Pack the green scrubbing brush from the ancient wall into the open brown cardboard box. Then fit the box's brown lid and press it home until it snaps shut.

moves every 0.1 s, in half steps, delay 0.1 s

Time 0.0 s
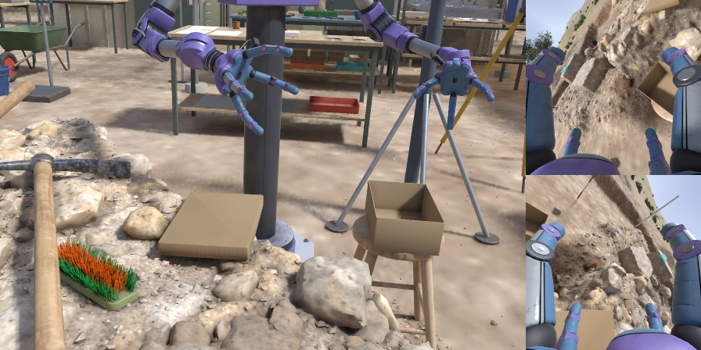C522 R509567567578529445445490417195t500390679i609500679m500609679r391500679 L657582646467529410407507536195t500610679i610500679m500390679r390500679

hold
Rt500498499i503500499m500503499r497500499
Rt500490494i510500495m500510495r490500495
Rt500480488i520500489m500520489r480500489
Rt500478483i524500485m500524485r476500485
Rt500484486i519500487m500519487r481500487
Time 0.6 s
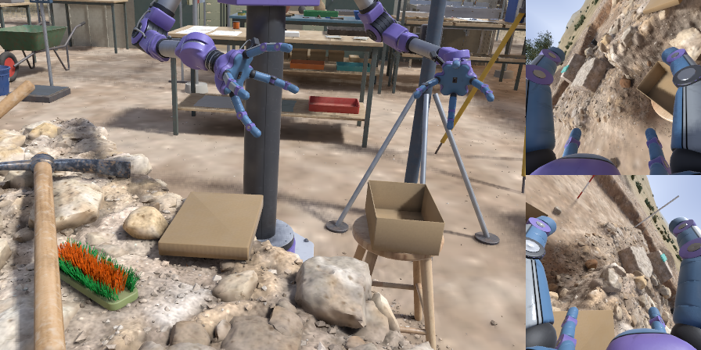C522 R509567567578529445445490417195t500372667i627500670m500627670r373500670 L657582646467529410407507536195t500610679i610500679m500390679r390500679

Rt500491492
Rt500497497
hold
hold
R496502499499496506500
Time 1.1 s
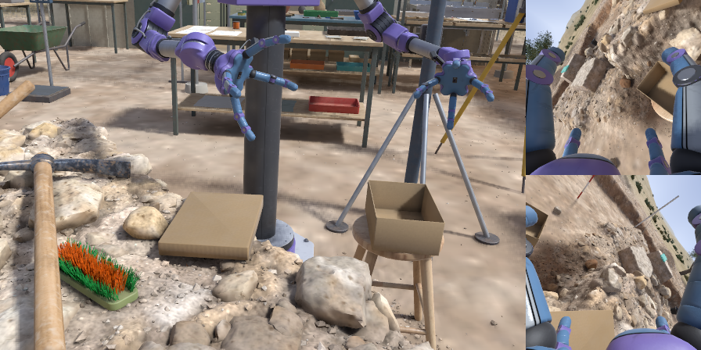C522 R509567567578529445445490417195t500363659i637500662m500637662r363500662 L657582646467529410407507536195t500610679i610500679m500390679r390500679

R493506496497492514500
R487512495497488522500
R483514494495484528500
R481516493495480530500
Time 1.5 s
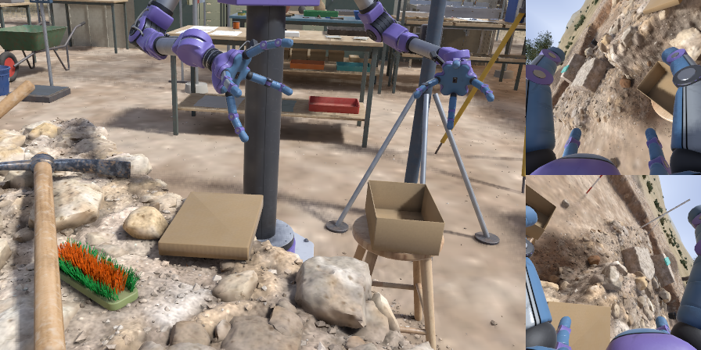C522 R507569566578538450454481413195t500363659i637500662m500637662r363500662 L657582646467529410407507536195t500610679i610500679m500390679r390500679

R482516491495480530500
R484516492494482532500
R483514494494482532500
R481516493496482532500
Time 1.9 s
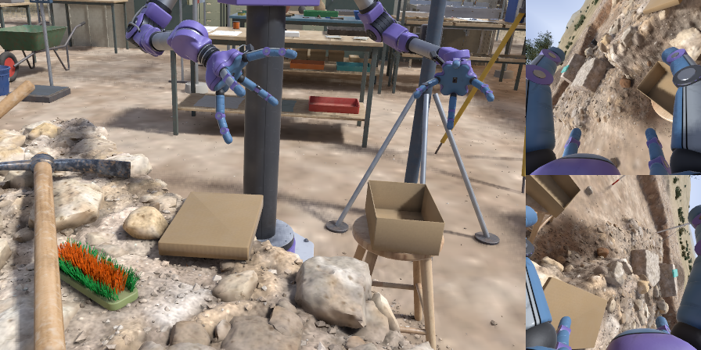C522 R503573565574553459473468409195t500363659i637500662m500637662r363500662 L657582646467529410407507536195t500610679i610500679m500390679r390500679

R481516493496480532500
R484514492494480532500
R484516492494482532500
R483518494494482532500
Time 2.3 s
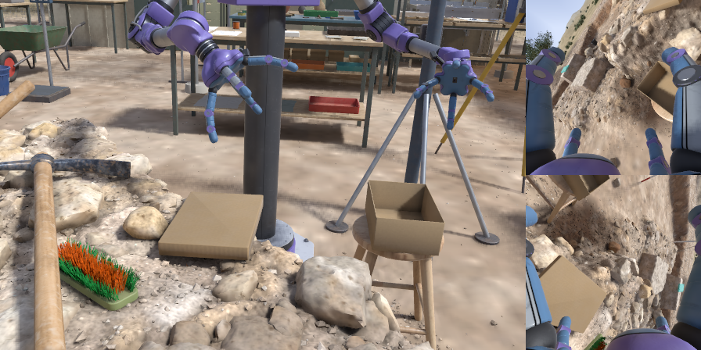C522 R499577564565568466494460408195t500363659i637500662m500637662r363500662 L657582646467529410407507536195t500610679i610500679m500390679r390500679

R485516494494482532500
R485514494496482532500
R485516494496482532500
R485518494494482532500
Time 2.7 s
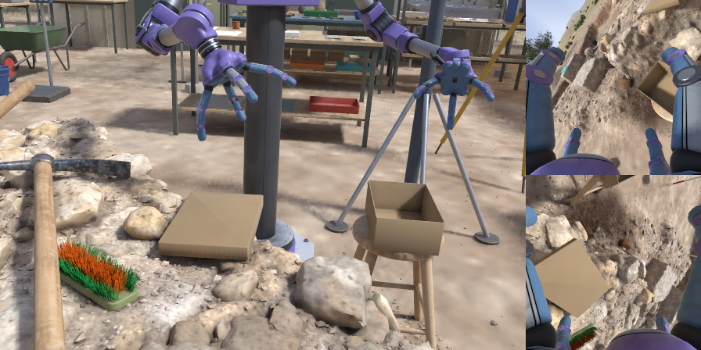C522 R495581563552580472517458411195t500363659i637500662m500637662r363500662 L657582646467529410407507536195t500610679i610500679m500390679r390500679

R485516494494482532500
R485516494494482532500
R485516492494482532500
R485518494494482532500
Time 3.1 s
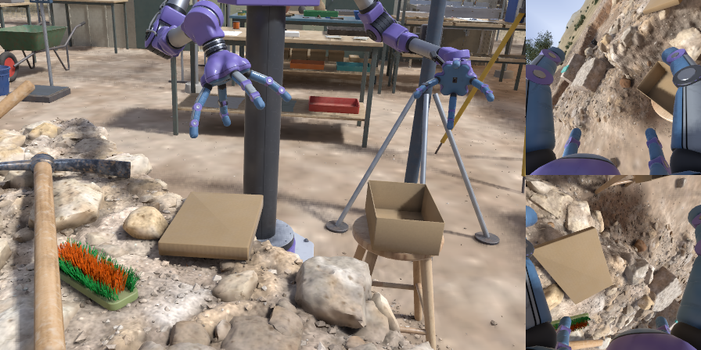C522 R491585561537589474538460417195t500363659i637500662m500637662r363500662 L657582646467529410407507536195t500610679i610500679m500390679r390500679

R485518494494482532500
R485518494494482532500
R485516494494482532500
R484516496494482532500
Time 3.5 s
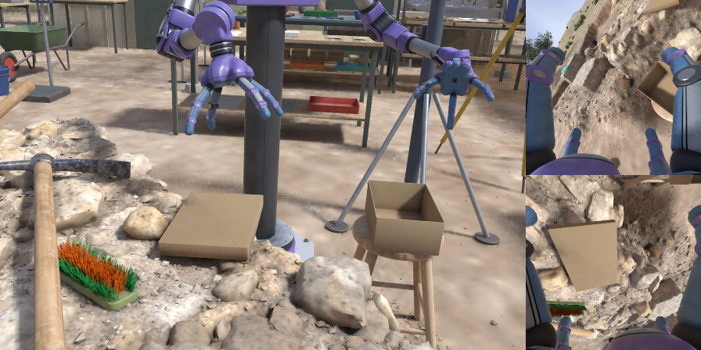C522 R487589560520594474558467426195t500363659i637500662m500637662r363500662 L657582646467529410407507536195t500610679i610500679m500390679r390500679

R484518496494482532500
R484520496494482532500
R487518495494482532500
R487518495494482532500
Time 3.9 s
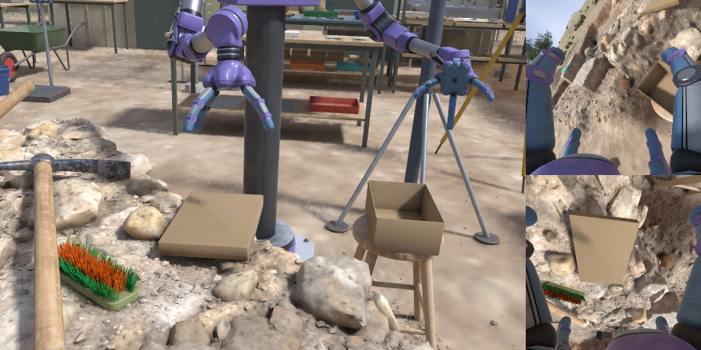C522 R483593559502596471574479436195t500363659i637500662m500637662r363500662 L657582646467529410407507536195t500610679i610500679m500390679r390500679

R487518495494482532500
R484518496493482529500
R486516497493484527500
R490512498495490519500
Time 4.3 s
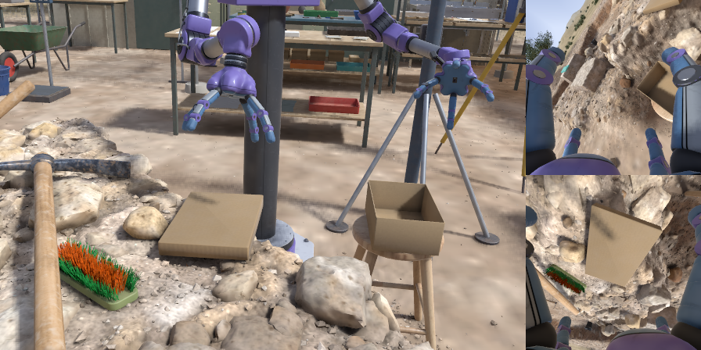C522 R479596558485593466585494448195t500363659i637500662m500637662r363500662 L657582646467529410407507536195t500610679i610500679m500390679r390500679

R498506500498496510500
hold
R500500500
hold
R500512502496496501500
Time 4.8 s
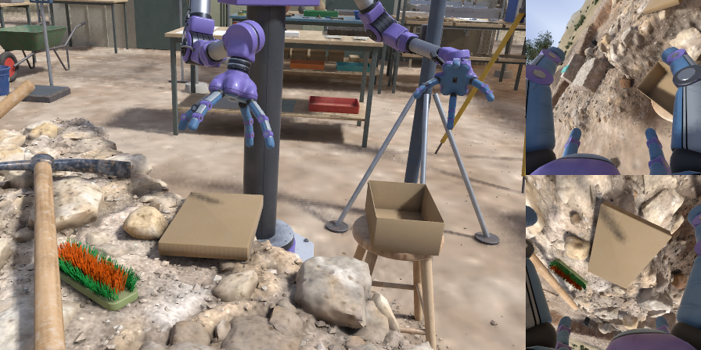C522 R479597558482592465586497449195t500363659i637500662m500637662r363500662 L657582646467529410407507536195t500610679i610500679m500390679r390500679

R502532509489490503500
R502552517482486506500
R503562519476480506500
R503568519473478508500
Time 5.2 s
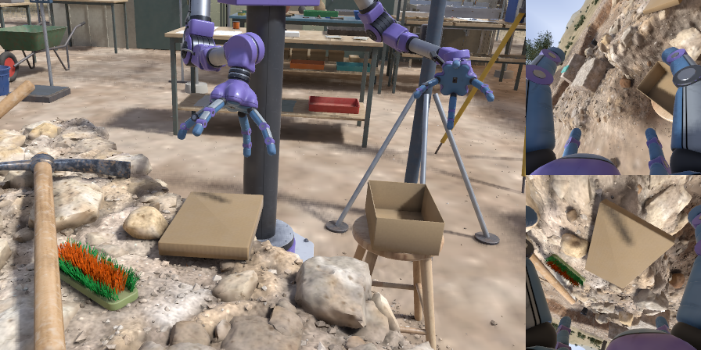C522 R479606560483587453591495459195t500363659i637500662m500637662r363500662 L657582646467529410407507536195t500610679i610500679m500390679r390500679

R503570521473476510500
R503572521471476509500
R501574521471476507500
R501576519471478507500
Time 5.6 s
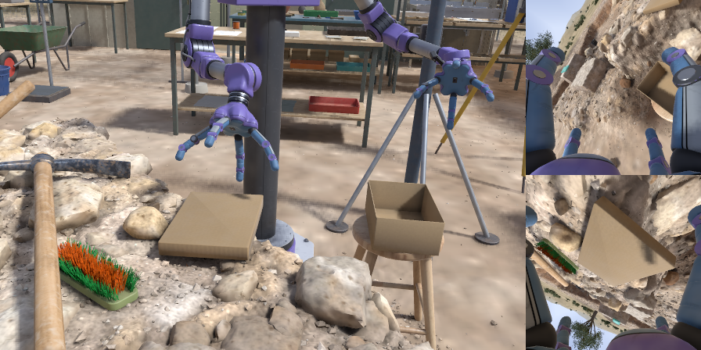C522 R480621563487575435597495476195t500363659i637500662m500637662r363500662 L657582646467529410407507536195t500610679i610500679m500390679r390500679

R500578515473478508500
R501578504478482507500
R499572487487488503500
R500560477494494500500
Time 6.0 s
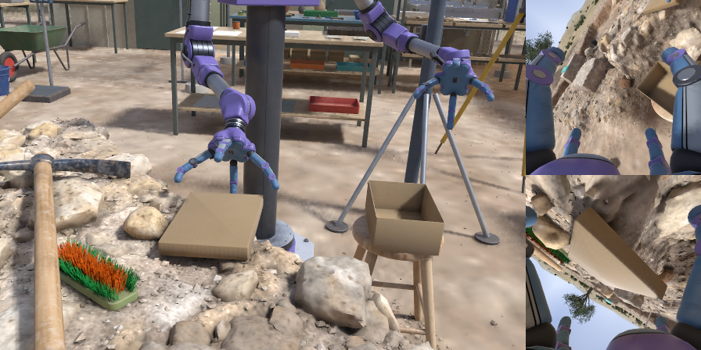C522 R480637563493564423599497488195t500363659i637500662m500637662r363500662 L657582646467529410407507536195t500610679i610500679m500390679r390500679

R498544475
R498528483
hold
hold
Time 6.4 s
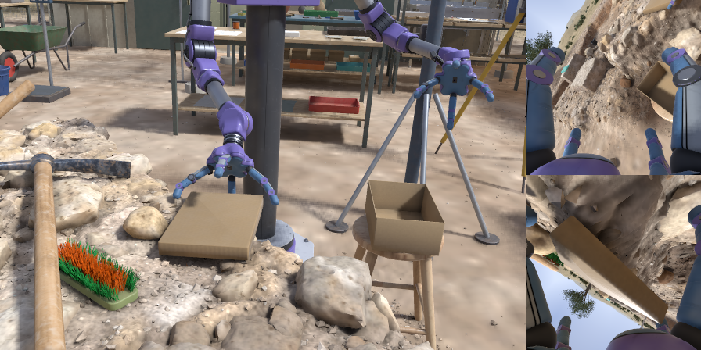C522 R480643560493563422599497489195t500363659i637500662m500637662r363500662 L657582646467529410407507536195t500610679i610500679m500390679r390500679

R502500500
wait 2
Rt500501502i502500499m500499501r498500499
Rt500508508i503500499m500492506r497500499
Rt500518514i506500497m500482512r494500497
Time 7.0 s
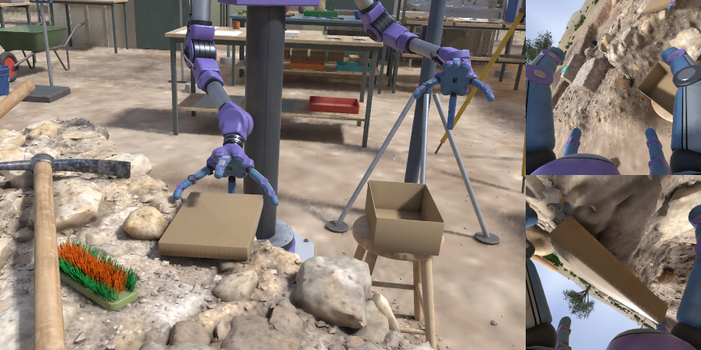C522 R480643560493563422599497489195t500366662i639500661m500635664r361500661 L657582646467529410407507536195t500610679i610500679m500390679r390500679

Rt500524516i502500500m500476514r498500500
Rt500518511i504500498m500480511r496500498
Rt500510506i503500498r497500498
Rt500502502m500492504
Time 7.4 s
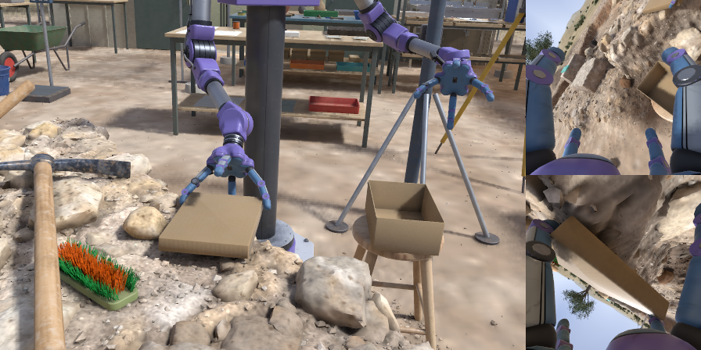C522 R480643560493563422599497489195t500386677i645500658m500615676r355500658 L657582646467529410407507536195t500610679i610500679m500390679r390500679

Rt500504503m500492504
Rt500507503m500491504
Rt500517505i497500502m500479507r503500502
Rt500526507i493500506m500465509r507500506
Rt500531508i492500506m500452510r508500506
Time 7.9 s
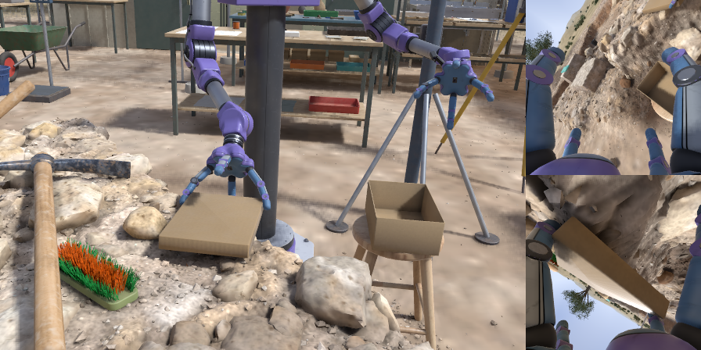C522 R480643560493563423599498489195t500388678i644500659m500615676r356500659 L657582646467529410407507536195t500610679i610500679m500390679r390500679

Rt500528507i492500506r508500506
Ri492500506m500455509r508500506
Ri492500505m500455509r508500505
Ri492500505r508500505
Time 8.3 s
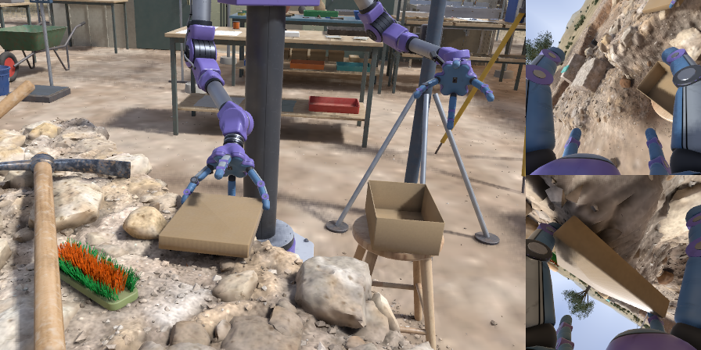C522 R480643560493563423599498489195t500391678i634500667m500613677r366500667 L657582646467529410407507536195t500610679i610500679m500390679r390500679

Ri492500505r508500505
Ri492500504r508500504
R500484500500500500500i492500504r508500504
R498456500501500502500i493500504r507500504
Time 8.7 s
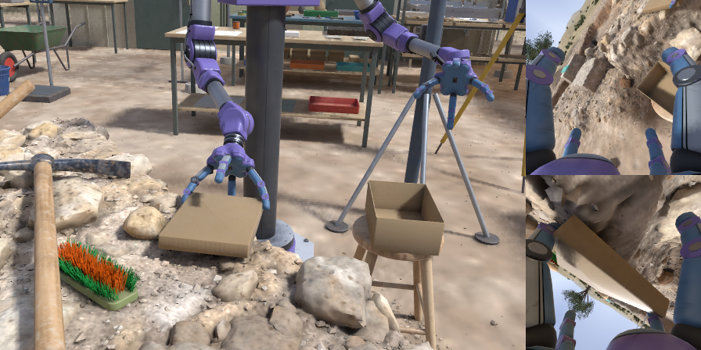C522 R480642560493563423599498489195t500391678i624500672m500612677r376500672 L657582646467529410407507536195t500610679i610500679m500390679r390500679

R497424495503500505500
R497406489507502506500i495500503r505500503
R489408470509504504500
R477420443508506502500
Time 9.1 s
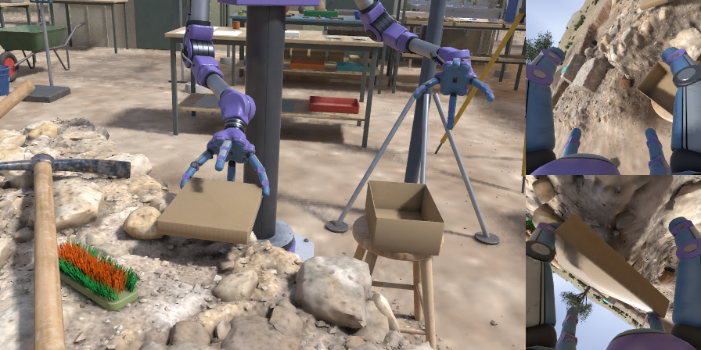C522 R479627558490566425599502488195t500391678i618500676m500612677r383500676 L657582646467529410407507536195t500610679i610500679m500390679r390500679

R467442417509510498500
R464458406510512494500
R461468401510512494500
R461472403508512494500
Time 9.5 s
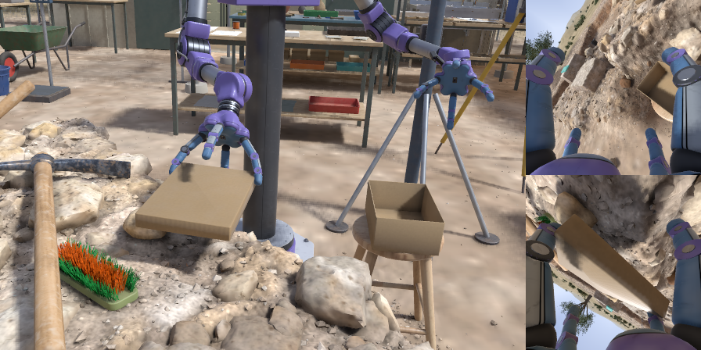C522 R472616541486571431598501482195t500391679i616500677m500612677r384500677 L657582646467529410407507536195t500610679i610500679m500390679r390500679

R463472404508512494500
R462472406508512494500
R464474413508510494500
R470478424508508494500
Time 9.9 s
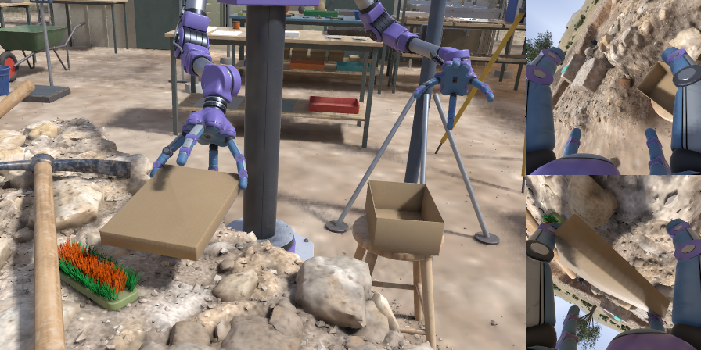C522 R464610521484576437596497473195t500391679i616500677m500612677r384500677 L657582646467529410407507536195t500610679i610500679m500390679r390500679

R480484449505506497500
R493492480
hold
hold
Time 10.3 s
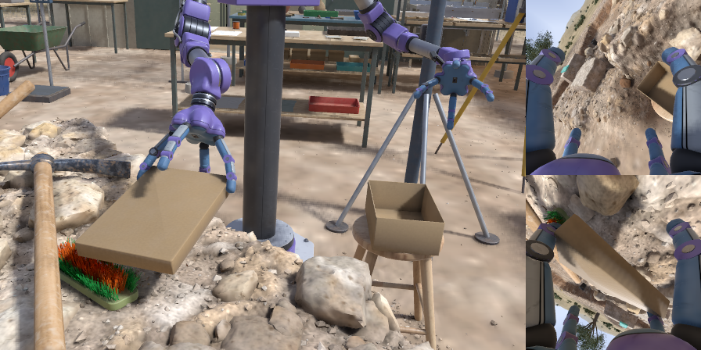C522 R460608512484578440595496469195t500391679i616500677m500612677r384500677 L657582646467529410407507536195t500610679i610500679m500390679r390500679

R499500498
R490502491500500498500
R479504484501500494500
R474504481503502495500
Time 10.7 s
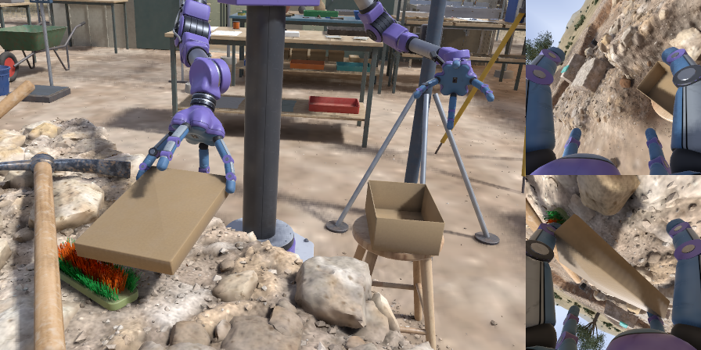C522 R459608511485579440595495469195t500391679i616500677m500612677r384500677 L657582646467529410407507536195t500610679i610500679m500390679r390500679

R474504481503502495500t500526506m499455509
R478504482503500497500
R473504483
R474502481500500498500
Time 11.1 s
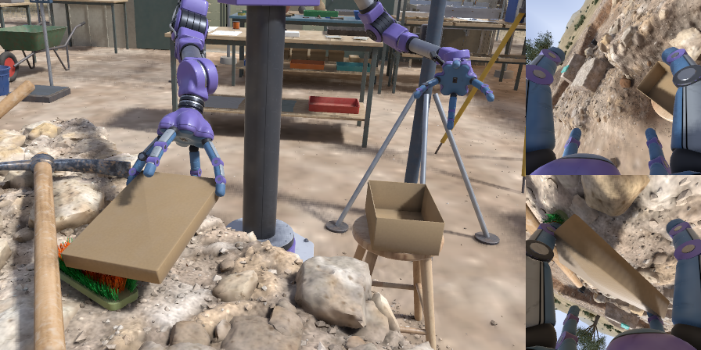C522 R454609507487581442595493469195t500391678i616500677m500612677r384500677 L657582646467529410407507536195t500610679i610500679m500390679r390500679

R474502481
R474502481
R475502483
R479500484
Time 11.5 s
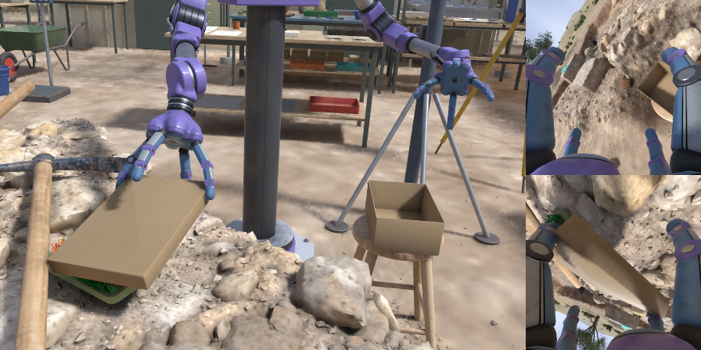C522 R448610503488581442595492469195t500391678i616500677m500612677r384500677 L657582646467529410407507536195t500610679i610500679m500390679r390500679

R483500487
R479502486
R480502489
R493492504500502502500t500524506m492454510 L500500500
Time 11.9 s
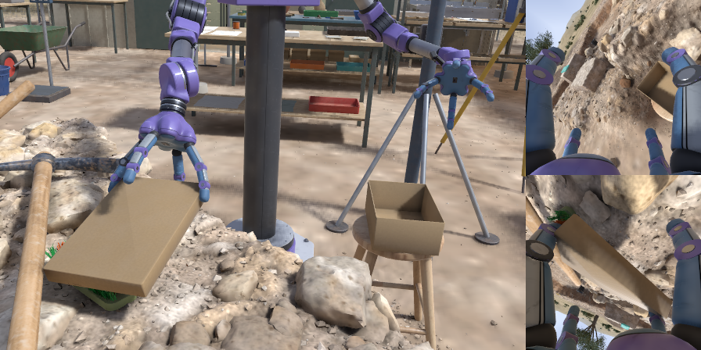C522 R446610500489581442595492470195t500392679i616500677m505613676r384500677 L657582646467529410407507536195t500610679i610500679m500390679r390500679

R506486524500500502500
R519482540500498502500
R528478551500494502500t501525506m499454509 L500500500
R532480562500490500500
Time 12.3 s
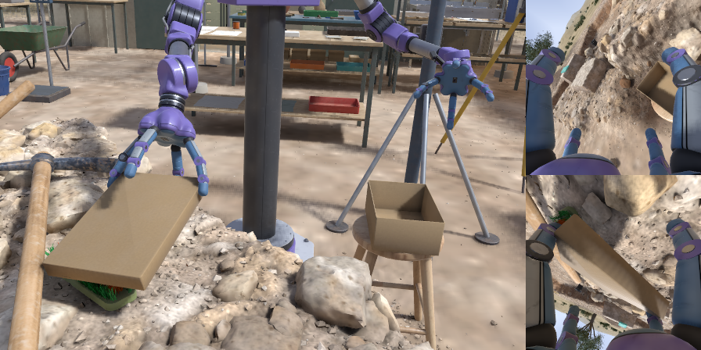C522 R448606506490580441596492473195t500391678i616500677m497612677r384500677 L657582646467529410407507536195t500610679i610500679m500390679r390500679

R530482569500486500500m503454509
R529484571500482500500
R529486571500482500500
R524490560500484498500
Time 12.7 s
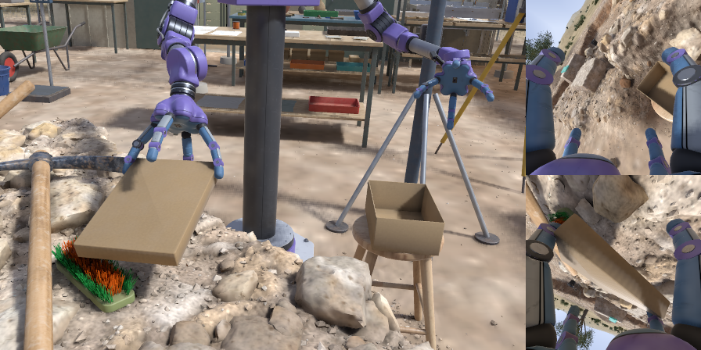C522 R454602520496580441598493484195t500391678i616500677m500612677r384500677 L657582646467529410407507536195t500610679i610500679m500390679r390500679

R514496535m498454509
hold
hold
Rm500454509
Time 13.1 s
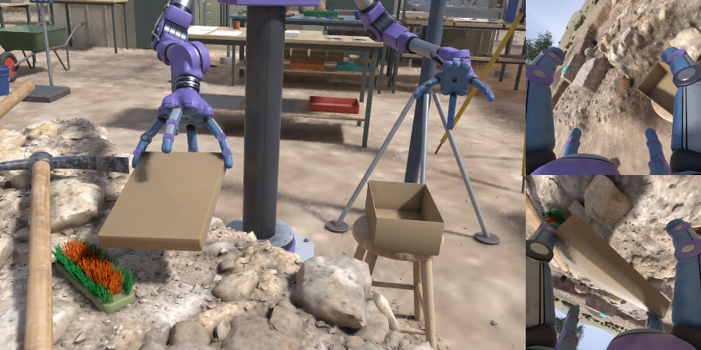C522 R457602526500581441599492489195t500391678i616500677m499612677r384500677 L657582646467529410407507536195t500610679i610500679m500390679r390500679

R498500491501500502500
R491506471500500506500
R485512455499500510500
R480516448499502512500
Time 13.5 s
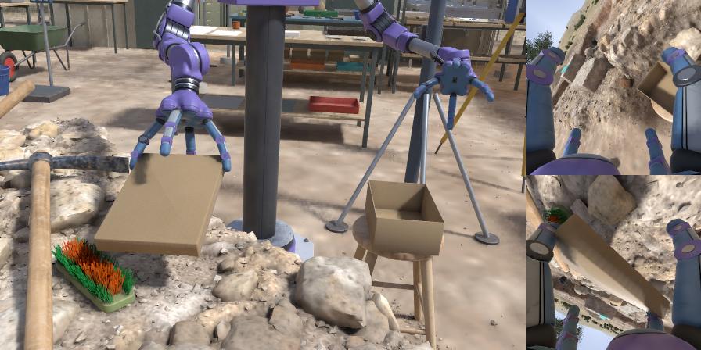C522 R455603521497581441599496489195t500391678i616500677m499612677r384500677 L657582646467529410407507536195t500610679i610500679m500390679r390500679

R479516445498502514500
R481516446497502514500
R480518448497502512500
R482522450499502512500m501454509
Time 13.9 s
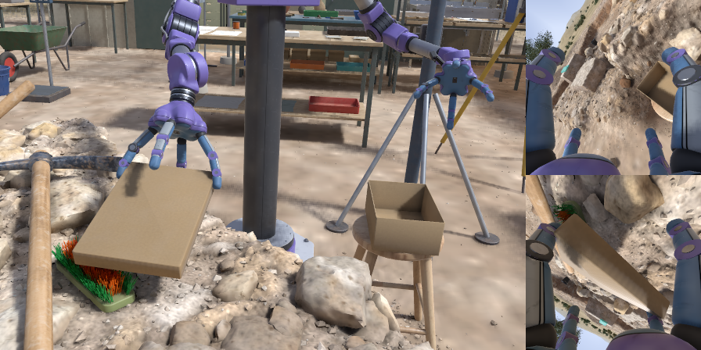C522 R450607509489580441599505488195t500391678i616500677m499612677r384500677 L657582646467529410407507536195t500610679i610500679m500390679r390500679

R487532462499500510500
R494546482499500506500
R501550504497500503500
R512538528498498501500
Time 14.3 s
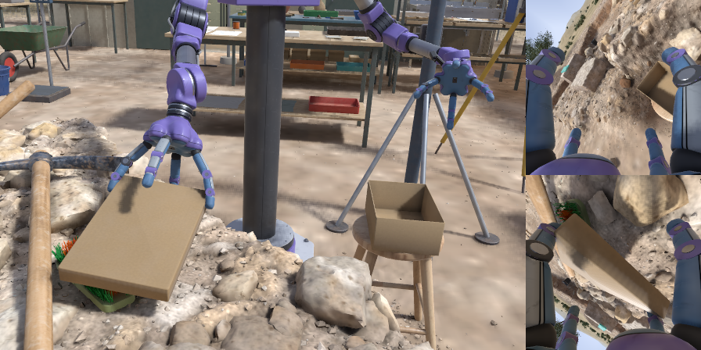C522 R448615504485579441599510488195t500391678i616500677m500612677r384500677 L657582646467529410407507536195t500610679i610500679m500390679r390500679

R519520548500494502500
R516508558499492504500
R512502559499490504500
R502502558500486502500
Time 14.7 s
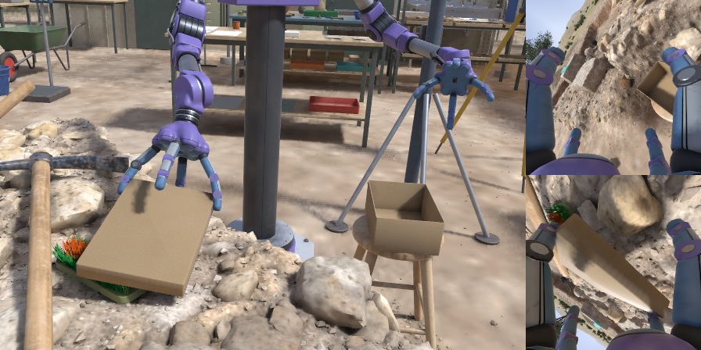C522 R452618516486578439599512493195t500391678i616500677m500612677r384500677 L657582646467529410407507536195t500610679i610500679m500390679r390500679

R491500558501482502500
R483502560501480502500
R477500556500478502500
R468502552500474502500
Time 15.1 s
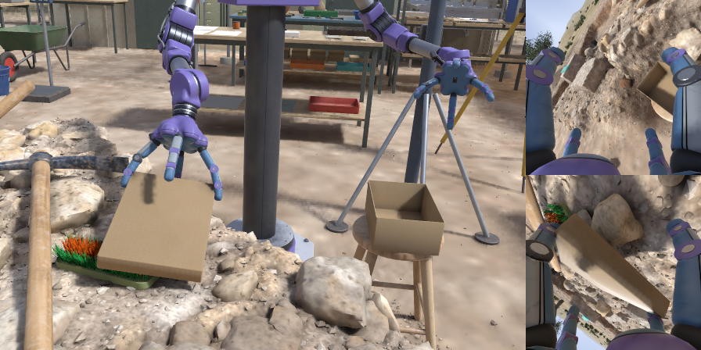C522 R449618528493578438599514507195t500391678i616500677m500612677r384500677 L657582646467529410407507536195t500610679i610500679m500390679r390500679

R461500546500472502500
R457500541500470502500
R456500536500470502500
R453500531500472502500
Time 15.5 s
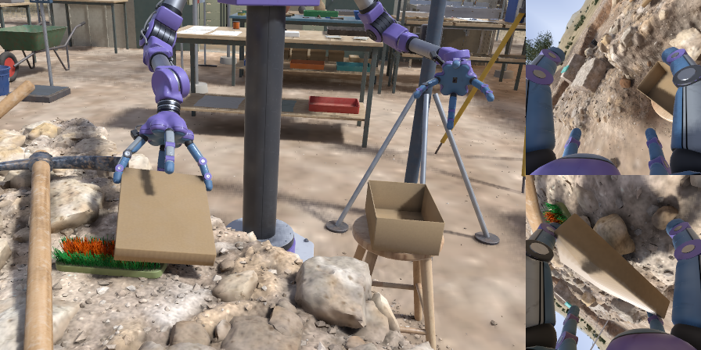C522 R441618537505578438595516528195t500391678i616500677m500612677r384500677 L657582646467529410407507536195t500610679i610500679m500390679r390500679

R452500527500472500500
R450500525500472500500
R448500524500472502500
R446498525500472502500
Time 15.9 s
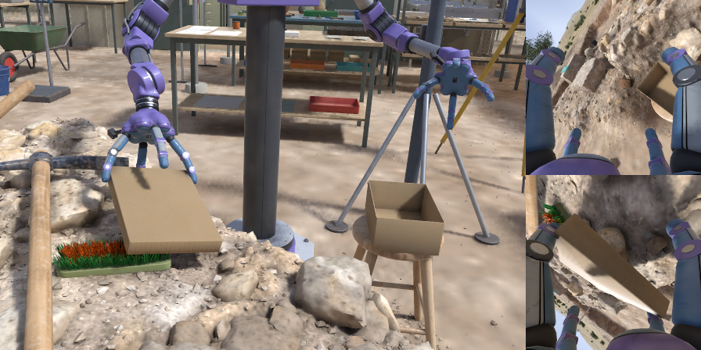C522 R432618543517578440587518547195t500391678i616500677m500612677r384500677 L657582646467529410407507536195t500610679i610500679m500390679r390500679

R447498528500474502500
R455498530500480500500
R468492521500486498500
R485476492501498496500
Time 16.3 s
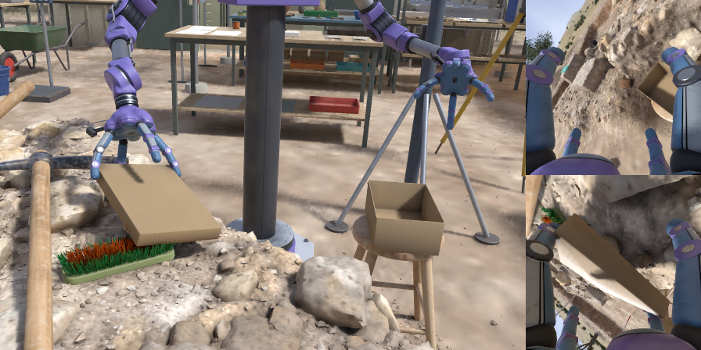C522 R423617549525578443578518560195t500391678i616500677m500612677r384500677 L657582646467529410407507536195t500610679i610500679m500390679r390500679

R494460466504506491500
R491448446508514485500
R477448438510518484500
R462454437513520483500
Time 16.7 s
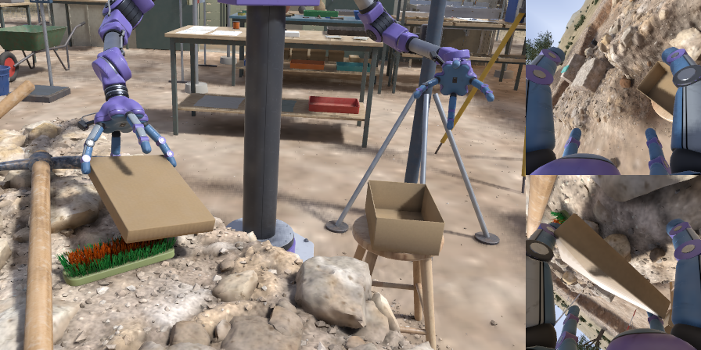C522 R420608539528579445584508554195t500391678i616500677m500612677r384500677 L657582646467529410407507536195t500610679i610500679m500390679r390500679

R455460441511520480500
R456466445509518482500
R465474458508514485500
R483486479
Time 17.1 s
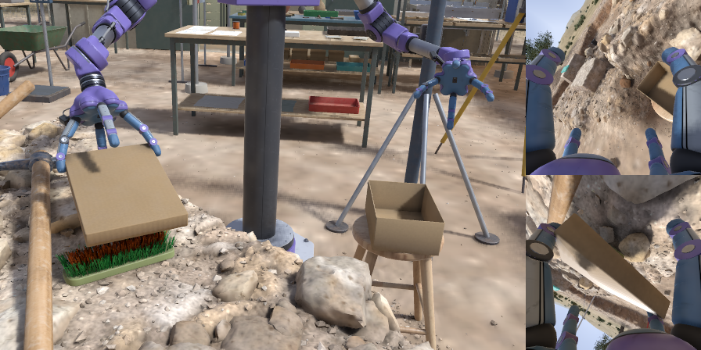C522 R412601528532579447590492543195t500391678i616500677m500612677r384500677 L657582646467529410407507536195t500610679i610500679m500390679r390500679

R495496495
Rt500525506m499453509
hold
R493498494502502500500
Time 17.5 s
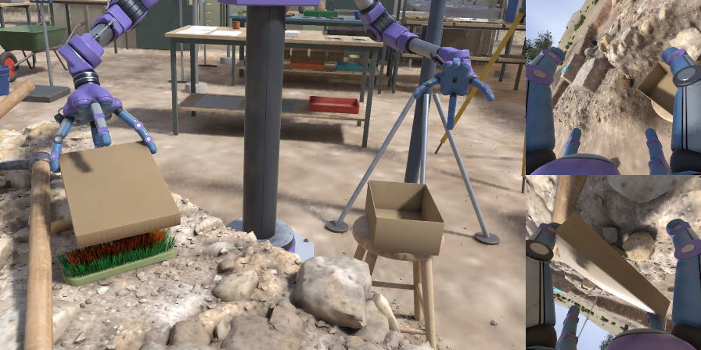C522 R411600527532579448590492542195t500390678i616500677m500612678r384500677 L657582646467529410407507536195t500610679i610500679m500390679r390500679

R480492482510504501500
R471484470518504501500
R469490469519504499500
R471502476515504498500
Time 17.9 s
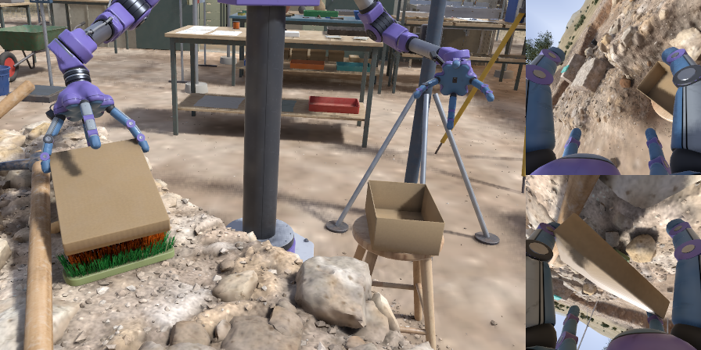C522 R406598522531584455591487538195t500390678i616500677m500611678r384500677 L657582646467529410407507536195t500610679i610500679m500390679r390500679

R479516486511502499500
R491522496
R498526501498502500500
R497528503
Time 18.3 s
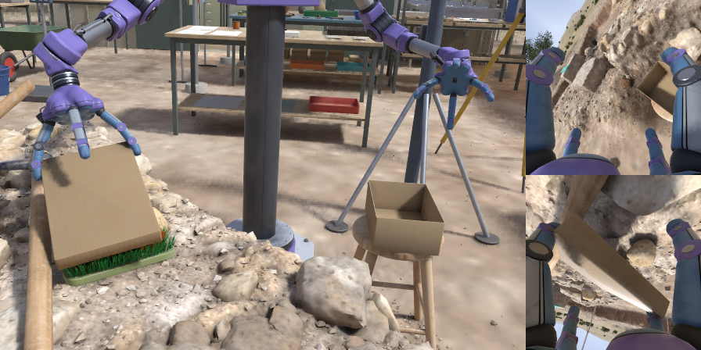C522 R403602521532585459592484537195t500390678i616500677m500611678r384500677 L657582646467529410407507536195t500610679i610500679m500390679r390500679

R497528503496500499500
R500524502496500499500
R501516504
R510498502504500501500
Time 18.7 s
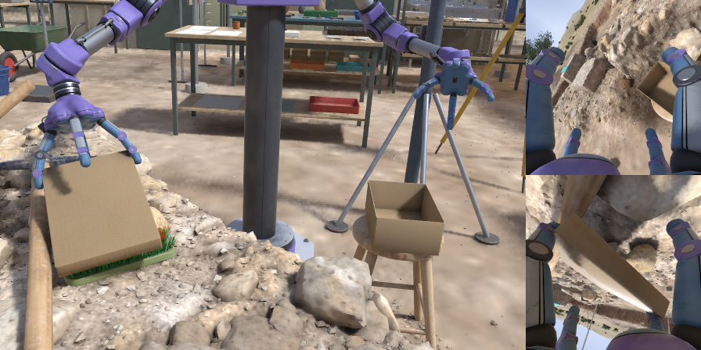C522 R403608522532584457591484537195t500390678i616500677m500611678r384500677 L657582646467529410407507536195t500610679i610500679m500390679r390500679

R513490505506498501500
R509502515500494498500
R498520522493490494500
R496526524490488491500m502454508
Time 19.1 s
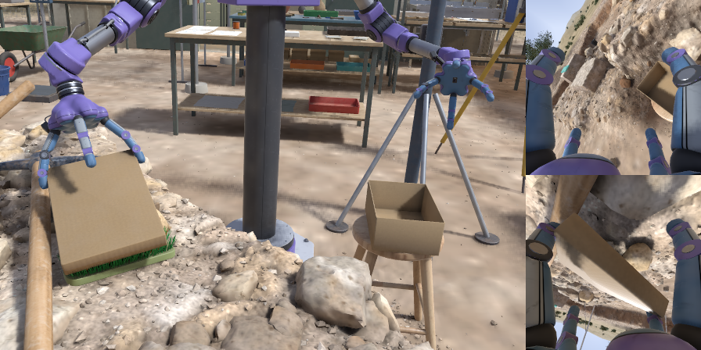C522 R404608525535584459590483540195t500390678i616500677m499611678r384500677 L657582646467529410407507536195t500610679i610500679m500390679r390500679

R496526524490488491500
R496524526492488492500
R499522529494486492500
R507514529498484493500m500456508
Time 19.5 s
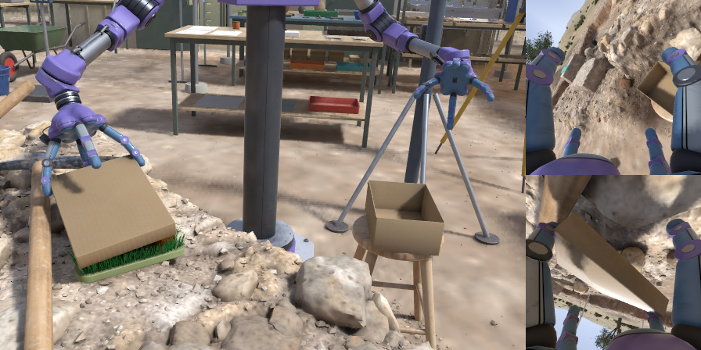C522 R404613530543579457585481549195t500389678i616500677m500610678r384500677 L657582646467529410407507536195t500610679i610500679m500390679r390500679

R512504528501482496500
R514494524504480501500
R517488521505480503500
R519482515507480504500
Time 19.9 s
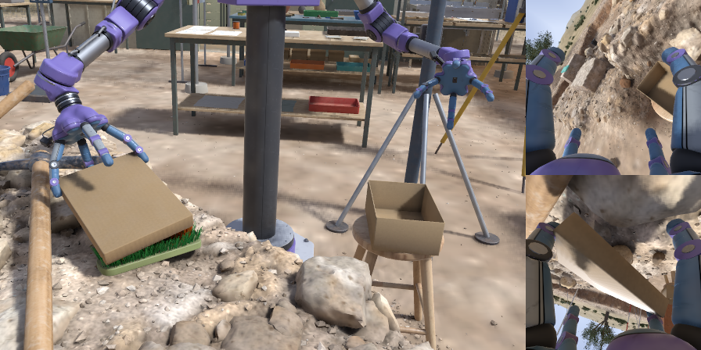C522 R407613535548580464578480560195t500389678i616500677m500610678r384500677 L657582646467529410407507536195t500610679i610500679m500390679r390500679

R519474507503486503500
R522462493497498503500
R529458491493508504500
R545464493491512504500
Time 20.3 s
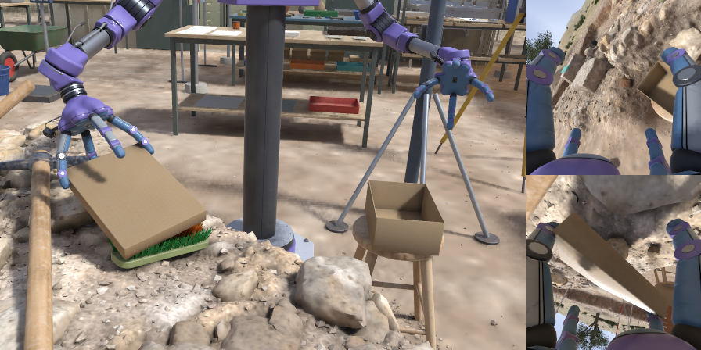C522 R412606535546582465577484562195t500389678i616500677m500610678r384500677 L657582646467529410407507536195t500610679i610500679m500390679r390500679

R561472497491514502500
R565476498491514502500
R565476498489514501500
R565478498489514501500
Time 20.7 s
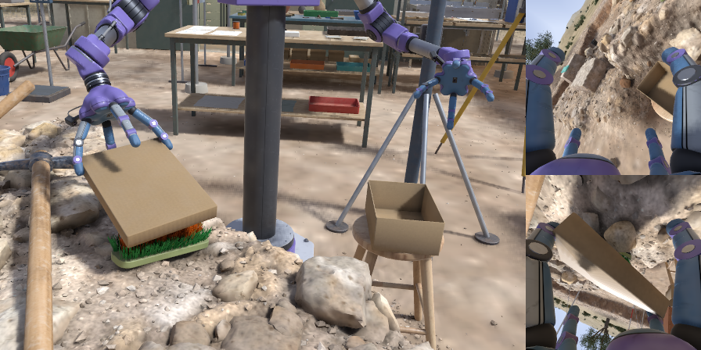C522 R425601534539580455584490554195t500389678i616500677m500610678r384500677 L657582646467529410407507536195t500610679i610500679m500390679r390500679

R554480497491510502500
R532488498
R508498500498502500500
hold
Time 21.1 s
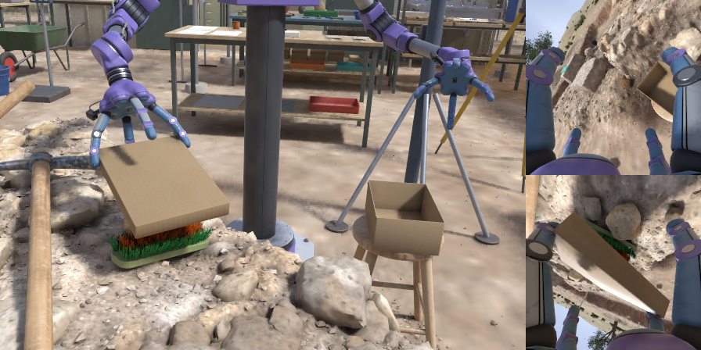C522 R432598533535579450587493550195t500389678i616500677m500610678r384500677 L657582646467529410407507536195t500610679i610500679m500390679r390500679

hold
R474500497503494497500
R448502495505490497500
R431502495505488495500
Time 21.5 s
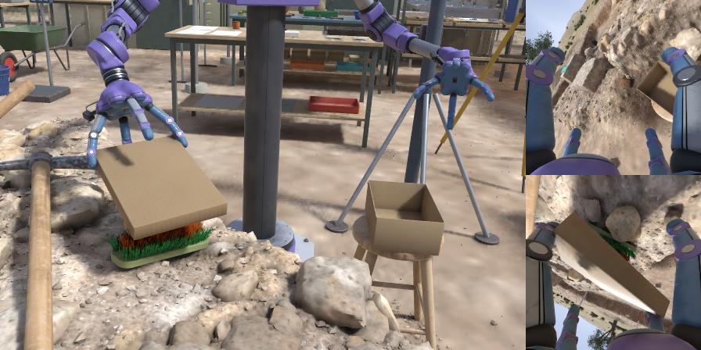C522 R427598533538579453585491552195t500389678i616500677m500610678r384500677 L657582646467529410407507536195t500610679i610500679m500390679r390500679

R429502496507486496500
R427502494507488496500
R434504493507488496500
R450512495507490498500
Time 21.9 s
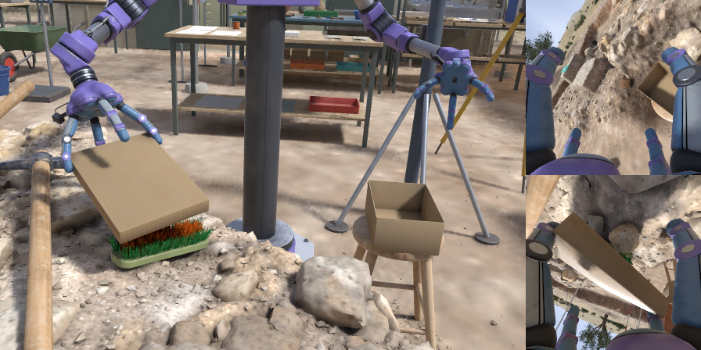C522 R412599532545580461579485560195t500389678i616500677m500610678r384500677 L657582646467529410407507536195t500610679i610500679m500390679r390500679

R468520494506494500500
R483526494504496501500t500527507m499457508
R493526494504498501500
R495524495503498503500
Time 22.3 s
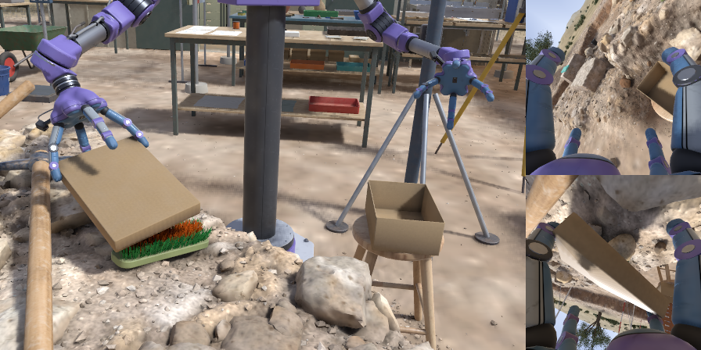C522 R408604531548581466576482562195t500389678i616500677m500611678r384500677 L657582646467529410407507536195t500610679i610500679m500390679r390500679

R499522498504498501500
R504516509502498499500
R511510521500498498500
R513508528500496498500
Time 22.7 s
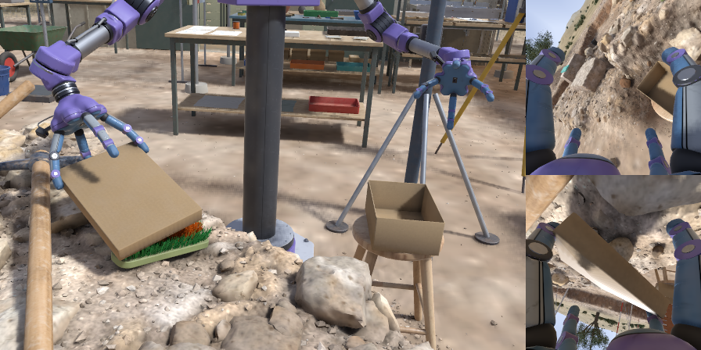C522 R409607533549581468575480564195t500389678i616500677m500611678r384500677 L657582646467529410407507536195t500610679i610500679m500390679r390500679

R516504525
R519502523500496500500
R520502528500494500500
R522504528500492498500t500528507m503458508
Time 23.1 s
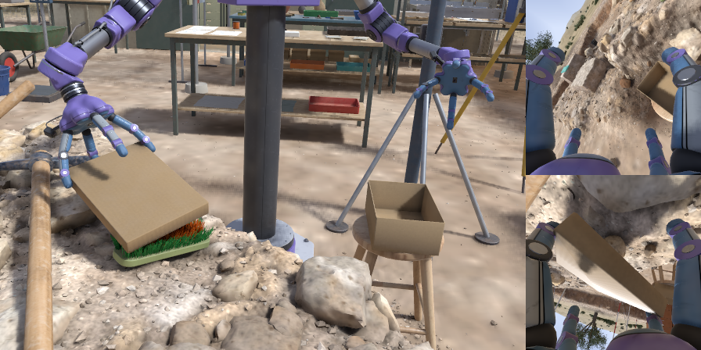C522 R412608538548582469574481565195t500389678i616500677m498610678r384500677 L657582646467529410407507536195t500610679i610500679m500390679r390500679

R523500524499492498500
R523478508494496499500
R528458495492500500500
R550458492490500499500
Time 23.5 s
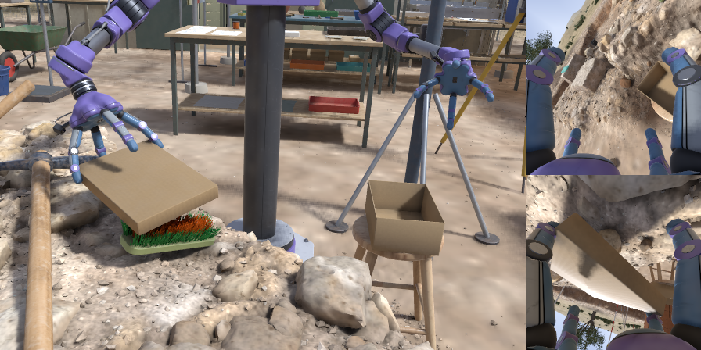C522 R417604540548581466574484565195t500389678i616500677m499610678r384500677 L657582646467529410407507536195t500610679i610500679m500390679r390500679

R569468497490498499500
R577474499490498499500
R576476501492498500500
R576476501491496502500
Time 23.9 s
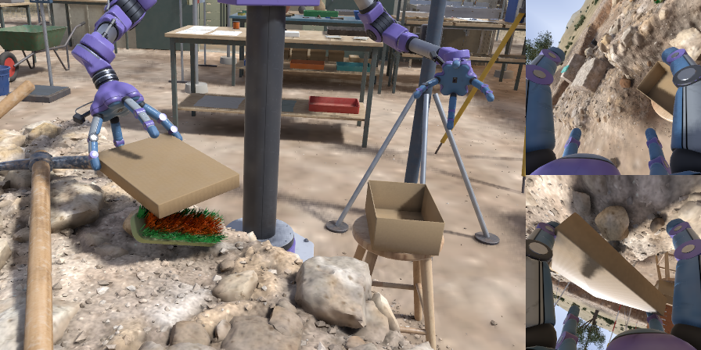C522 R432598539546579460575490566195t500389678i616500677m499610678r384500677 L657582646467529410407507536195t500610679i610500679m500390679r390500679

R570476499491498502500
R545486501494498499500
hold
R500500500
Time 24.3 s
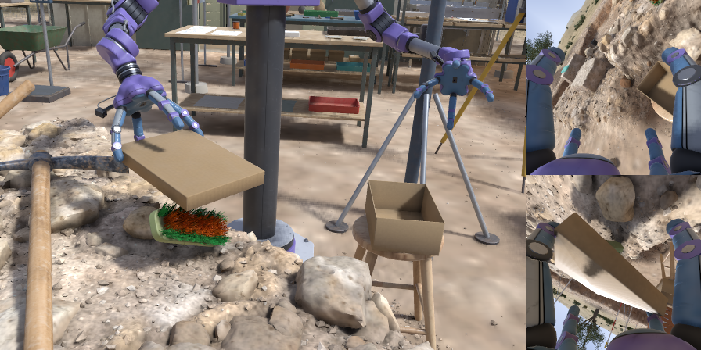C522 R442595539546577456574493566195t500389678i616500677m501610678r384500677 L657582646467529410407507536195t500610679i610500679m500390679r390500679

hold
hold
hold
hold
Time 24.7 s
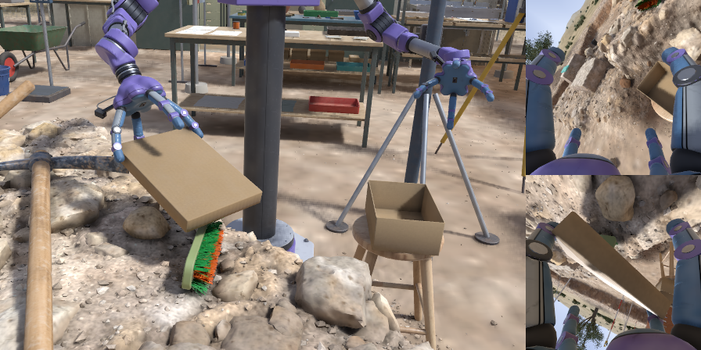C522 R442595539547577457574493567195t500389678i616500677m501610678r384500677 L657582646467529410407507536195t500610679i610500679m500390679r390500679

hold
Rt500529507m499459508
R505502495500504500500
R520506487498514501500
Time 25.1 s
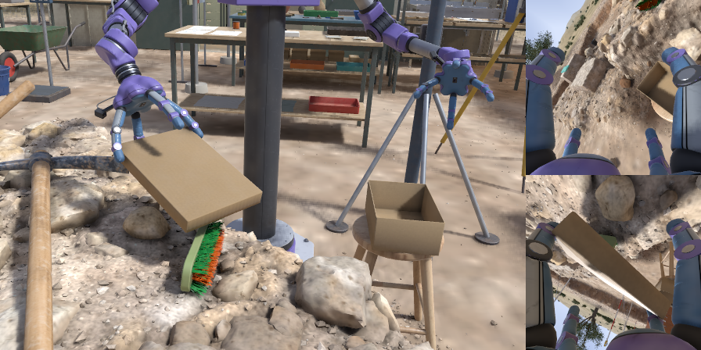C522 R442595539546577456575493566195t500389678i616500677m501610678r384500677 L657582646467529410407507536195t500610679i610500679m500390679r390500679

R536510478496526501500
R546512473496532501500
R550512467496534501500
R550510465494536500500
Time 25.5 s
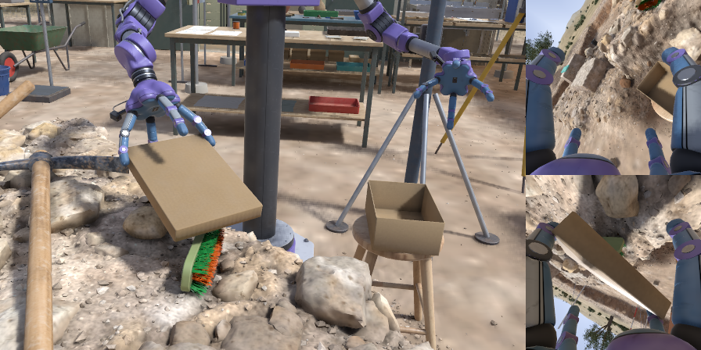C522 R451598533535576446587495549195t500389678i616500677m501610678r384500677 L657582646467529410407507536195t500610679i610500679m500390679r390500679

R550512467494536500500
R550512467494536500500
R552512466493538502500
R552512466493538502500
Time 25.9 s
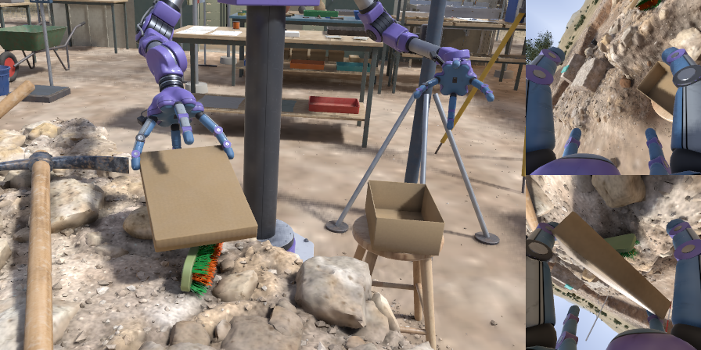C522 R460600525519574436597496525195t500389678i616500677m501610678r384500677 L657582646467529410407507536195t500610679i610500679m500390679r390500679

R552514466493536502500m498459508
R548516467496536501500
R542520472496530501500
R529532485500520502500
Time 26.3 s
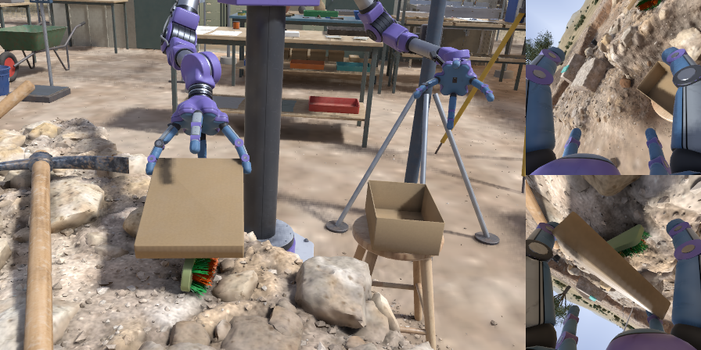C522 R470603518502573431600497500195t500389678i616500677m499610678r384500677 L657582646467529410407507536195t500610679i610500679m500390679r390500679

R514542495
R504538499502502500500
R500530500
R500526500502500500500
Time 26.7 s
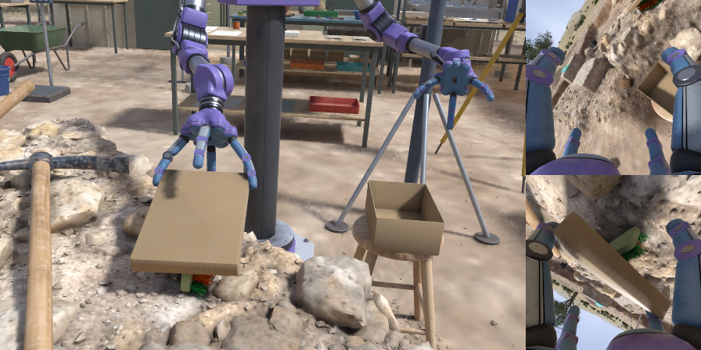C522 R472611517499574432600498496195t500389678i616500677m499610678r384500677 L657582646467529410407507536195t500610679i610500679m500390679r390500679

R500524508m500460508
R501512519
R502504532
R503502536
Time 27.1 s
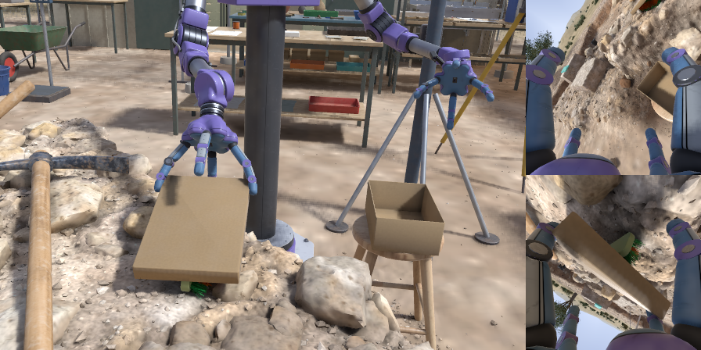C522 R472614521499574433600498496195t500389678i616500677m500610678r384500677 L657582646467529410407507536195t500610679i610500679m500390679r390500679

R505502536
R505502536
R505502536
R505502536
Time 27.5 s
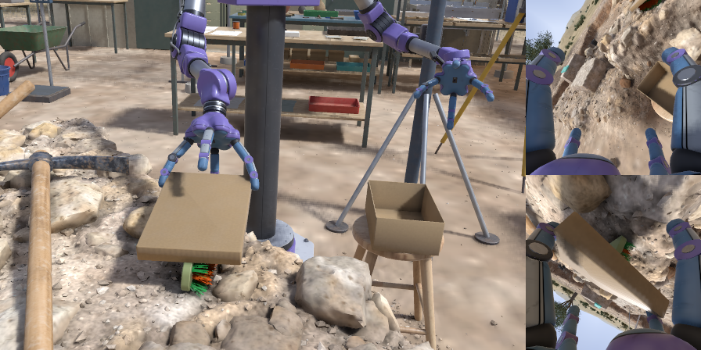C522 R473615529499574433600498496195t500389678i616500677m499610678r384500677 L657582646467529410407507536195t500610679i610500679m500390679r390500679

R507500537
R508500535
R505502530
R502502515
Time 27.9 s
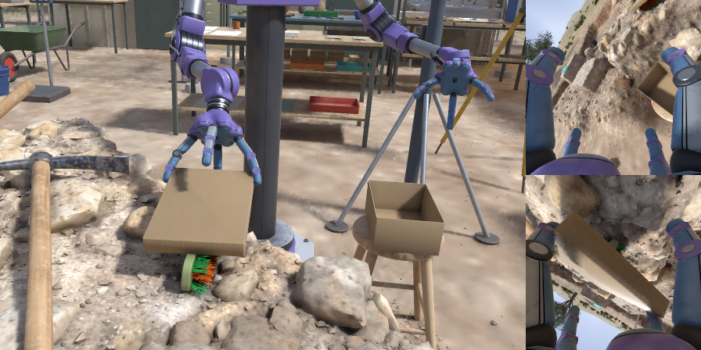C522 R474615536499574433600498496195t500389678i616500677m499610678r384500677 L657582646467529410407507536195t500610679i610500679m500390679r390500679

hold
Rt500530507m501460508
hold
R501492496502502500500
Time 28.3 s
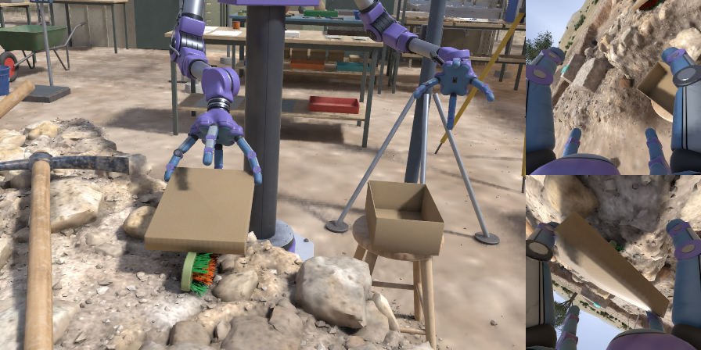C522 R474615537499574433600498496195t500390678i616500677m500610678r384500677 L657582646467529410407507536195t500610679i610500679m500390679r390500679

R503470482506502501500
R501456463508502500500
R498466444
R496482433504500501500
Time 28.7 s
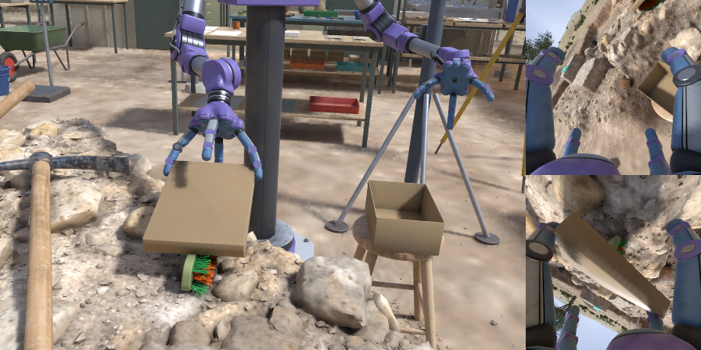C522 R474609530498577436600498495195t500390678i616500677m501610678r384500677 L657582646467529410407507536195t500610679i610500679m500390679r390500679

R498490427502500500500
R496498433502500500500
R496514450502500500500
R497526470504500499500
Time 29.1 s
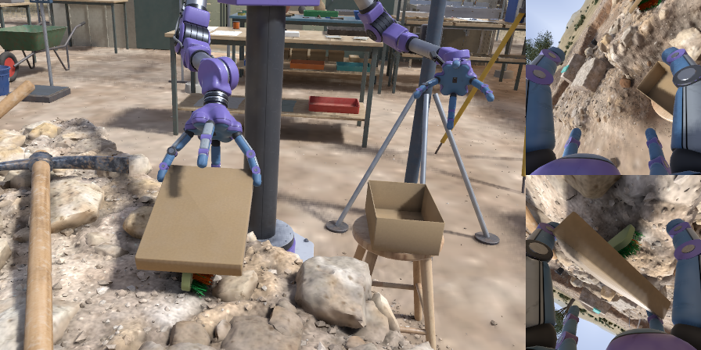C522 R474609516498578437600499495195t500390678i616500677m501610678r384500677 L657582646467529410407507536195t500610679i610500679m500390679r390500679

R501530490
R500530502502500500500
R500528506
R501522504502500500500
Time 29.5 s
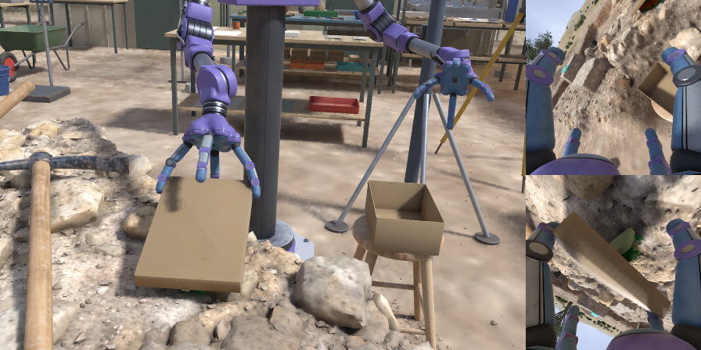C522 R474615515498579439600499495195t500390678i616500677m501610678r384500677 L657582646467529410407507536195t500610679i610500679m500390679r390500679

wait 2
Rm499461508
hold
R500502506498500500500
R501500519
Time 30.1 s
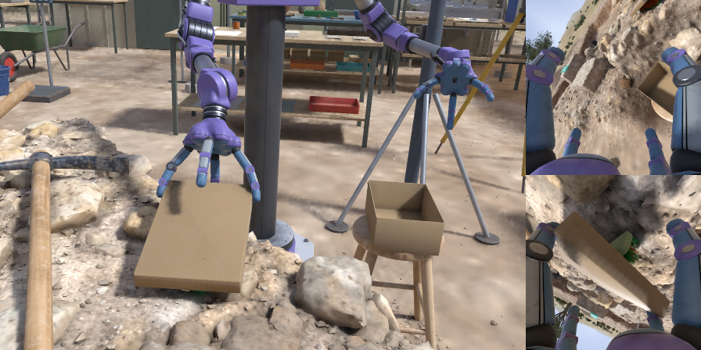C522 R474617516498580440600499495195t500390678i616500677m500611678r384500677 L657582646467529410407507536195t500610679i610500679m500390679r390500679

R501500529498500500500
R502498532498502500500
R504500534
R504500532498500500500
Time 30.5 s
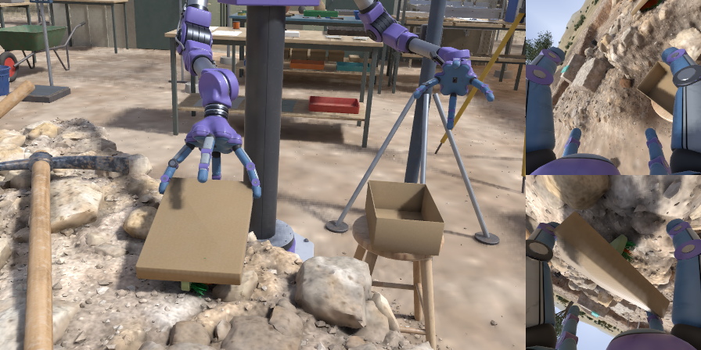C522 R474616522497579439600499494195t500390678i616500677m499610678r384500677 L657582646467529410407507536195t500610679i610500679m500390679r390500679

R506500533
R506500533
R506500534
R504502534
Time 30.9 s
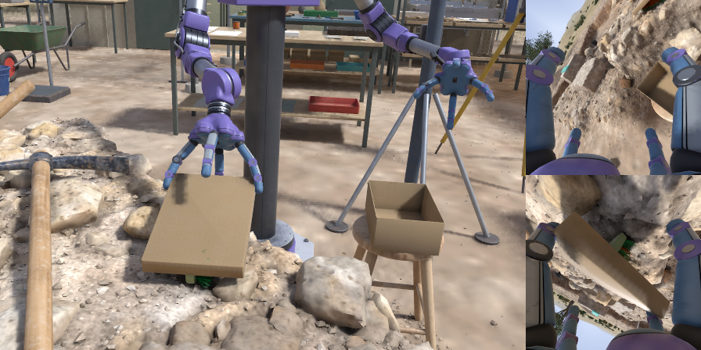C522 R475616529498578438600498494195t500390678i616500677m499611678r384500677 L657582646467529410407507536195t500610679i610500679m500390679r390500679

R504502532
R504500532
R506500526
R502502515
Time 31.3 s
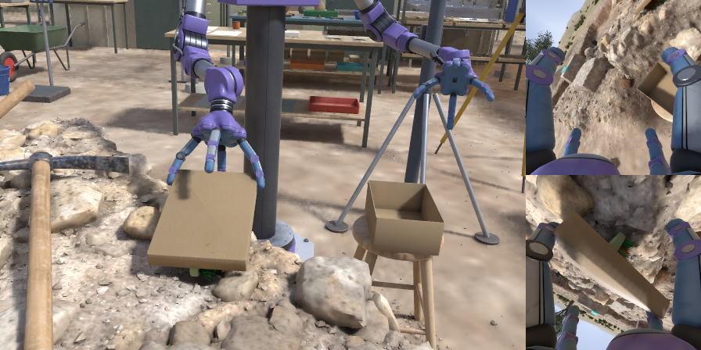C522 R476617536498578438600498494195t500390678i616500677m499611678r384500677 L657582646467529410407507536195t500610679i610500679m500390679r390500679

R501500504
hold
hold
R499500510
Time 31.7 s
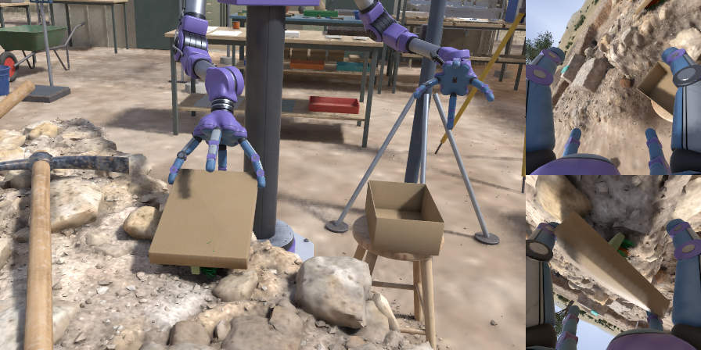C522 R476617537498579438600498495195t500390678i616500677m500611678r384500677 L657582646467529410407507536195t500610679i610500679m500390679r390500679

R500498523
R501500529500498500500t500530507m501461508
R503498528
R501500527
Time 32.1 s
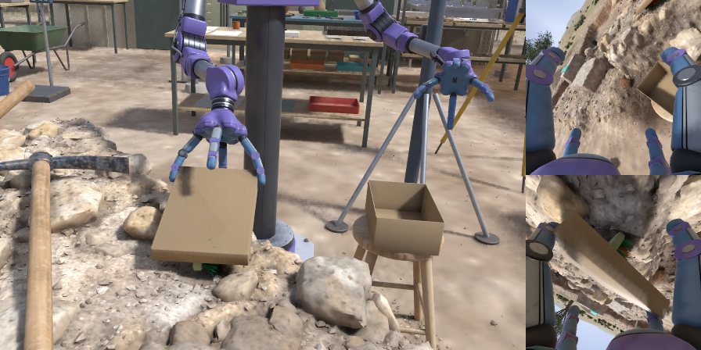C522 R477617542498579438600498495195t500390678i616500677m500611678r384500677 L657582646467529410407507536195t500610679i610500679m500390679r390500679

R501498527500498500500
R501500527
R503498521498498500500
R501492494
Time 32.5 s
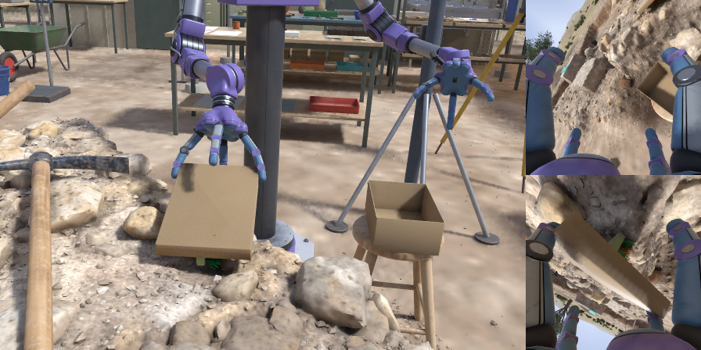C522 R477617547499578438600499496195t500390678i616500677m500611678r384500677 L657582646467529410407507536195t500610679i610500679m500390679r390500679

R500480469496498501500
R497458472492498500500
R497442495490498499500
R502438515489492501500
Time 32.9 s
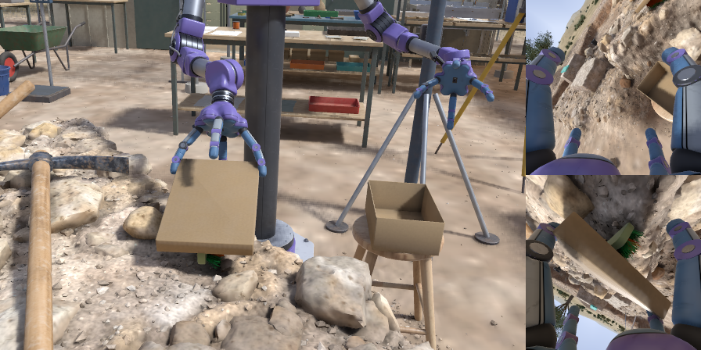C522 R477609543500575434600498498195t500390678i616500677m501611678r384500677 L657582646467529410407507536195t500610679i610500679m500390679r390500679

R514446526489484501500
R523456539490478499500
R529464547492474498500
R533466550492474498500
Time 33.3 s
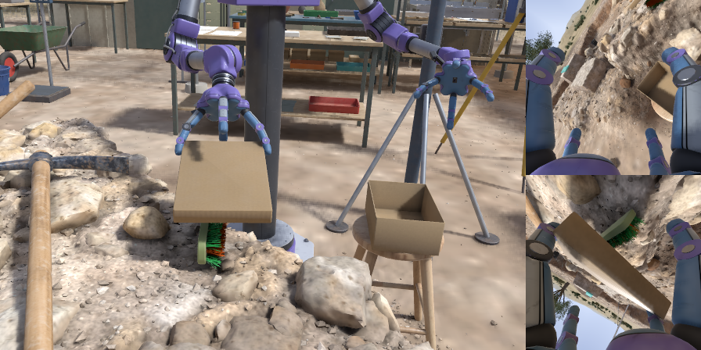C522 R481598551510571430599499513195t500390678i616500677m501611678r384500677 L657582646467529410407507536195t500610679i610500679m500390679r390500679

R532470545492474498500
R522482528
R508494510498494500500
Rm498461508
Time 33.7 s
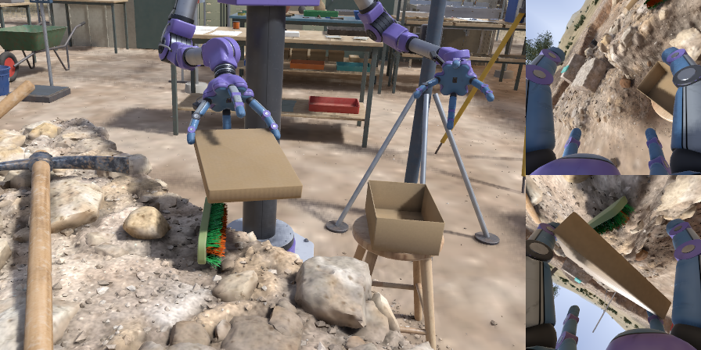C522 R486594557518568429597499524195t500390678i616500677m501611678r384500677 L657582646467529410407507536195t500610679i610500679m500390679r390500679

hold
R498500500500502498500
R489504512498510500500
R477506525498520500500
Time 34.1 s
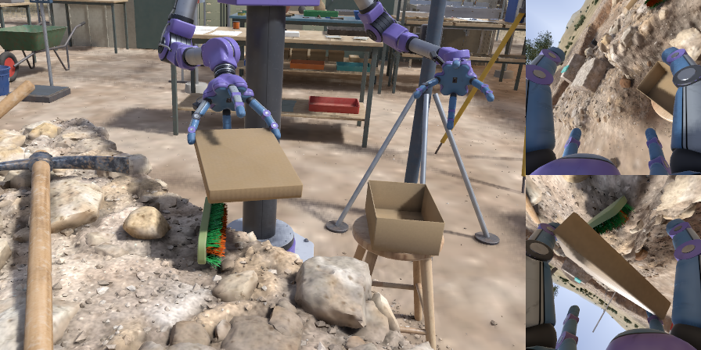C522 R485594558516568429598499522195t500390678i616500677m499611678r384500677 L657582646467529410407507536195t500610679i610500679m500390679r390500679

R470510538498528501500
R464512543498534501500
R461514546496536501500
R461514546496536501500
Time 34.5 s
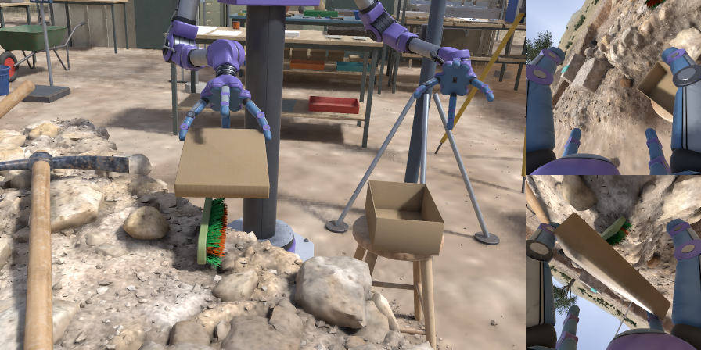C522 R477597566500567426600499499195t500391678i616500677m499611678r384500677 L657582646467529410407507536195t500610679i610500679m500390679r390500679

R461514546495538503500
R461514546497538503500
R461514546498538501500
R462514544498536501500m501461509
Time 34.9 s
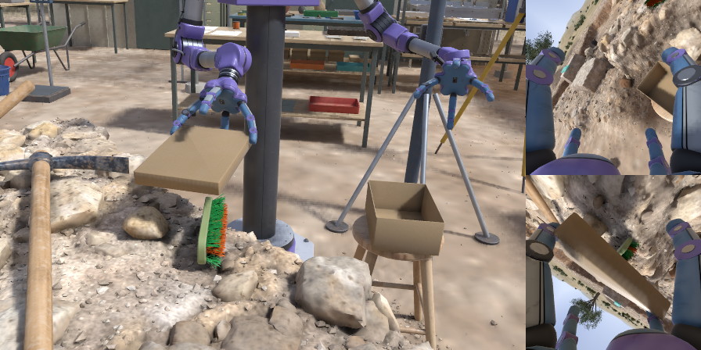C522 R468600576479565427596500472195t500391678i616500677m499611678r384500677 L657582646467529410407507536195t500610679i610500679m500390679r390500679

R462512544495536503500
R460512543497538503500
R460514545497538503500
R462514544498538501500
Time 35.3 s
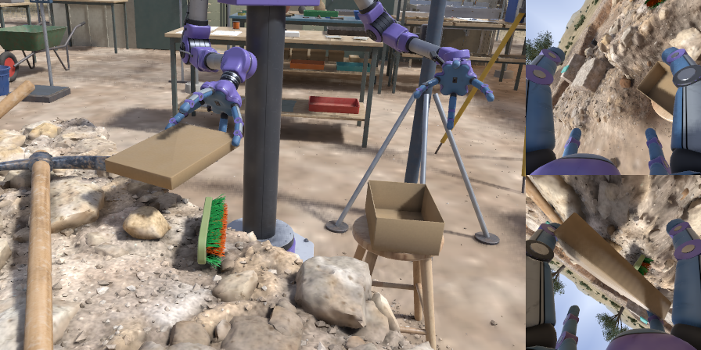C522 R459602586459563434585500447195t500391679i616500677m501612677r384500677 L657582646467529410407507536195t500610679i610500679m500390679r390500679

R462514544498536501500
R460514543497536503500
R460514543497536503500
R463512540498536501500m499459508
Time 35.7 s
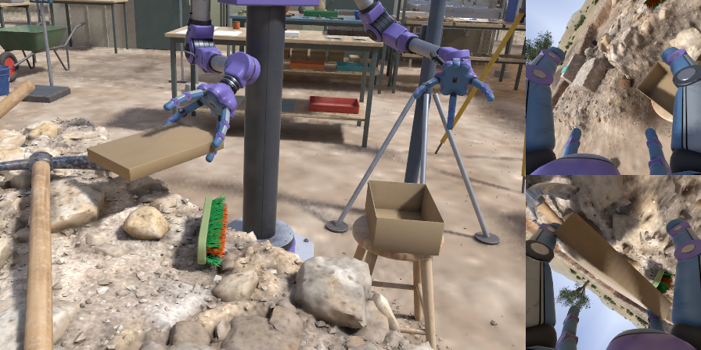C522 R450605596443562446568499427195t500391679i616500677m501612677r384500677 L657582646467529410407507536195t500610679i610500679m500390679r390500679

R468512535498532501500
R472510530500526502500
R483506518500516502500
hold
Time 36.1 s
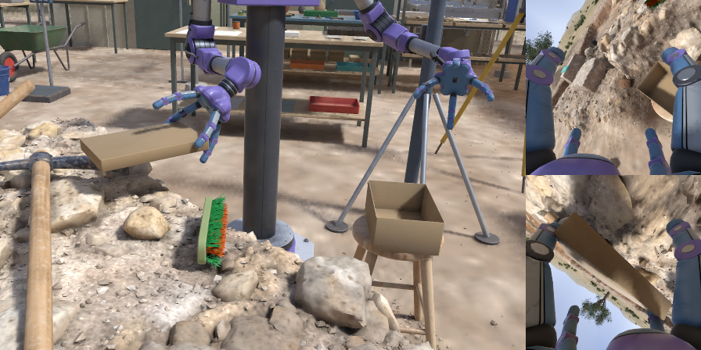C522 R444607603433561457553498415195t500391679i616500677m500612677r384500677 L657582646467529410407507536195t500610679i610500679m500390679r390500679

hold
hold
R501516488502500499500
R502532478505500495500
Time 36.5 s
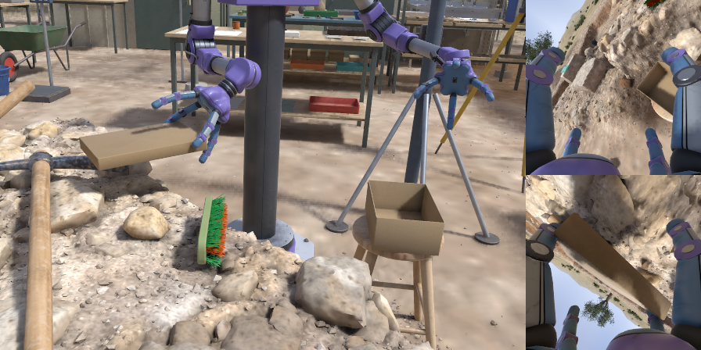C522 R444608602433561458553499415195t500391679i616500677m500612677r384500677 L657582646467529410407507536195t500610679i610500679m500390679r390500679

R501540471506500493500
R500542475504500493500
R501544482503500495500
R501546488503498497500
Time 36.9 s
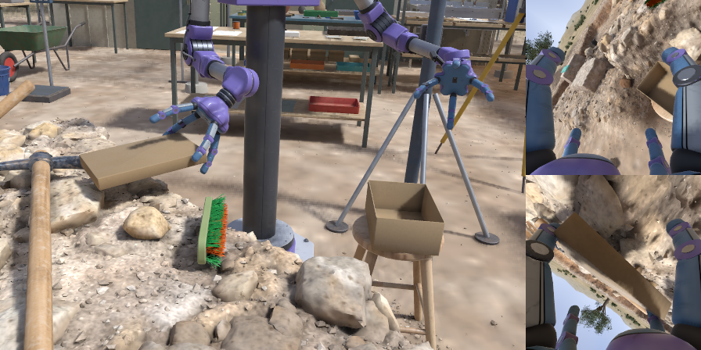C522 R444618597436565460552499415195t500391679i616500677m500612677r384500677 L657582646467529410407507536195t500610679i610500679m500390679r390500679

R501548494503498495500
R500548498504500493500
R498546500507500489500
R499544498508500485500
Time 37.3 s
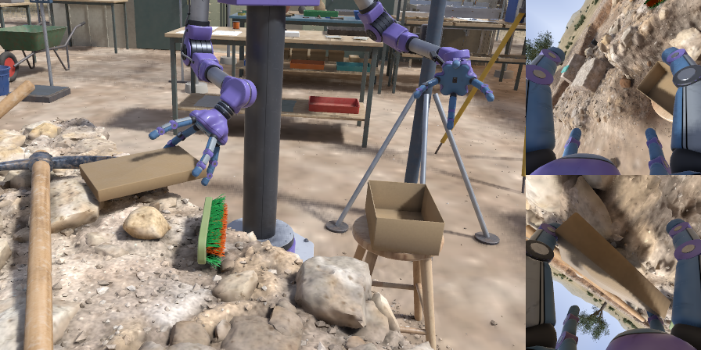C522 R445628596439570462552500415195t500391679i616500677m500612677r384500677 L657582646467529410407507536195t500610679i610500679m500390679r390500679

R497540497508500485500
R498532500508500485500
R498524500507500487500
R498520500506500491500
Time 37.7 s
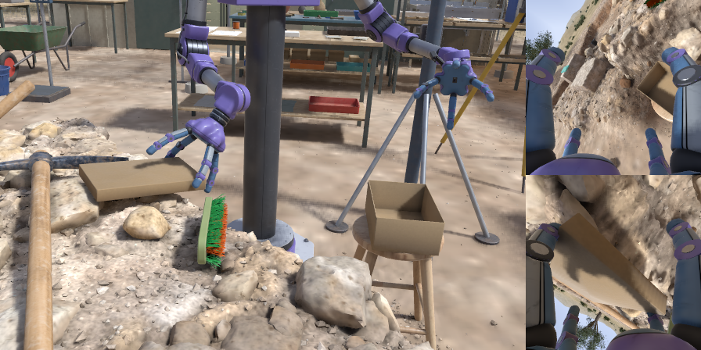C522 R444635596446577466552499415195t500391679i616500677m500612677r384500677 L657582646467529410407507536195t500610679i610500679m500390679r390500679

R498520500506500491500
R498518500506500491500
R498512500
hold
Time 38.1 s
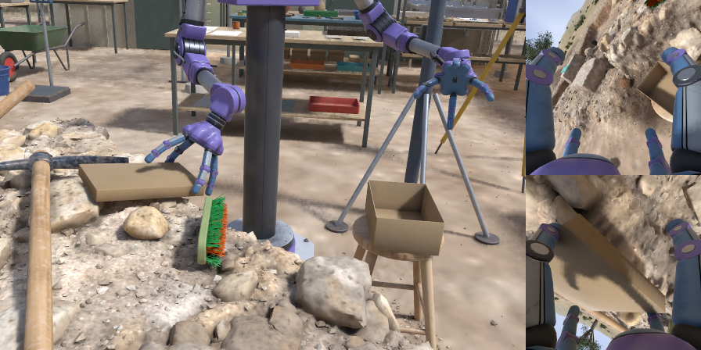C522 R444639596450581469552500415195t500391679i616500677m500612677r384500677 L657582646467529410407507536195t500610679i610500679m500390679r390500679

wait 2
Rt500519505i501500500m500465509r499500500
Rt500510502i507500496m500480506r493500496
Rt500490493i514500490m500505497r485500490
Rt500479486i518500488m500517491r482500488
Ri516500488m500526484r484500488
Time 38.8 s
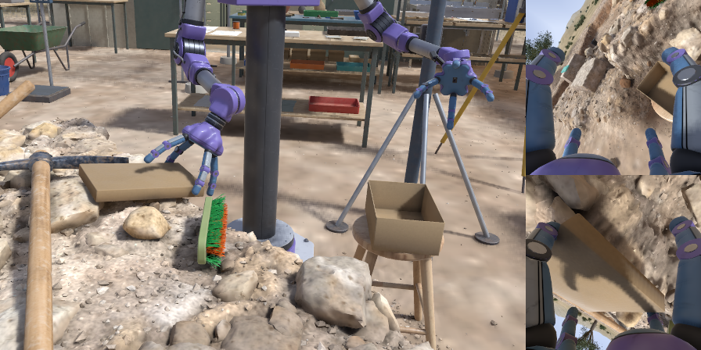C522 R444639596450581469552500415195t500385674i625500671m500613677r374500671 L657582646467529410407507536195t500610679i610500679m500390679r390500679

Rt500483488m500522487
Rt500491493m500512492
hold
Rt500498498
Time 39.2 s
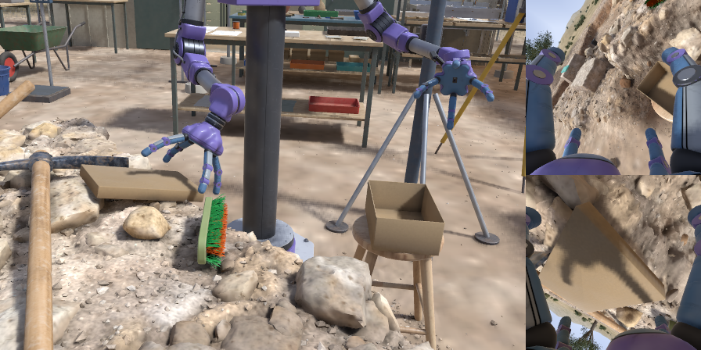C522 R444639596450581469552500415195t500364660i637500662m500637663r362500662 L657582646467529410407507536195t500610679i610500679m500390679r390500679

R504486501t500500499
R508460500500498500500
R518438492500492500500
R531430477500480500500
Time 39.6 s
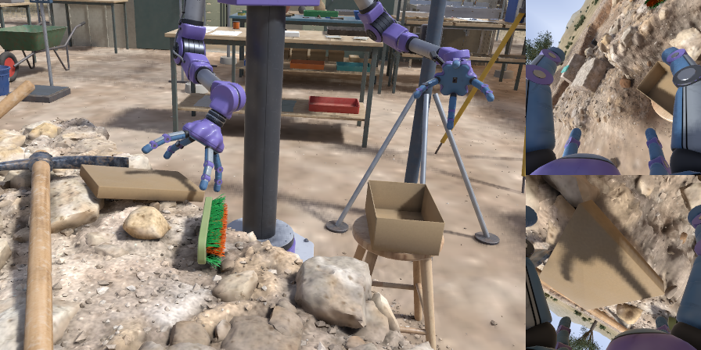C522 R446634596451581468553500415195t500364659i637500662m500638662r362500662 L657582646467529410407507536195t500610679i610500679m500390679r390500679

R531444475500480500500
R518472486500490500500
hold
R500500500
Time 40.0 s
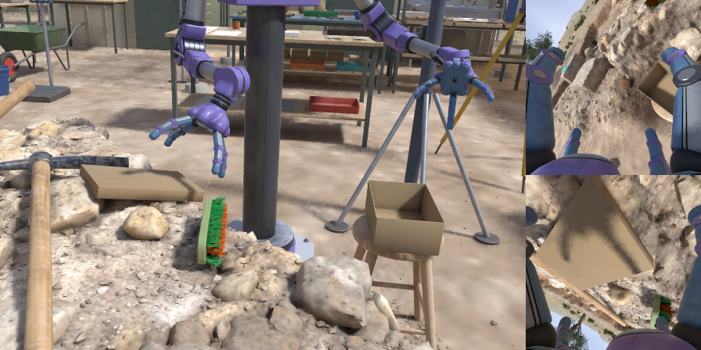C522 R451624592454581463562500422195t500364659i637500662m500638662r362500662 L657582646467529410407507536195t500610679i610500679m500390679r390500679

hold
Rt500501501i502500499m500499500
Rt500507507i504500498m500492506r497500499
Rt500517514i505500498m500483512r499500500
Rt500521516i505500498m500479513r498500500
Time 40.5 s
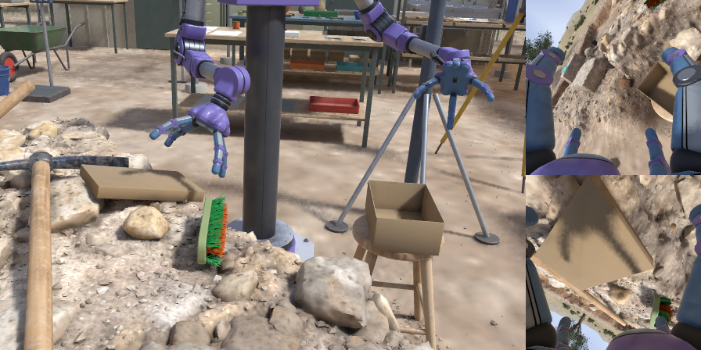C522 R450624592454581463562499421195t500368663i640500660m500634665r360500661 L657582646467529410407507536195t500610679i610500679m500390679r390500679

Rt500518512i501500500m500479512r494500497
Ri502500499
Ri502500498
Rt500502501m500497501
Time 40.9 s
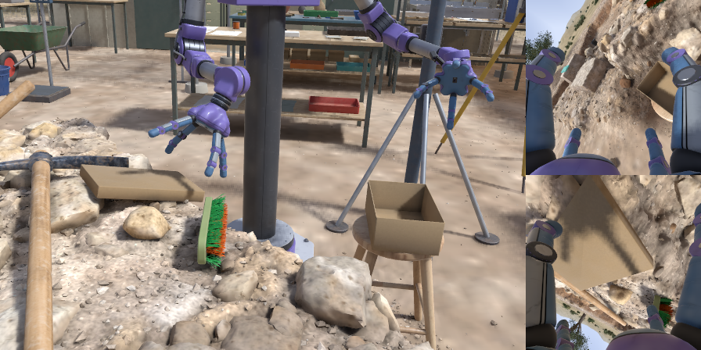C522 R450624592454581463562499421195t500389678i645500659m500611679r354500657 L657582646467529410407507536195t500610679i610500679m500390679r390500679

Ri501500499
R505494489502494500500t500512501m500488500
R516482471502484499500t500512500
R526472453505474497500t500511499m500490499
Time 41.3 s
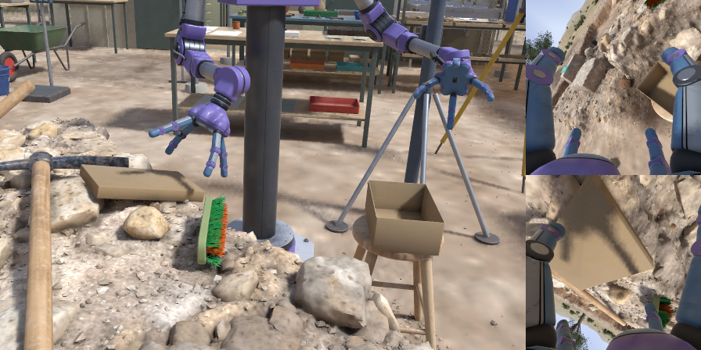C522 R451623590455581463564500423185t500397680i646500657m500602680r355500659 L657582646467529410407507536195t500610679i610500679m500390679r390500679

R533466442505470497500t500506499m500490499
R537466437505468497500t500505500m500489500
R537468437507466498500t500505500m500488500
R535470437507466498500t500507500m500488500
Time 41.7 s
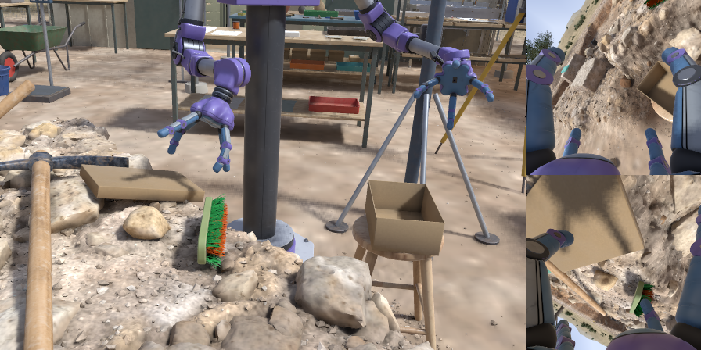C522 R459617578466584457580502440162t500407679i646500657m500589679r355500659 L657582646467529410407507536195t500610679i610500679m500390679r390500679

R531474436505468497500t500508500m500488500
R529480435505468495500t500508500m500488500
R529486435505466495500t500508500m500488500
R529488433505466497500t500508500m500488500
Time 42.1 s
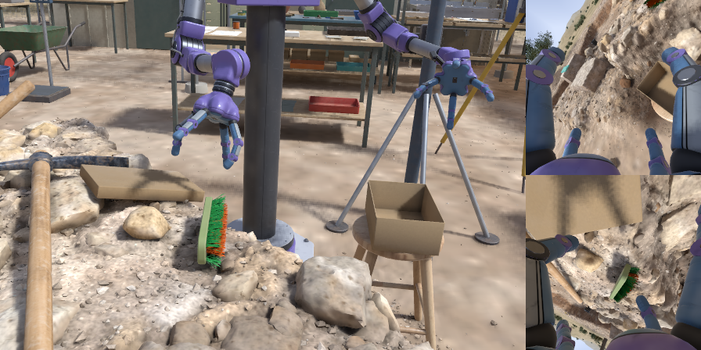C522 R466612564478586454592502461138t500417679i646500657m500574679r355500659 L657582646467529410407507536195t500610679i610500679m500390679r390500679

R527494433505466497500t500508500m500488500
R526498432505468495500t500509500m500488500
R523500434505468495500t500508500m500488500
R522500438505470497500t500511500m500495500
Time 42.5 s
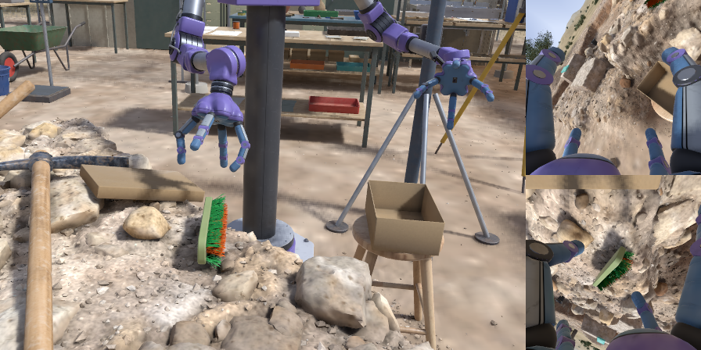C522 R472611549492589454599502485113t500427679i646500657m500560679r355500659 L657582646467529410407507536195t500610679i610500679m500390679r390500679

R520500445505472497500t500512500m500496500
R514500462503480497500t500512500m500498500
R506500483t500501500
Rt500505499i497500503m500489498r501500500
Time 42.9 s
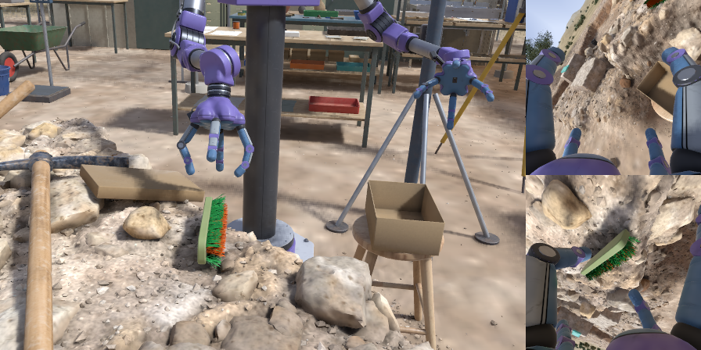C522 R476611539501590457600500502093t500441679i646500657m500555679r355500659 L657582646467529410407507536195t500610679i610500679m500390679r390500679

Rt500505500i500500501m500499500r499500499
Rt500507499i498500502m500493498r499500499
R500500500t500503501i501500499m500505501
R500504498r496500496
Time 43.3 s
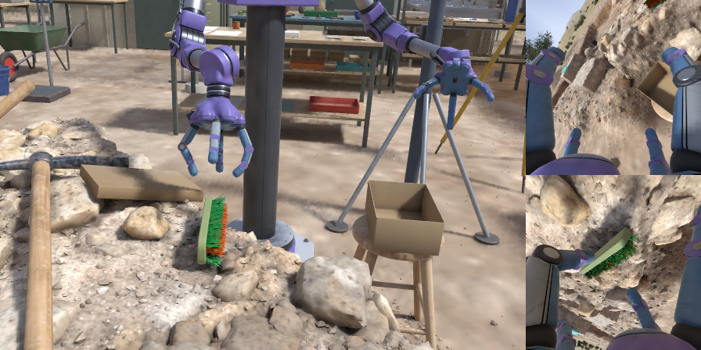C522 R476611539501590456600500502082t500446678i644500660m500549678r357500661 L657582646467529410407507536195t500610679i610500679m500390679r390500679

R501528490i504500496m500505501
R501554482r496500496
R499572479r497500497
R500576477
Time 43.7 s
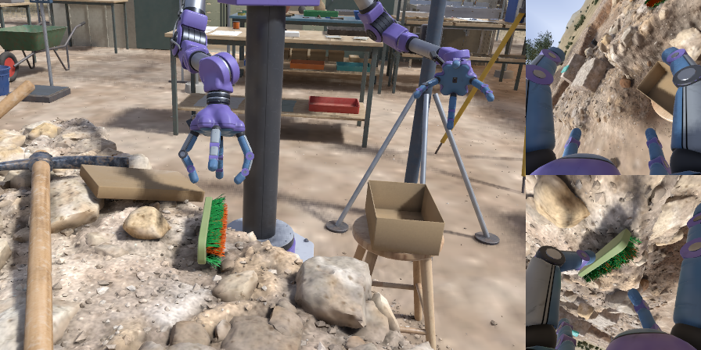C522 R476619537501590457600500502087t500447679i643500660m500554679r357500661 L657582646467529410407507536195t500610679i610500679m500390679r390500679

R501570482i504500496
R502558486r497500497
R500544492
R498536493
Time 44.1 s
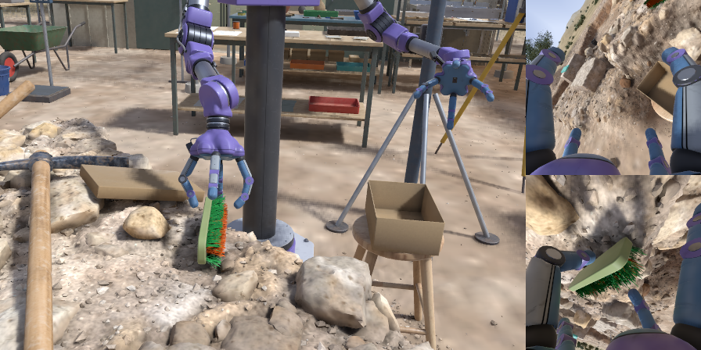C522 R476633533501590457600500502087t500447679i643500660m500554679r359500662 L657582646467529410407507536195t500610679i610500679m500390679r390500679

R499520496r497500497
hold
Rr497500497
Rt500506500i503500497m500495500r494500494
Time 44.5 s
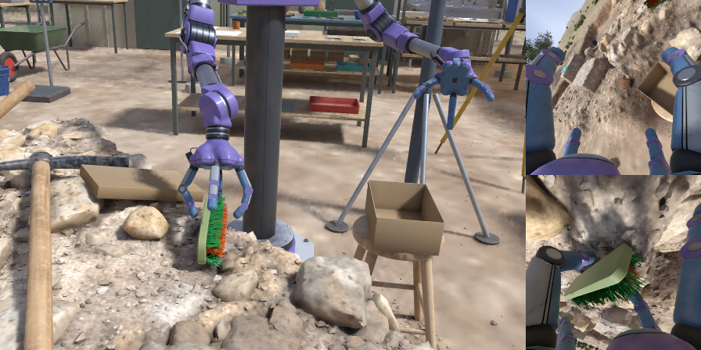C522 R476636532501590456600500502087t500447679i643500660m500554679r361500663 L657582646467529410407507536195t500610679i610500679m500390679r390500679

hold
Rt500506499m500495500
Rt500506500m500495500
Rt500506500m500495500
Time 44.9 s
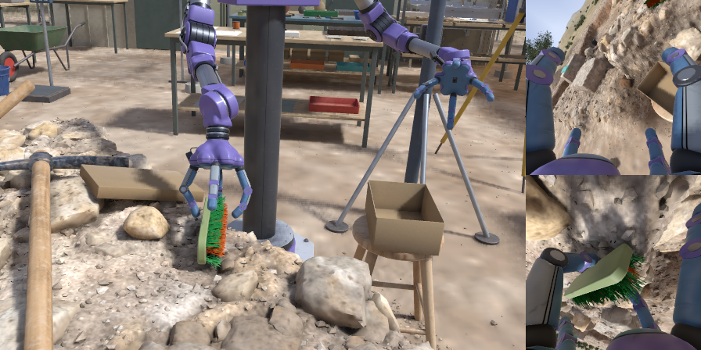C522 R476636532501590456600500502076t500453679i642500661m500549679r360500663 L657582646467529410407507536195t500610679i610500679m500390679r390500679

Rt500505500m500495500
Rt500506500m500495500
Rt500505500m500495500
Rt500505500m500495500
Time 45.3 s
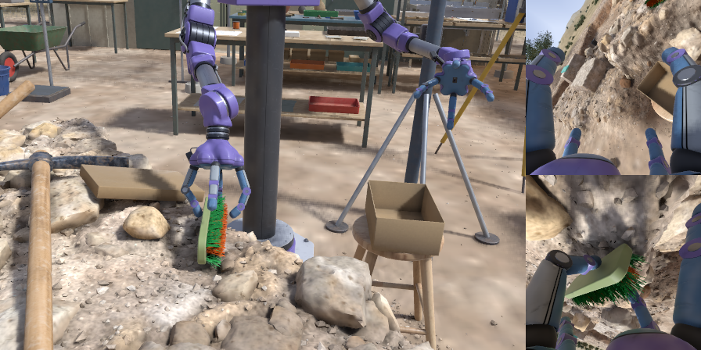C522 R476636532501590456600500502062t500461679i642500661m500543679r360500663 L657582646467529410407507536195t500610679i610500679m500390679r390500679

Rt500505500m500495500
Rt500501500m500499500
Rt500508496i502500498m500488495r496500496
Rt500516492i498500502m500475489r499500499
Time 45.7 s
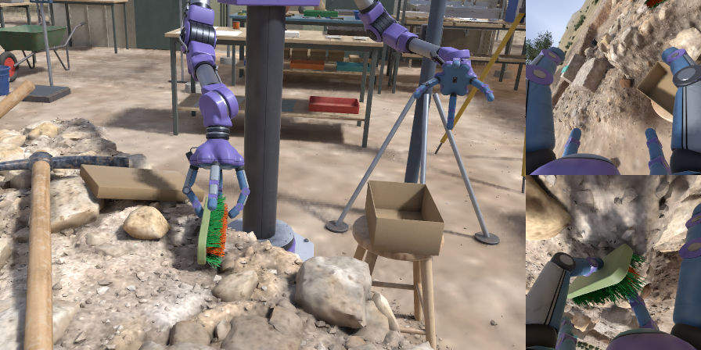C522 R476636532501590456600500502056t500464679i642500661m500540679r360500663 L657582646467529410407507536195t500610679i610500679m500390679r390500679

Rt500522489i494500505m500468484r503500503
Ri492500506r505500504
Ri492500506r506500504
Rt500521490i494500504m500469485r506500504
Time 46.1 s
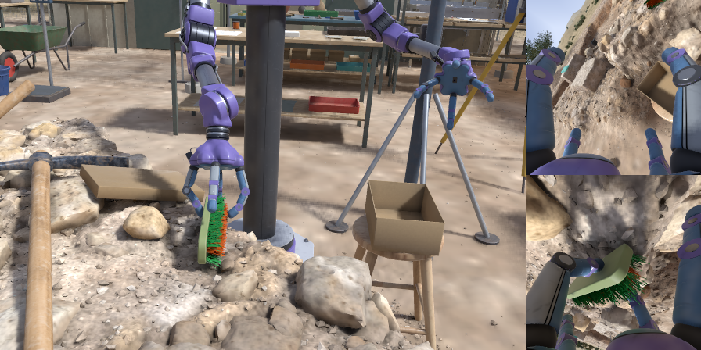C522 R476636532501590456600500502053t500466678i634500668m500539678r366500667 L657582646467529410407507536195t500610679i610500679m500390679r390500679

Ri494500504r505500503
Ri495500503r506500504
Ri494500503r506500504
Li506500498r494500498
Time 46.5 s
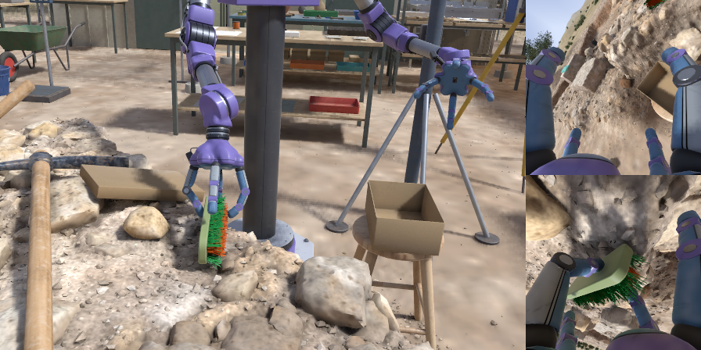C522 R476636532501590456600500502053t500466678i627500672m501539678r373500672 L657582646467529410407507536195t500610679i610500679m500390679r390500679

Ri495500503r502500501 Li516500493r484500493
Ri494500503m499469485 Li525500486r475500486
Li527500483r473500483
Rr502500501 Li519500487r481500487
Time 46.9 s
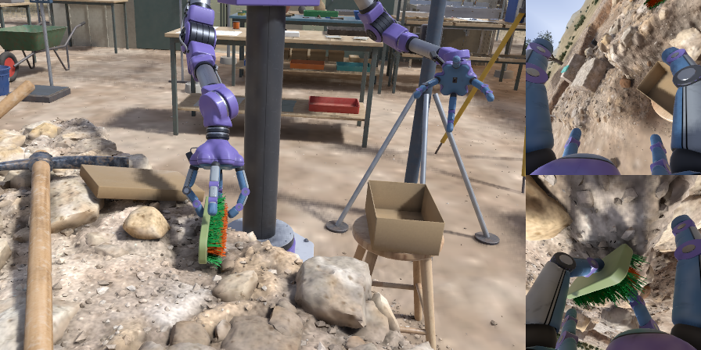C522 R476636532501590456600500502053t500466678i620500675m500539678r375500673 L657582646467529410407507536195t500610679i634500667m500390679r366500667

Ri497500501 Li512500491r488500491
Ri496500501
hold
R500496500r502500501 Lt500494500m500506500
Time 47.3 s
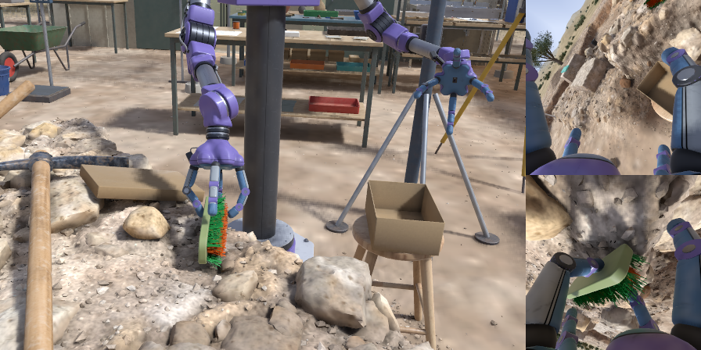C522 R476636532501590456600500502053t500466678i616500677m500539678r377500674 L657582646467529410407507536195t500610679i645500658m500390679r355500658

R500470500 Lt500488500m500512500
R500442500 Lt500489500m500512500
R500422502 Lt500491500m500511500
R500414506 Lt500494500m500511500
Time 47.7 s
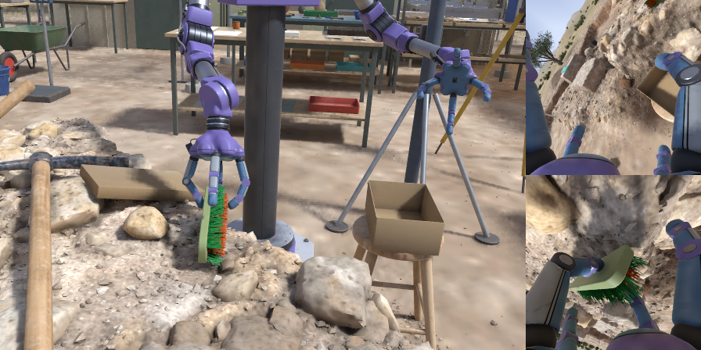C522 R476626533501590456600500502053t500466678i615500677m500539678r379500675 L657582646467529410407507536173t500596679i645500658m500404679r355500658

R501410511 Lt500495500m500511500
R502410515 Lt500495500m500511500
R504410517 Lt500493500m500511500
R504414517 Lt500492500m500511500
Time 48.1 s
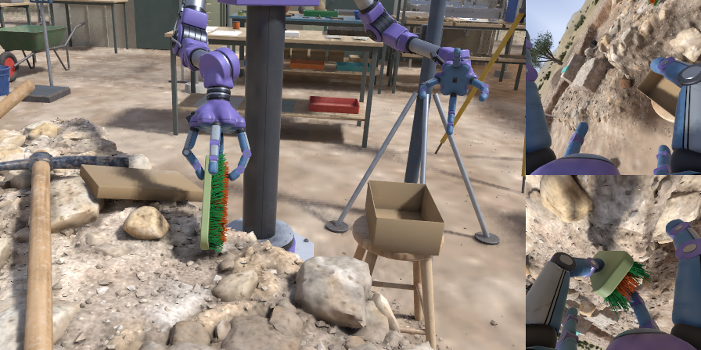C522 R477607536501590456600500502053t500466678i615500677m500539678r379500675 L657582646467529410407507536151t500589679i645500658m500418679r355500658

R504422516 Lt500492500m500512500
R503436513 Lt500492500m500512500
R500462508 Lt500492500m500512500
Lt500492500m500512500
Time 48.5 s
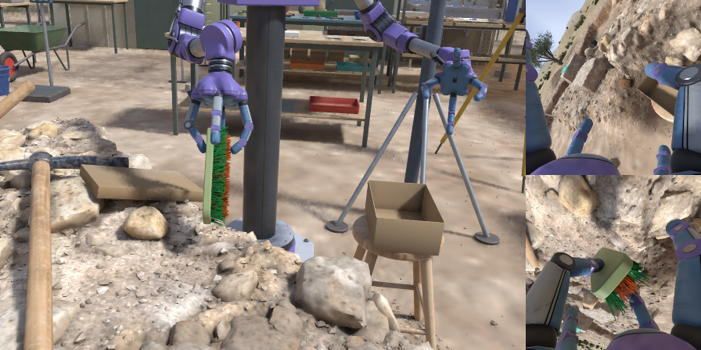C522 R477594538501590456600500502053t500466678i615500677m500539678r379500675 L657582646467529410407507536126t500578679i645500658m500432679r355500658

R500498500m498468484r501500500 Lt500492500m500512500
Lt500492500m500510500
Rr502500501 Lt500489500m500505500
Rr503500501 Lt500488500m500504500
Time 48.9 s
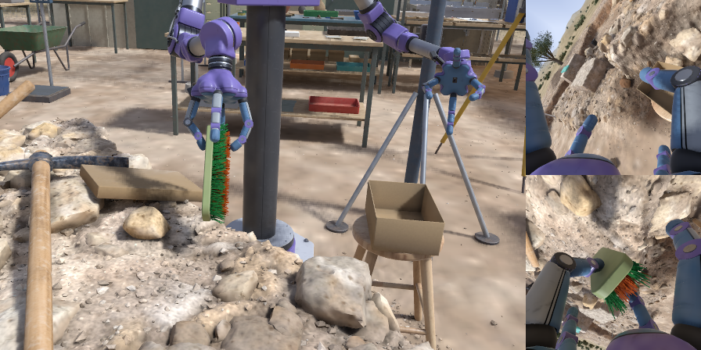C522 R477593538501590457600500502053t500466678i615500677m499539678r380500675 L657582646467529410407507536103t500567679i645500658m500444679r355500658

Lt500488500
Lt500498499m500505499
Rm500468484r502500501 Lt500498500m500501500
R514490510501496496500 Lt500496499m500504499
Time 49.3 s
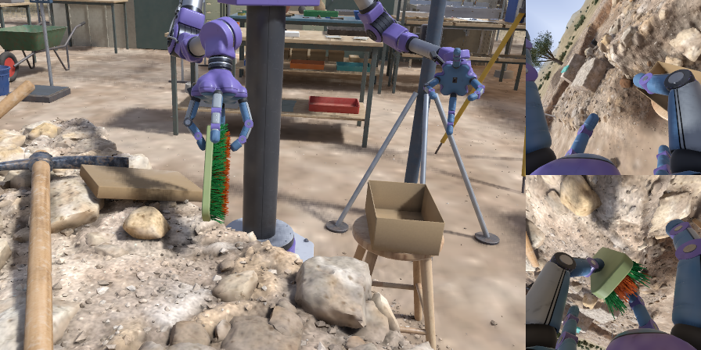C522 R477594538501590457600500502053t500466678i615500677m499539678r383500677 L657582646467529410407507536091t500559679i645500658m500448679r355500658

R533476525503492488500 Lt500490498i495500504m500509497r505500504
R550472540504486483500 Lt500497500i501500500m500498500r499500500
R562478549508484477500
R570484551510482476500 L493498496501506496500
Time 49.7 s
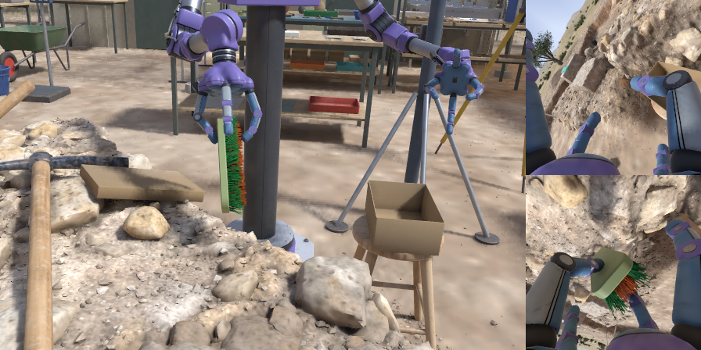C522 R487589546515591460599488511053t500466678i615500677m500539678r384500677 L657582646467529410407507536085t500553679i645500658m500449678r355500658

R569488553511482474500 L482496489500516492500
R571490553509482473500 L473496483501522488500
R569494553511480474500 L470496482501524488500
R571496553511480474500 L471496484503524488500
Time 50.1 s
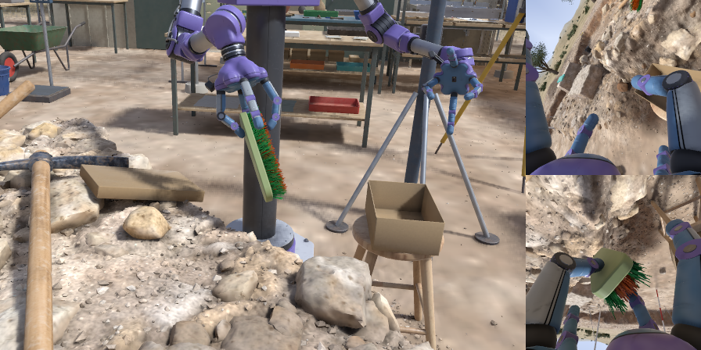C522 R503587557536588470593470522053t500466678i615500677m500539678r385500677 L652581643457532415414514549088t500554679i646500658m500446679r354500658

R570498551511482474500 L471496482503524486500
R571500553509482471500 L471494482502524486500
R571502553509480471500 L471494482501524488500
R571504553509480473500 L469494484501522488500
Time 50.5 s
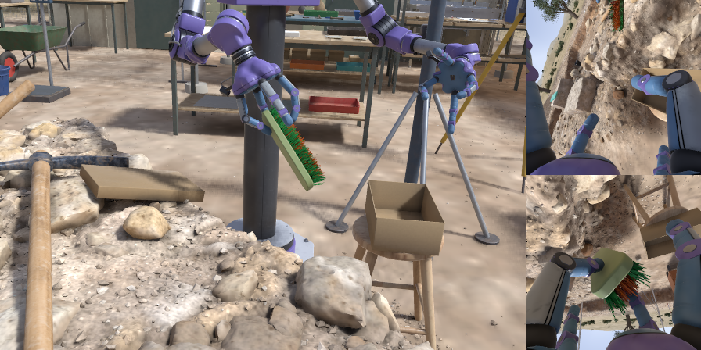C522 R519587569555581482582451531053t500466678i615500677m500539678r385500677 L645581640447538424425521563088t500554679i646500658m500446679r354500658

R570504551511482474500 L470494482503524486500
R571506553511482474500 L470494482503524486500
R570508551511482474500 L472494480501524488500
R571508553509482473500 L471496484501524488500
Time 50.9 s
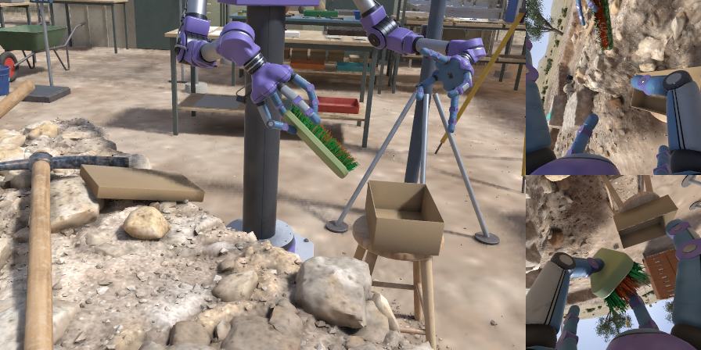C522 R534588580570571496567435536053t500466678i615500677m499539678r385500677 L638580636439544434439527575088t500554679i646500658m500446679r354500658

R572510551509480473500 L470494482502524486500
R569512553509480473500 L470494482503524486500
R570510551511482474500 L470494482503524488500
R571512553511482474500 L470494482501524488500
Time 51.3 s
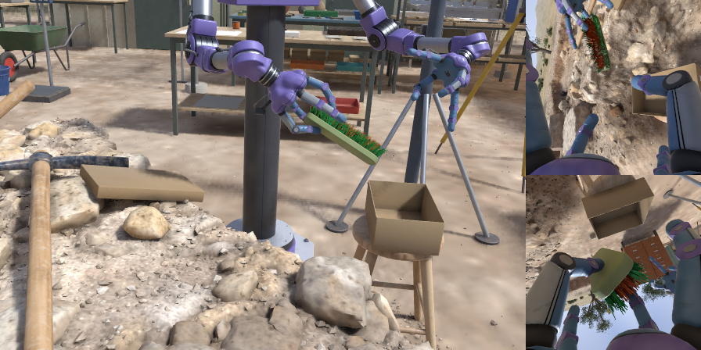C522 R550590592582556511548422539053t500466678i615500677m499539678r385500677 L632579633432551446456531584088t500554679i646500658m500446679r354500658

R572512551509482473500 L470494482502524486500
R572514551509482473500 L470494482503524486500
R572512551511482474500 L470494482503522486500
R570512551510482476500 L470494482501522488500
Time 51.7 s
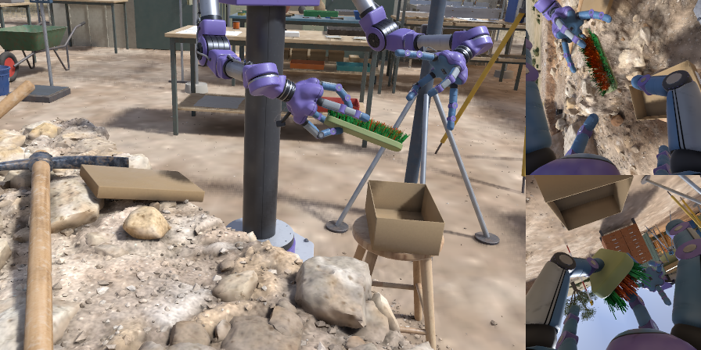C522 R566592604589539526527412539053t500466678i615500677m499539678r385500677 L625578630430558459475533591088t500554679i646500658m500446679r354500658

R568514550508484475500 L471496482501522488500
R559514544507486479500 L481496487502516492500
R548514537506488483500 L491498496
R531506522505492489500
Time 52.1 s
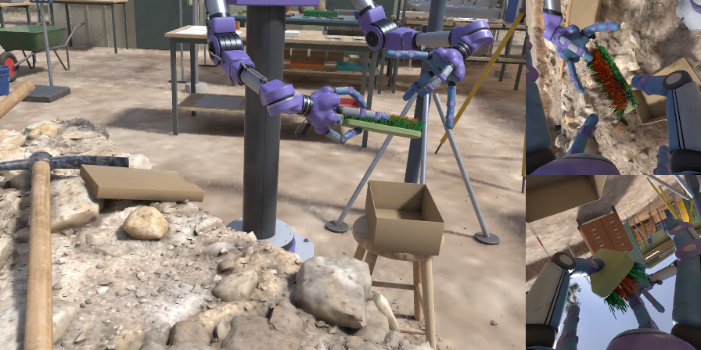C522 R579594613590523537509407535053t500466678i615500677m499539678r385500677 L620577627429562467487534593088t500554679i646500658m500446679r354500658

R512502509
R502500500
hold
L500500498
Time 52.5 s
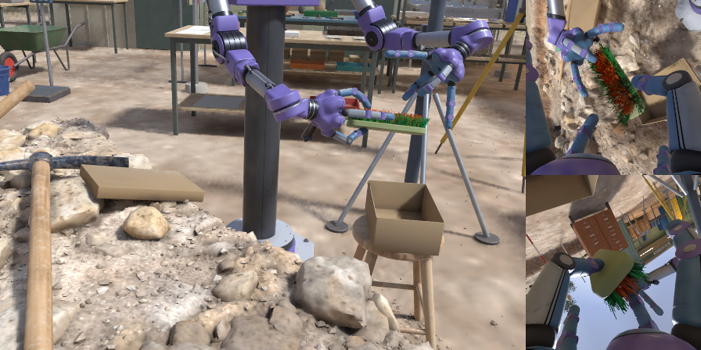C522 R581595615590521539507406535053t500466678i615500677m499539678r385500677 L620577628429562467487534593088t500554679i646500658m500446679r354500658

R500498500500500498500 L492512490500502500500
L481530479500506500500
R498500500m502468484 L472546470500508498500
L473552468499508498500
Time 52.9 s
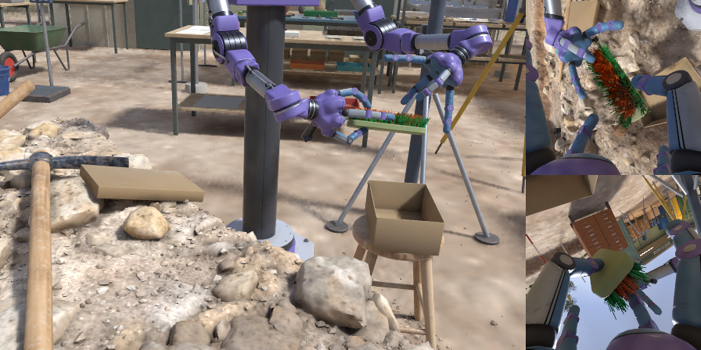C522 R580595614590521539507406534053t500466678i615500677m499539678r385500677 L617583624428563470490534594088t500554679i646500658m500446679r354500658

L476552471
L483550477
L486542482500500498500
L491536487
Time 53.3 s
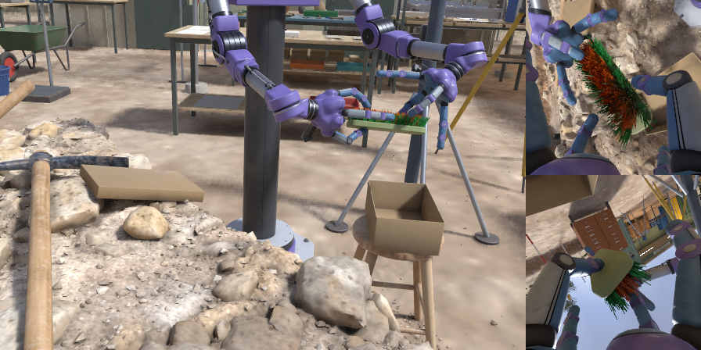C522 R580595615590521539507406534053t500466678i615500677m500539678r385500677 L613593619427563472493534594088t500554679i646500658m500446679r354500658

L494524492
hold
hold
Lt500498500m500502500
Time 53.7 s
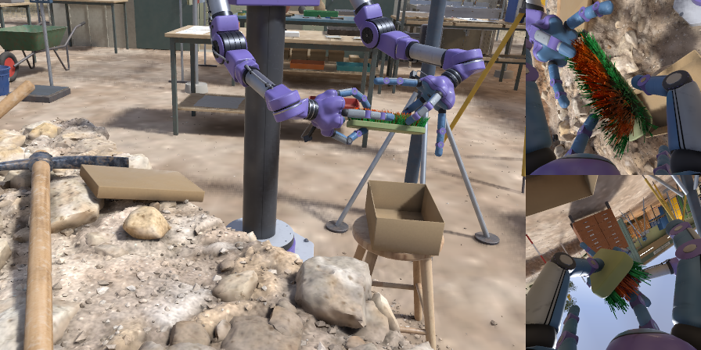C522 R580595615590521539507406534053t500466678i615500677m501539678r385500677 L612596618428563472493534594088t500554679i646500658m500446679r354500658

Lt500488500m500512500
hold
Rt500520490m499468484 Lt500488500m500512500
Lt500496500m500504500
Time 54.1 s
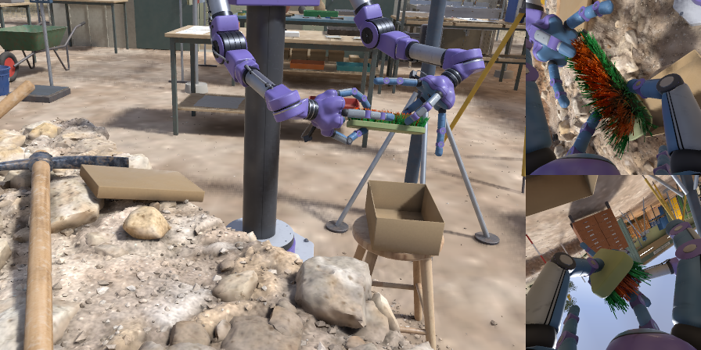C522 R580595615590521539507406534053t500465678i615500677m500538678r385500677 L612596618428563471493534594064t500541679i646500658m500458679r354500658

Lt500493498i497500502m500510497r503500502
Lt500495500i501500500m500505500r499500500
Lt500498500i501500499m500500501r499500499
Lt500492497i498500502m500511496r502500502
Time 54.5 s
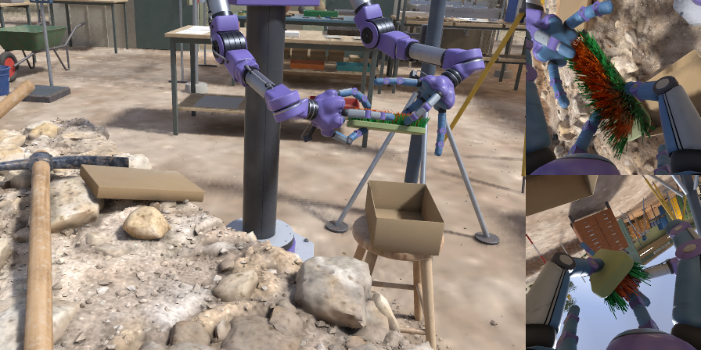C522 R580595614590521539507406534053t500465678i615500677m499538678r385500677 L612596618428563471493534594057t500538679i645500658m500461679r355500658

Lt500485492i494500505m500524488r506500505
Lt500483492i492500506m500527487r508500506
Lt500482492i492500506m500527488r508500506
Lt500481491i492500506m500529486r508500506
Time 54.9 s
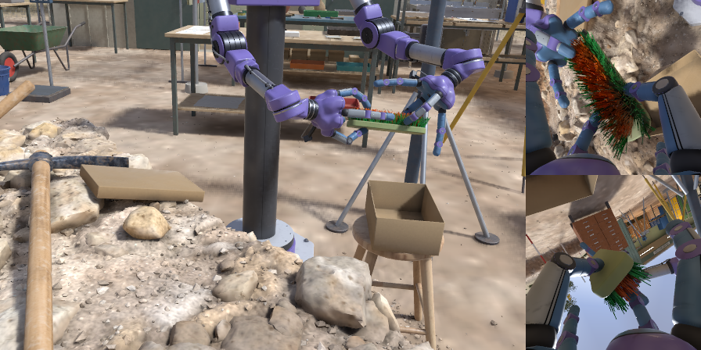C522 R580595615590521539507406534053t500465678i615500677m499538678r385500677 L612596618428563472493534594054t500536678i638500664m500463678r362500664

Li492500505r508500505
Li492500505r508500505
Lt500480491i492500505r508500505
Li492500505m500530485r508500505
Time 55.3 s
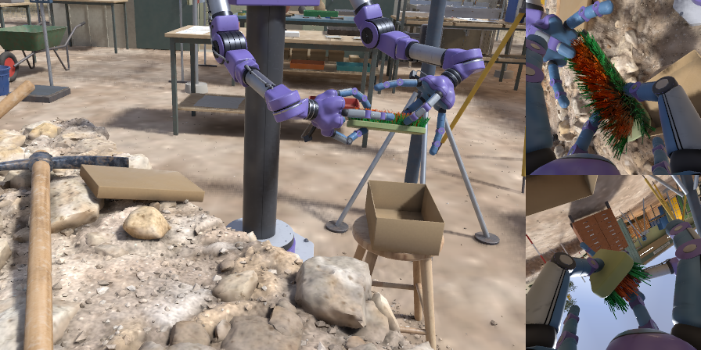C522 R580595615590521539507406534053t500465678i615500677m499538678r385500677 L612596618428563472493534594054t500536678i628500670m500463678r372500670

Li492500504r508500504
Rm502468484 Li492500504r508500504
Li493500504r507500504
Li495500503r505500503
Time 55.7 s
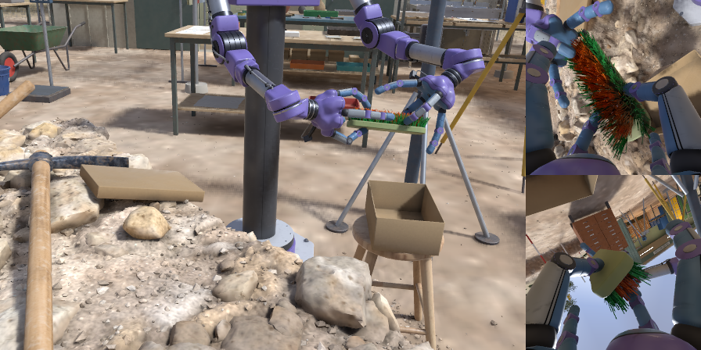C522 R580595615590521539507406534053t500465678i615500677m500538678r385500677 L612596618428563472493534594054t500536678i619500675m501463678r381500675

hold
Rt500518492m501471486 L500500500
Rt500508497m500486495
Rt500499500m500501500
Rt500498500m500503500
Rt500496500m500505500
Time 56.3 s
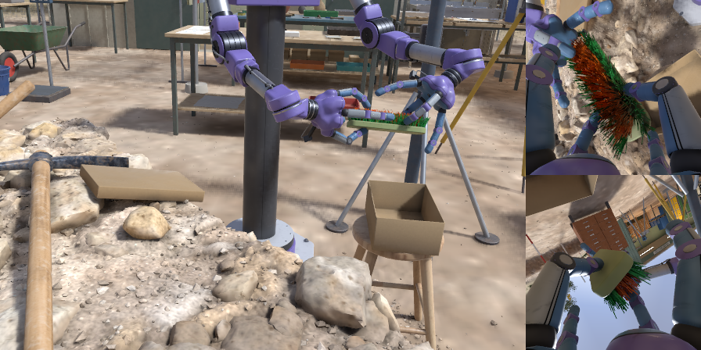C522 R580595614590521539507406534056t500463679i615500677m500540679r385500677 L612596618428563472493534594054t500536678i616500677m500463678r384500677

Rt500487500i512500494m500511500r489500494
Rt500486499i517500491m500508500r483500491
Rt500488499i521500488r480500488
Rt500496500i518500488r484500489
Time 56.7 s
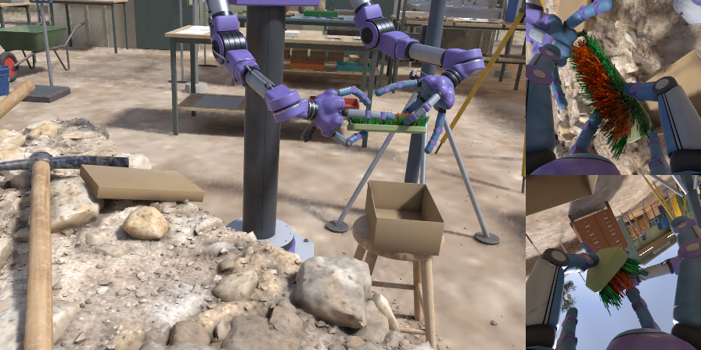C522 R580595614590520539506406534079t500450678i628500670m500549678r372500671 L612597618428563472493534594054t500536678i616500677m500463678r384500677

R480504499t500501500i513500490r487500490
R449508497t500503501i508500494r490500492
R420512496501500504500i505500496
R404512494500500506500t500498500m500504500
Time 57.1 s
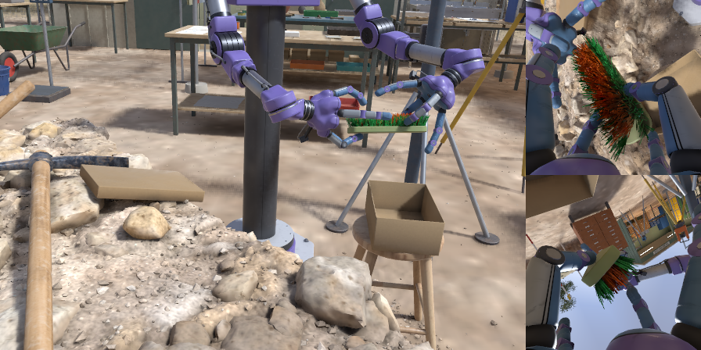C522 R573596614590521539507406534080t500449679i645500659m500549678r356500659 L612597618428563472493534594054t500536678i616500677m499463678r384500677

R403514494502502515500t500485500m500516501
R411514494506504524500t500474500i501500499m500527501
R427510494509504531500t500466500i502500498m500535500
R440508493510504535500t500465499m500538499
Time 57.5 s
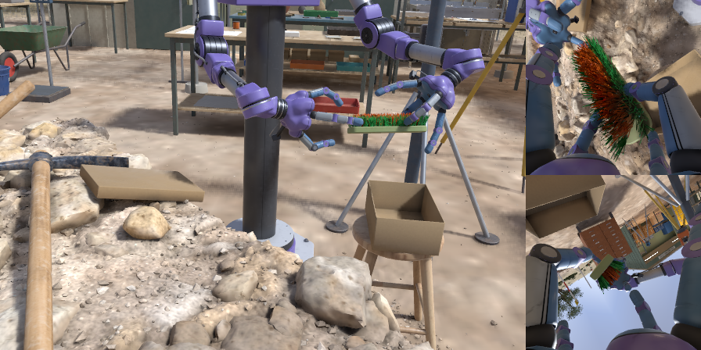C522 R554599613587532537521407531120t500429679i644500659m500569680r355500658 L612596618428563471493534594054t500536678i616500677m499463678r384500677

R448506493510504535500t500468500m500531500 L500500500504494501500
R450506493510506535500i503500497m500521499 L501502502508486500500
R452506494507508537500m500511499 L503502503511480497500
R450506493505510536500t500497499 L503504505513478497500
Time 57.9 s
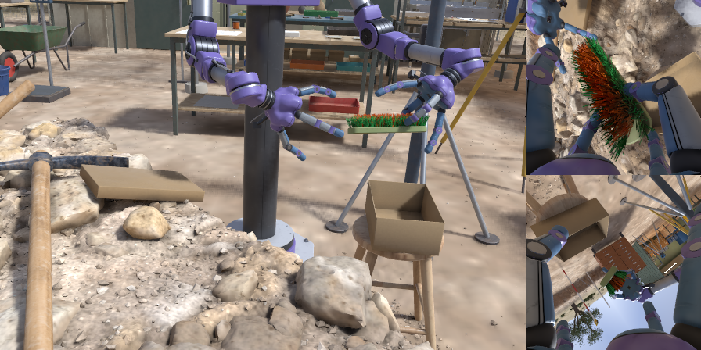C522 R542601612578551536546414523195t500392679i644500660m500606679r355500658 L613597618430565469487530594054t500536678i616500677m499463678r384500677

R450506495504512534500 L501504502513476497500
R450508495504512534500 L501504502513478497500
R452508494504512534500 L501502502513478499500
R452508494502514533500 L504502501513478499500
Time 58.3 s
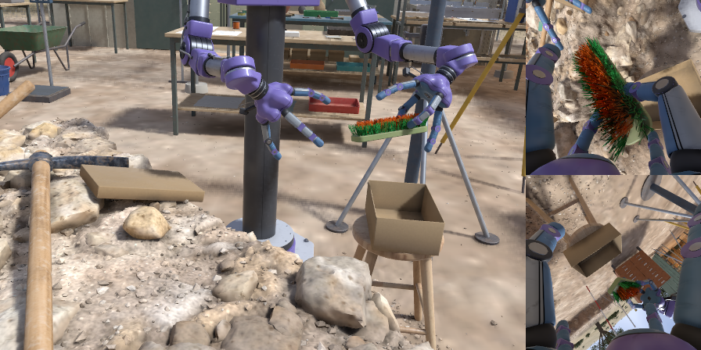C522 R531603610565569532568429515195t500390678i644500660m500609679r355500658 L613598618438570465472522593054t500536678i616500677m499463678r384500677

R452506496500516533500 L503504503513478497500
R452508496500516533500 L501502502511478497500
R452508496500518533500 L501504502511478497500
R452508496498520532500 L501504502513478497500
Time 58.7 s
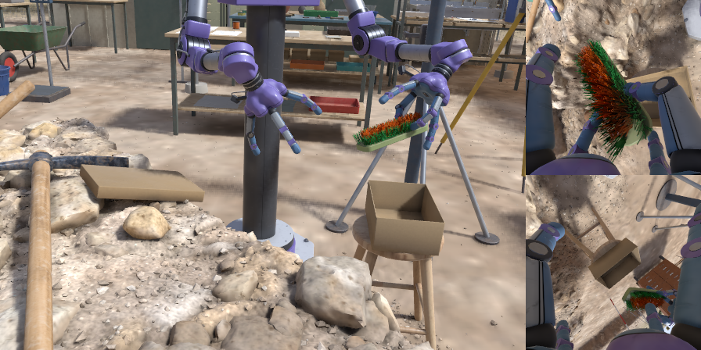C522 R520605609550583525585447505195t500390678i644500660m500609679r355500658 L614599619446575462457514589054t500536678i616500677m499463678r384500677

R450508495496520532500 L501502502513478499500
R452508496495520530500 L501504502513478499500
R453508496495520530500 L501504502511478497500m502530485
R452508496493522529500 L502502500511478497500
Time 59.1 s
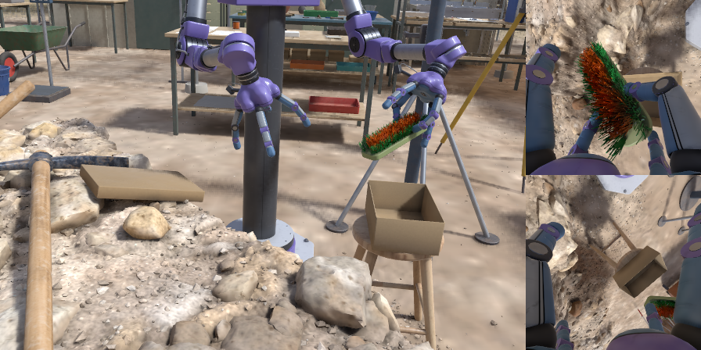C522 R509607608533593516594468492195t500390678i644500660m500609679r355500658 L615600619454580461443506582054t500536678i616500677m499463678r384500677

R452508496491522529500 L503504503513478497500
R453508496491524529500 L501504502513478497500
R453510496489524526500 L501504502513478497500
R452510496487524526500 L502502500513478497500
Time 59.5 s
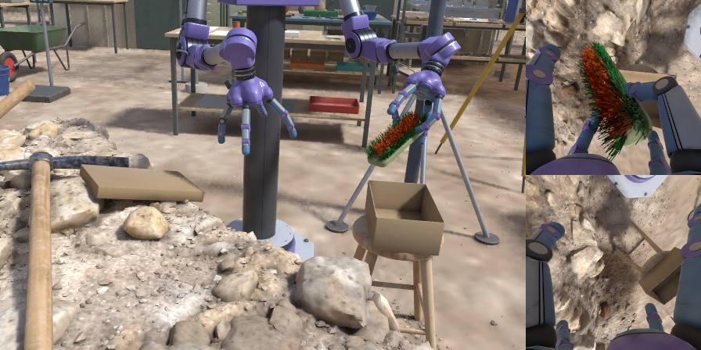C522 R498609607515599506596486477195t500390678i644500660m500609679r355500658 L616601619462584462430500571054t500536678i616500677m500463678r384500677

R452510496487524526500 L504502501513478497500
R453510496487524526500 L502504500511478497500
R453510496483524525500 L501504502511478497500
R453510496482524522500 L501502502513478497500
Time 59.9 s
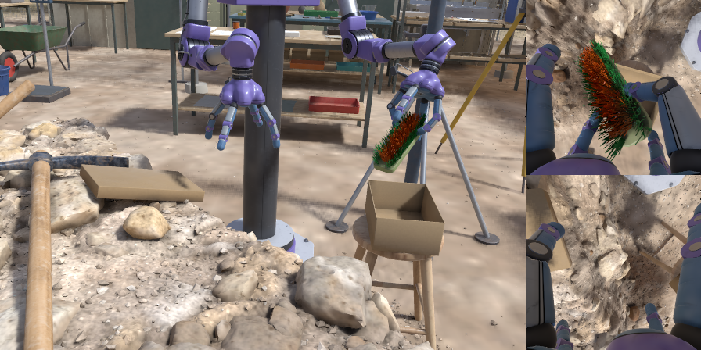C522 R487611605497600495592501460195t500390678i644500660m500609679r355500658 L616602620470589465419496559054t500536678i616500677m500463678r384500677

R453510498482524522500 L504502501513478497500
R453510496480524522500 L502504500513478497500
R453508496478524521500 L502504500513478497500
R453508496479524519500 L502502500514478495500
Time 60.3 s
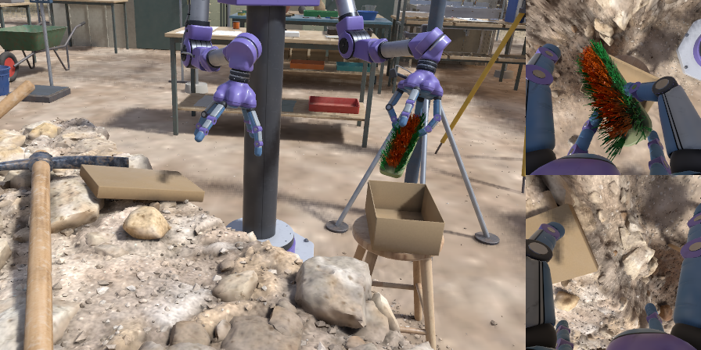C522 R476613604480596483582508443195t500390678i644500660m500609679r355500658 L617604620477593469410493544054t500536678i616500677m500463678r384500677

R453510496477524519500 L502502500512478495500
R453512496477522519500 L501504502511478497500
R455512499475522518500 L503504503513478497500
R455510497473522516500 L502504500513478497500
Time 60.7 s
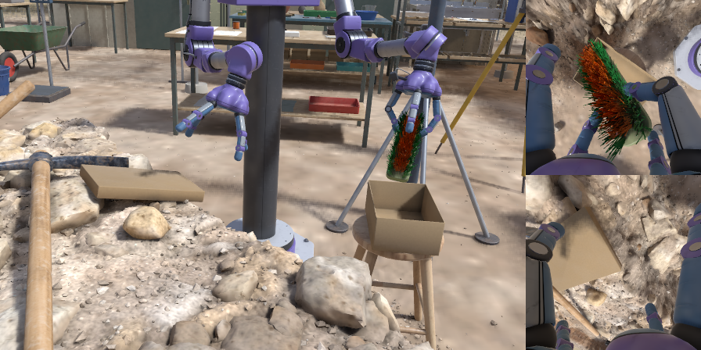C522 R465615603463589473570507429195t500390678i644500660m500609679r355500658 L618604621485596475404492528054t500536678i616500677m500463678r384500677

R453510496473520516500 L502502500511480497500
R453512496473520516500 L502502500511480497500
R459512498476518514500 L502502499509486498500
R466508497479516511500
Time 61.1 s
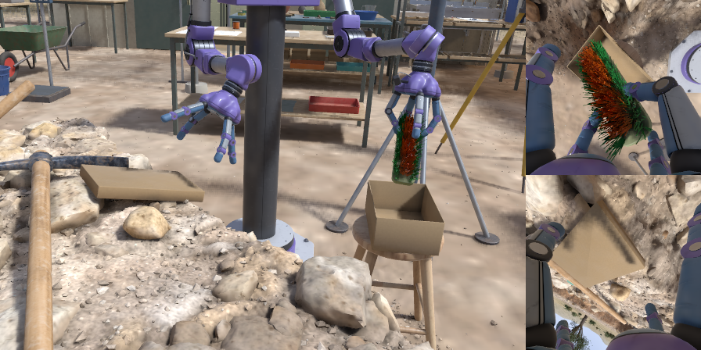C522 R455617602449578464557500418195t500390678i644500660m500609679r355500658 L619605621490598482401492512054t500536678i616500677m500463678r384500677

R478506498485510509500
L500498502
hold
hold
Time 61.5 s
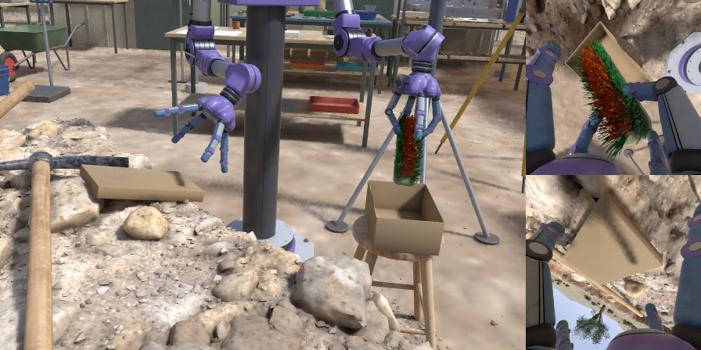C522 R451618602443572461552495415195t500390678i644500660m500609679r355500658 L619606621490598483401492511054t500536678i616500677m500463678r384500677

hold
Rt500498499i503500497m500503499
Rt500490494i500500499m500511495r502500501
Rt500480488i500500499m500521489r505500503
Rt500479484i497500500m500524485r506500503
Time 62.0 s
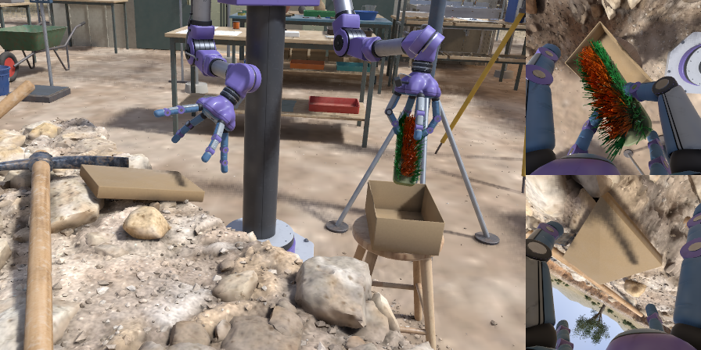C522 R451618602443572461552495415195t500383675i641500662m500616676r356500659 L619606621490598483401492511054t500536678i616500677m500463678r384500677

Rt500485488i502500497m500518488
Rt500492492m500510492r502500500
Ri499500499
hold
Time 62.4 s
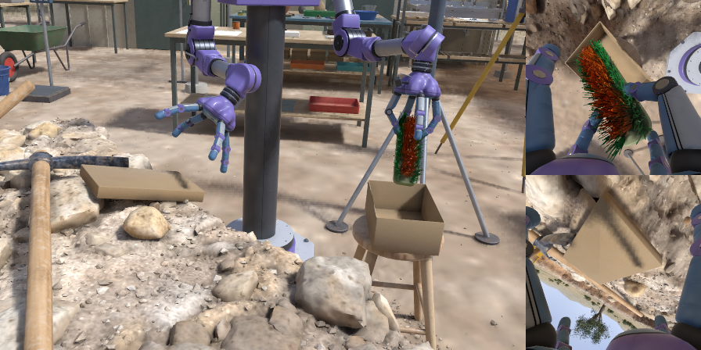C522 R451618602443572461552495415195t500364660i641500660m500637662r362500662 L619606621490598483401492511054t500536678i616500677m500463678r384500677

L500500500
R494516499 L501518504496500499500
R489538493 L503544511490500498500
R488556491 L504564516488500497500
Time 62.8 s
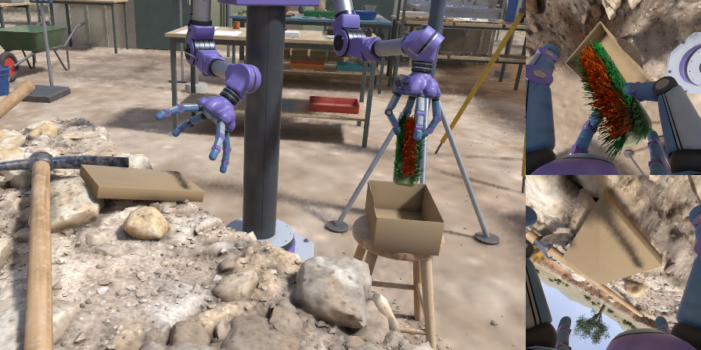C522 R450620601443572461552495415195t500363659i638500662m500637662r363500662 L619608622491598481401493511054t500536678i616500677m501463678r384500677

R488562491 L506568516486500497500
R486564490 L506568516484500496500
R484564490 L506570518484500496500
R484558490 L506572518486500497500
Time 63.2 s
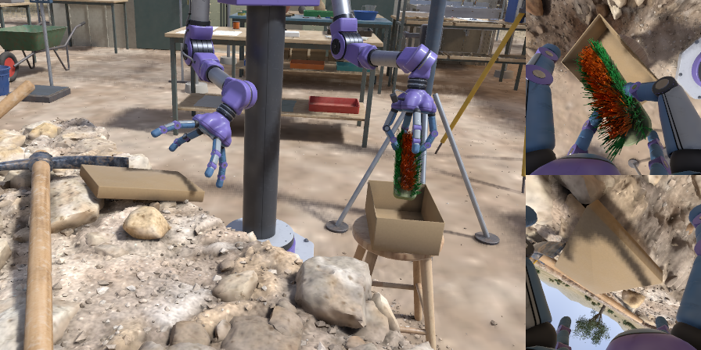C522 R447634599442572461552495415195t500363659i638500662m500637662r363500662 L620623625493596472401496512054t500536678i616500677m501463678r384500677

R485550492 L504572516486500497500
R489540493 L503568511486500497500
R491532494 L501568511488500497500
R495518495 L502558507490500499500m499530485
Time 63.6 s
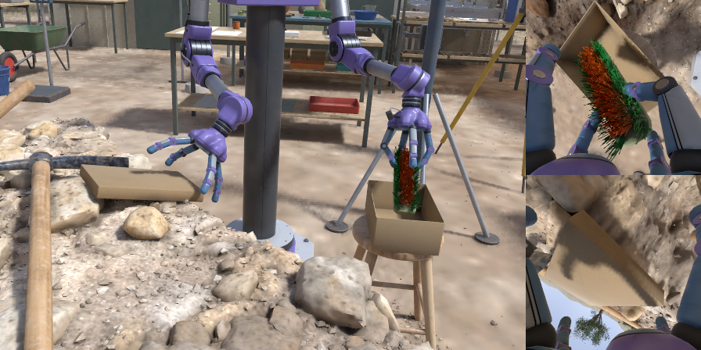C522 R444644597442572461552495415195t500363659i638500662m500637662r363500662 L621638627495593464401499512054t500536678i616500677m501463678r384500677

L500546506492500500500
R500502500 L501526502
L500510502
hold
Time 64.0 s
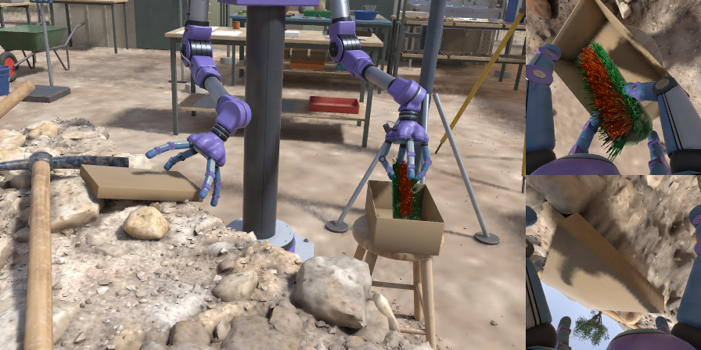C522 R444645597443572461552495415195t500363659i638500662m500637662r363500662 L622646628495592460401500512054t500536678i616500677m499463678r384500677

hold
Lm502530485
hold
Rt500502502i501500500m500499501r498500499
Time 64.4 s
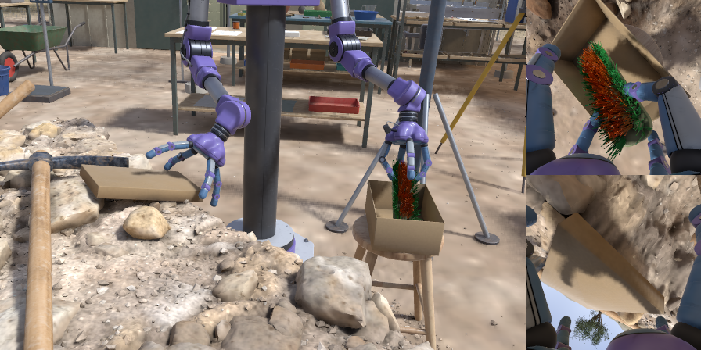C522 R444645597443572461552495415195t500363659i638500662m500637662r363500662 L622646628495592460401500512054t500536678i616500677m499463678r384500677

Rt500509509i503500499m500491507r497500499
Rt500520515i505500498m500481513
Rt500522516i506500497m500476514r495500498
Rt500517511i504500497m500481511r498500500
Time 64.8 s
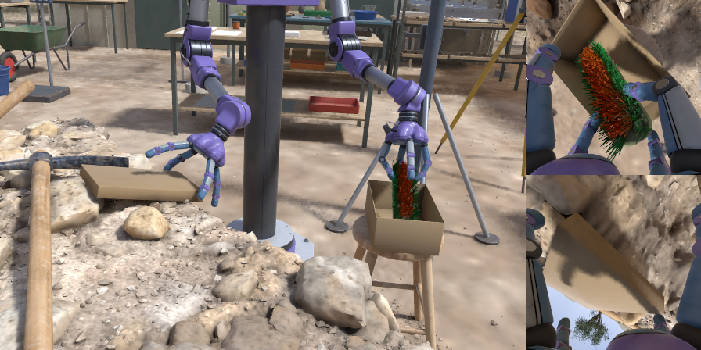C522 R444645597443572461552495415195t500377671i643500660m500625671r359500661 L622646628495592460401500512054t500536678i616500677m500463678r384500677

Rt500509505r498500499
Rt500501501m500495502r498500498
R500500500t500502501m500495502
Rt500506502m500493502
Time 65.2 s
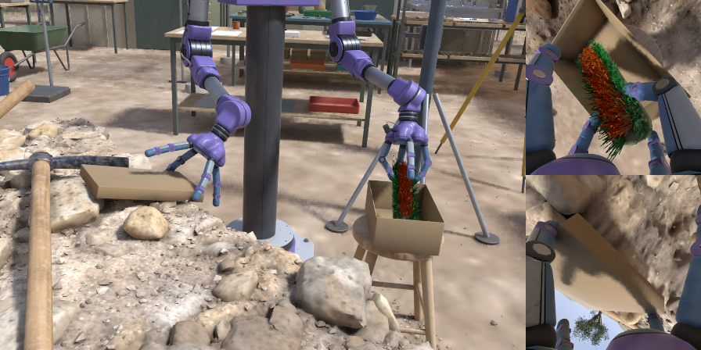C522 R444645597443572461552495415195t500386677i645500658m500613677r356500659 L622646628495592460401500512054t500536678i616500677m500463678r384500677

Rt500516505i498500503m500481506r503500503 L500510500498500501500
Rt500525507i495500504m500466508r506500505 L500526500
Rt500531507i492500506m500456508r508500506 L500536502496500501500
Ri492500506r508500506 L500538502
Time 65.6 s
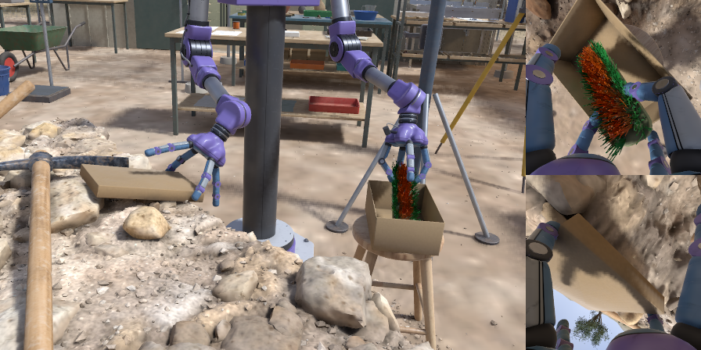C522 R444645597443572461552495415195t500389678i642500661m500611678r359500661 L622650628495591459401500512054t500536678i616500677m500463678r384500677

Rt500529507i492500506r508500506 L499538504
R500500500500500500500i492500505r508500505 L501536502496500499500
Ri492500505r508500505 L500536502
Ri492500505r508500505 L501536502
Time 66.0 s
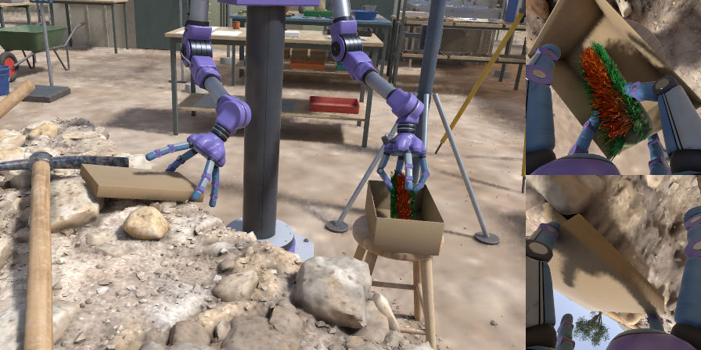C522 R444645597442572461552496415195t500389678i632500668m500611678r369500668 L622658628495590457401500512054t500536678i616500677m500463678r384500677

Ri493500504m500458508r508500505 L500536502498500501500
Ri493500504r508500504 L499538504496500501500
Ri493500504r508500504 L501538504
Rm500458508r507500504 L501536504
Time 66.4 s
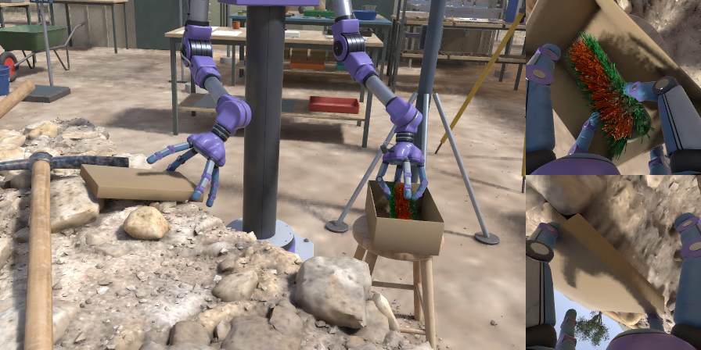C522 R444645597443572461552496415195t500390678i623500673m500610678r378500674 L622666629494589455401500512054t500536678i616500677m500463678r384500677

Ri495500503r505500503 L501536504
Ri495500503 L500534502
L500530502
L500524502
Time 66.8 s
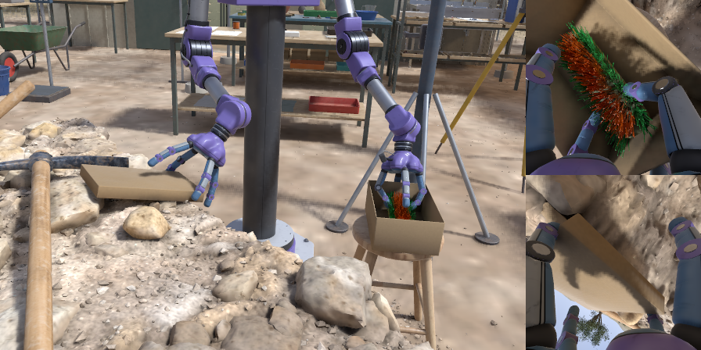C522 R444645597443572461552496415195t500390678i617500676m500610678r384500677 L622674629494589455401500512054t500536678i616500677m501463678r384500677

L500516502
hold
hold
R504470501504500499500 Lt500481492m500528487
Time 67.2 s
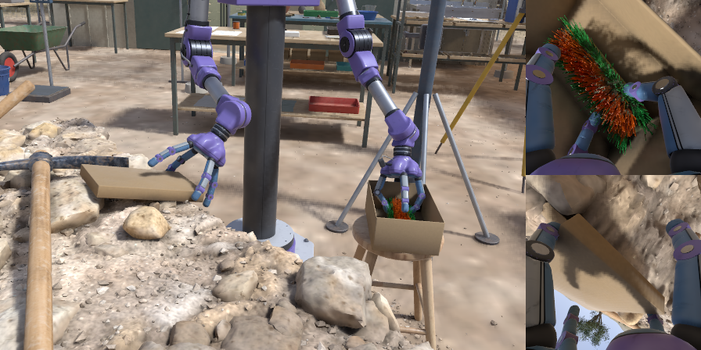C522 R444645597443572461552496415195t500390678i616500677m500611678r384500677 L622677630494589455401500512054t500536678i616500677m501463678r384500677

R508442502507498498500 Lt500491497m500513495
R509426504509498496500 Lt500501500m500499500
R509424504511498497500 Lt500502500m500498500
R514420503511496497500 Lt500504500m500496500
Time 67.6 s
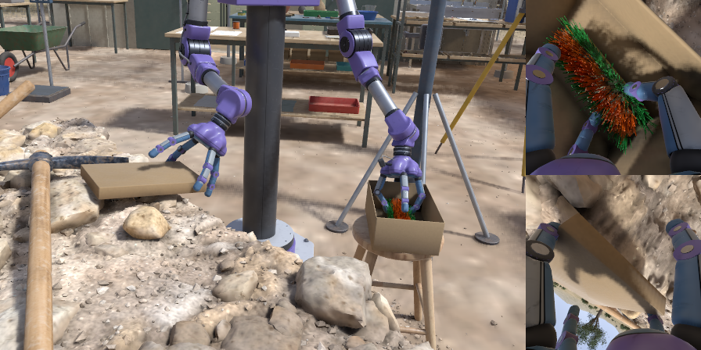C522 R446634598445575464553499415195t500390678i616500677m500611678r384500677 L622677630494589455401500512057t500538679i616500677m500461678r384500677

R514422503511492499500 Lt500507500i511500494m500493500r489500494
R516432502509482498500 Lt500507500i519500489r481500489
R518446501507474498500 Li523500486r477500486
R518460501505472497500 L500500500i518500488r482500488
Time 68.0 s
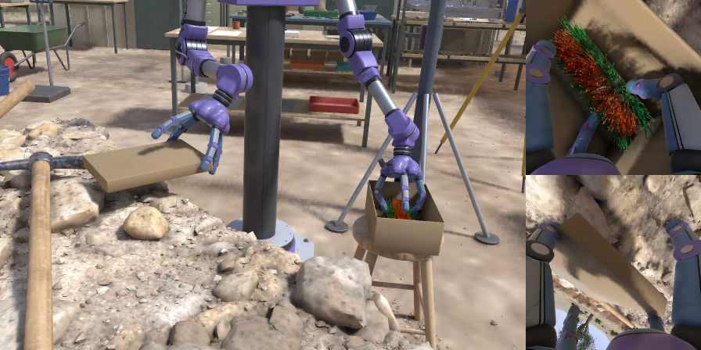C522 R449619599450579465561503421195t500390678i616500677m500611678r384500677 L622677630494589455401500512071t500545679i629500670m500455678r371500670

R519472499503470497500 L500496500i511500491r489500491
R517480498501468496500m498457508 L500474500i506500495r494500495
R517480498501468496500 L500450500i504500497r496500497
R517480498501470496500 L500430500
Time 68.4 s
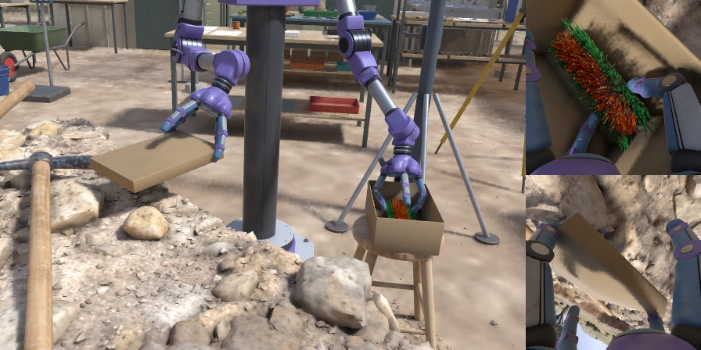C522 R453613598462581456578503437195t500390678i616500677m500611678r384500677 L622673630494589455401500512073t500546679i645500659m500454678r355500659

R519480499503470497500 L500422500
R516480500503468497500 L500418502i501500499r499500499
R517480498501468496500 L501418502498500500500i502500498
R517482498501470496500 L501418502
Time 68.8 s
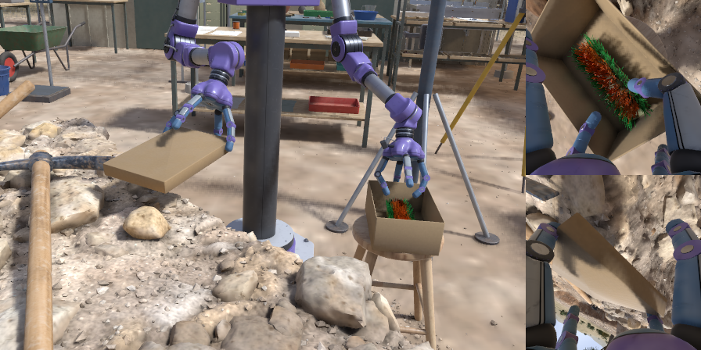C522 R458609598475583450590502457195t500390678i616500677m499611678r384500677 L622656630495589455401500512073t500546679i644500659m500454678r356500659

R515482498501474496500 L501418504498500501500t500507500m500493500
R508488500500484498500 L501418504t500519500i503500497m500481500
Rt500527506m500456508 L500420506498500501500t500529500m500471500
L501424504496500501500t500534500m500464500
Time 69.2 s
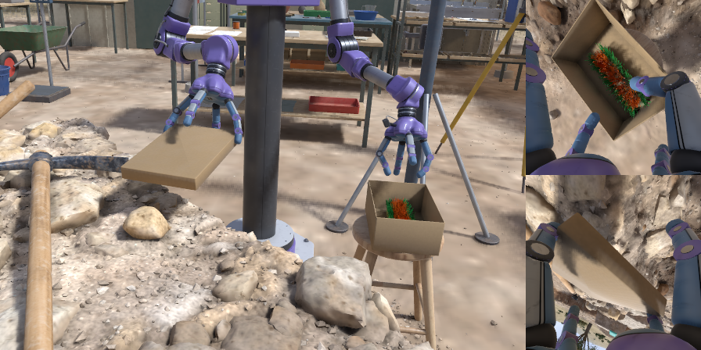C522 R461606597484584448596500472195t500390678i616500677m499611678r384500677 L622639631495588454401500512097t500559679i644500660m500442679r356500659

L501436504t500536500m500463500
L501460502t500531501m500465500
Lt500521500
L500500500t500509500
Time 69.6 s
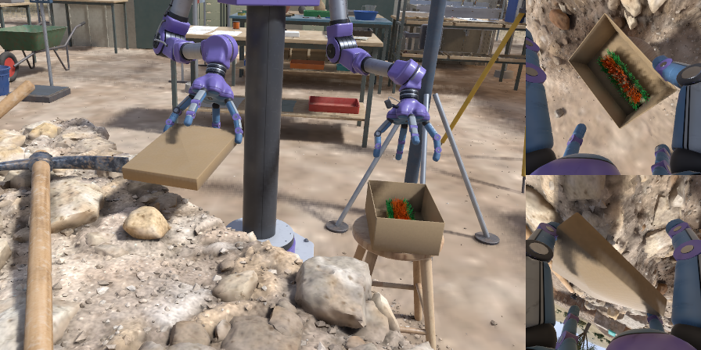C522 R461606597484584448596500472195t500390678i616500677m500610678r384500677 L622627632495588452401500512188t500604680i644500660m500396679r356500659

Lt500505499
hold
Lt500501499
Lt500499500m500499500
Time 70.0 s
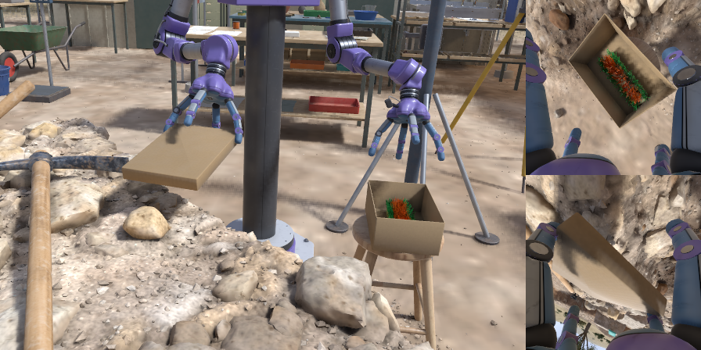C522 R461606597484584448596500472195t500390678i616500677m500610678r384500677 L622628632495588452401500512195t500611679i644500660m500391679r356500659

Lt500503498i502500498m500495498r499500499
Lt500513492i500500499m500486493r501500501
Lt500522485i497500500m500478486r501500499
Lt500522483i501500497m500477485r504500501
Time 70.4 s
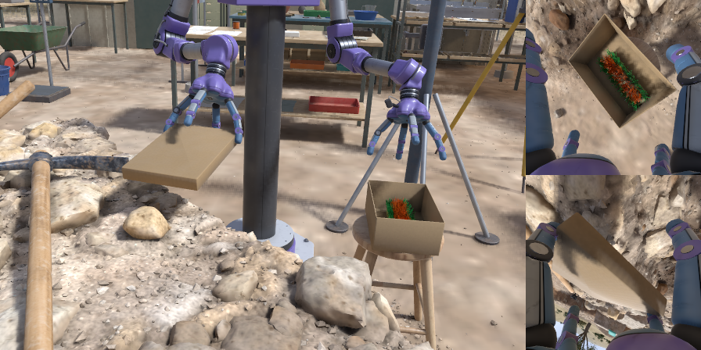C522 R461606597484584448596500472195t500390678i616500677m500610678r384500677 L622628631495588452401500512195t500623671i641500662m500378673r357500661

Li497500499r504500501
Lt500507494
Lt500501498i498500501r501500500
hold
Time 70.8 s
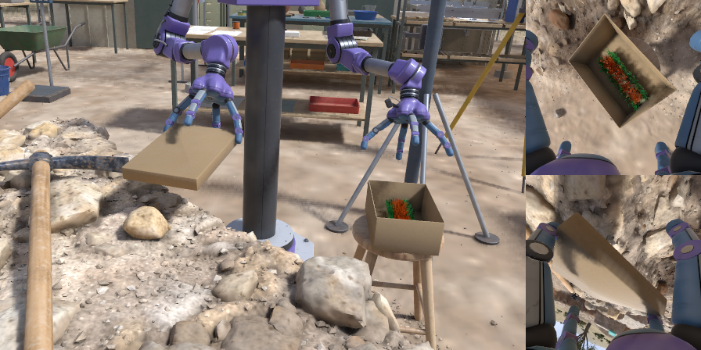C522 R461606597484584448596500472195t500390678i616500677m500610678r384500677 L622628631495588452401500512195t500637659i637500662m500363662r362500662

R502500499500498500500 L500498500500502502500
R507498496498488500500 L495488503497510503500
R512494493496478499500 L492476506495520503500
R517492492496470499500 L490470508493524502500
R521492491496466499500 L488468507493526504500
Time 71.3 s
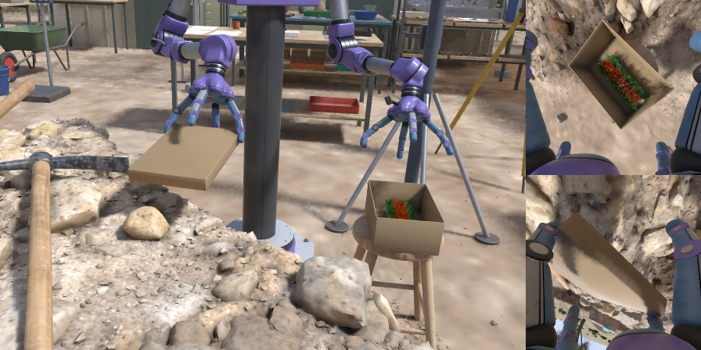C522 R463605596490583445598500482195t500390678i616500677m500610678r384500677 L621624632489586451402499521195t500637659i638500662m500363662r362500662

R523492489496462499500 L488466507494528507500
R523490489496462499500 L488466507494528507500
R523490489496462499500 L488466507494528507500
R523490489496462499500 L488466507493528504500
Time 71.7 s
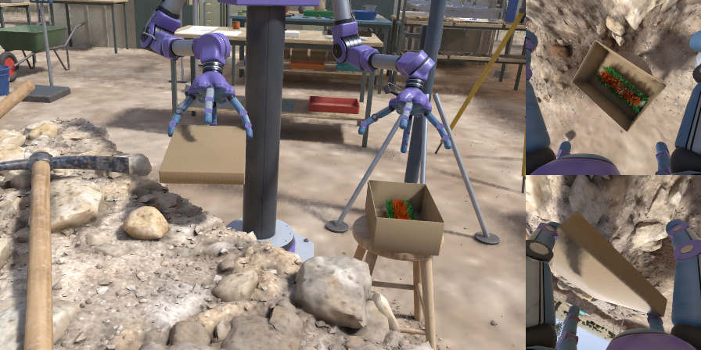C522 R468603594506582443600500510195t500390678i616500677m500610678r384500677 L617617634476583450409497540195t500637659i638500662m500362662r362500662

R523492489496462499500 L488466507493528504500
R521492489497462497500 L488466507494528507500
R522490487499462498500 L488466507494528507500
R524490487498462500500 L490466506495528505500
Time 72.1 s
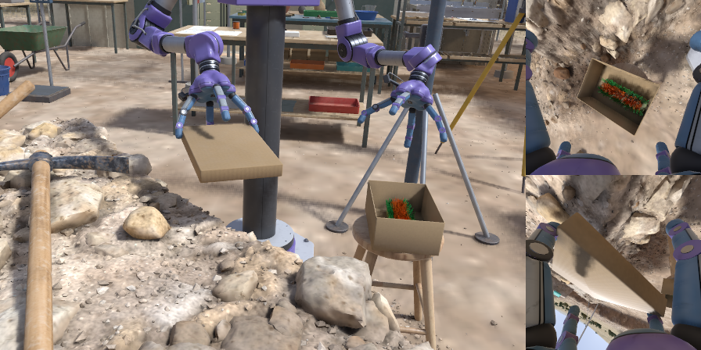C522 R474601592523580445593500537195t500390678i616500677m500610678r384500677 L614609636463580453419497558195t500637659i638500662m500362662r362500662

R525490490496462499500 L488468507494528507500
R527494492497462497500 L488468507494528507500
R531494493497462497500 L488466505495528505500
R535494499499462498500 L488466505495528505500
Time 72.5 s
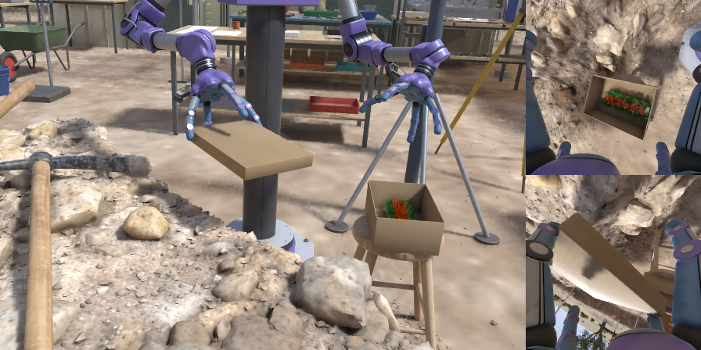C522 R480599590538579452578500562195t500390678i616500677m500610678r384500677 L611602637451576458433497574195t500637659i638500662m500362662r362500662

R540498504499464498500 L486466507494526507500
R544498507499464498500 L486466507494526507500
R547500510500462498500 L488468505495526505500
R547500510500462498500 L491472504495524505500
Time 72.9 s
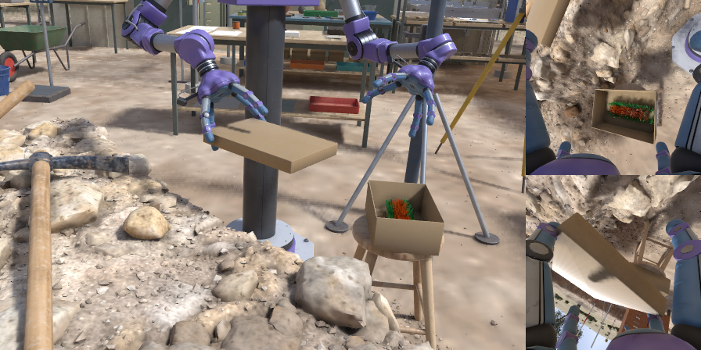C522 R489599591550578463559500581195t500390678i616500677m500610678r384500677 L608595639441572465448499586195t500637659i638500662m500362662r362500662

R549500510500462498500 L493484502497516503500
R548500512500462498500 L498494501
R548500512500462498500
R548502512500462500500
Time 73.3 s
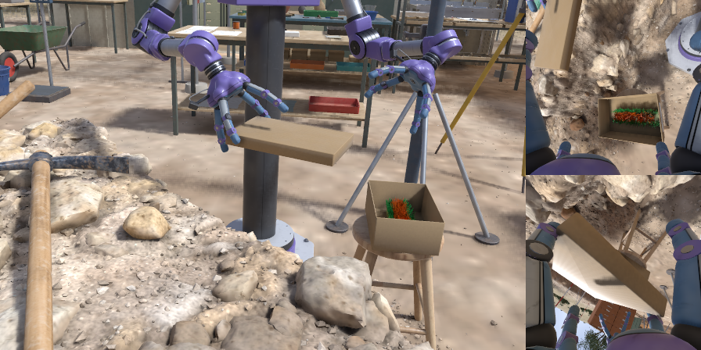C522 R500599594559578479533500594195t500390678i616500677m500610678r384500677 L607592640436571470457500590195t500637659i638500662m500362662r362500662

R549502510500462500500
R549500510500462498500
R549500510500462498500
R551500511500462498500
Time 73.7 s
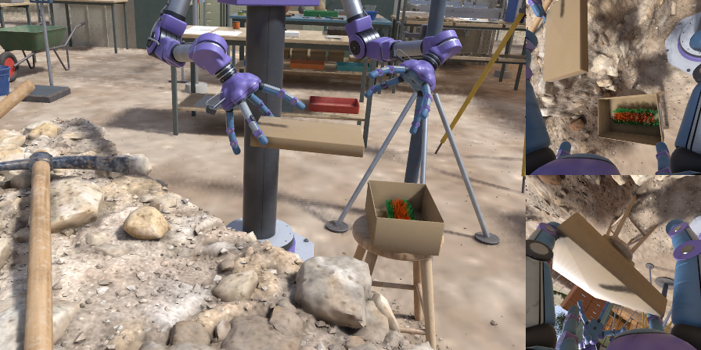C522 R511599597563577497505500600195t500389678i616500677m500610678r384500677 L607592640436571470457500590195t500637659i638500662m500362662r362500662

R551500511500464498500
R549500510500464500500
R549502510500464500500
R549502510500464500500
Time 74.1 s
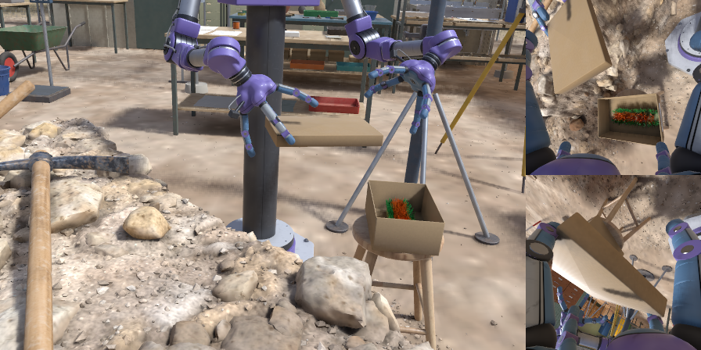C522 R521600600562577514477500597195t500389678i616500677m500610678r384500677 L607592640436571470457500590195t500637659i638500662m500362662r362500662

R543500509500468500500
R535498507500474498500
R522500503500484498500
R508500502
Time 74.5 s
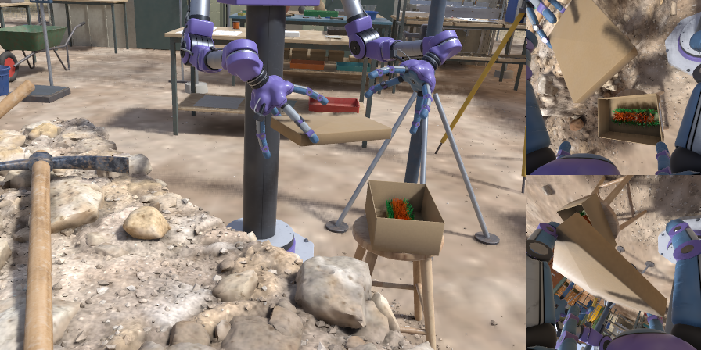C522 R530600602558576528456500590195t500389678i616500677m500610678r384500677 L607592640436571470457500590195t500637659i638500662m500362662r362500662

hold
hold
L480516491
L457534481500498502500
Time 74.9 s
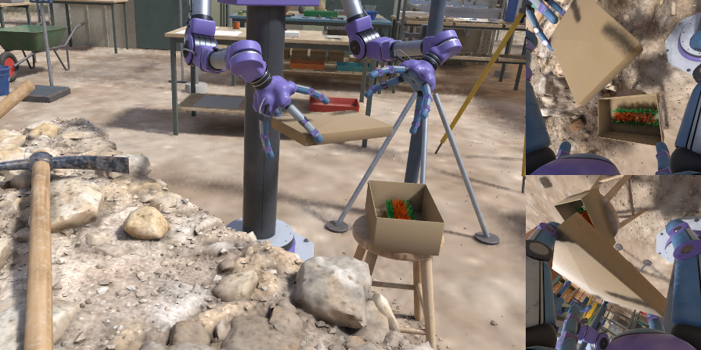C522 R530600602558577528456501590195t500389678i616500677m500610678r384500677 L607592640436571469457500590195t500637659i638500662m500362662r362500662

L437544472
L432542468498498501500
L430530468
L437516472
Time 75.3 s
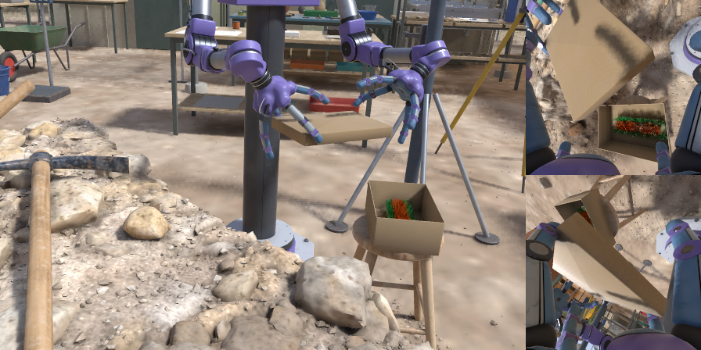C522 R530600602558577528456501590195t500389678i616500677m500610678r384500677 L593601634435570468456500590195t500637659i638500662m500362662r362500662

L449504475
L462500480
L478498490
Rm498456508
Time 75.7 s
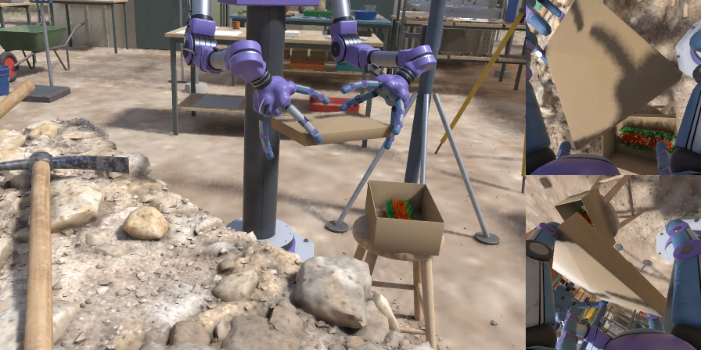C522 R530600602558577528456501590195t500389678i616500677m500610678r384500677 L583602629436570468456500590195t500637659i638500662m500362662r362500662

hold
hold
hold
Lt500496504i501500499m500503503r499500500
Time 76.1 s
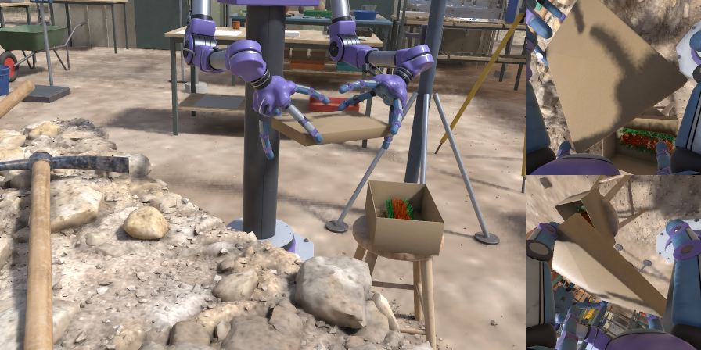C522 R530600602558577528456501590195t500389678i616500677m499610678r384500677 L583602629436570468456500590195t500637659i638500662m500362662r362500662

Lt500488511i504500498m500512509r498500499
Lt500479516i502500500m500522514r495500498
Rm500455508 Lt500478515i503500499m500524513r498500500
Lm500517509r495500497
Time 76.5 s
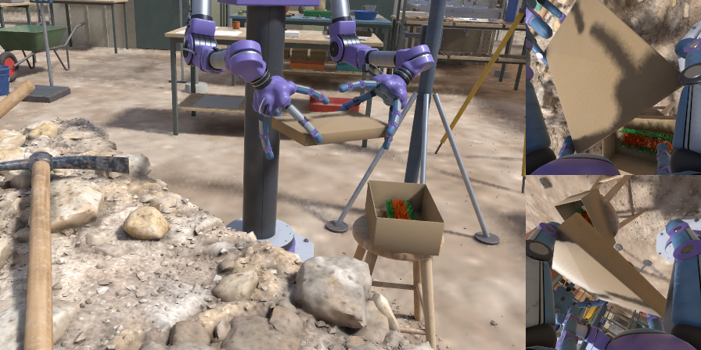C522 R530600602558577528456501590195t500389678i616500677m499610678r384500677 L583602629436570468456500590195t500617675i641500660m500381675r357500660

Lt500493504i502500499
Li502500499m500506503
Lt500499501i502500499m500507503
Lt500493502i502500499m500512504r501500501
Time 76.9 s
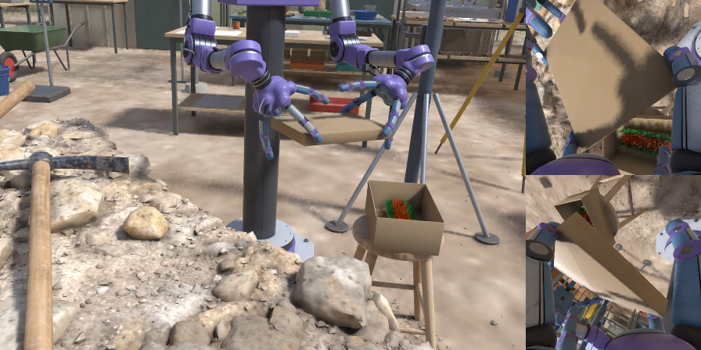C522 R530600602558577528455501590195t500390678i616500677m500610678r384500677 L583602629436570468456500590195t500613678i644500659m500386677r354500657

Lt500483505i496500503m500525507r506500505
Lt500473507i492500506m500538509r507500506
Lt500470507i492500506m500543508r508500506
Li492500506r508500506
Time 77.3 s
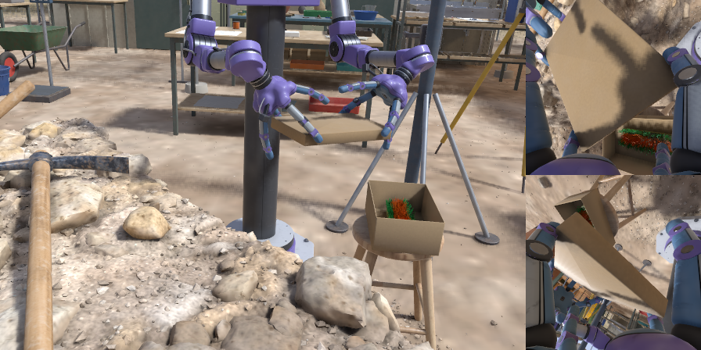C522 R530600602558577528455501590195t500390678i616500677m500610678r384500677 L583602629436570468456500590195t500610679i638500663m500389678r360500663

Li492500506r508500506
Li492500505m501542508r508500505
R500500500502502500500 Li492500505r508500505
Li492500505r508500505
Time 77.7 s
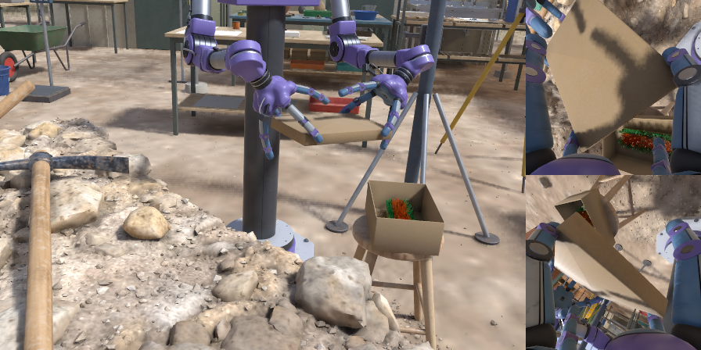C522 R530600602558577528456500590195t500390678i616500677m501610678r384500677 L583602629436570468456500590195t500610678i629500670m500389678r371500670

Rm497455508 Li492500505r508500505
R500500500500500500500t501520505m496462508 Li491500504r509500505
Rt501517505i503500498m497475507r497500498 L500500500
Rt500501498i511500493m498491502r489500493 Li494500502r506500503
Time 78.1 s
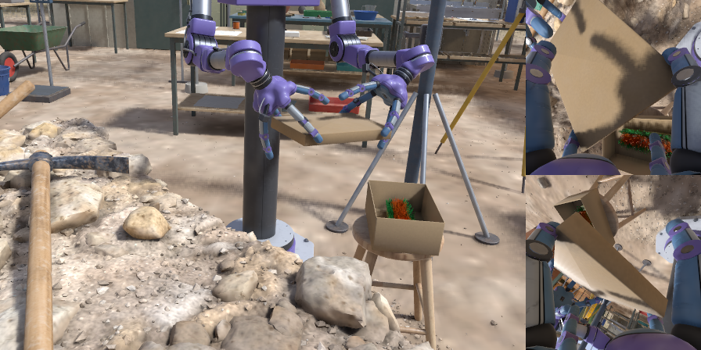C522 R530600602557577528455500589195t500389678i616500677m500610678r384500677 L583602629436570468456500590195t500609678i618500676m500389678r380500675

Rt500491493i518500488m500515492r482500488
Rt500477484i519500487m500526485r481500487
Rt500481487i513500490r487500490
Rt500486491m500516490
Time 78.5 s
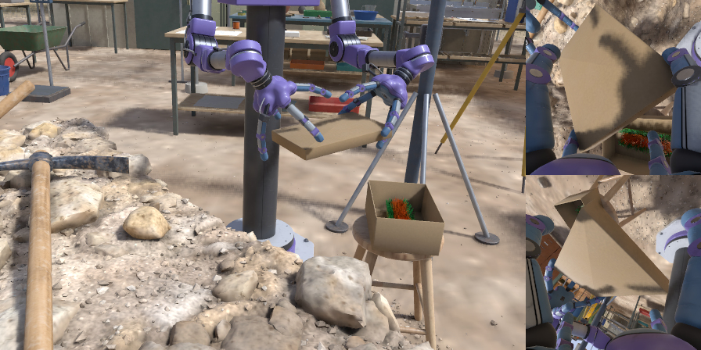C522 R530600602558577528456500590195t500369664i636500664m500632666r364500664 L583602629436570468456500590195t500610679i616500676m500389678r383500677

Rt500494495
hold
R498500500
R480496489
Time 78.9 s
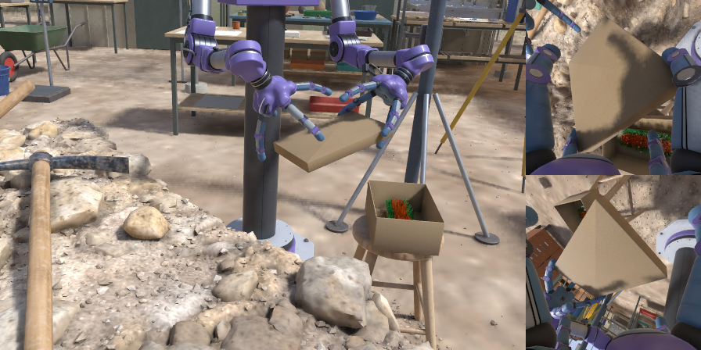C522 R530600602558577528456500590195t500363659i637500662m500638662r363500662 L583602629436570468456500590195t500610679i616500676m500389678r383500677

R459492475 L502500500
R443490465500502500500 L513504505500492500500
R435490463500504500500 L528508511500482500500
R436490461500512500500 L539512516500474500500
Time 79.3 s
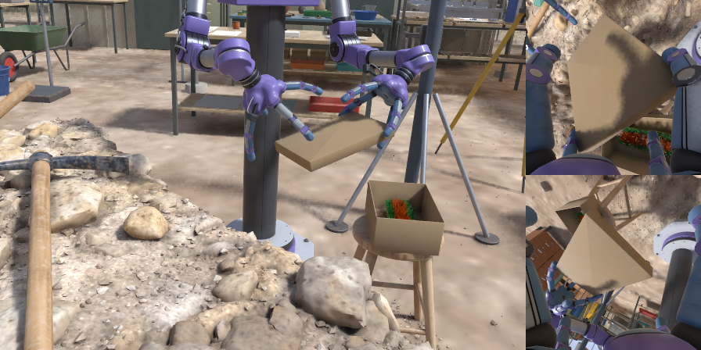C522 R519598596558577528457500590195t500363659i637500662m500638662r363500662 L586603630438570464450500587195t500610679i616500676m500389678r383500677

R439494458500520500500 L543512517500472498500
R446498461500528500500 L545516520502470499500
R453500465500532500500 L545516520500470498500
R460502471500528500500 L545514518500470498500
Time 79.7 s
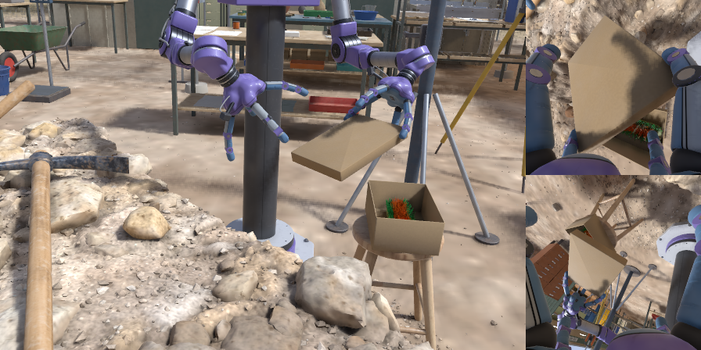C522 R507597587562577517475500597195t500363659i637500662m500638662r363500662 L596606633448571453433500574195t500610679i615500676m500389678r383500677

R467502475498524500500 L545514518500470498500
R481502485498516500500 L545514518500470498500
L545514520500470498500
L545516518501470496500
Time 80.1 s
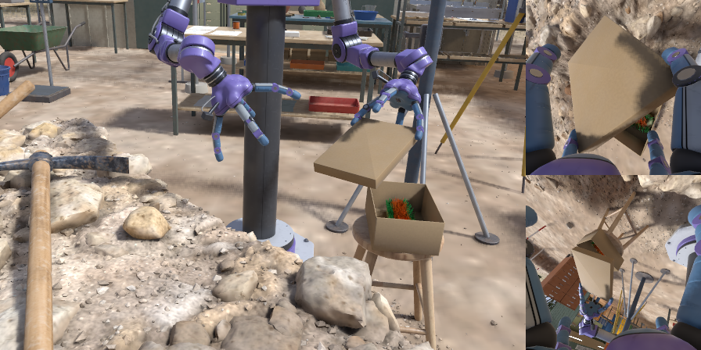C522 R503597584564577509486500599195t500363659i637500662m500638662r363500662 L606609636461573444418500557195t500610679i615500676m500389678r383500677

L543518517501470496500
L541524517500470498500
L538534514500470498500
L528550511501470496500
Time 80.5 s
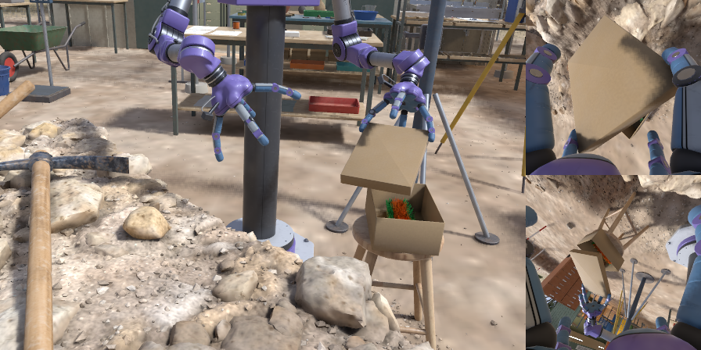C522 R503597584564577509486500599195t500363659i637500662m500638662r363500662 L615614640475574437407501538195t500610679i615500676m500389678r383500677

L521564507501472496500
L511576505501474496500
L504582501501478494500
L498578500501480494500
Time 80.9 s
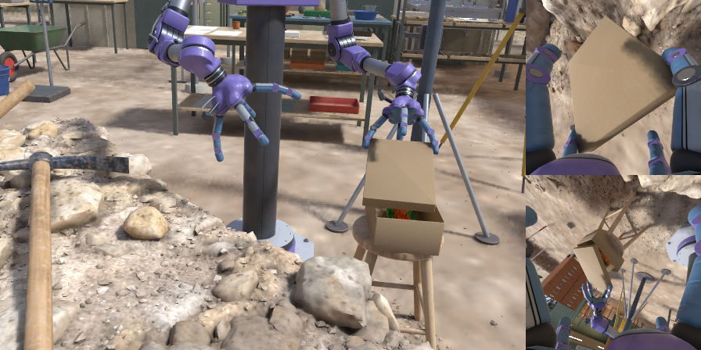C522 R503597584564577509486500599195t500363659i637500662m500638662r363500662 L619629640489575435402503520195t500610679i615500676m500389678r383500677

L496566499501484496500
L496540499500490498500
hold
L498502500
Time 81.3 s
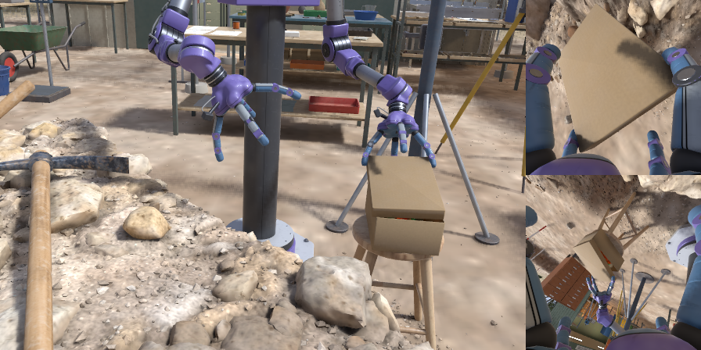C522 R503597584564577509486500599195t500363659i637500662m500638662r363500662 L619639640496575435401505512195t500610679i615500676m500389678r383500677

hold
hold
L502500492495502497500
L502502484491502494500
L502510484491502494500
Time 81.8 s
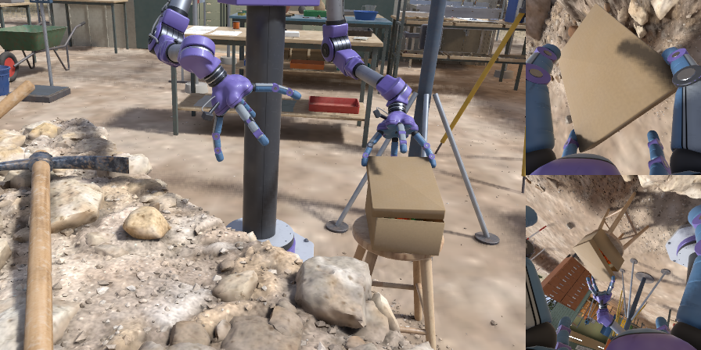C522 R503597584564577509486500599195t500363659i637500662m500638662r363500662 L619639639496574433401507513195t500610679i615500676m501389678r383500677

L500520492493500496500
L502524499494500499500
L501524502496500499500
L501522502496500499500
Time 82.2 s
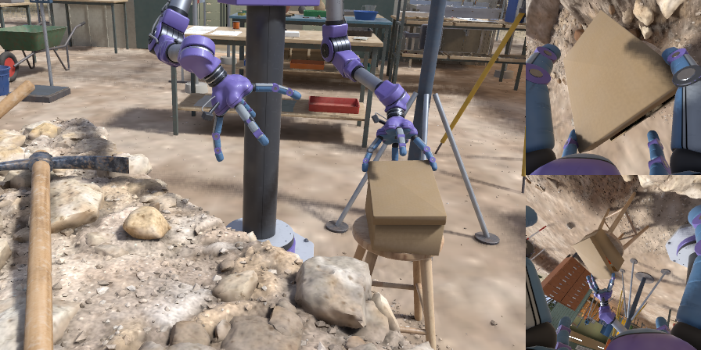C522 R503597584564577509486500599195t500363659i637500662m500638662r363500662 L619643637498571429401510513195t500610679i615500676m500389678r383500677

L501522504496500499500
L504514507
L510504511
L511500513
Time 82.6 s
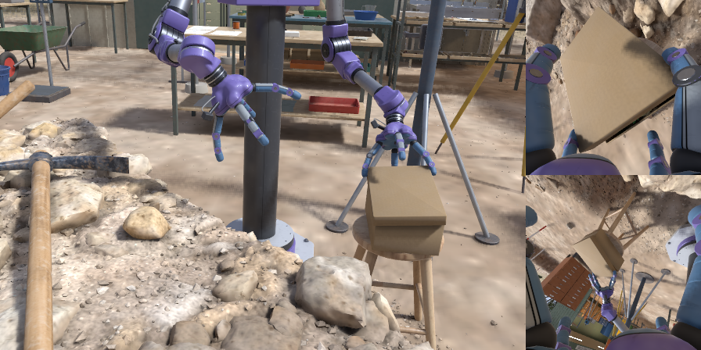C522 R503597584564577509486500599195t500363659i637500662m500638662r363500662 L620646638498569428401510513195t500610679i615500676m501389678r383500677

L513500514
L512502511501500504500
L510506509500500506500
L509510506502498509500
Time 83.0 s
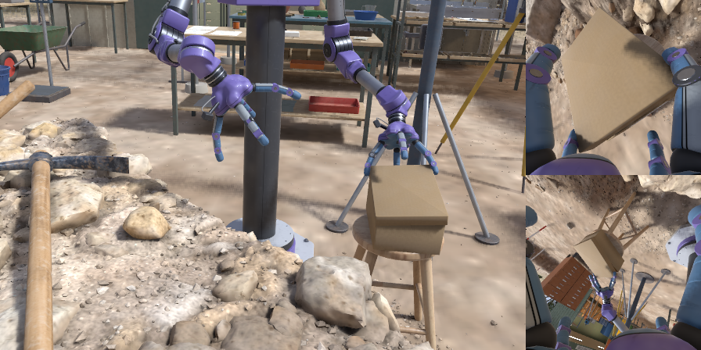C522 R503597584564577509486500599195t500363659i637500662m500638662r363500662 L622647641496570428401508513195t500610679i615500676m501389678r383500677

L507512504501498511500
L504512501499498510500
L501516502498498510500
L501518504495500505500
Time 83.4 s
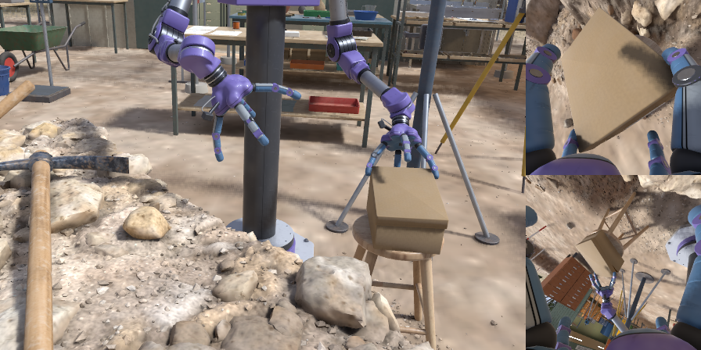C522 R503597584564577509486500599195t500363659i637500662m500638662r363500662 L623649642492569428401501512195t500610679i615500676m501389678r383500677

L501518504493500502500
L499516504494500500500
L500514502494500500500
L500516502494500500500t500472506m499542508r501500500
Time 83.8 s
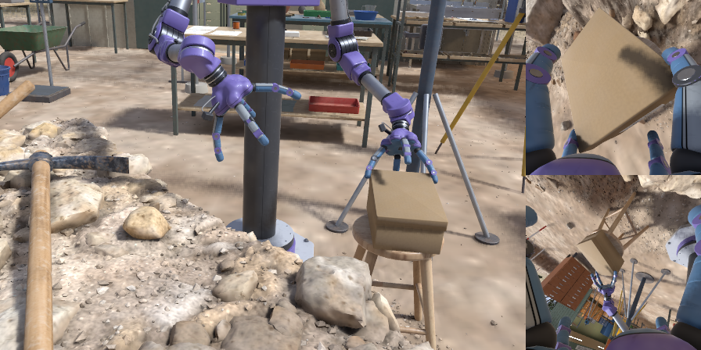C522 R503597584564577509486500599195t500363659i637500662m500638662r363500662 L623653642491566425401500512195t500610679i615500676m500389678r383500677

L500514502494500500500
L499516504494500499500
L500514502496500499500
L500514502498500501500
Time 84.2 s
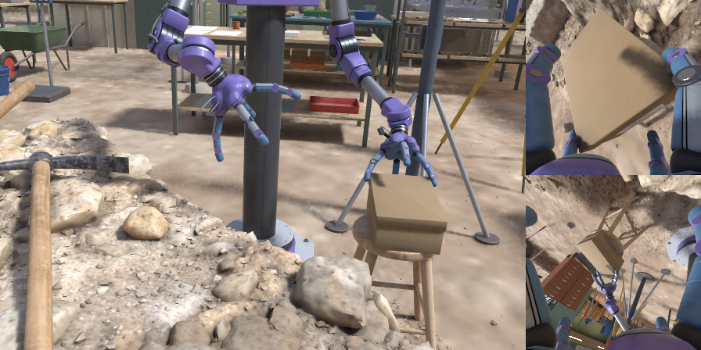C522 R503597584564577509486500599195t500363659i637500662m500638662r363500662 L623656643491562422401500512195t500610679i615500676m499389678r385500677

L500514500
L500514500
L500512500
L500508500
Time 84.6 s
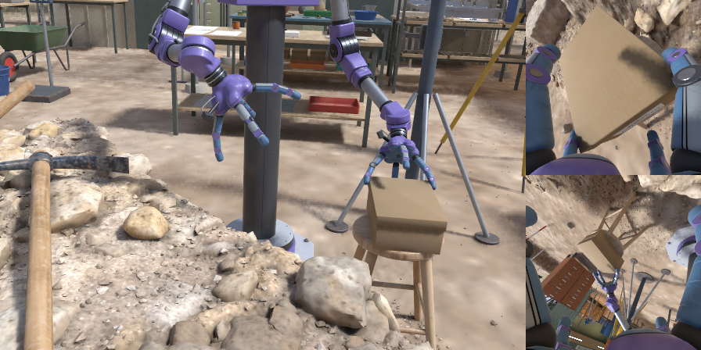C522 R503597584564577509486500599195t500363659i637500662m500638662r363500662 L623659643490562422401500512195t500610679i615500676m499389678r385500677

hold
hold
Lm501542508
Lt500480505i503500499m501525507r497500498
Lt500498499i510500494m500510503r490500494
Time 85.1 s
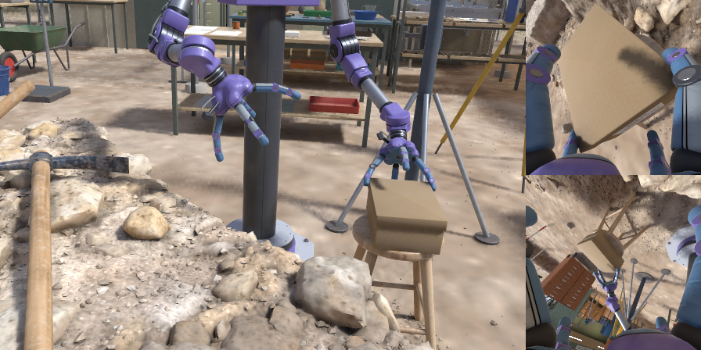C522 R503597584564577509486500599195t500363659i637500662m500638662r363500662 L623659643490562422401500512195t500610679i616500676m500389678r384500677

Lt500511492i518500489m500487493r482500489
Lt500523484i519500487m500478487r481500487
L498500500500500500500m500480489
Lt500514490m500483489r493500494
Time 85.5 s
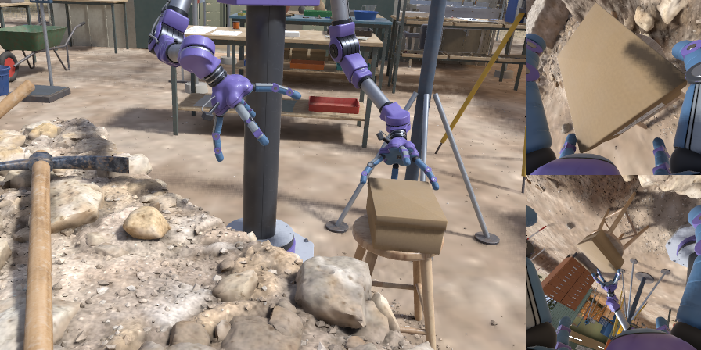C522 R503597584564577509486500599195t500363659i637500662m500638662r363500662 L623659643490562422401500512195t500630665i635500664m500371668r365500664

Lt500506495
Lt500504497i501500499
L502496500t500502498
L507476504
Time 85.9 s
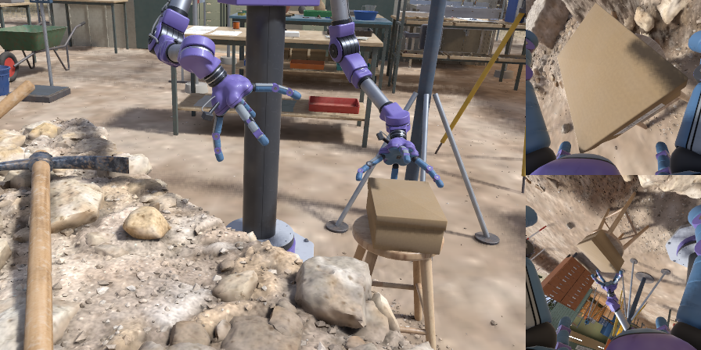C522 R503597584564577509486500599195t500363659i637500662m500638662r363500662 L623659643490562422401500512195t500637659i638500662m500362662r362500662

L516450508
L524426510
L527412509501500502500
L520414495506494508500
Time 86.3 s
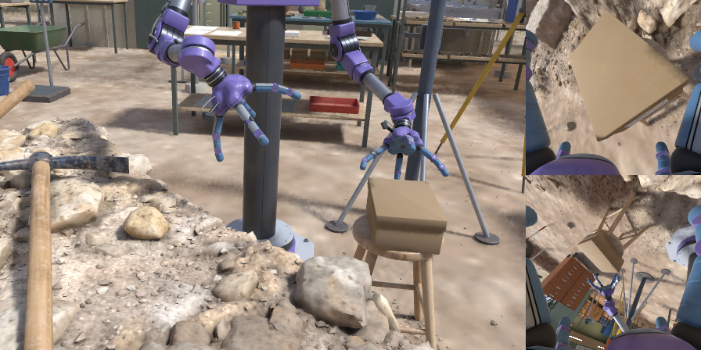C522 R503597584564577509486500599195t500363659i637500662m500638662r363500662 L628645645491562422401499512195t500637659i638500662m500362662r362500662

L510428476511488515500
L498456458516484519500
L491484448517482521500
L483498444519480523500
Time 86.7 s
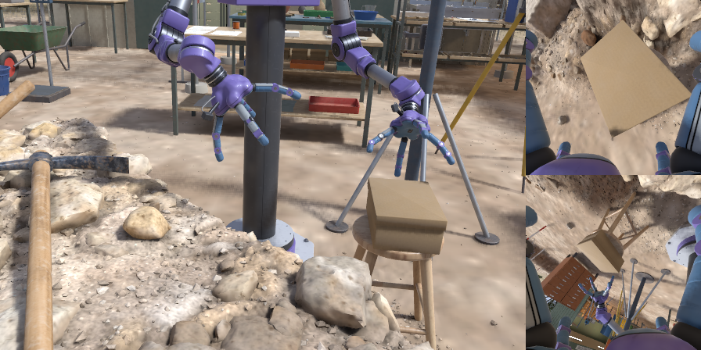C522 R503597584564577509486500599195t500363659i637500662m500638662r363500662 L628635637490569428401486500195t500637659i638500662m500362662r362500662

L481502444519480523500
L482500442519480521500
L483502444521480522500
L483502446521480522500
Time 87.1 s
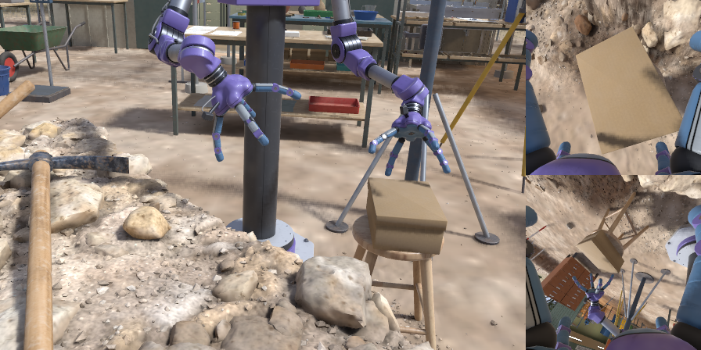C522 R503597584564577509486500599195t500363659i637500662m500638662r363500662 L624636626488577437406471482195t500637659i638500662m500362662r362500662

L483502446519482521500
L486502451516484519500
L488500460514486516500
L491500477
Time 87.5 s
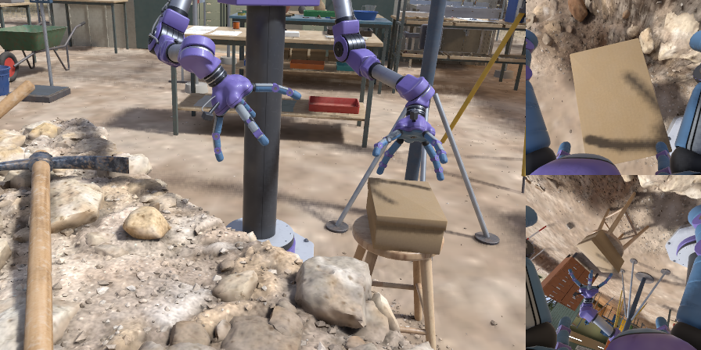C522 R503597584564577509486500599195t500363659i637500662m500638662r363500662 L621636616484582446414461466195t500637659i638500662m500362662r362500662

L496500491503498503500
hold
hold
hold
Lt500482514i491499507m500509507r509500507
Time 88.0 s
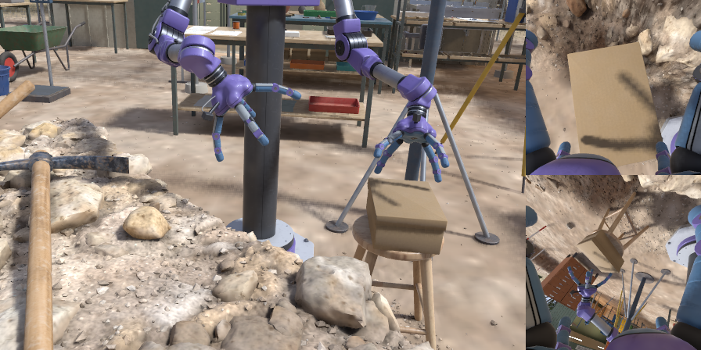C522 R503597584564577509486500599195t500363659i637500662m500638662r363500662 L620636615483583447415460465195t500637659i638500662m500362662r362500662

Lt500444530i457498524m499543524r543499524
Lt500407528i427496528m499573529r571497529
Lt500385503i407496519m499593519r591497519
Lt500392474i434497507m500565507r565498507
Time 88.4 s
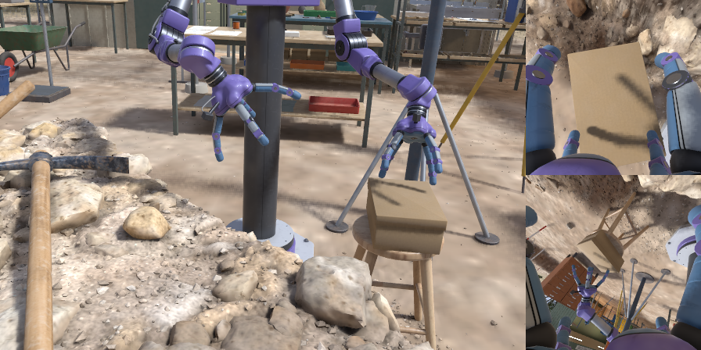C522 R503597584564577509486500599195t500363659i637500662m500638662r363500662 L620637615483583447415460465130t500562691i587497688m499412688r411498688

Li466498500
Lt500468480i489499499m500511499r510499499
Lt500492494i494500497m500506497r507500497
Lt500505503i490503484m500510484r510501484
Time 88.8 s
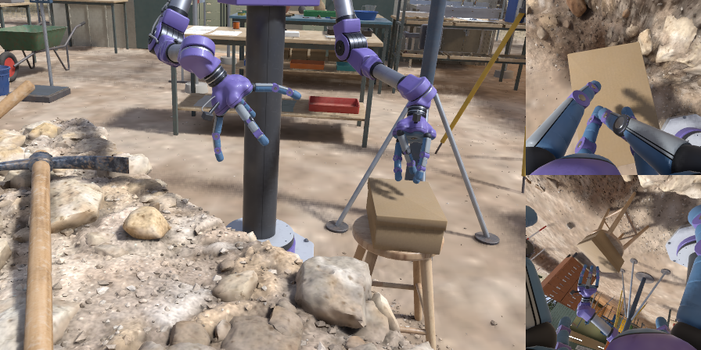C522 R503597584564577509486500599195t500363659i637500662m500638662r363500662 L620636615483583447415460465000t500474662i538495691m499462691r461497690

Lt500520513i493504462m500509462r508503462
Lt500522515i503504450m501499452r498503450
Lt500518512i506503461m501498460r495502461
Lt500511507i508501483m500500474r493501479
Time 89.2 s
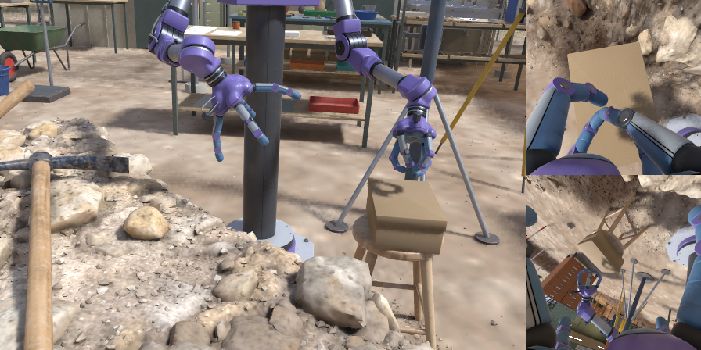C522 R503597584564577509486500599195t500363659i637500662m500638662r363500662 L620636615483583447415460465001t500492675i527499645m500471648r473500645

Lt500506503i505501493m500495494r495500494
Lt500504502i504500496m500497496r496500498
L500502500500498500500m500497497
L500524502500490500500
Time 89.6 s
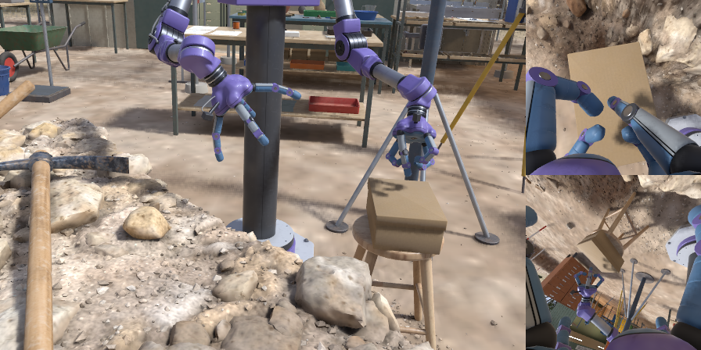C522 R503597584564577509486500599195t500363659i637500662m500638662r363500662 L620637615483583447415460465014t500500679i533500632m500467634r467500633

L498552501500482500500
L498566501500478500500
L498562500500480500500
L498548501500486498500
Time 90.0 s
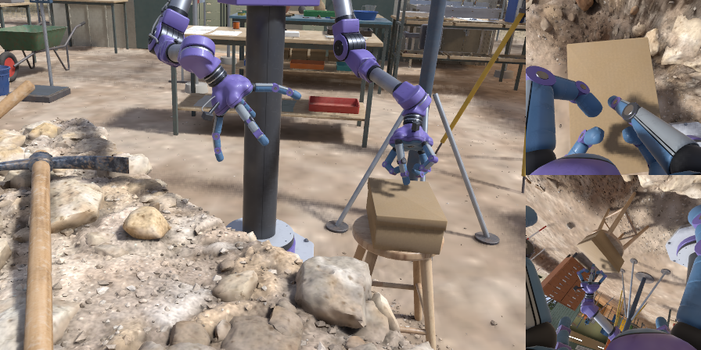C522 R503597584564577509486500599195t500363659i637500662m500638662r363500662 L620647615490583445420460455014t500500679i534500632m500466632r466500632

L500534502499492498500
L502522500
L502518500
L500514498
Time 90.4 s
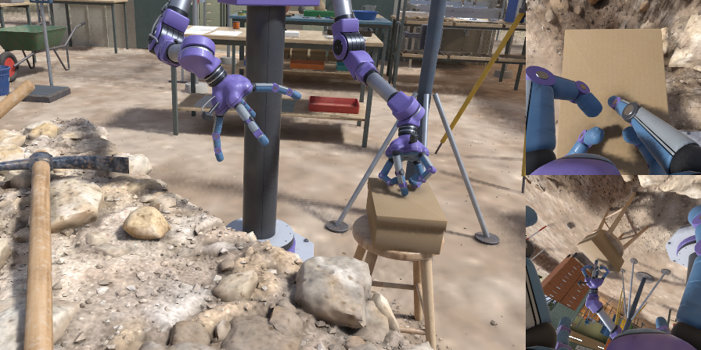C522 R503597584564577509486500599195t500363659i637500662m500638662r363500662 L620654615493583444422460451014t500500679i534500632m500466632r466500632

L500518502
R500500498 L500524502502500500500
L499528504
L499530504
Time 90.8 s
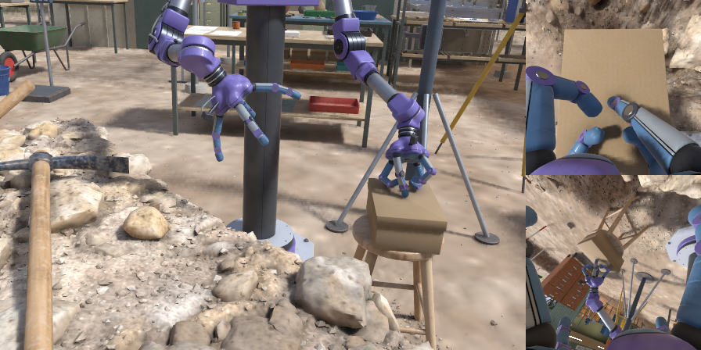C522 R503597584564577509486501599195t500363659i637500662m500638662r363500662 L620654614493582443423460451013t500499678i534500632m500466632r466500632

Lt500502501
Lt500503501
hold
L500526506
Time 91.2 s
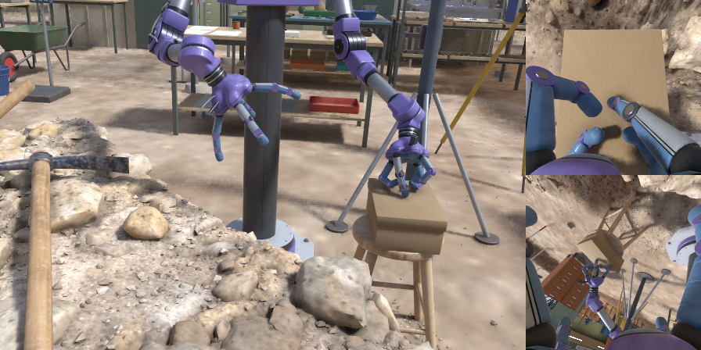C522 R503597584564577509486501599195t500363659i637500662m500638662r363500662 L620654614492582443423459452013t500499678i534500632m500466632r466500632

L504504509t500503502
L511476515
L519442523
L529416532t500499499
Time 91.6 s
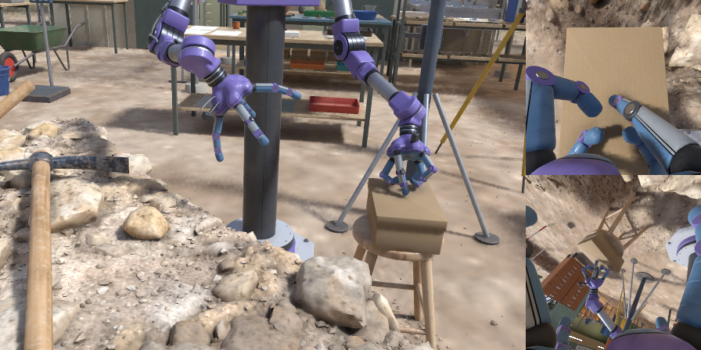C522 R503597583564577509486500599195t500363659i637500662m500638662r363500662 L623649617493583444422460451016t500502680i534500632m500466632r466500632

L536418546t500498499
L544424555
L548430562
L550432562
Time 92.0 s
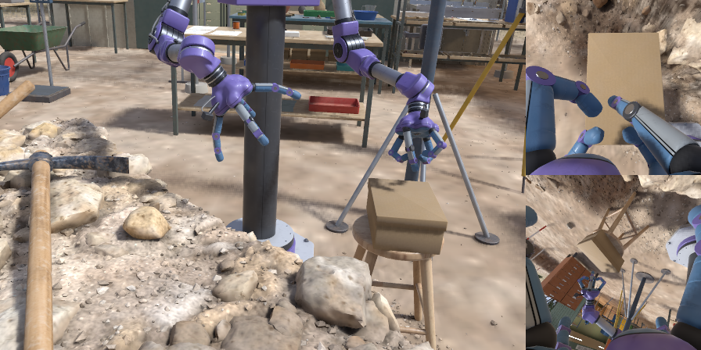C522 R503597583564577509486500599195t500363659i637500662m500638662r363500662 L632632628494583444422461451015t500500679i534500632m500466632r466500632

L550432564
L550432564
L550434564
L550436562
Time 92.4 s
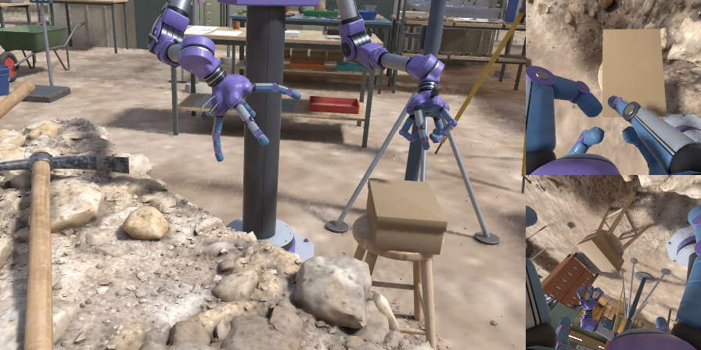C522 R503597583564576509486500599195t500363659i637500662m500638662r363500662 L642618642494583444422461450014t500500679i534500632m500466632r466500632

L543444556
L536452546
L522470528
hold
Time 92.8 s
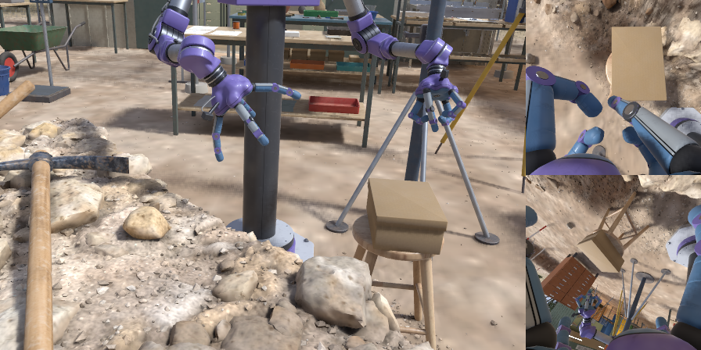C522 R503597583564577509486500599195t500363659i637500662m500638662r363500662 L650608651493583444422461451014t500500679i534500632m500466632r466500632

hold
hold
hold
hold
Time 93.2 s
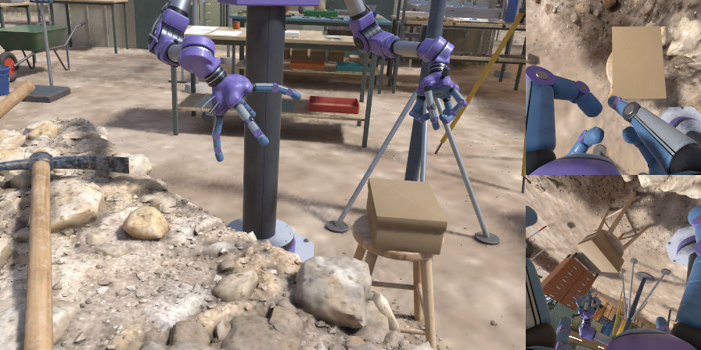C522 R503597583564577509486500599195t500363659i637500662m500638662r363500662 L650608651493583445422460451014t500500679i534500632m500466632r466500632

hold
hold
hold
hold
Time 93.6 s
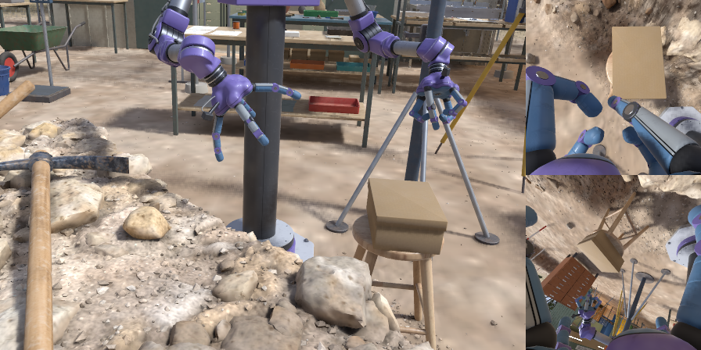C522 R503597583564577509486500599195t500363659i637500662m500638662r363500662 L650608651493583445422460451014t500500679i534500632m500466632r466500632

done
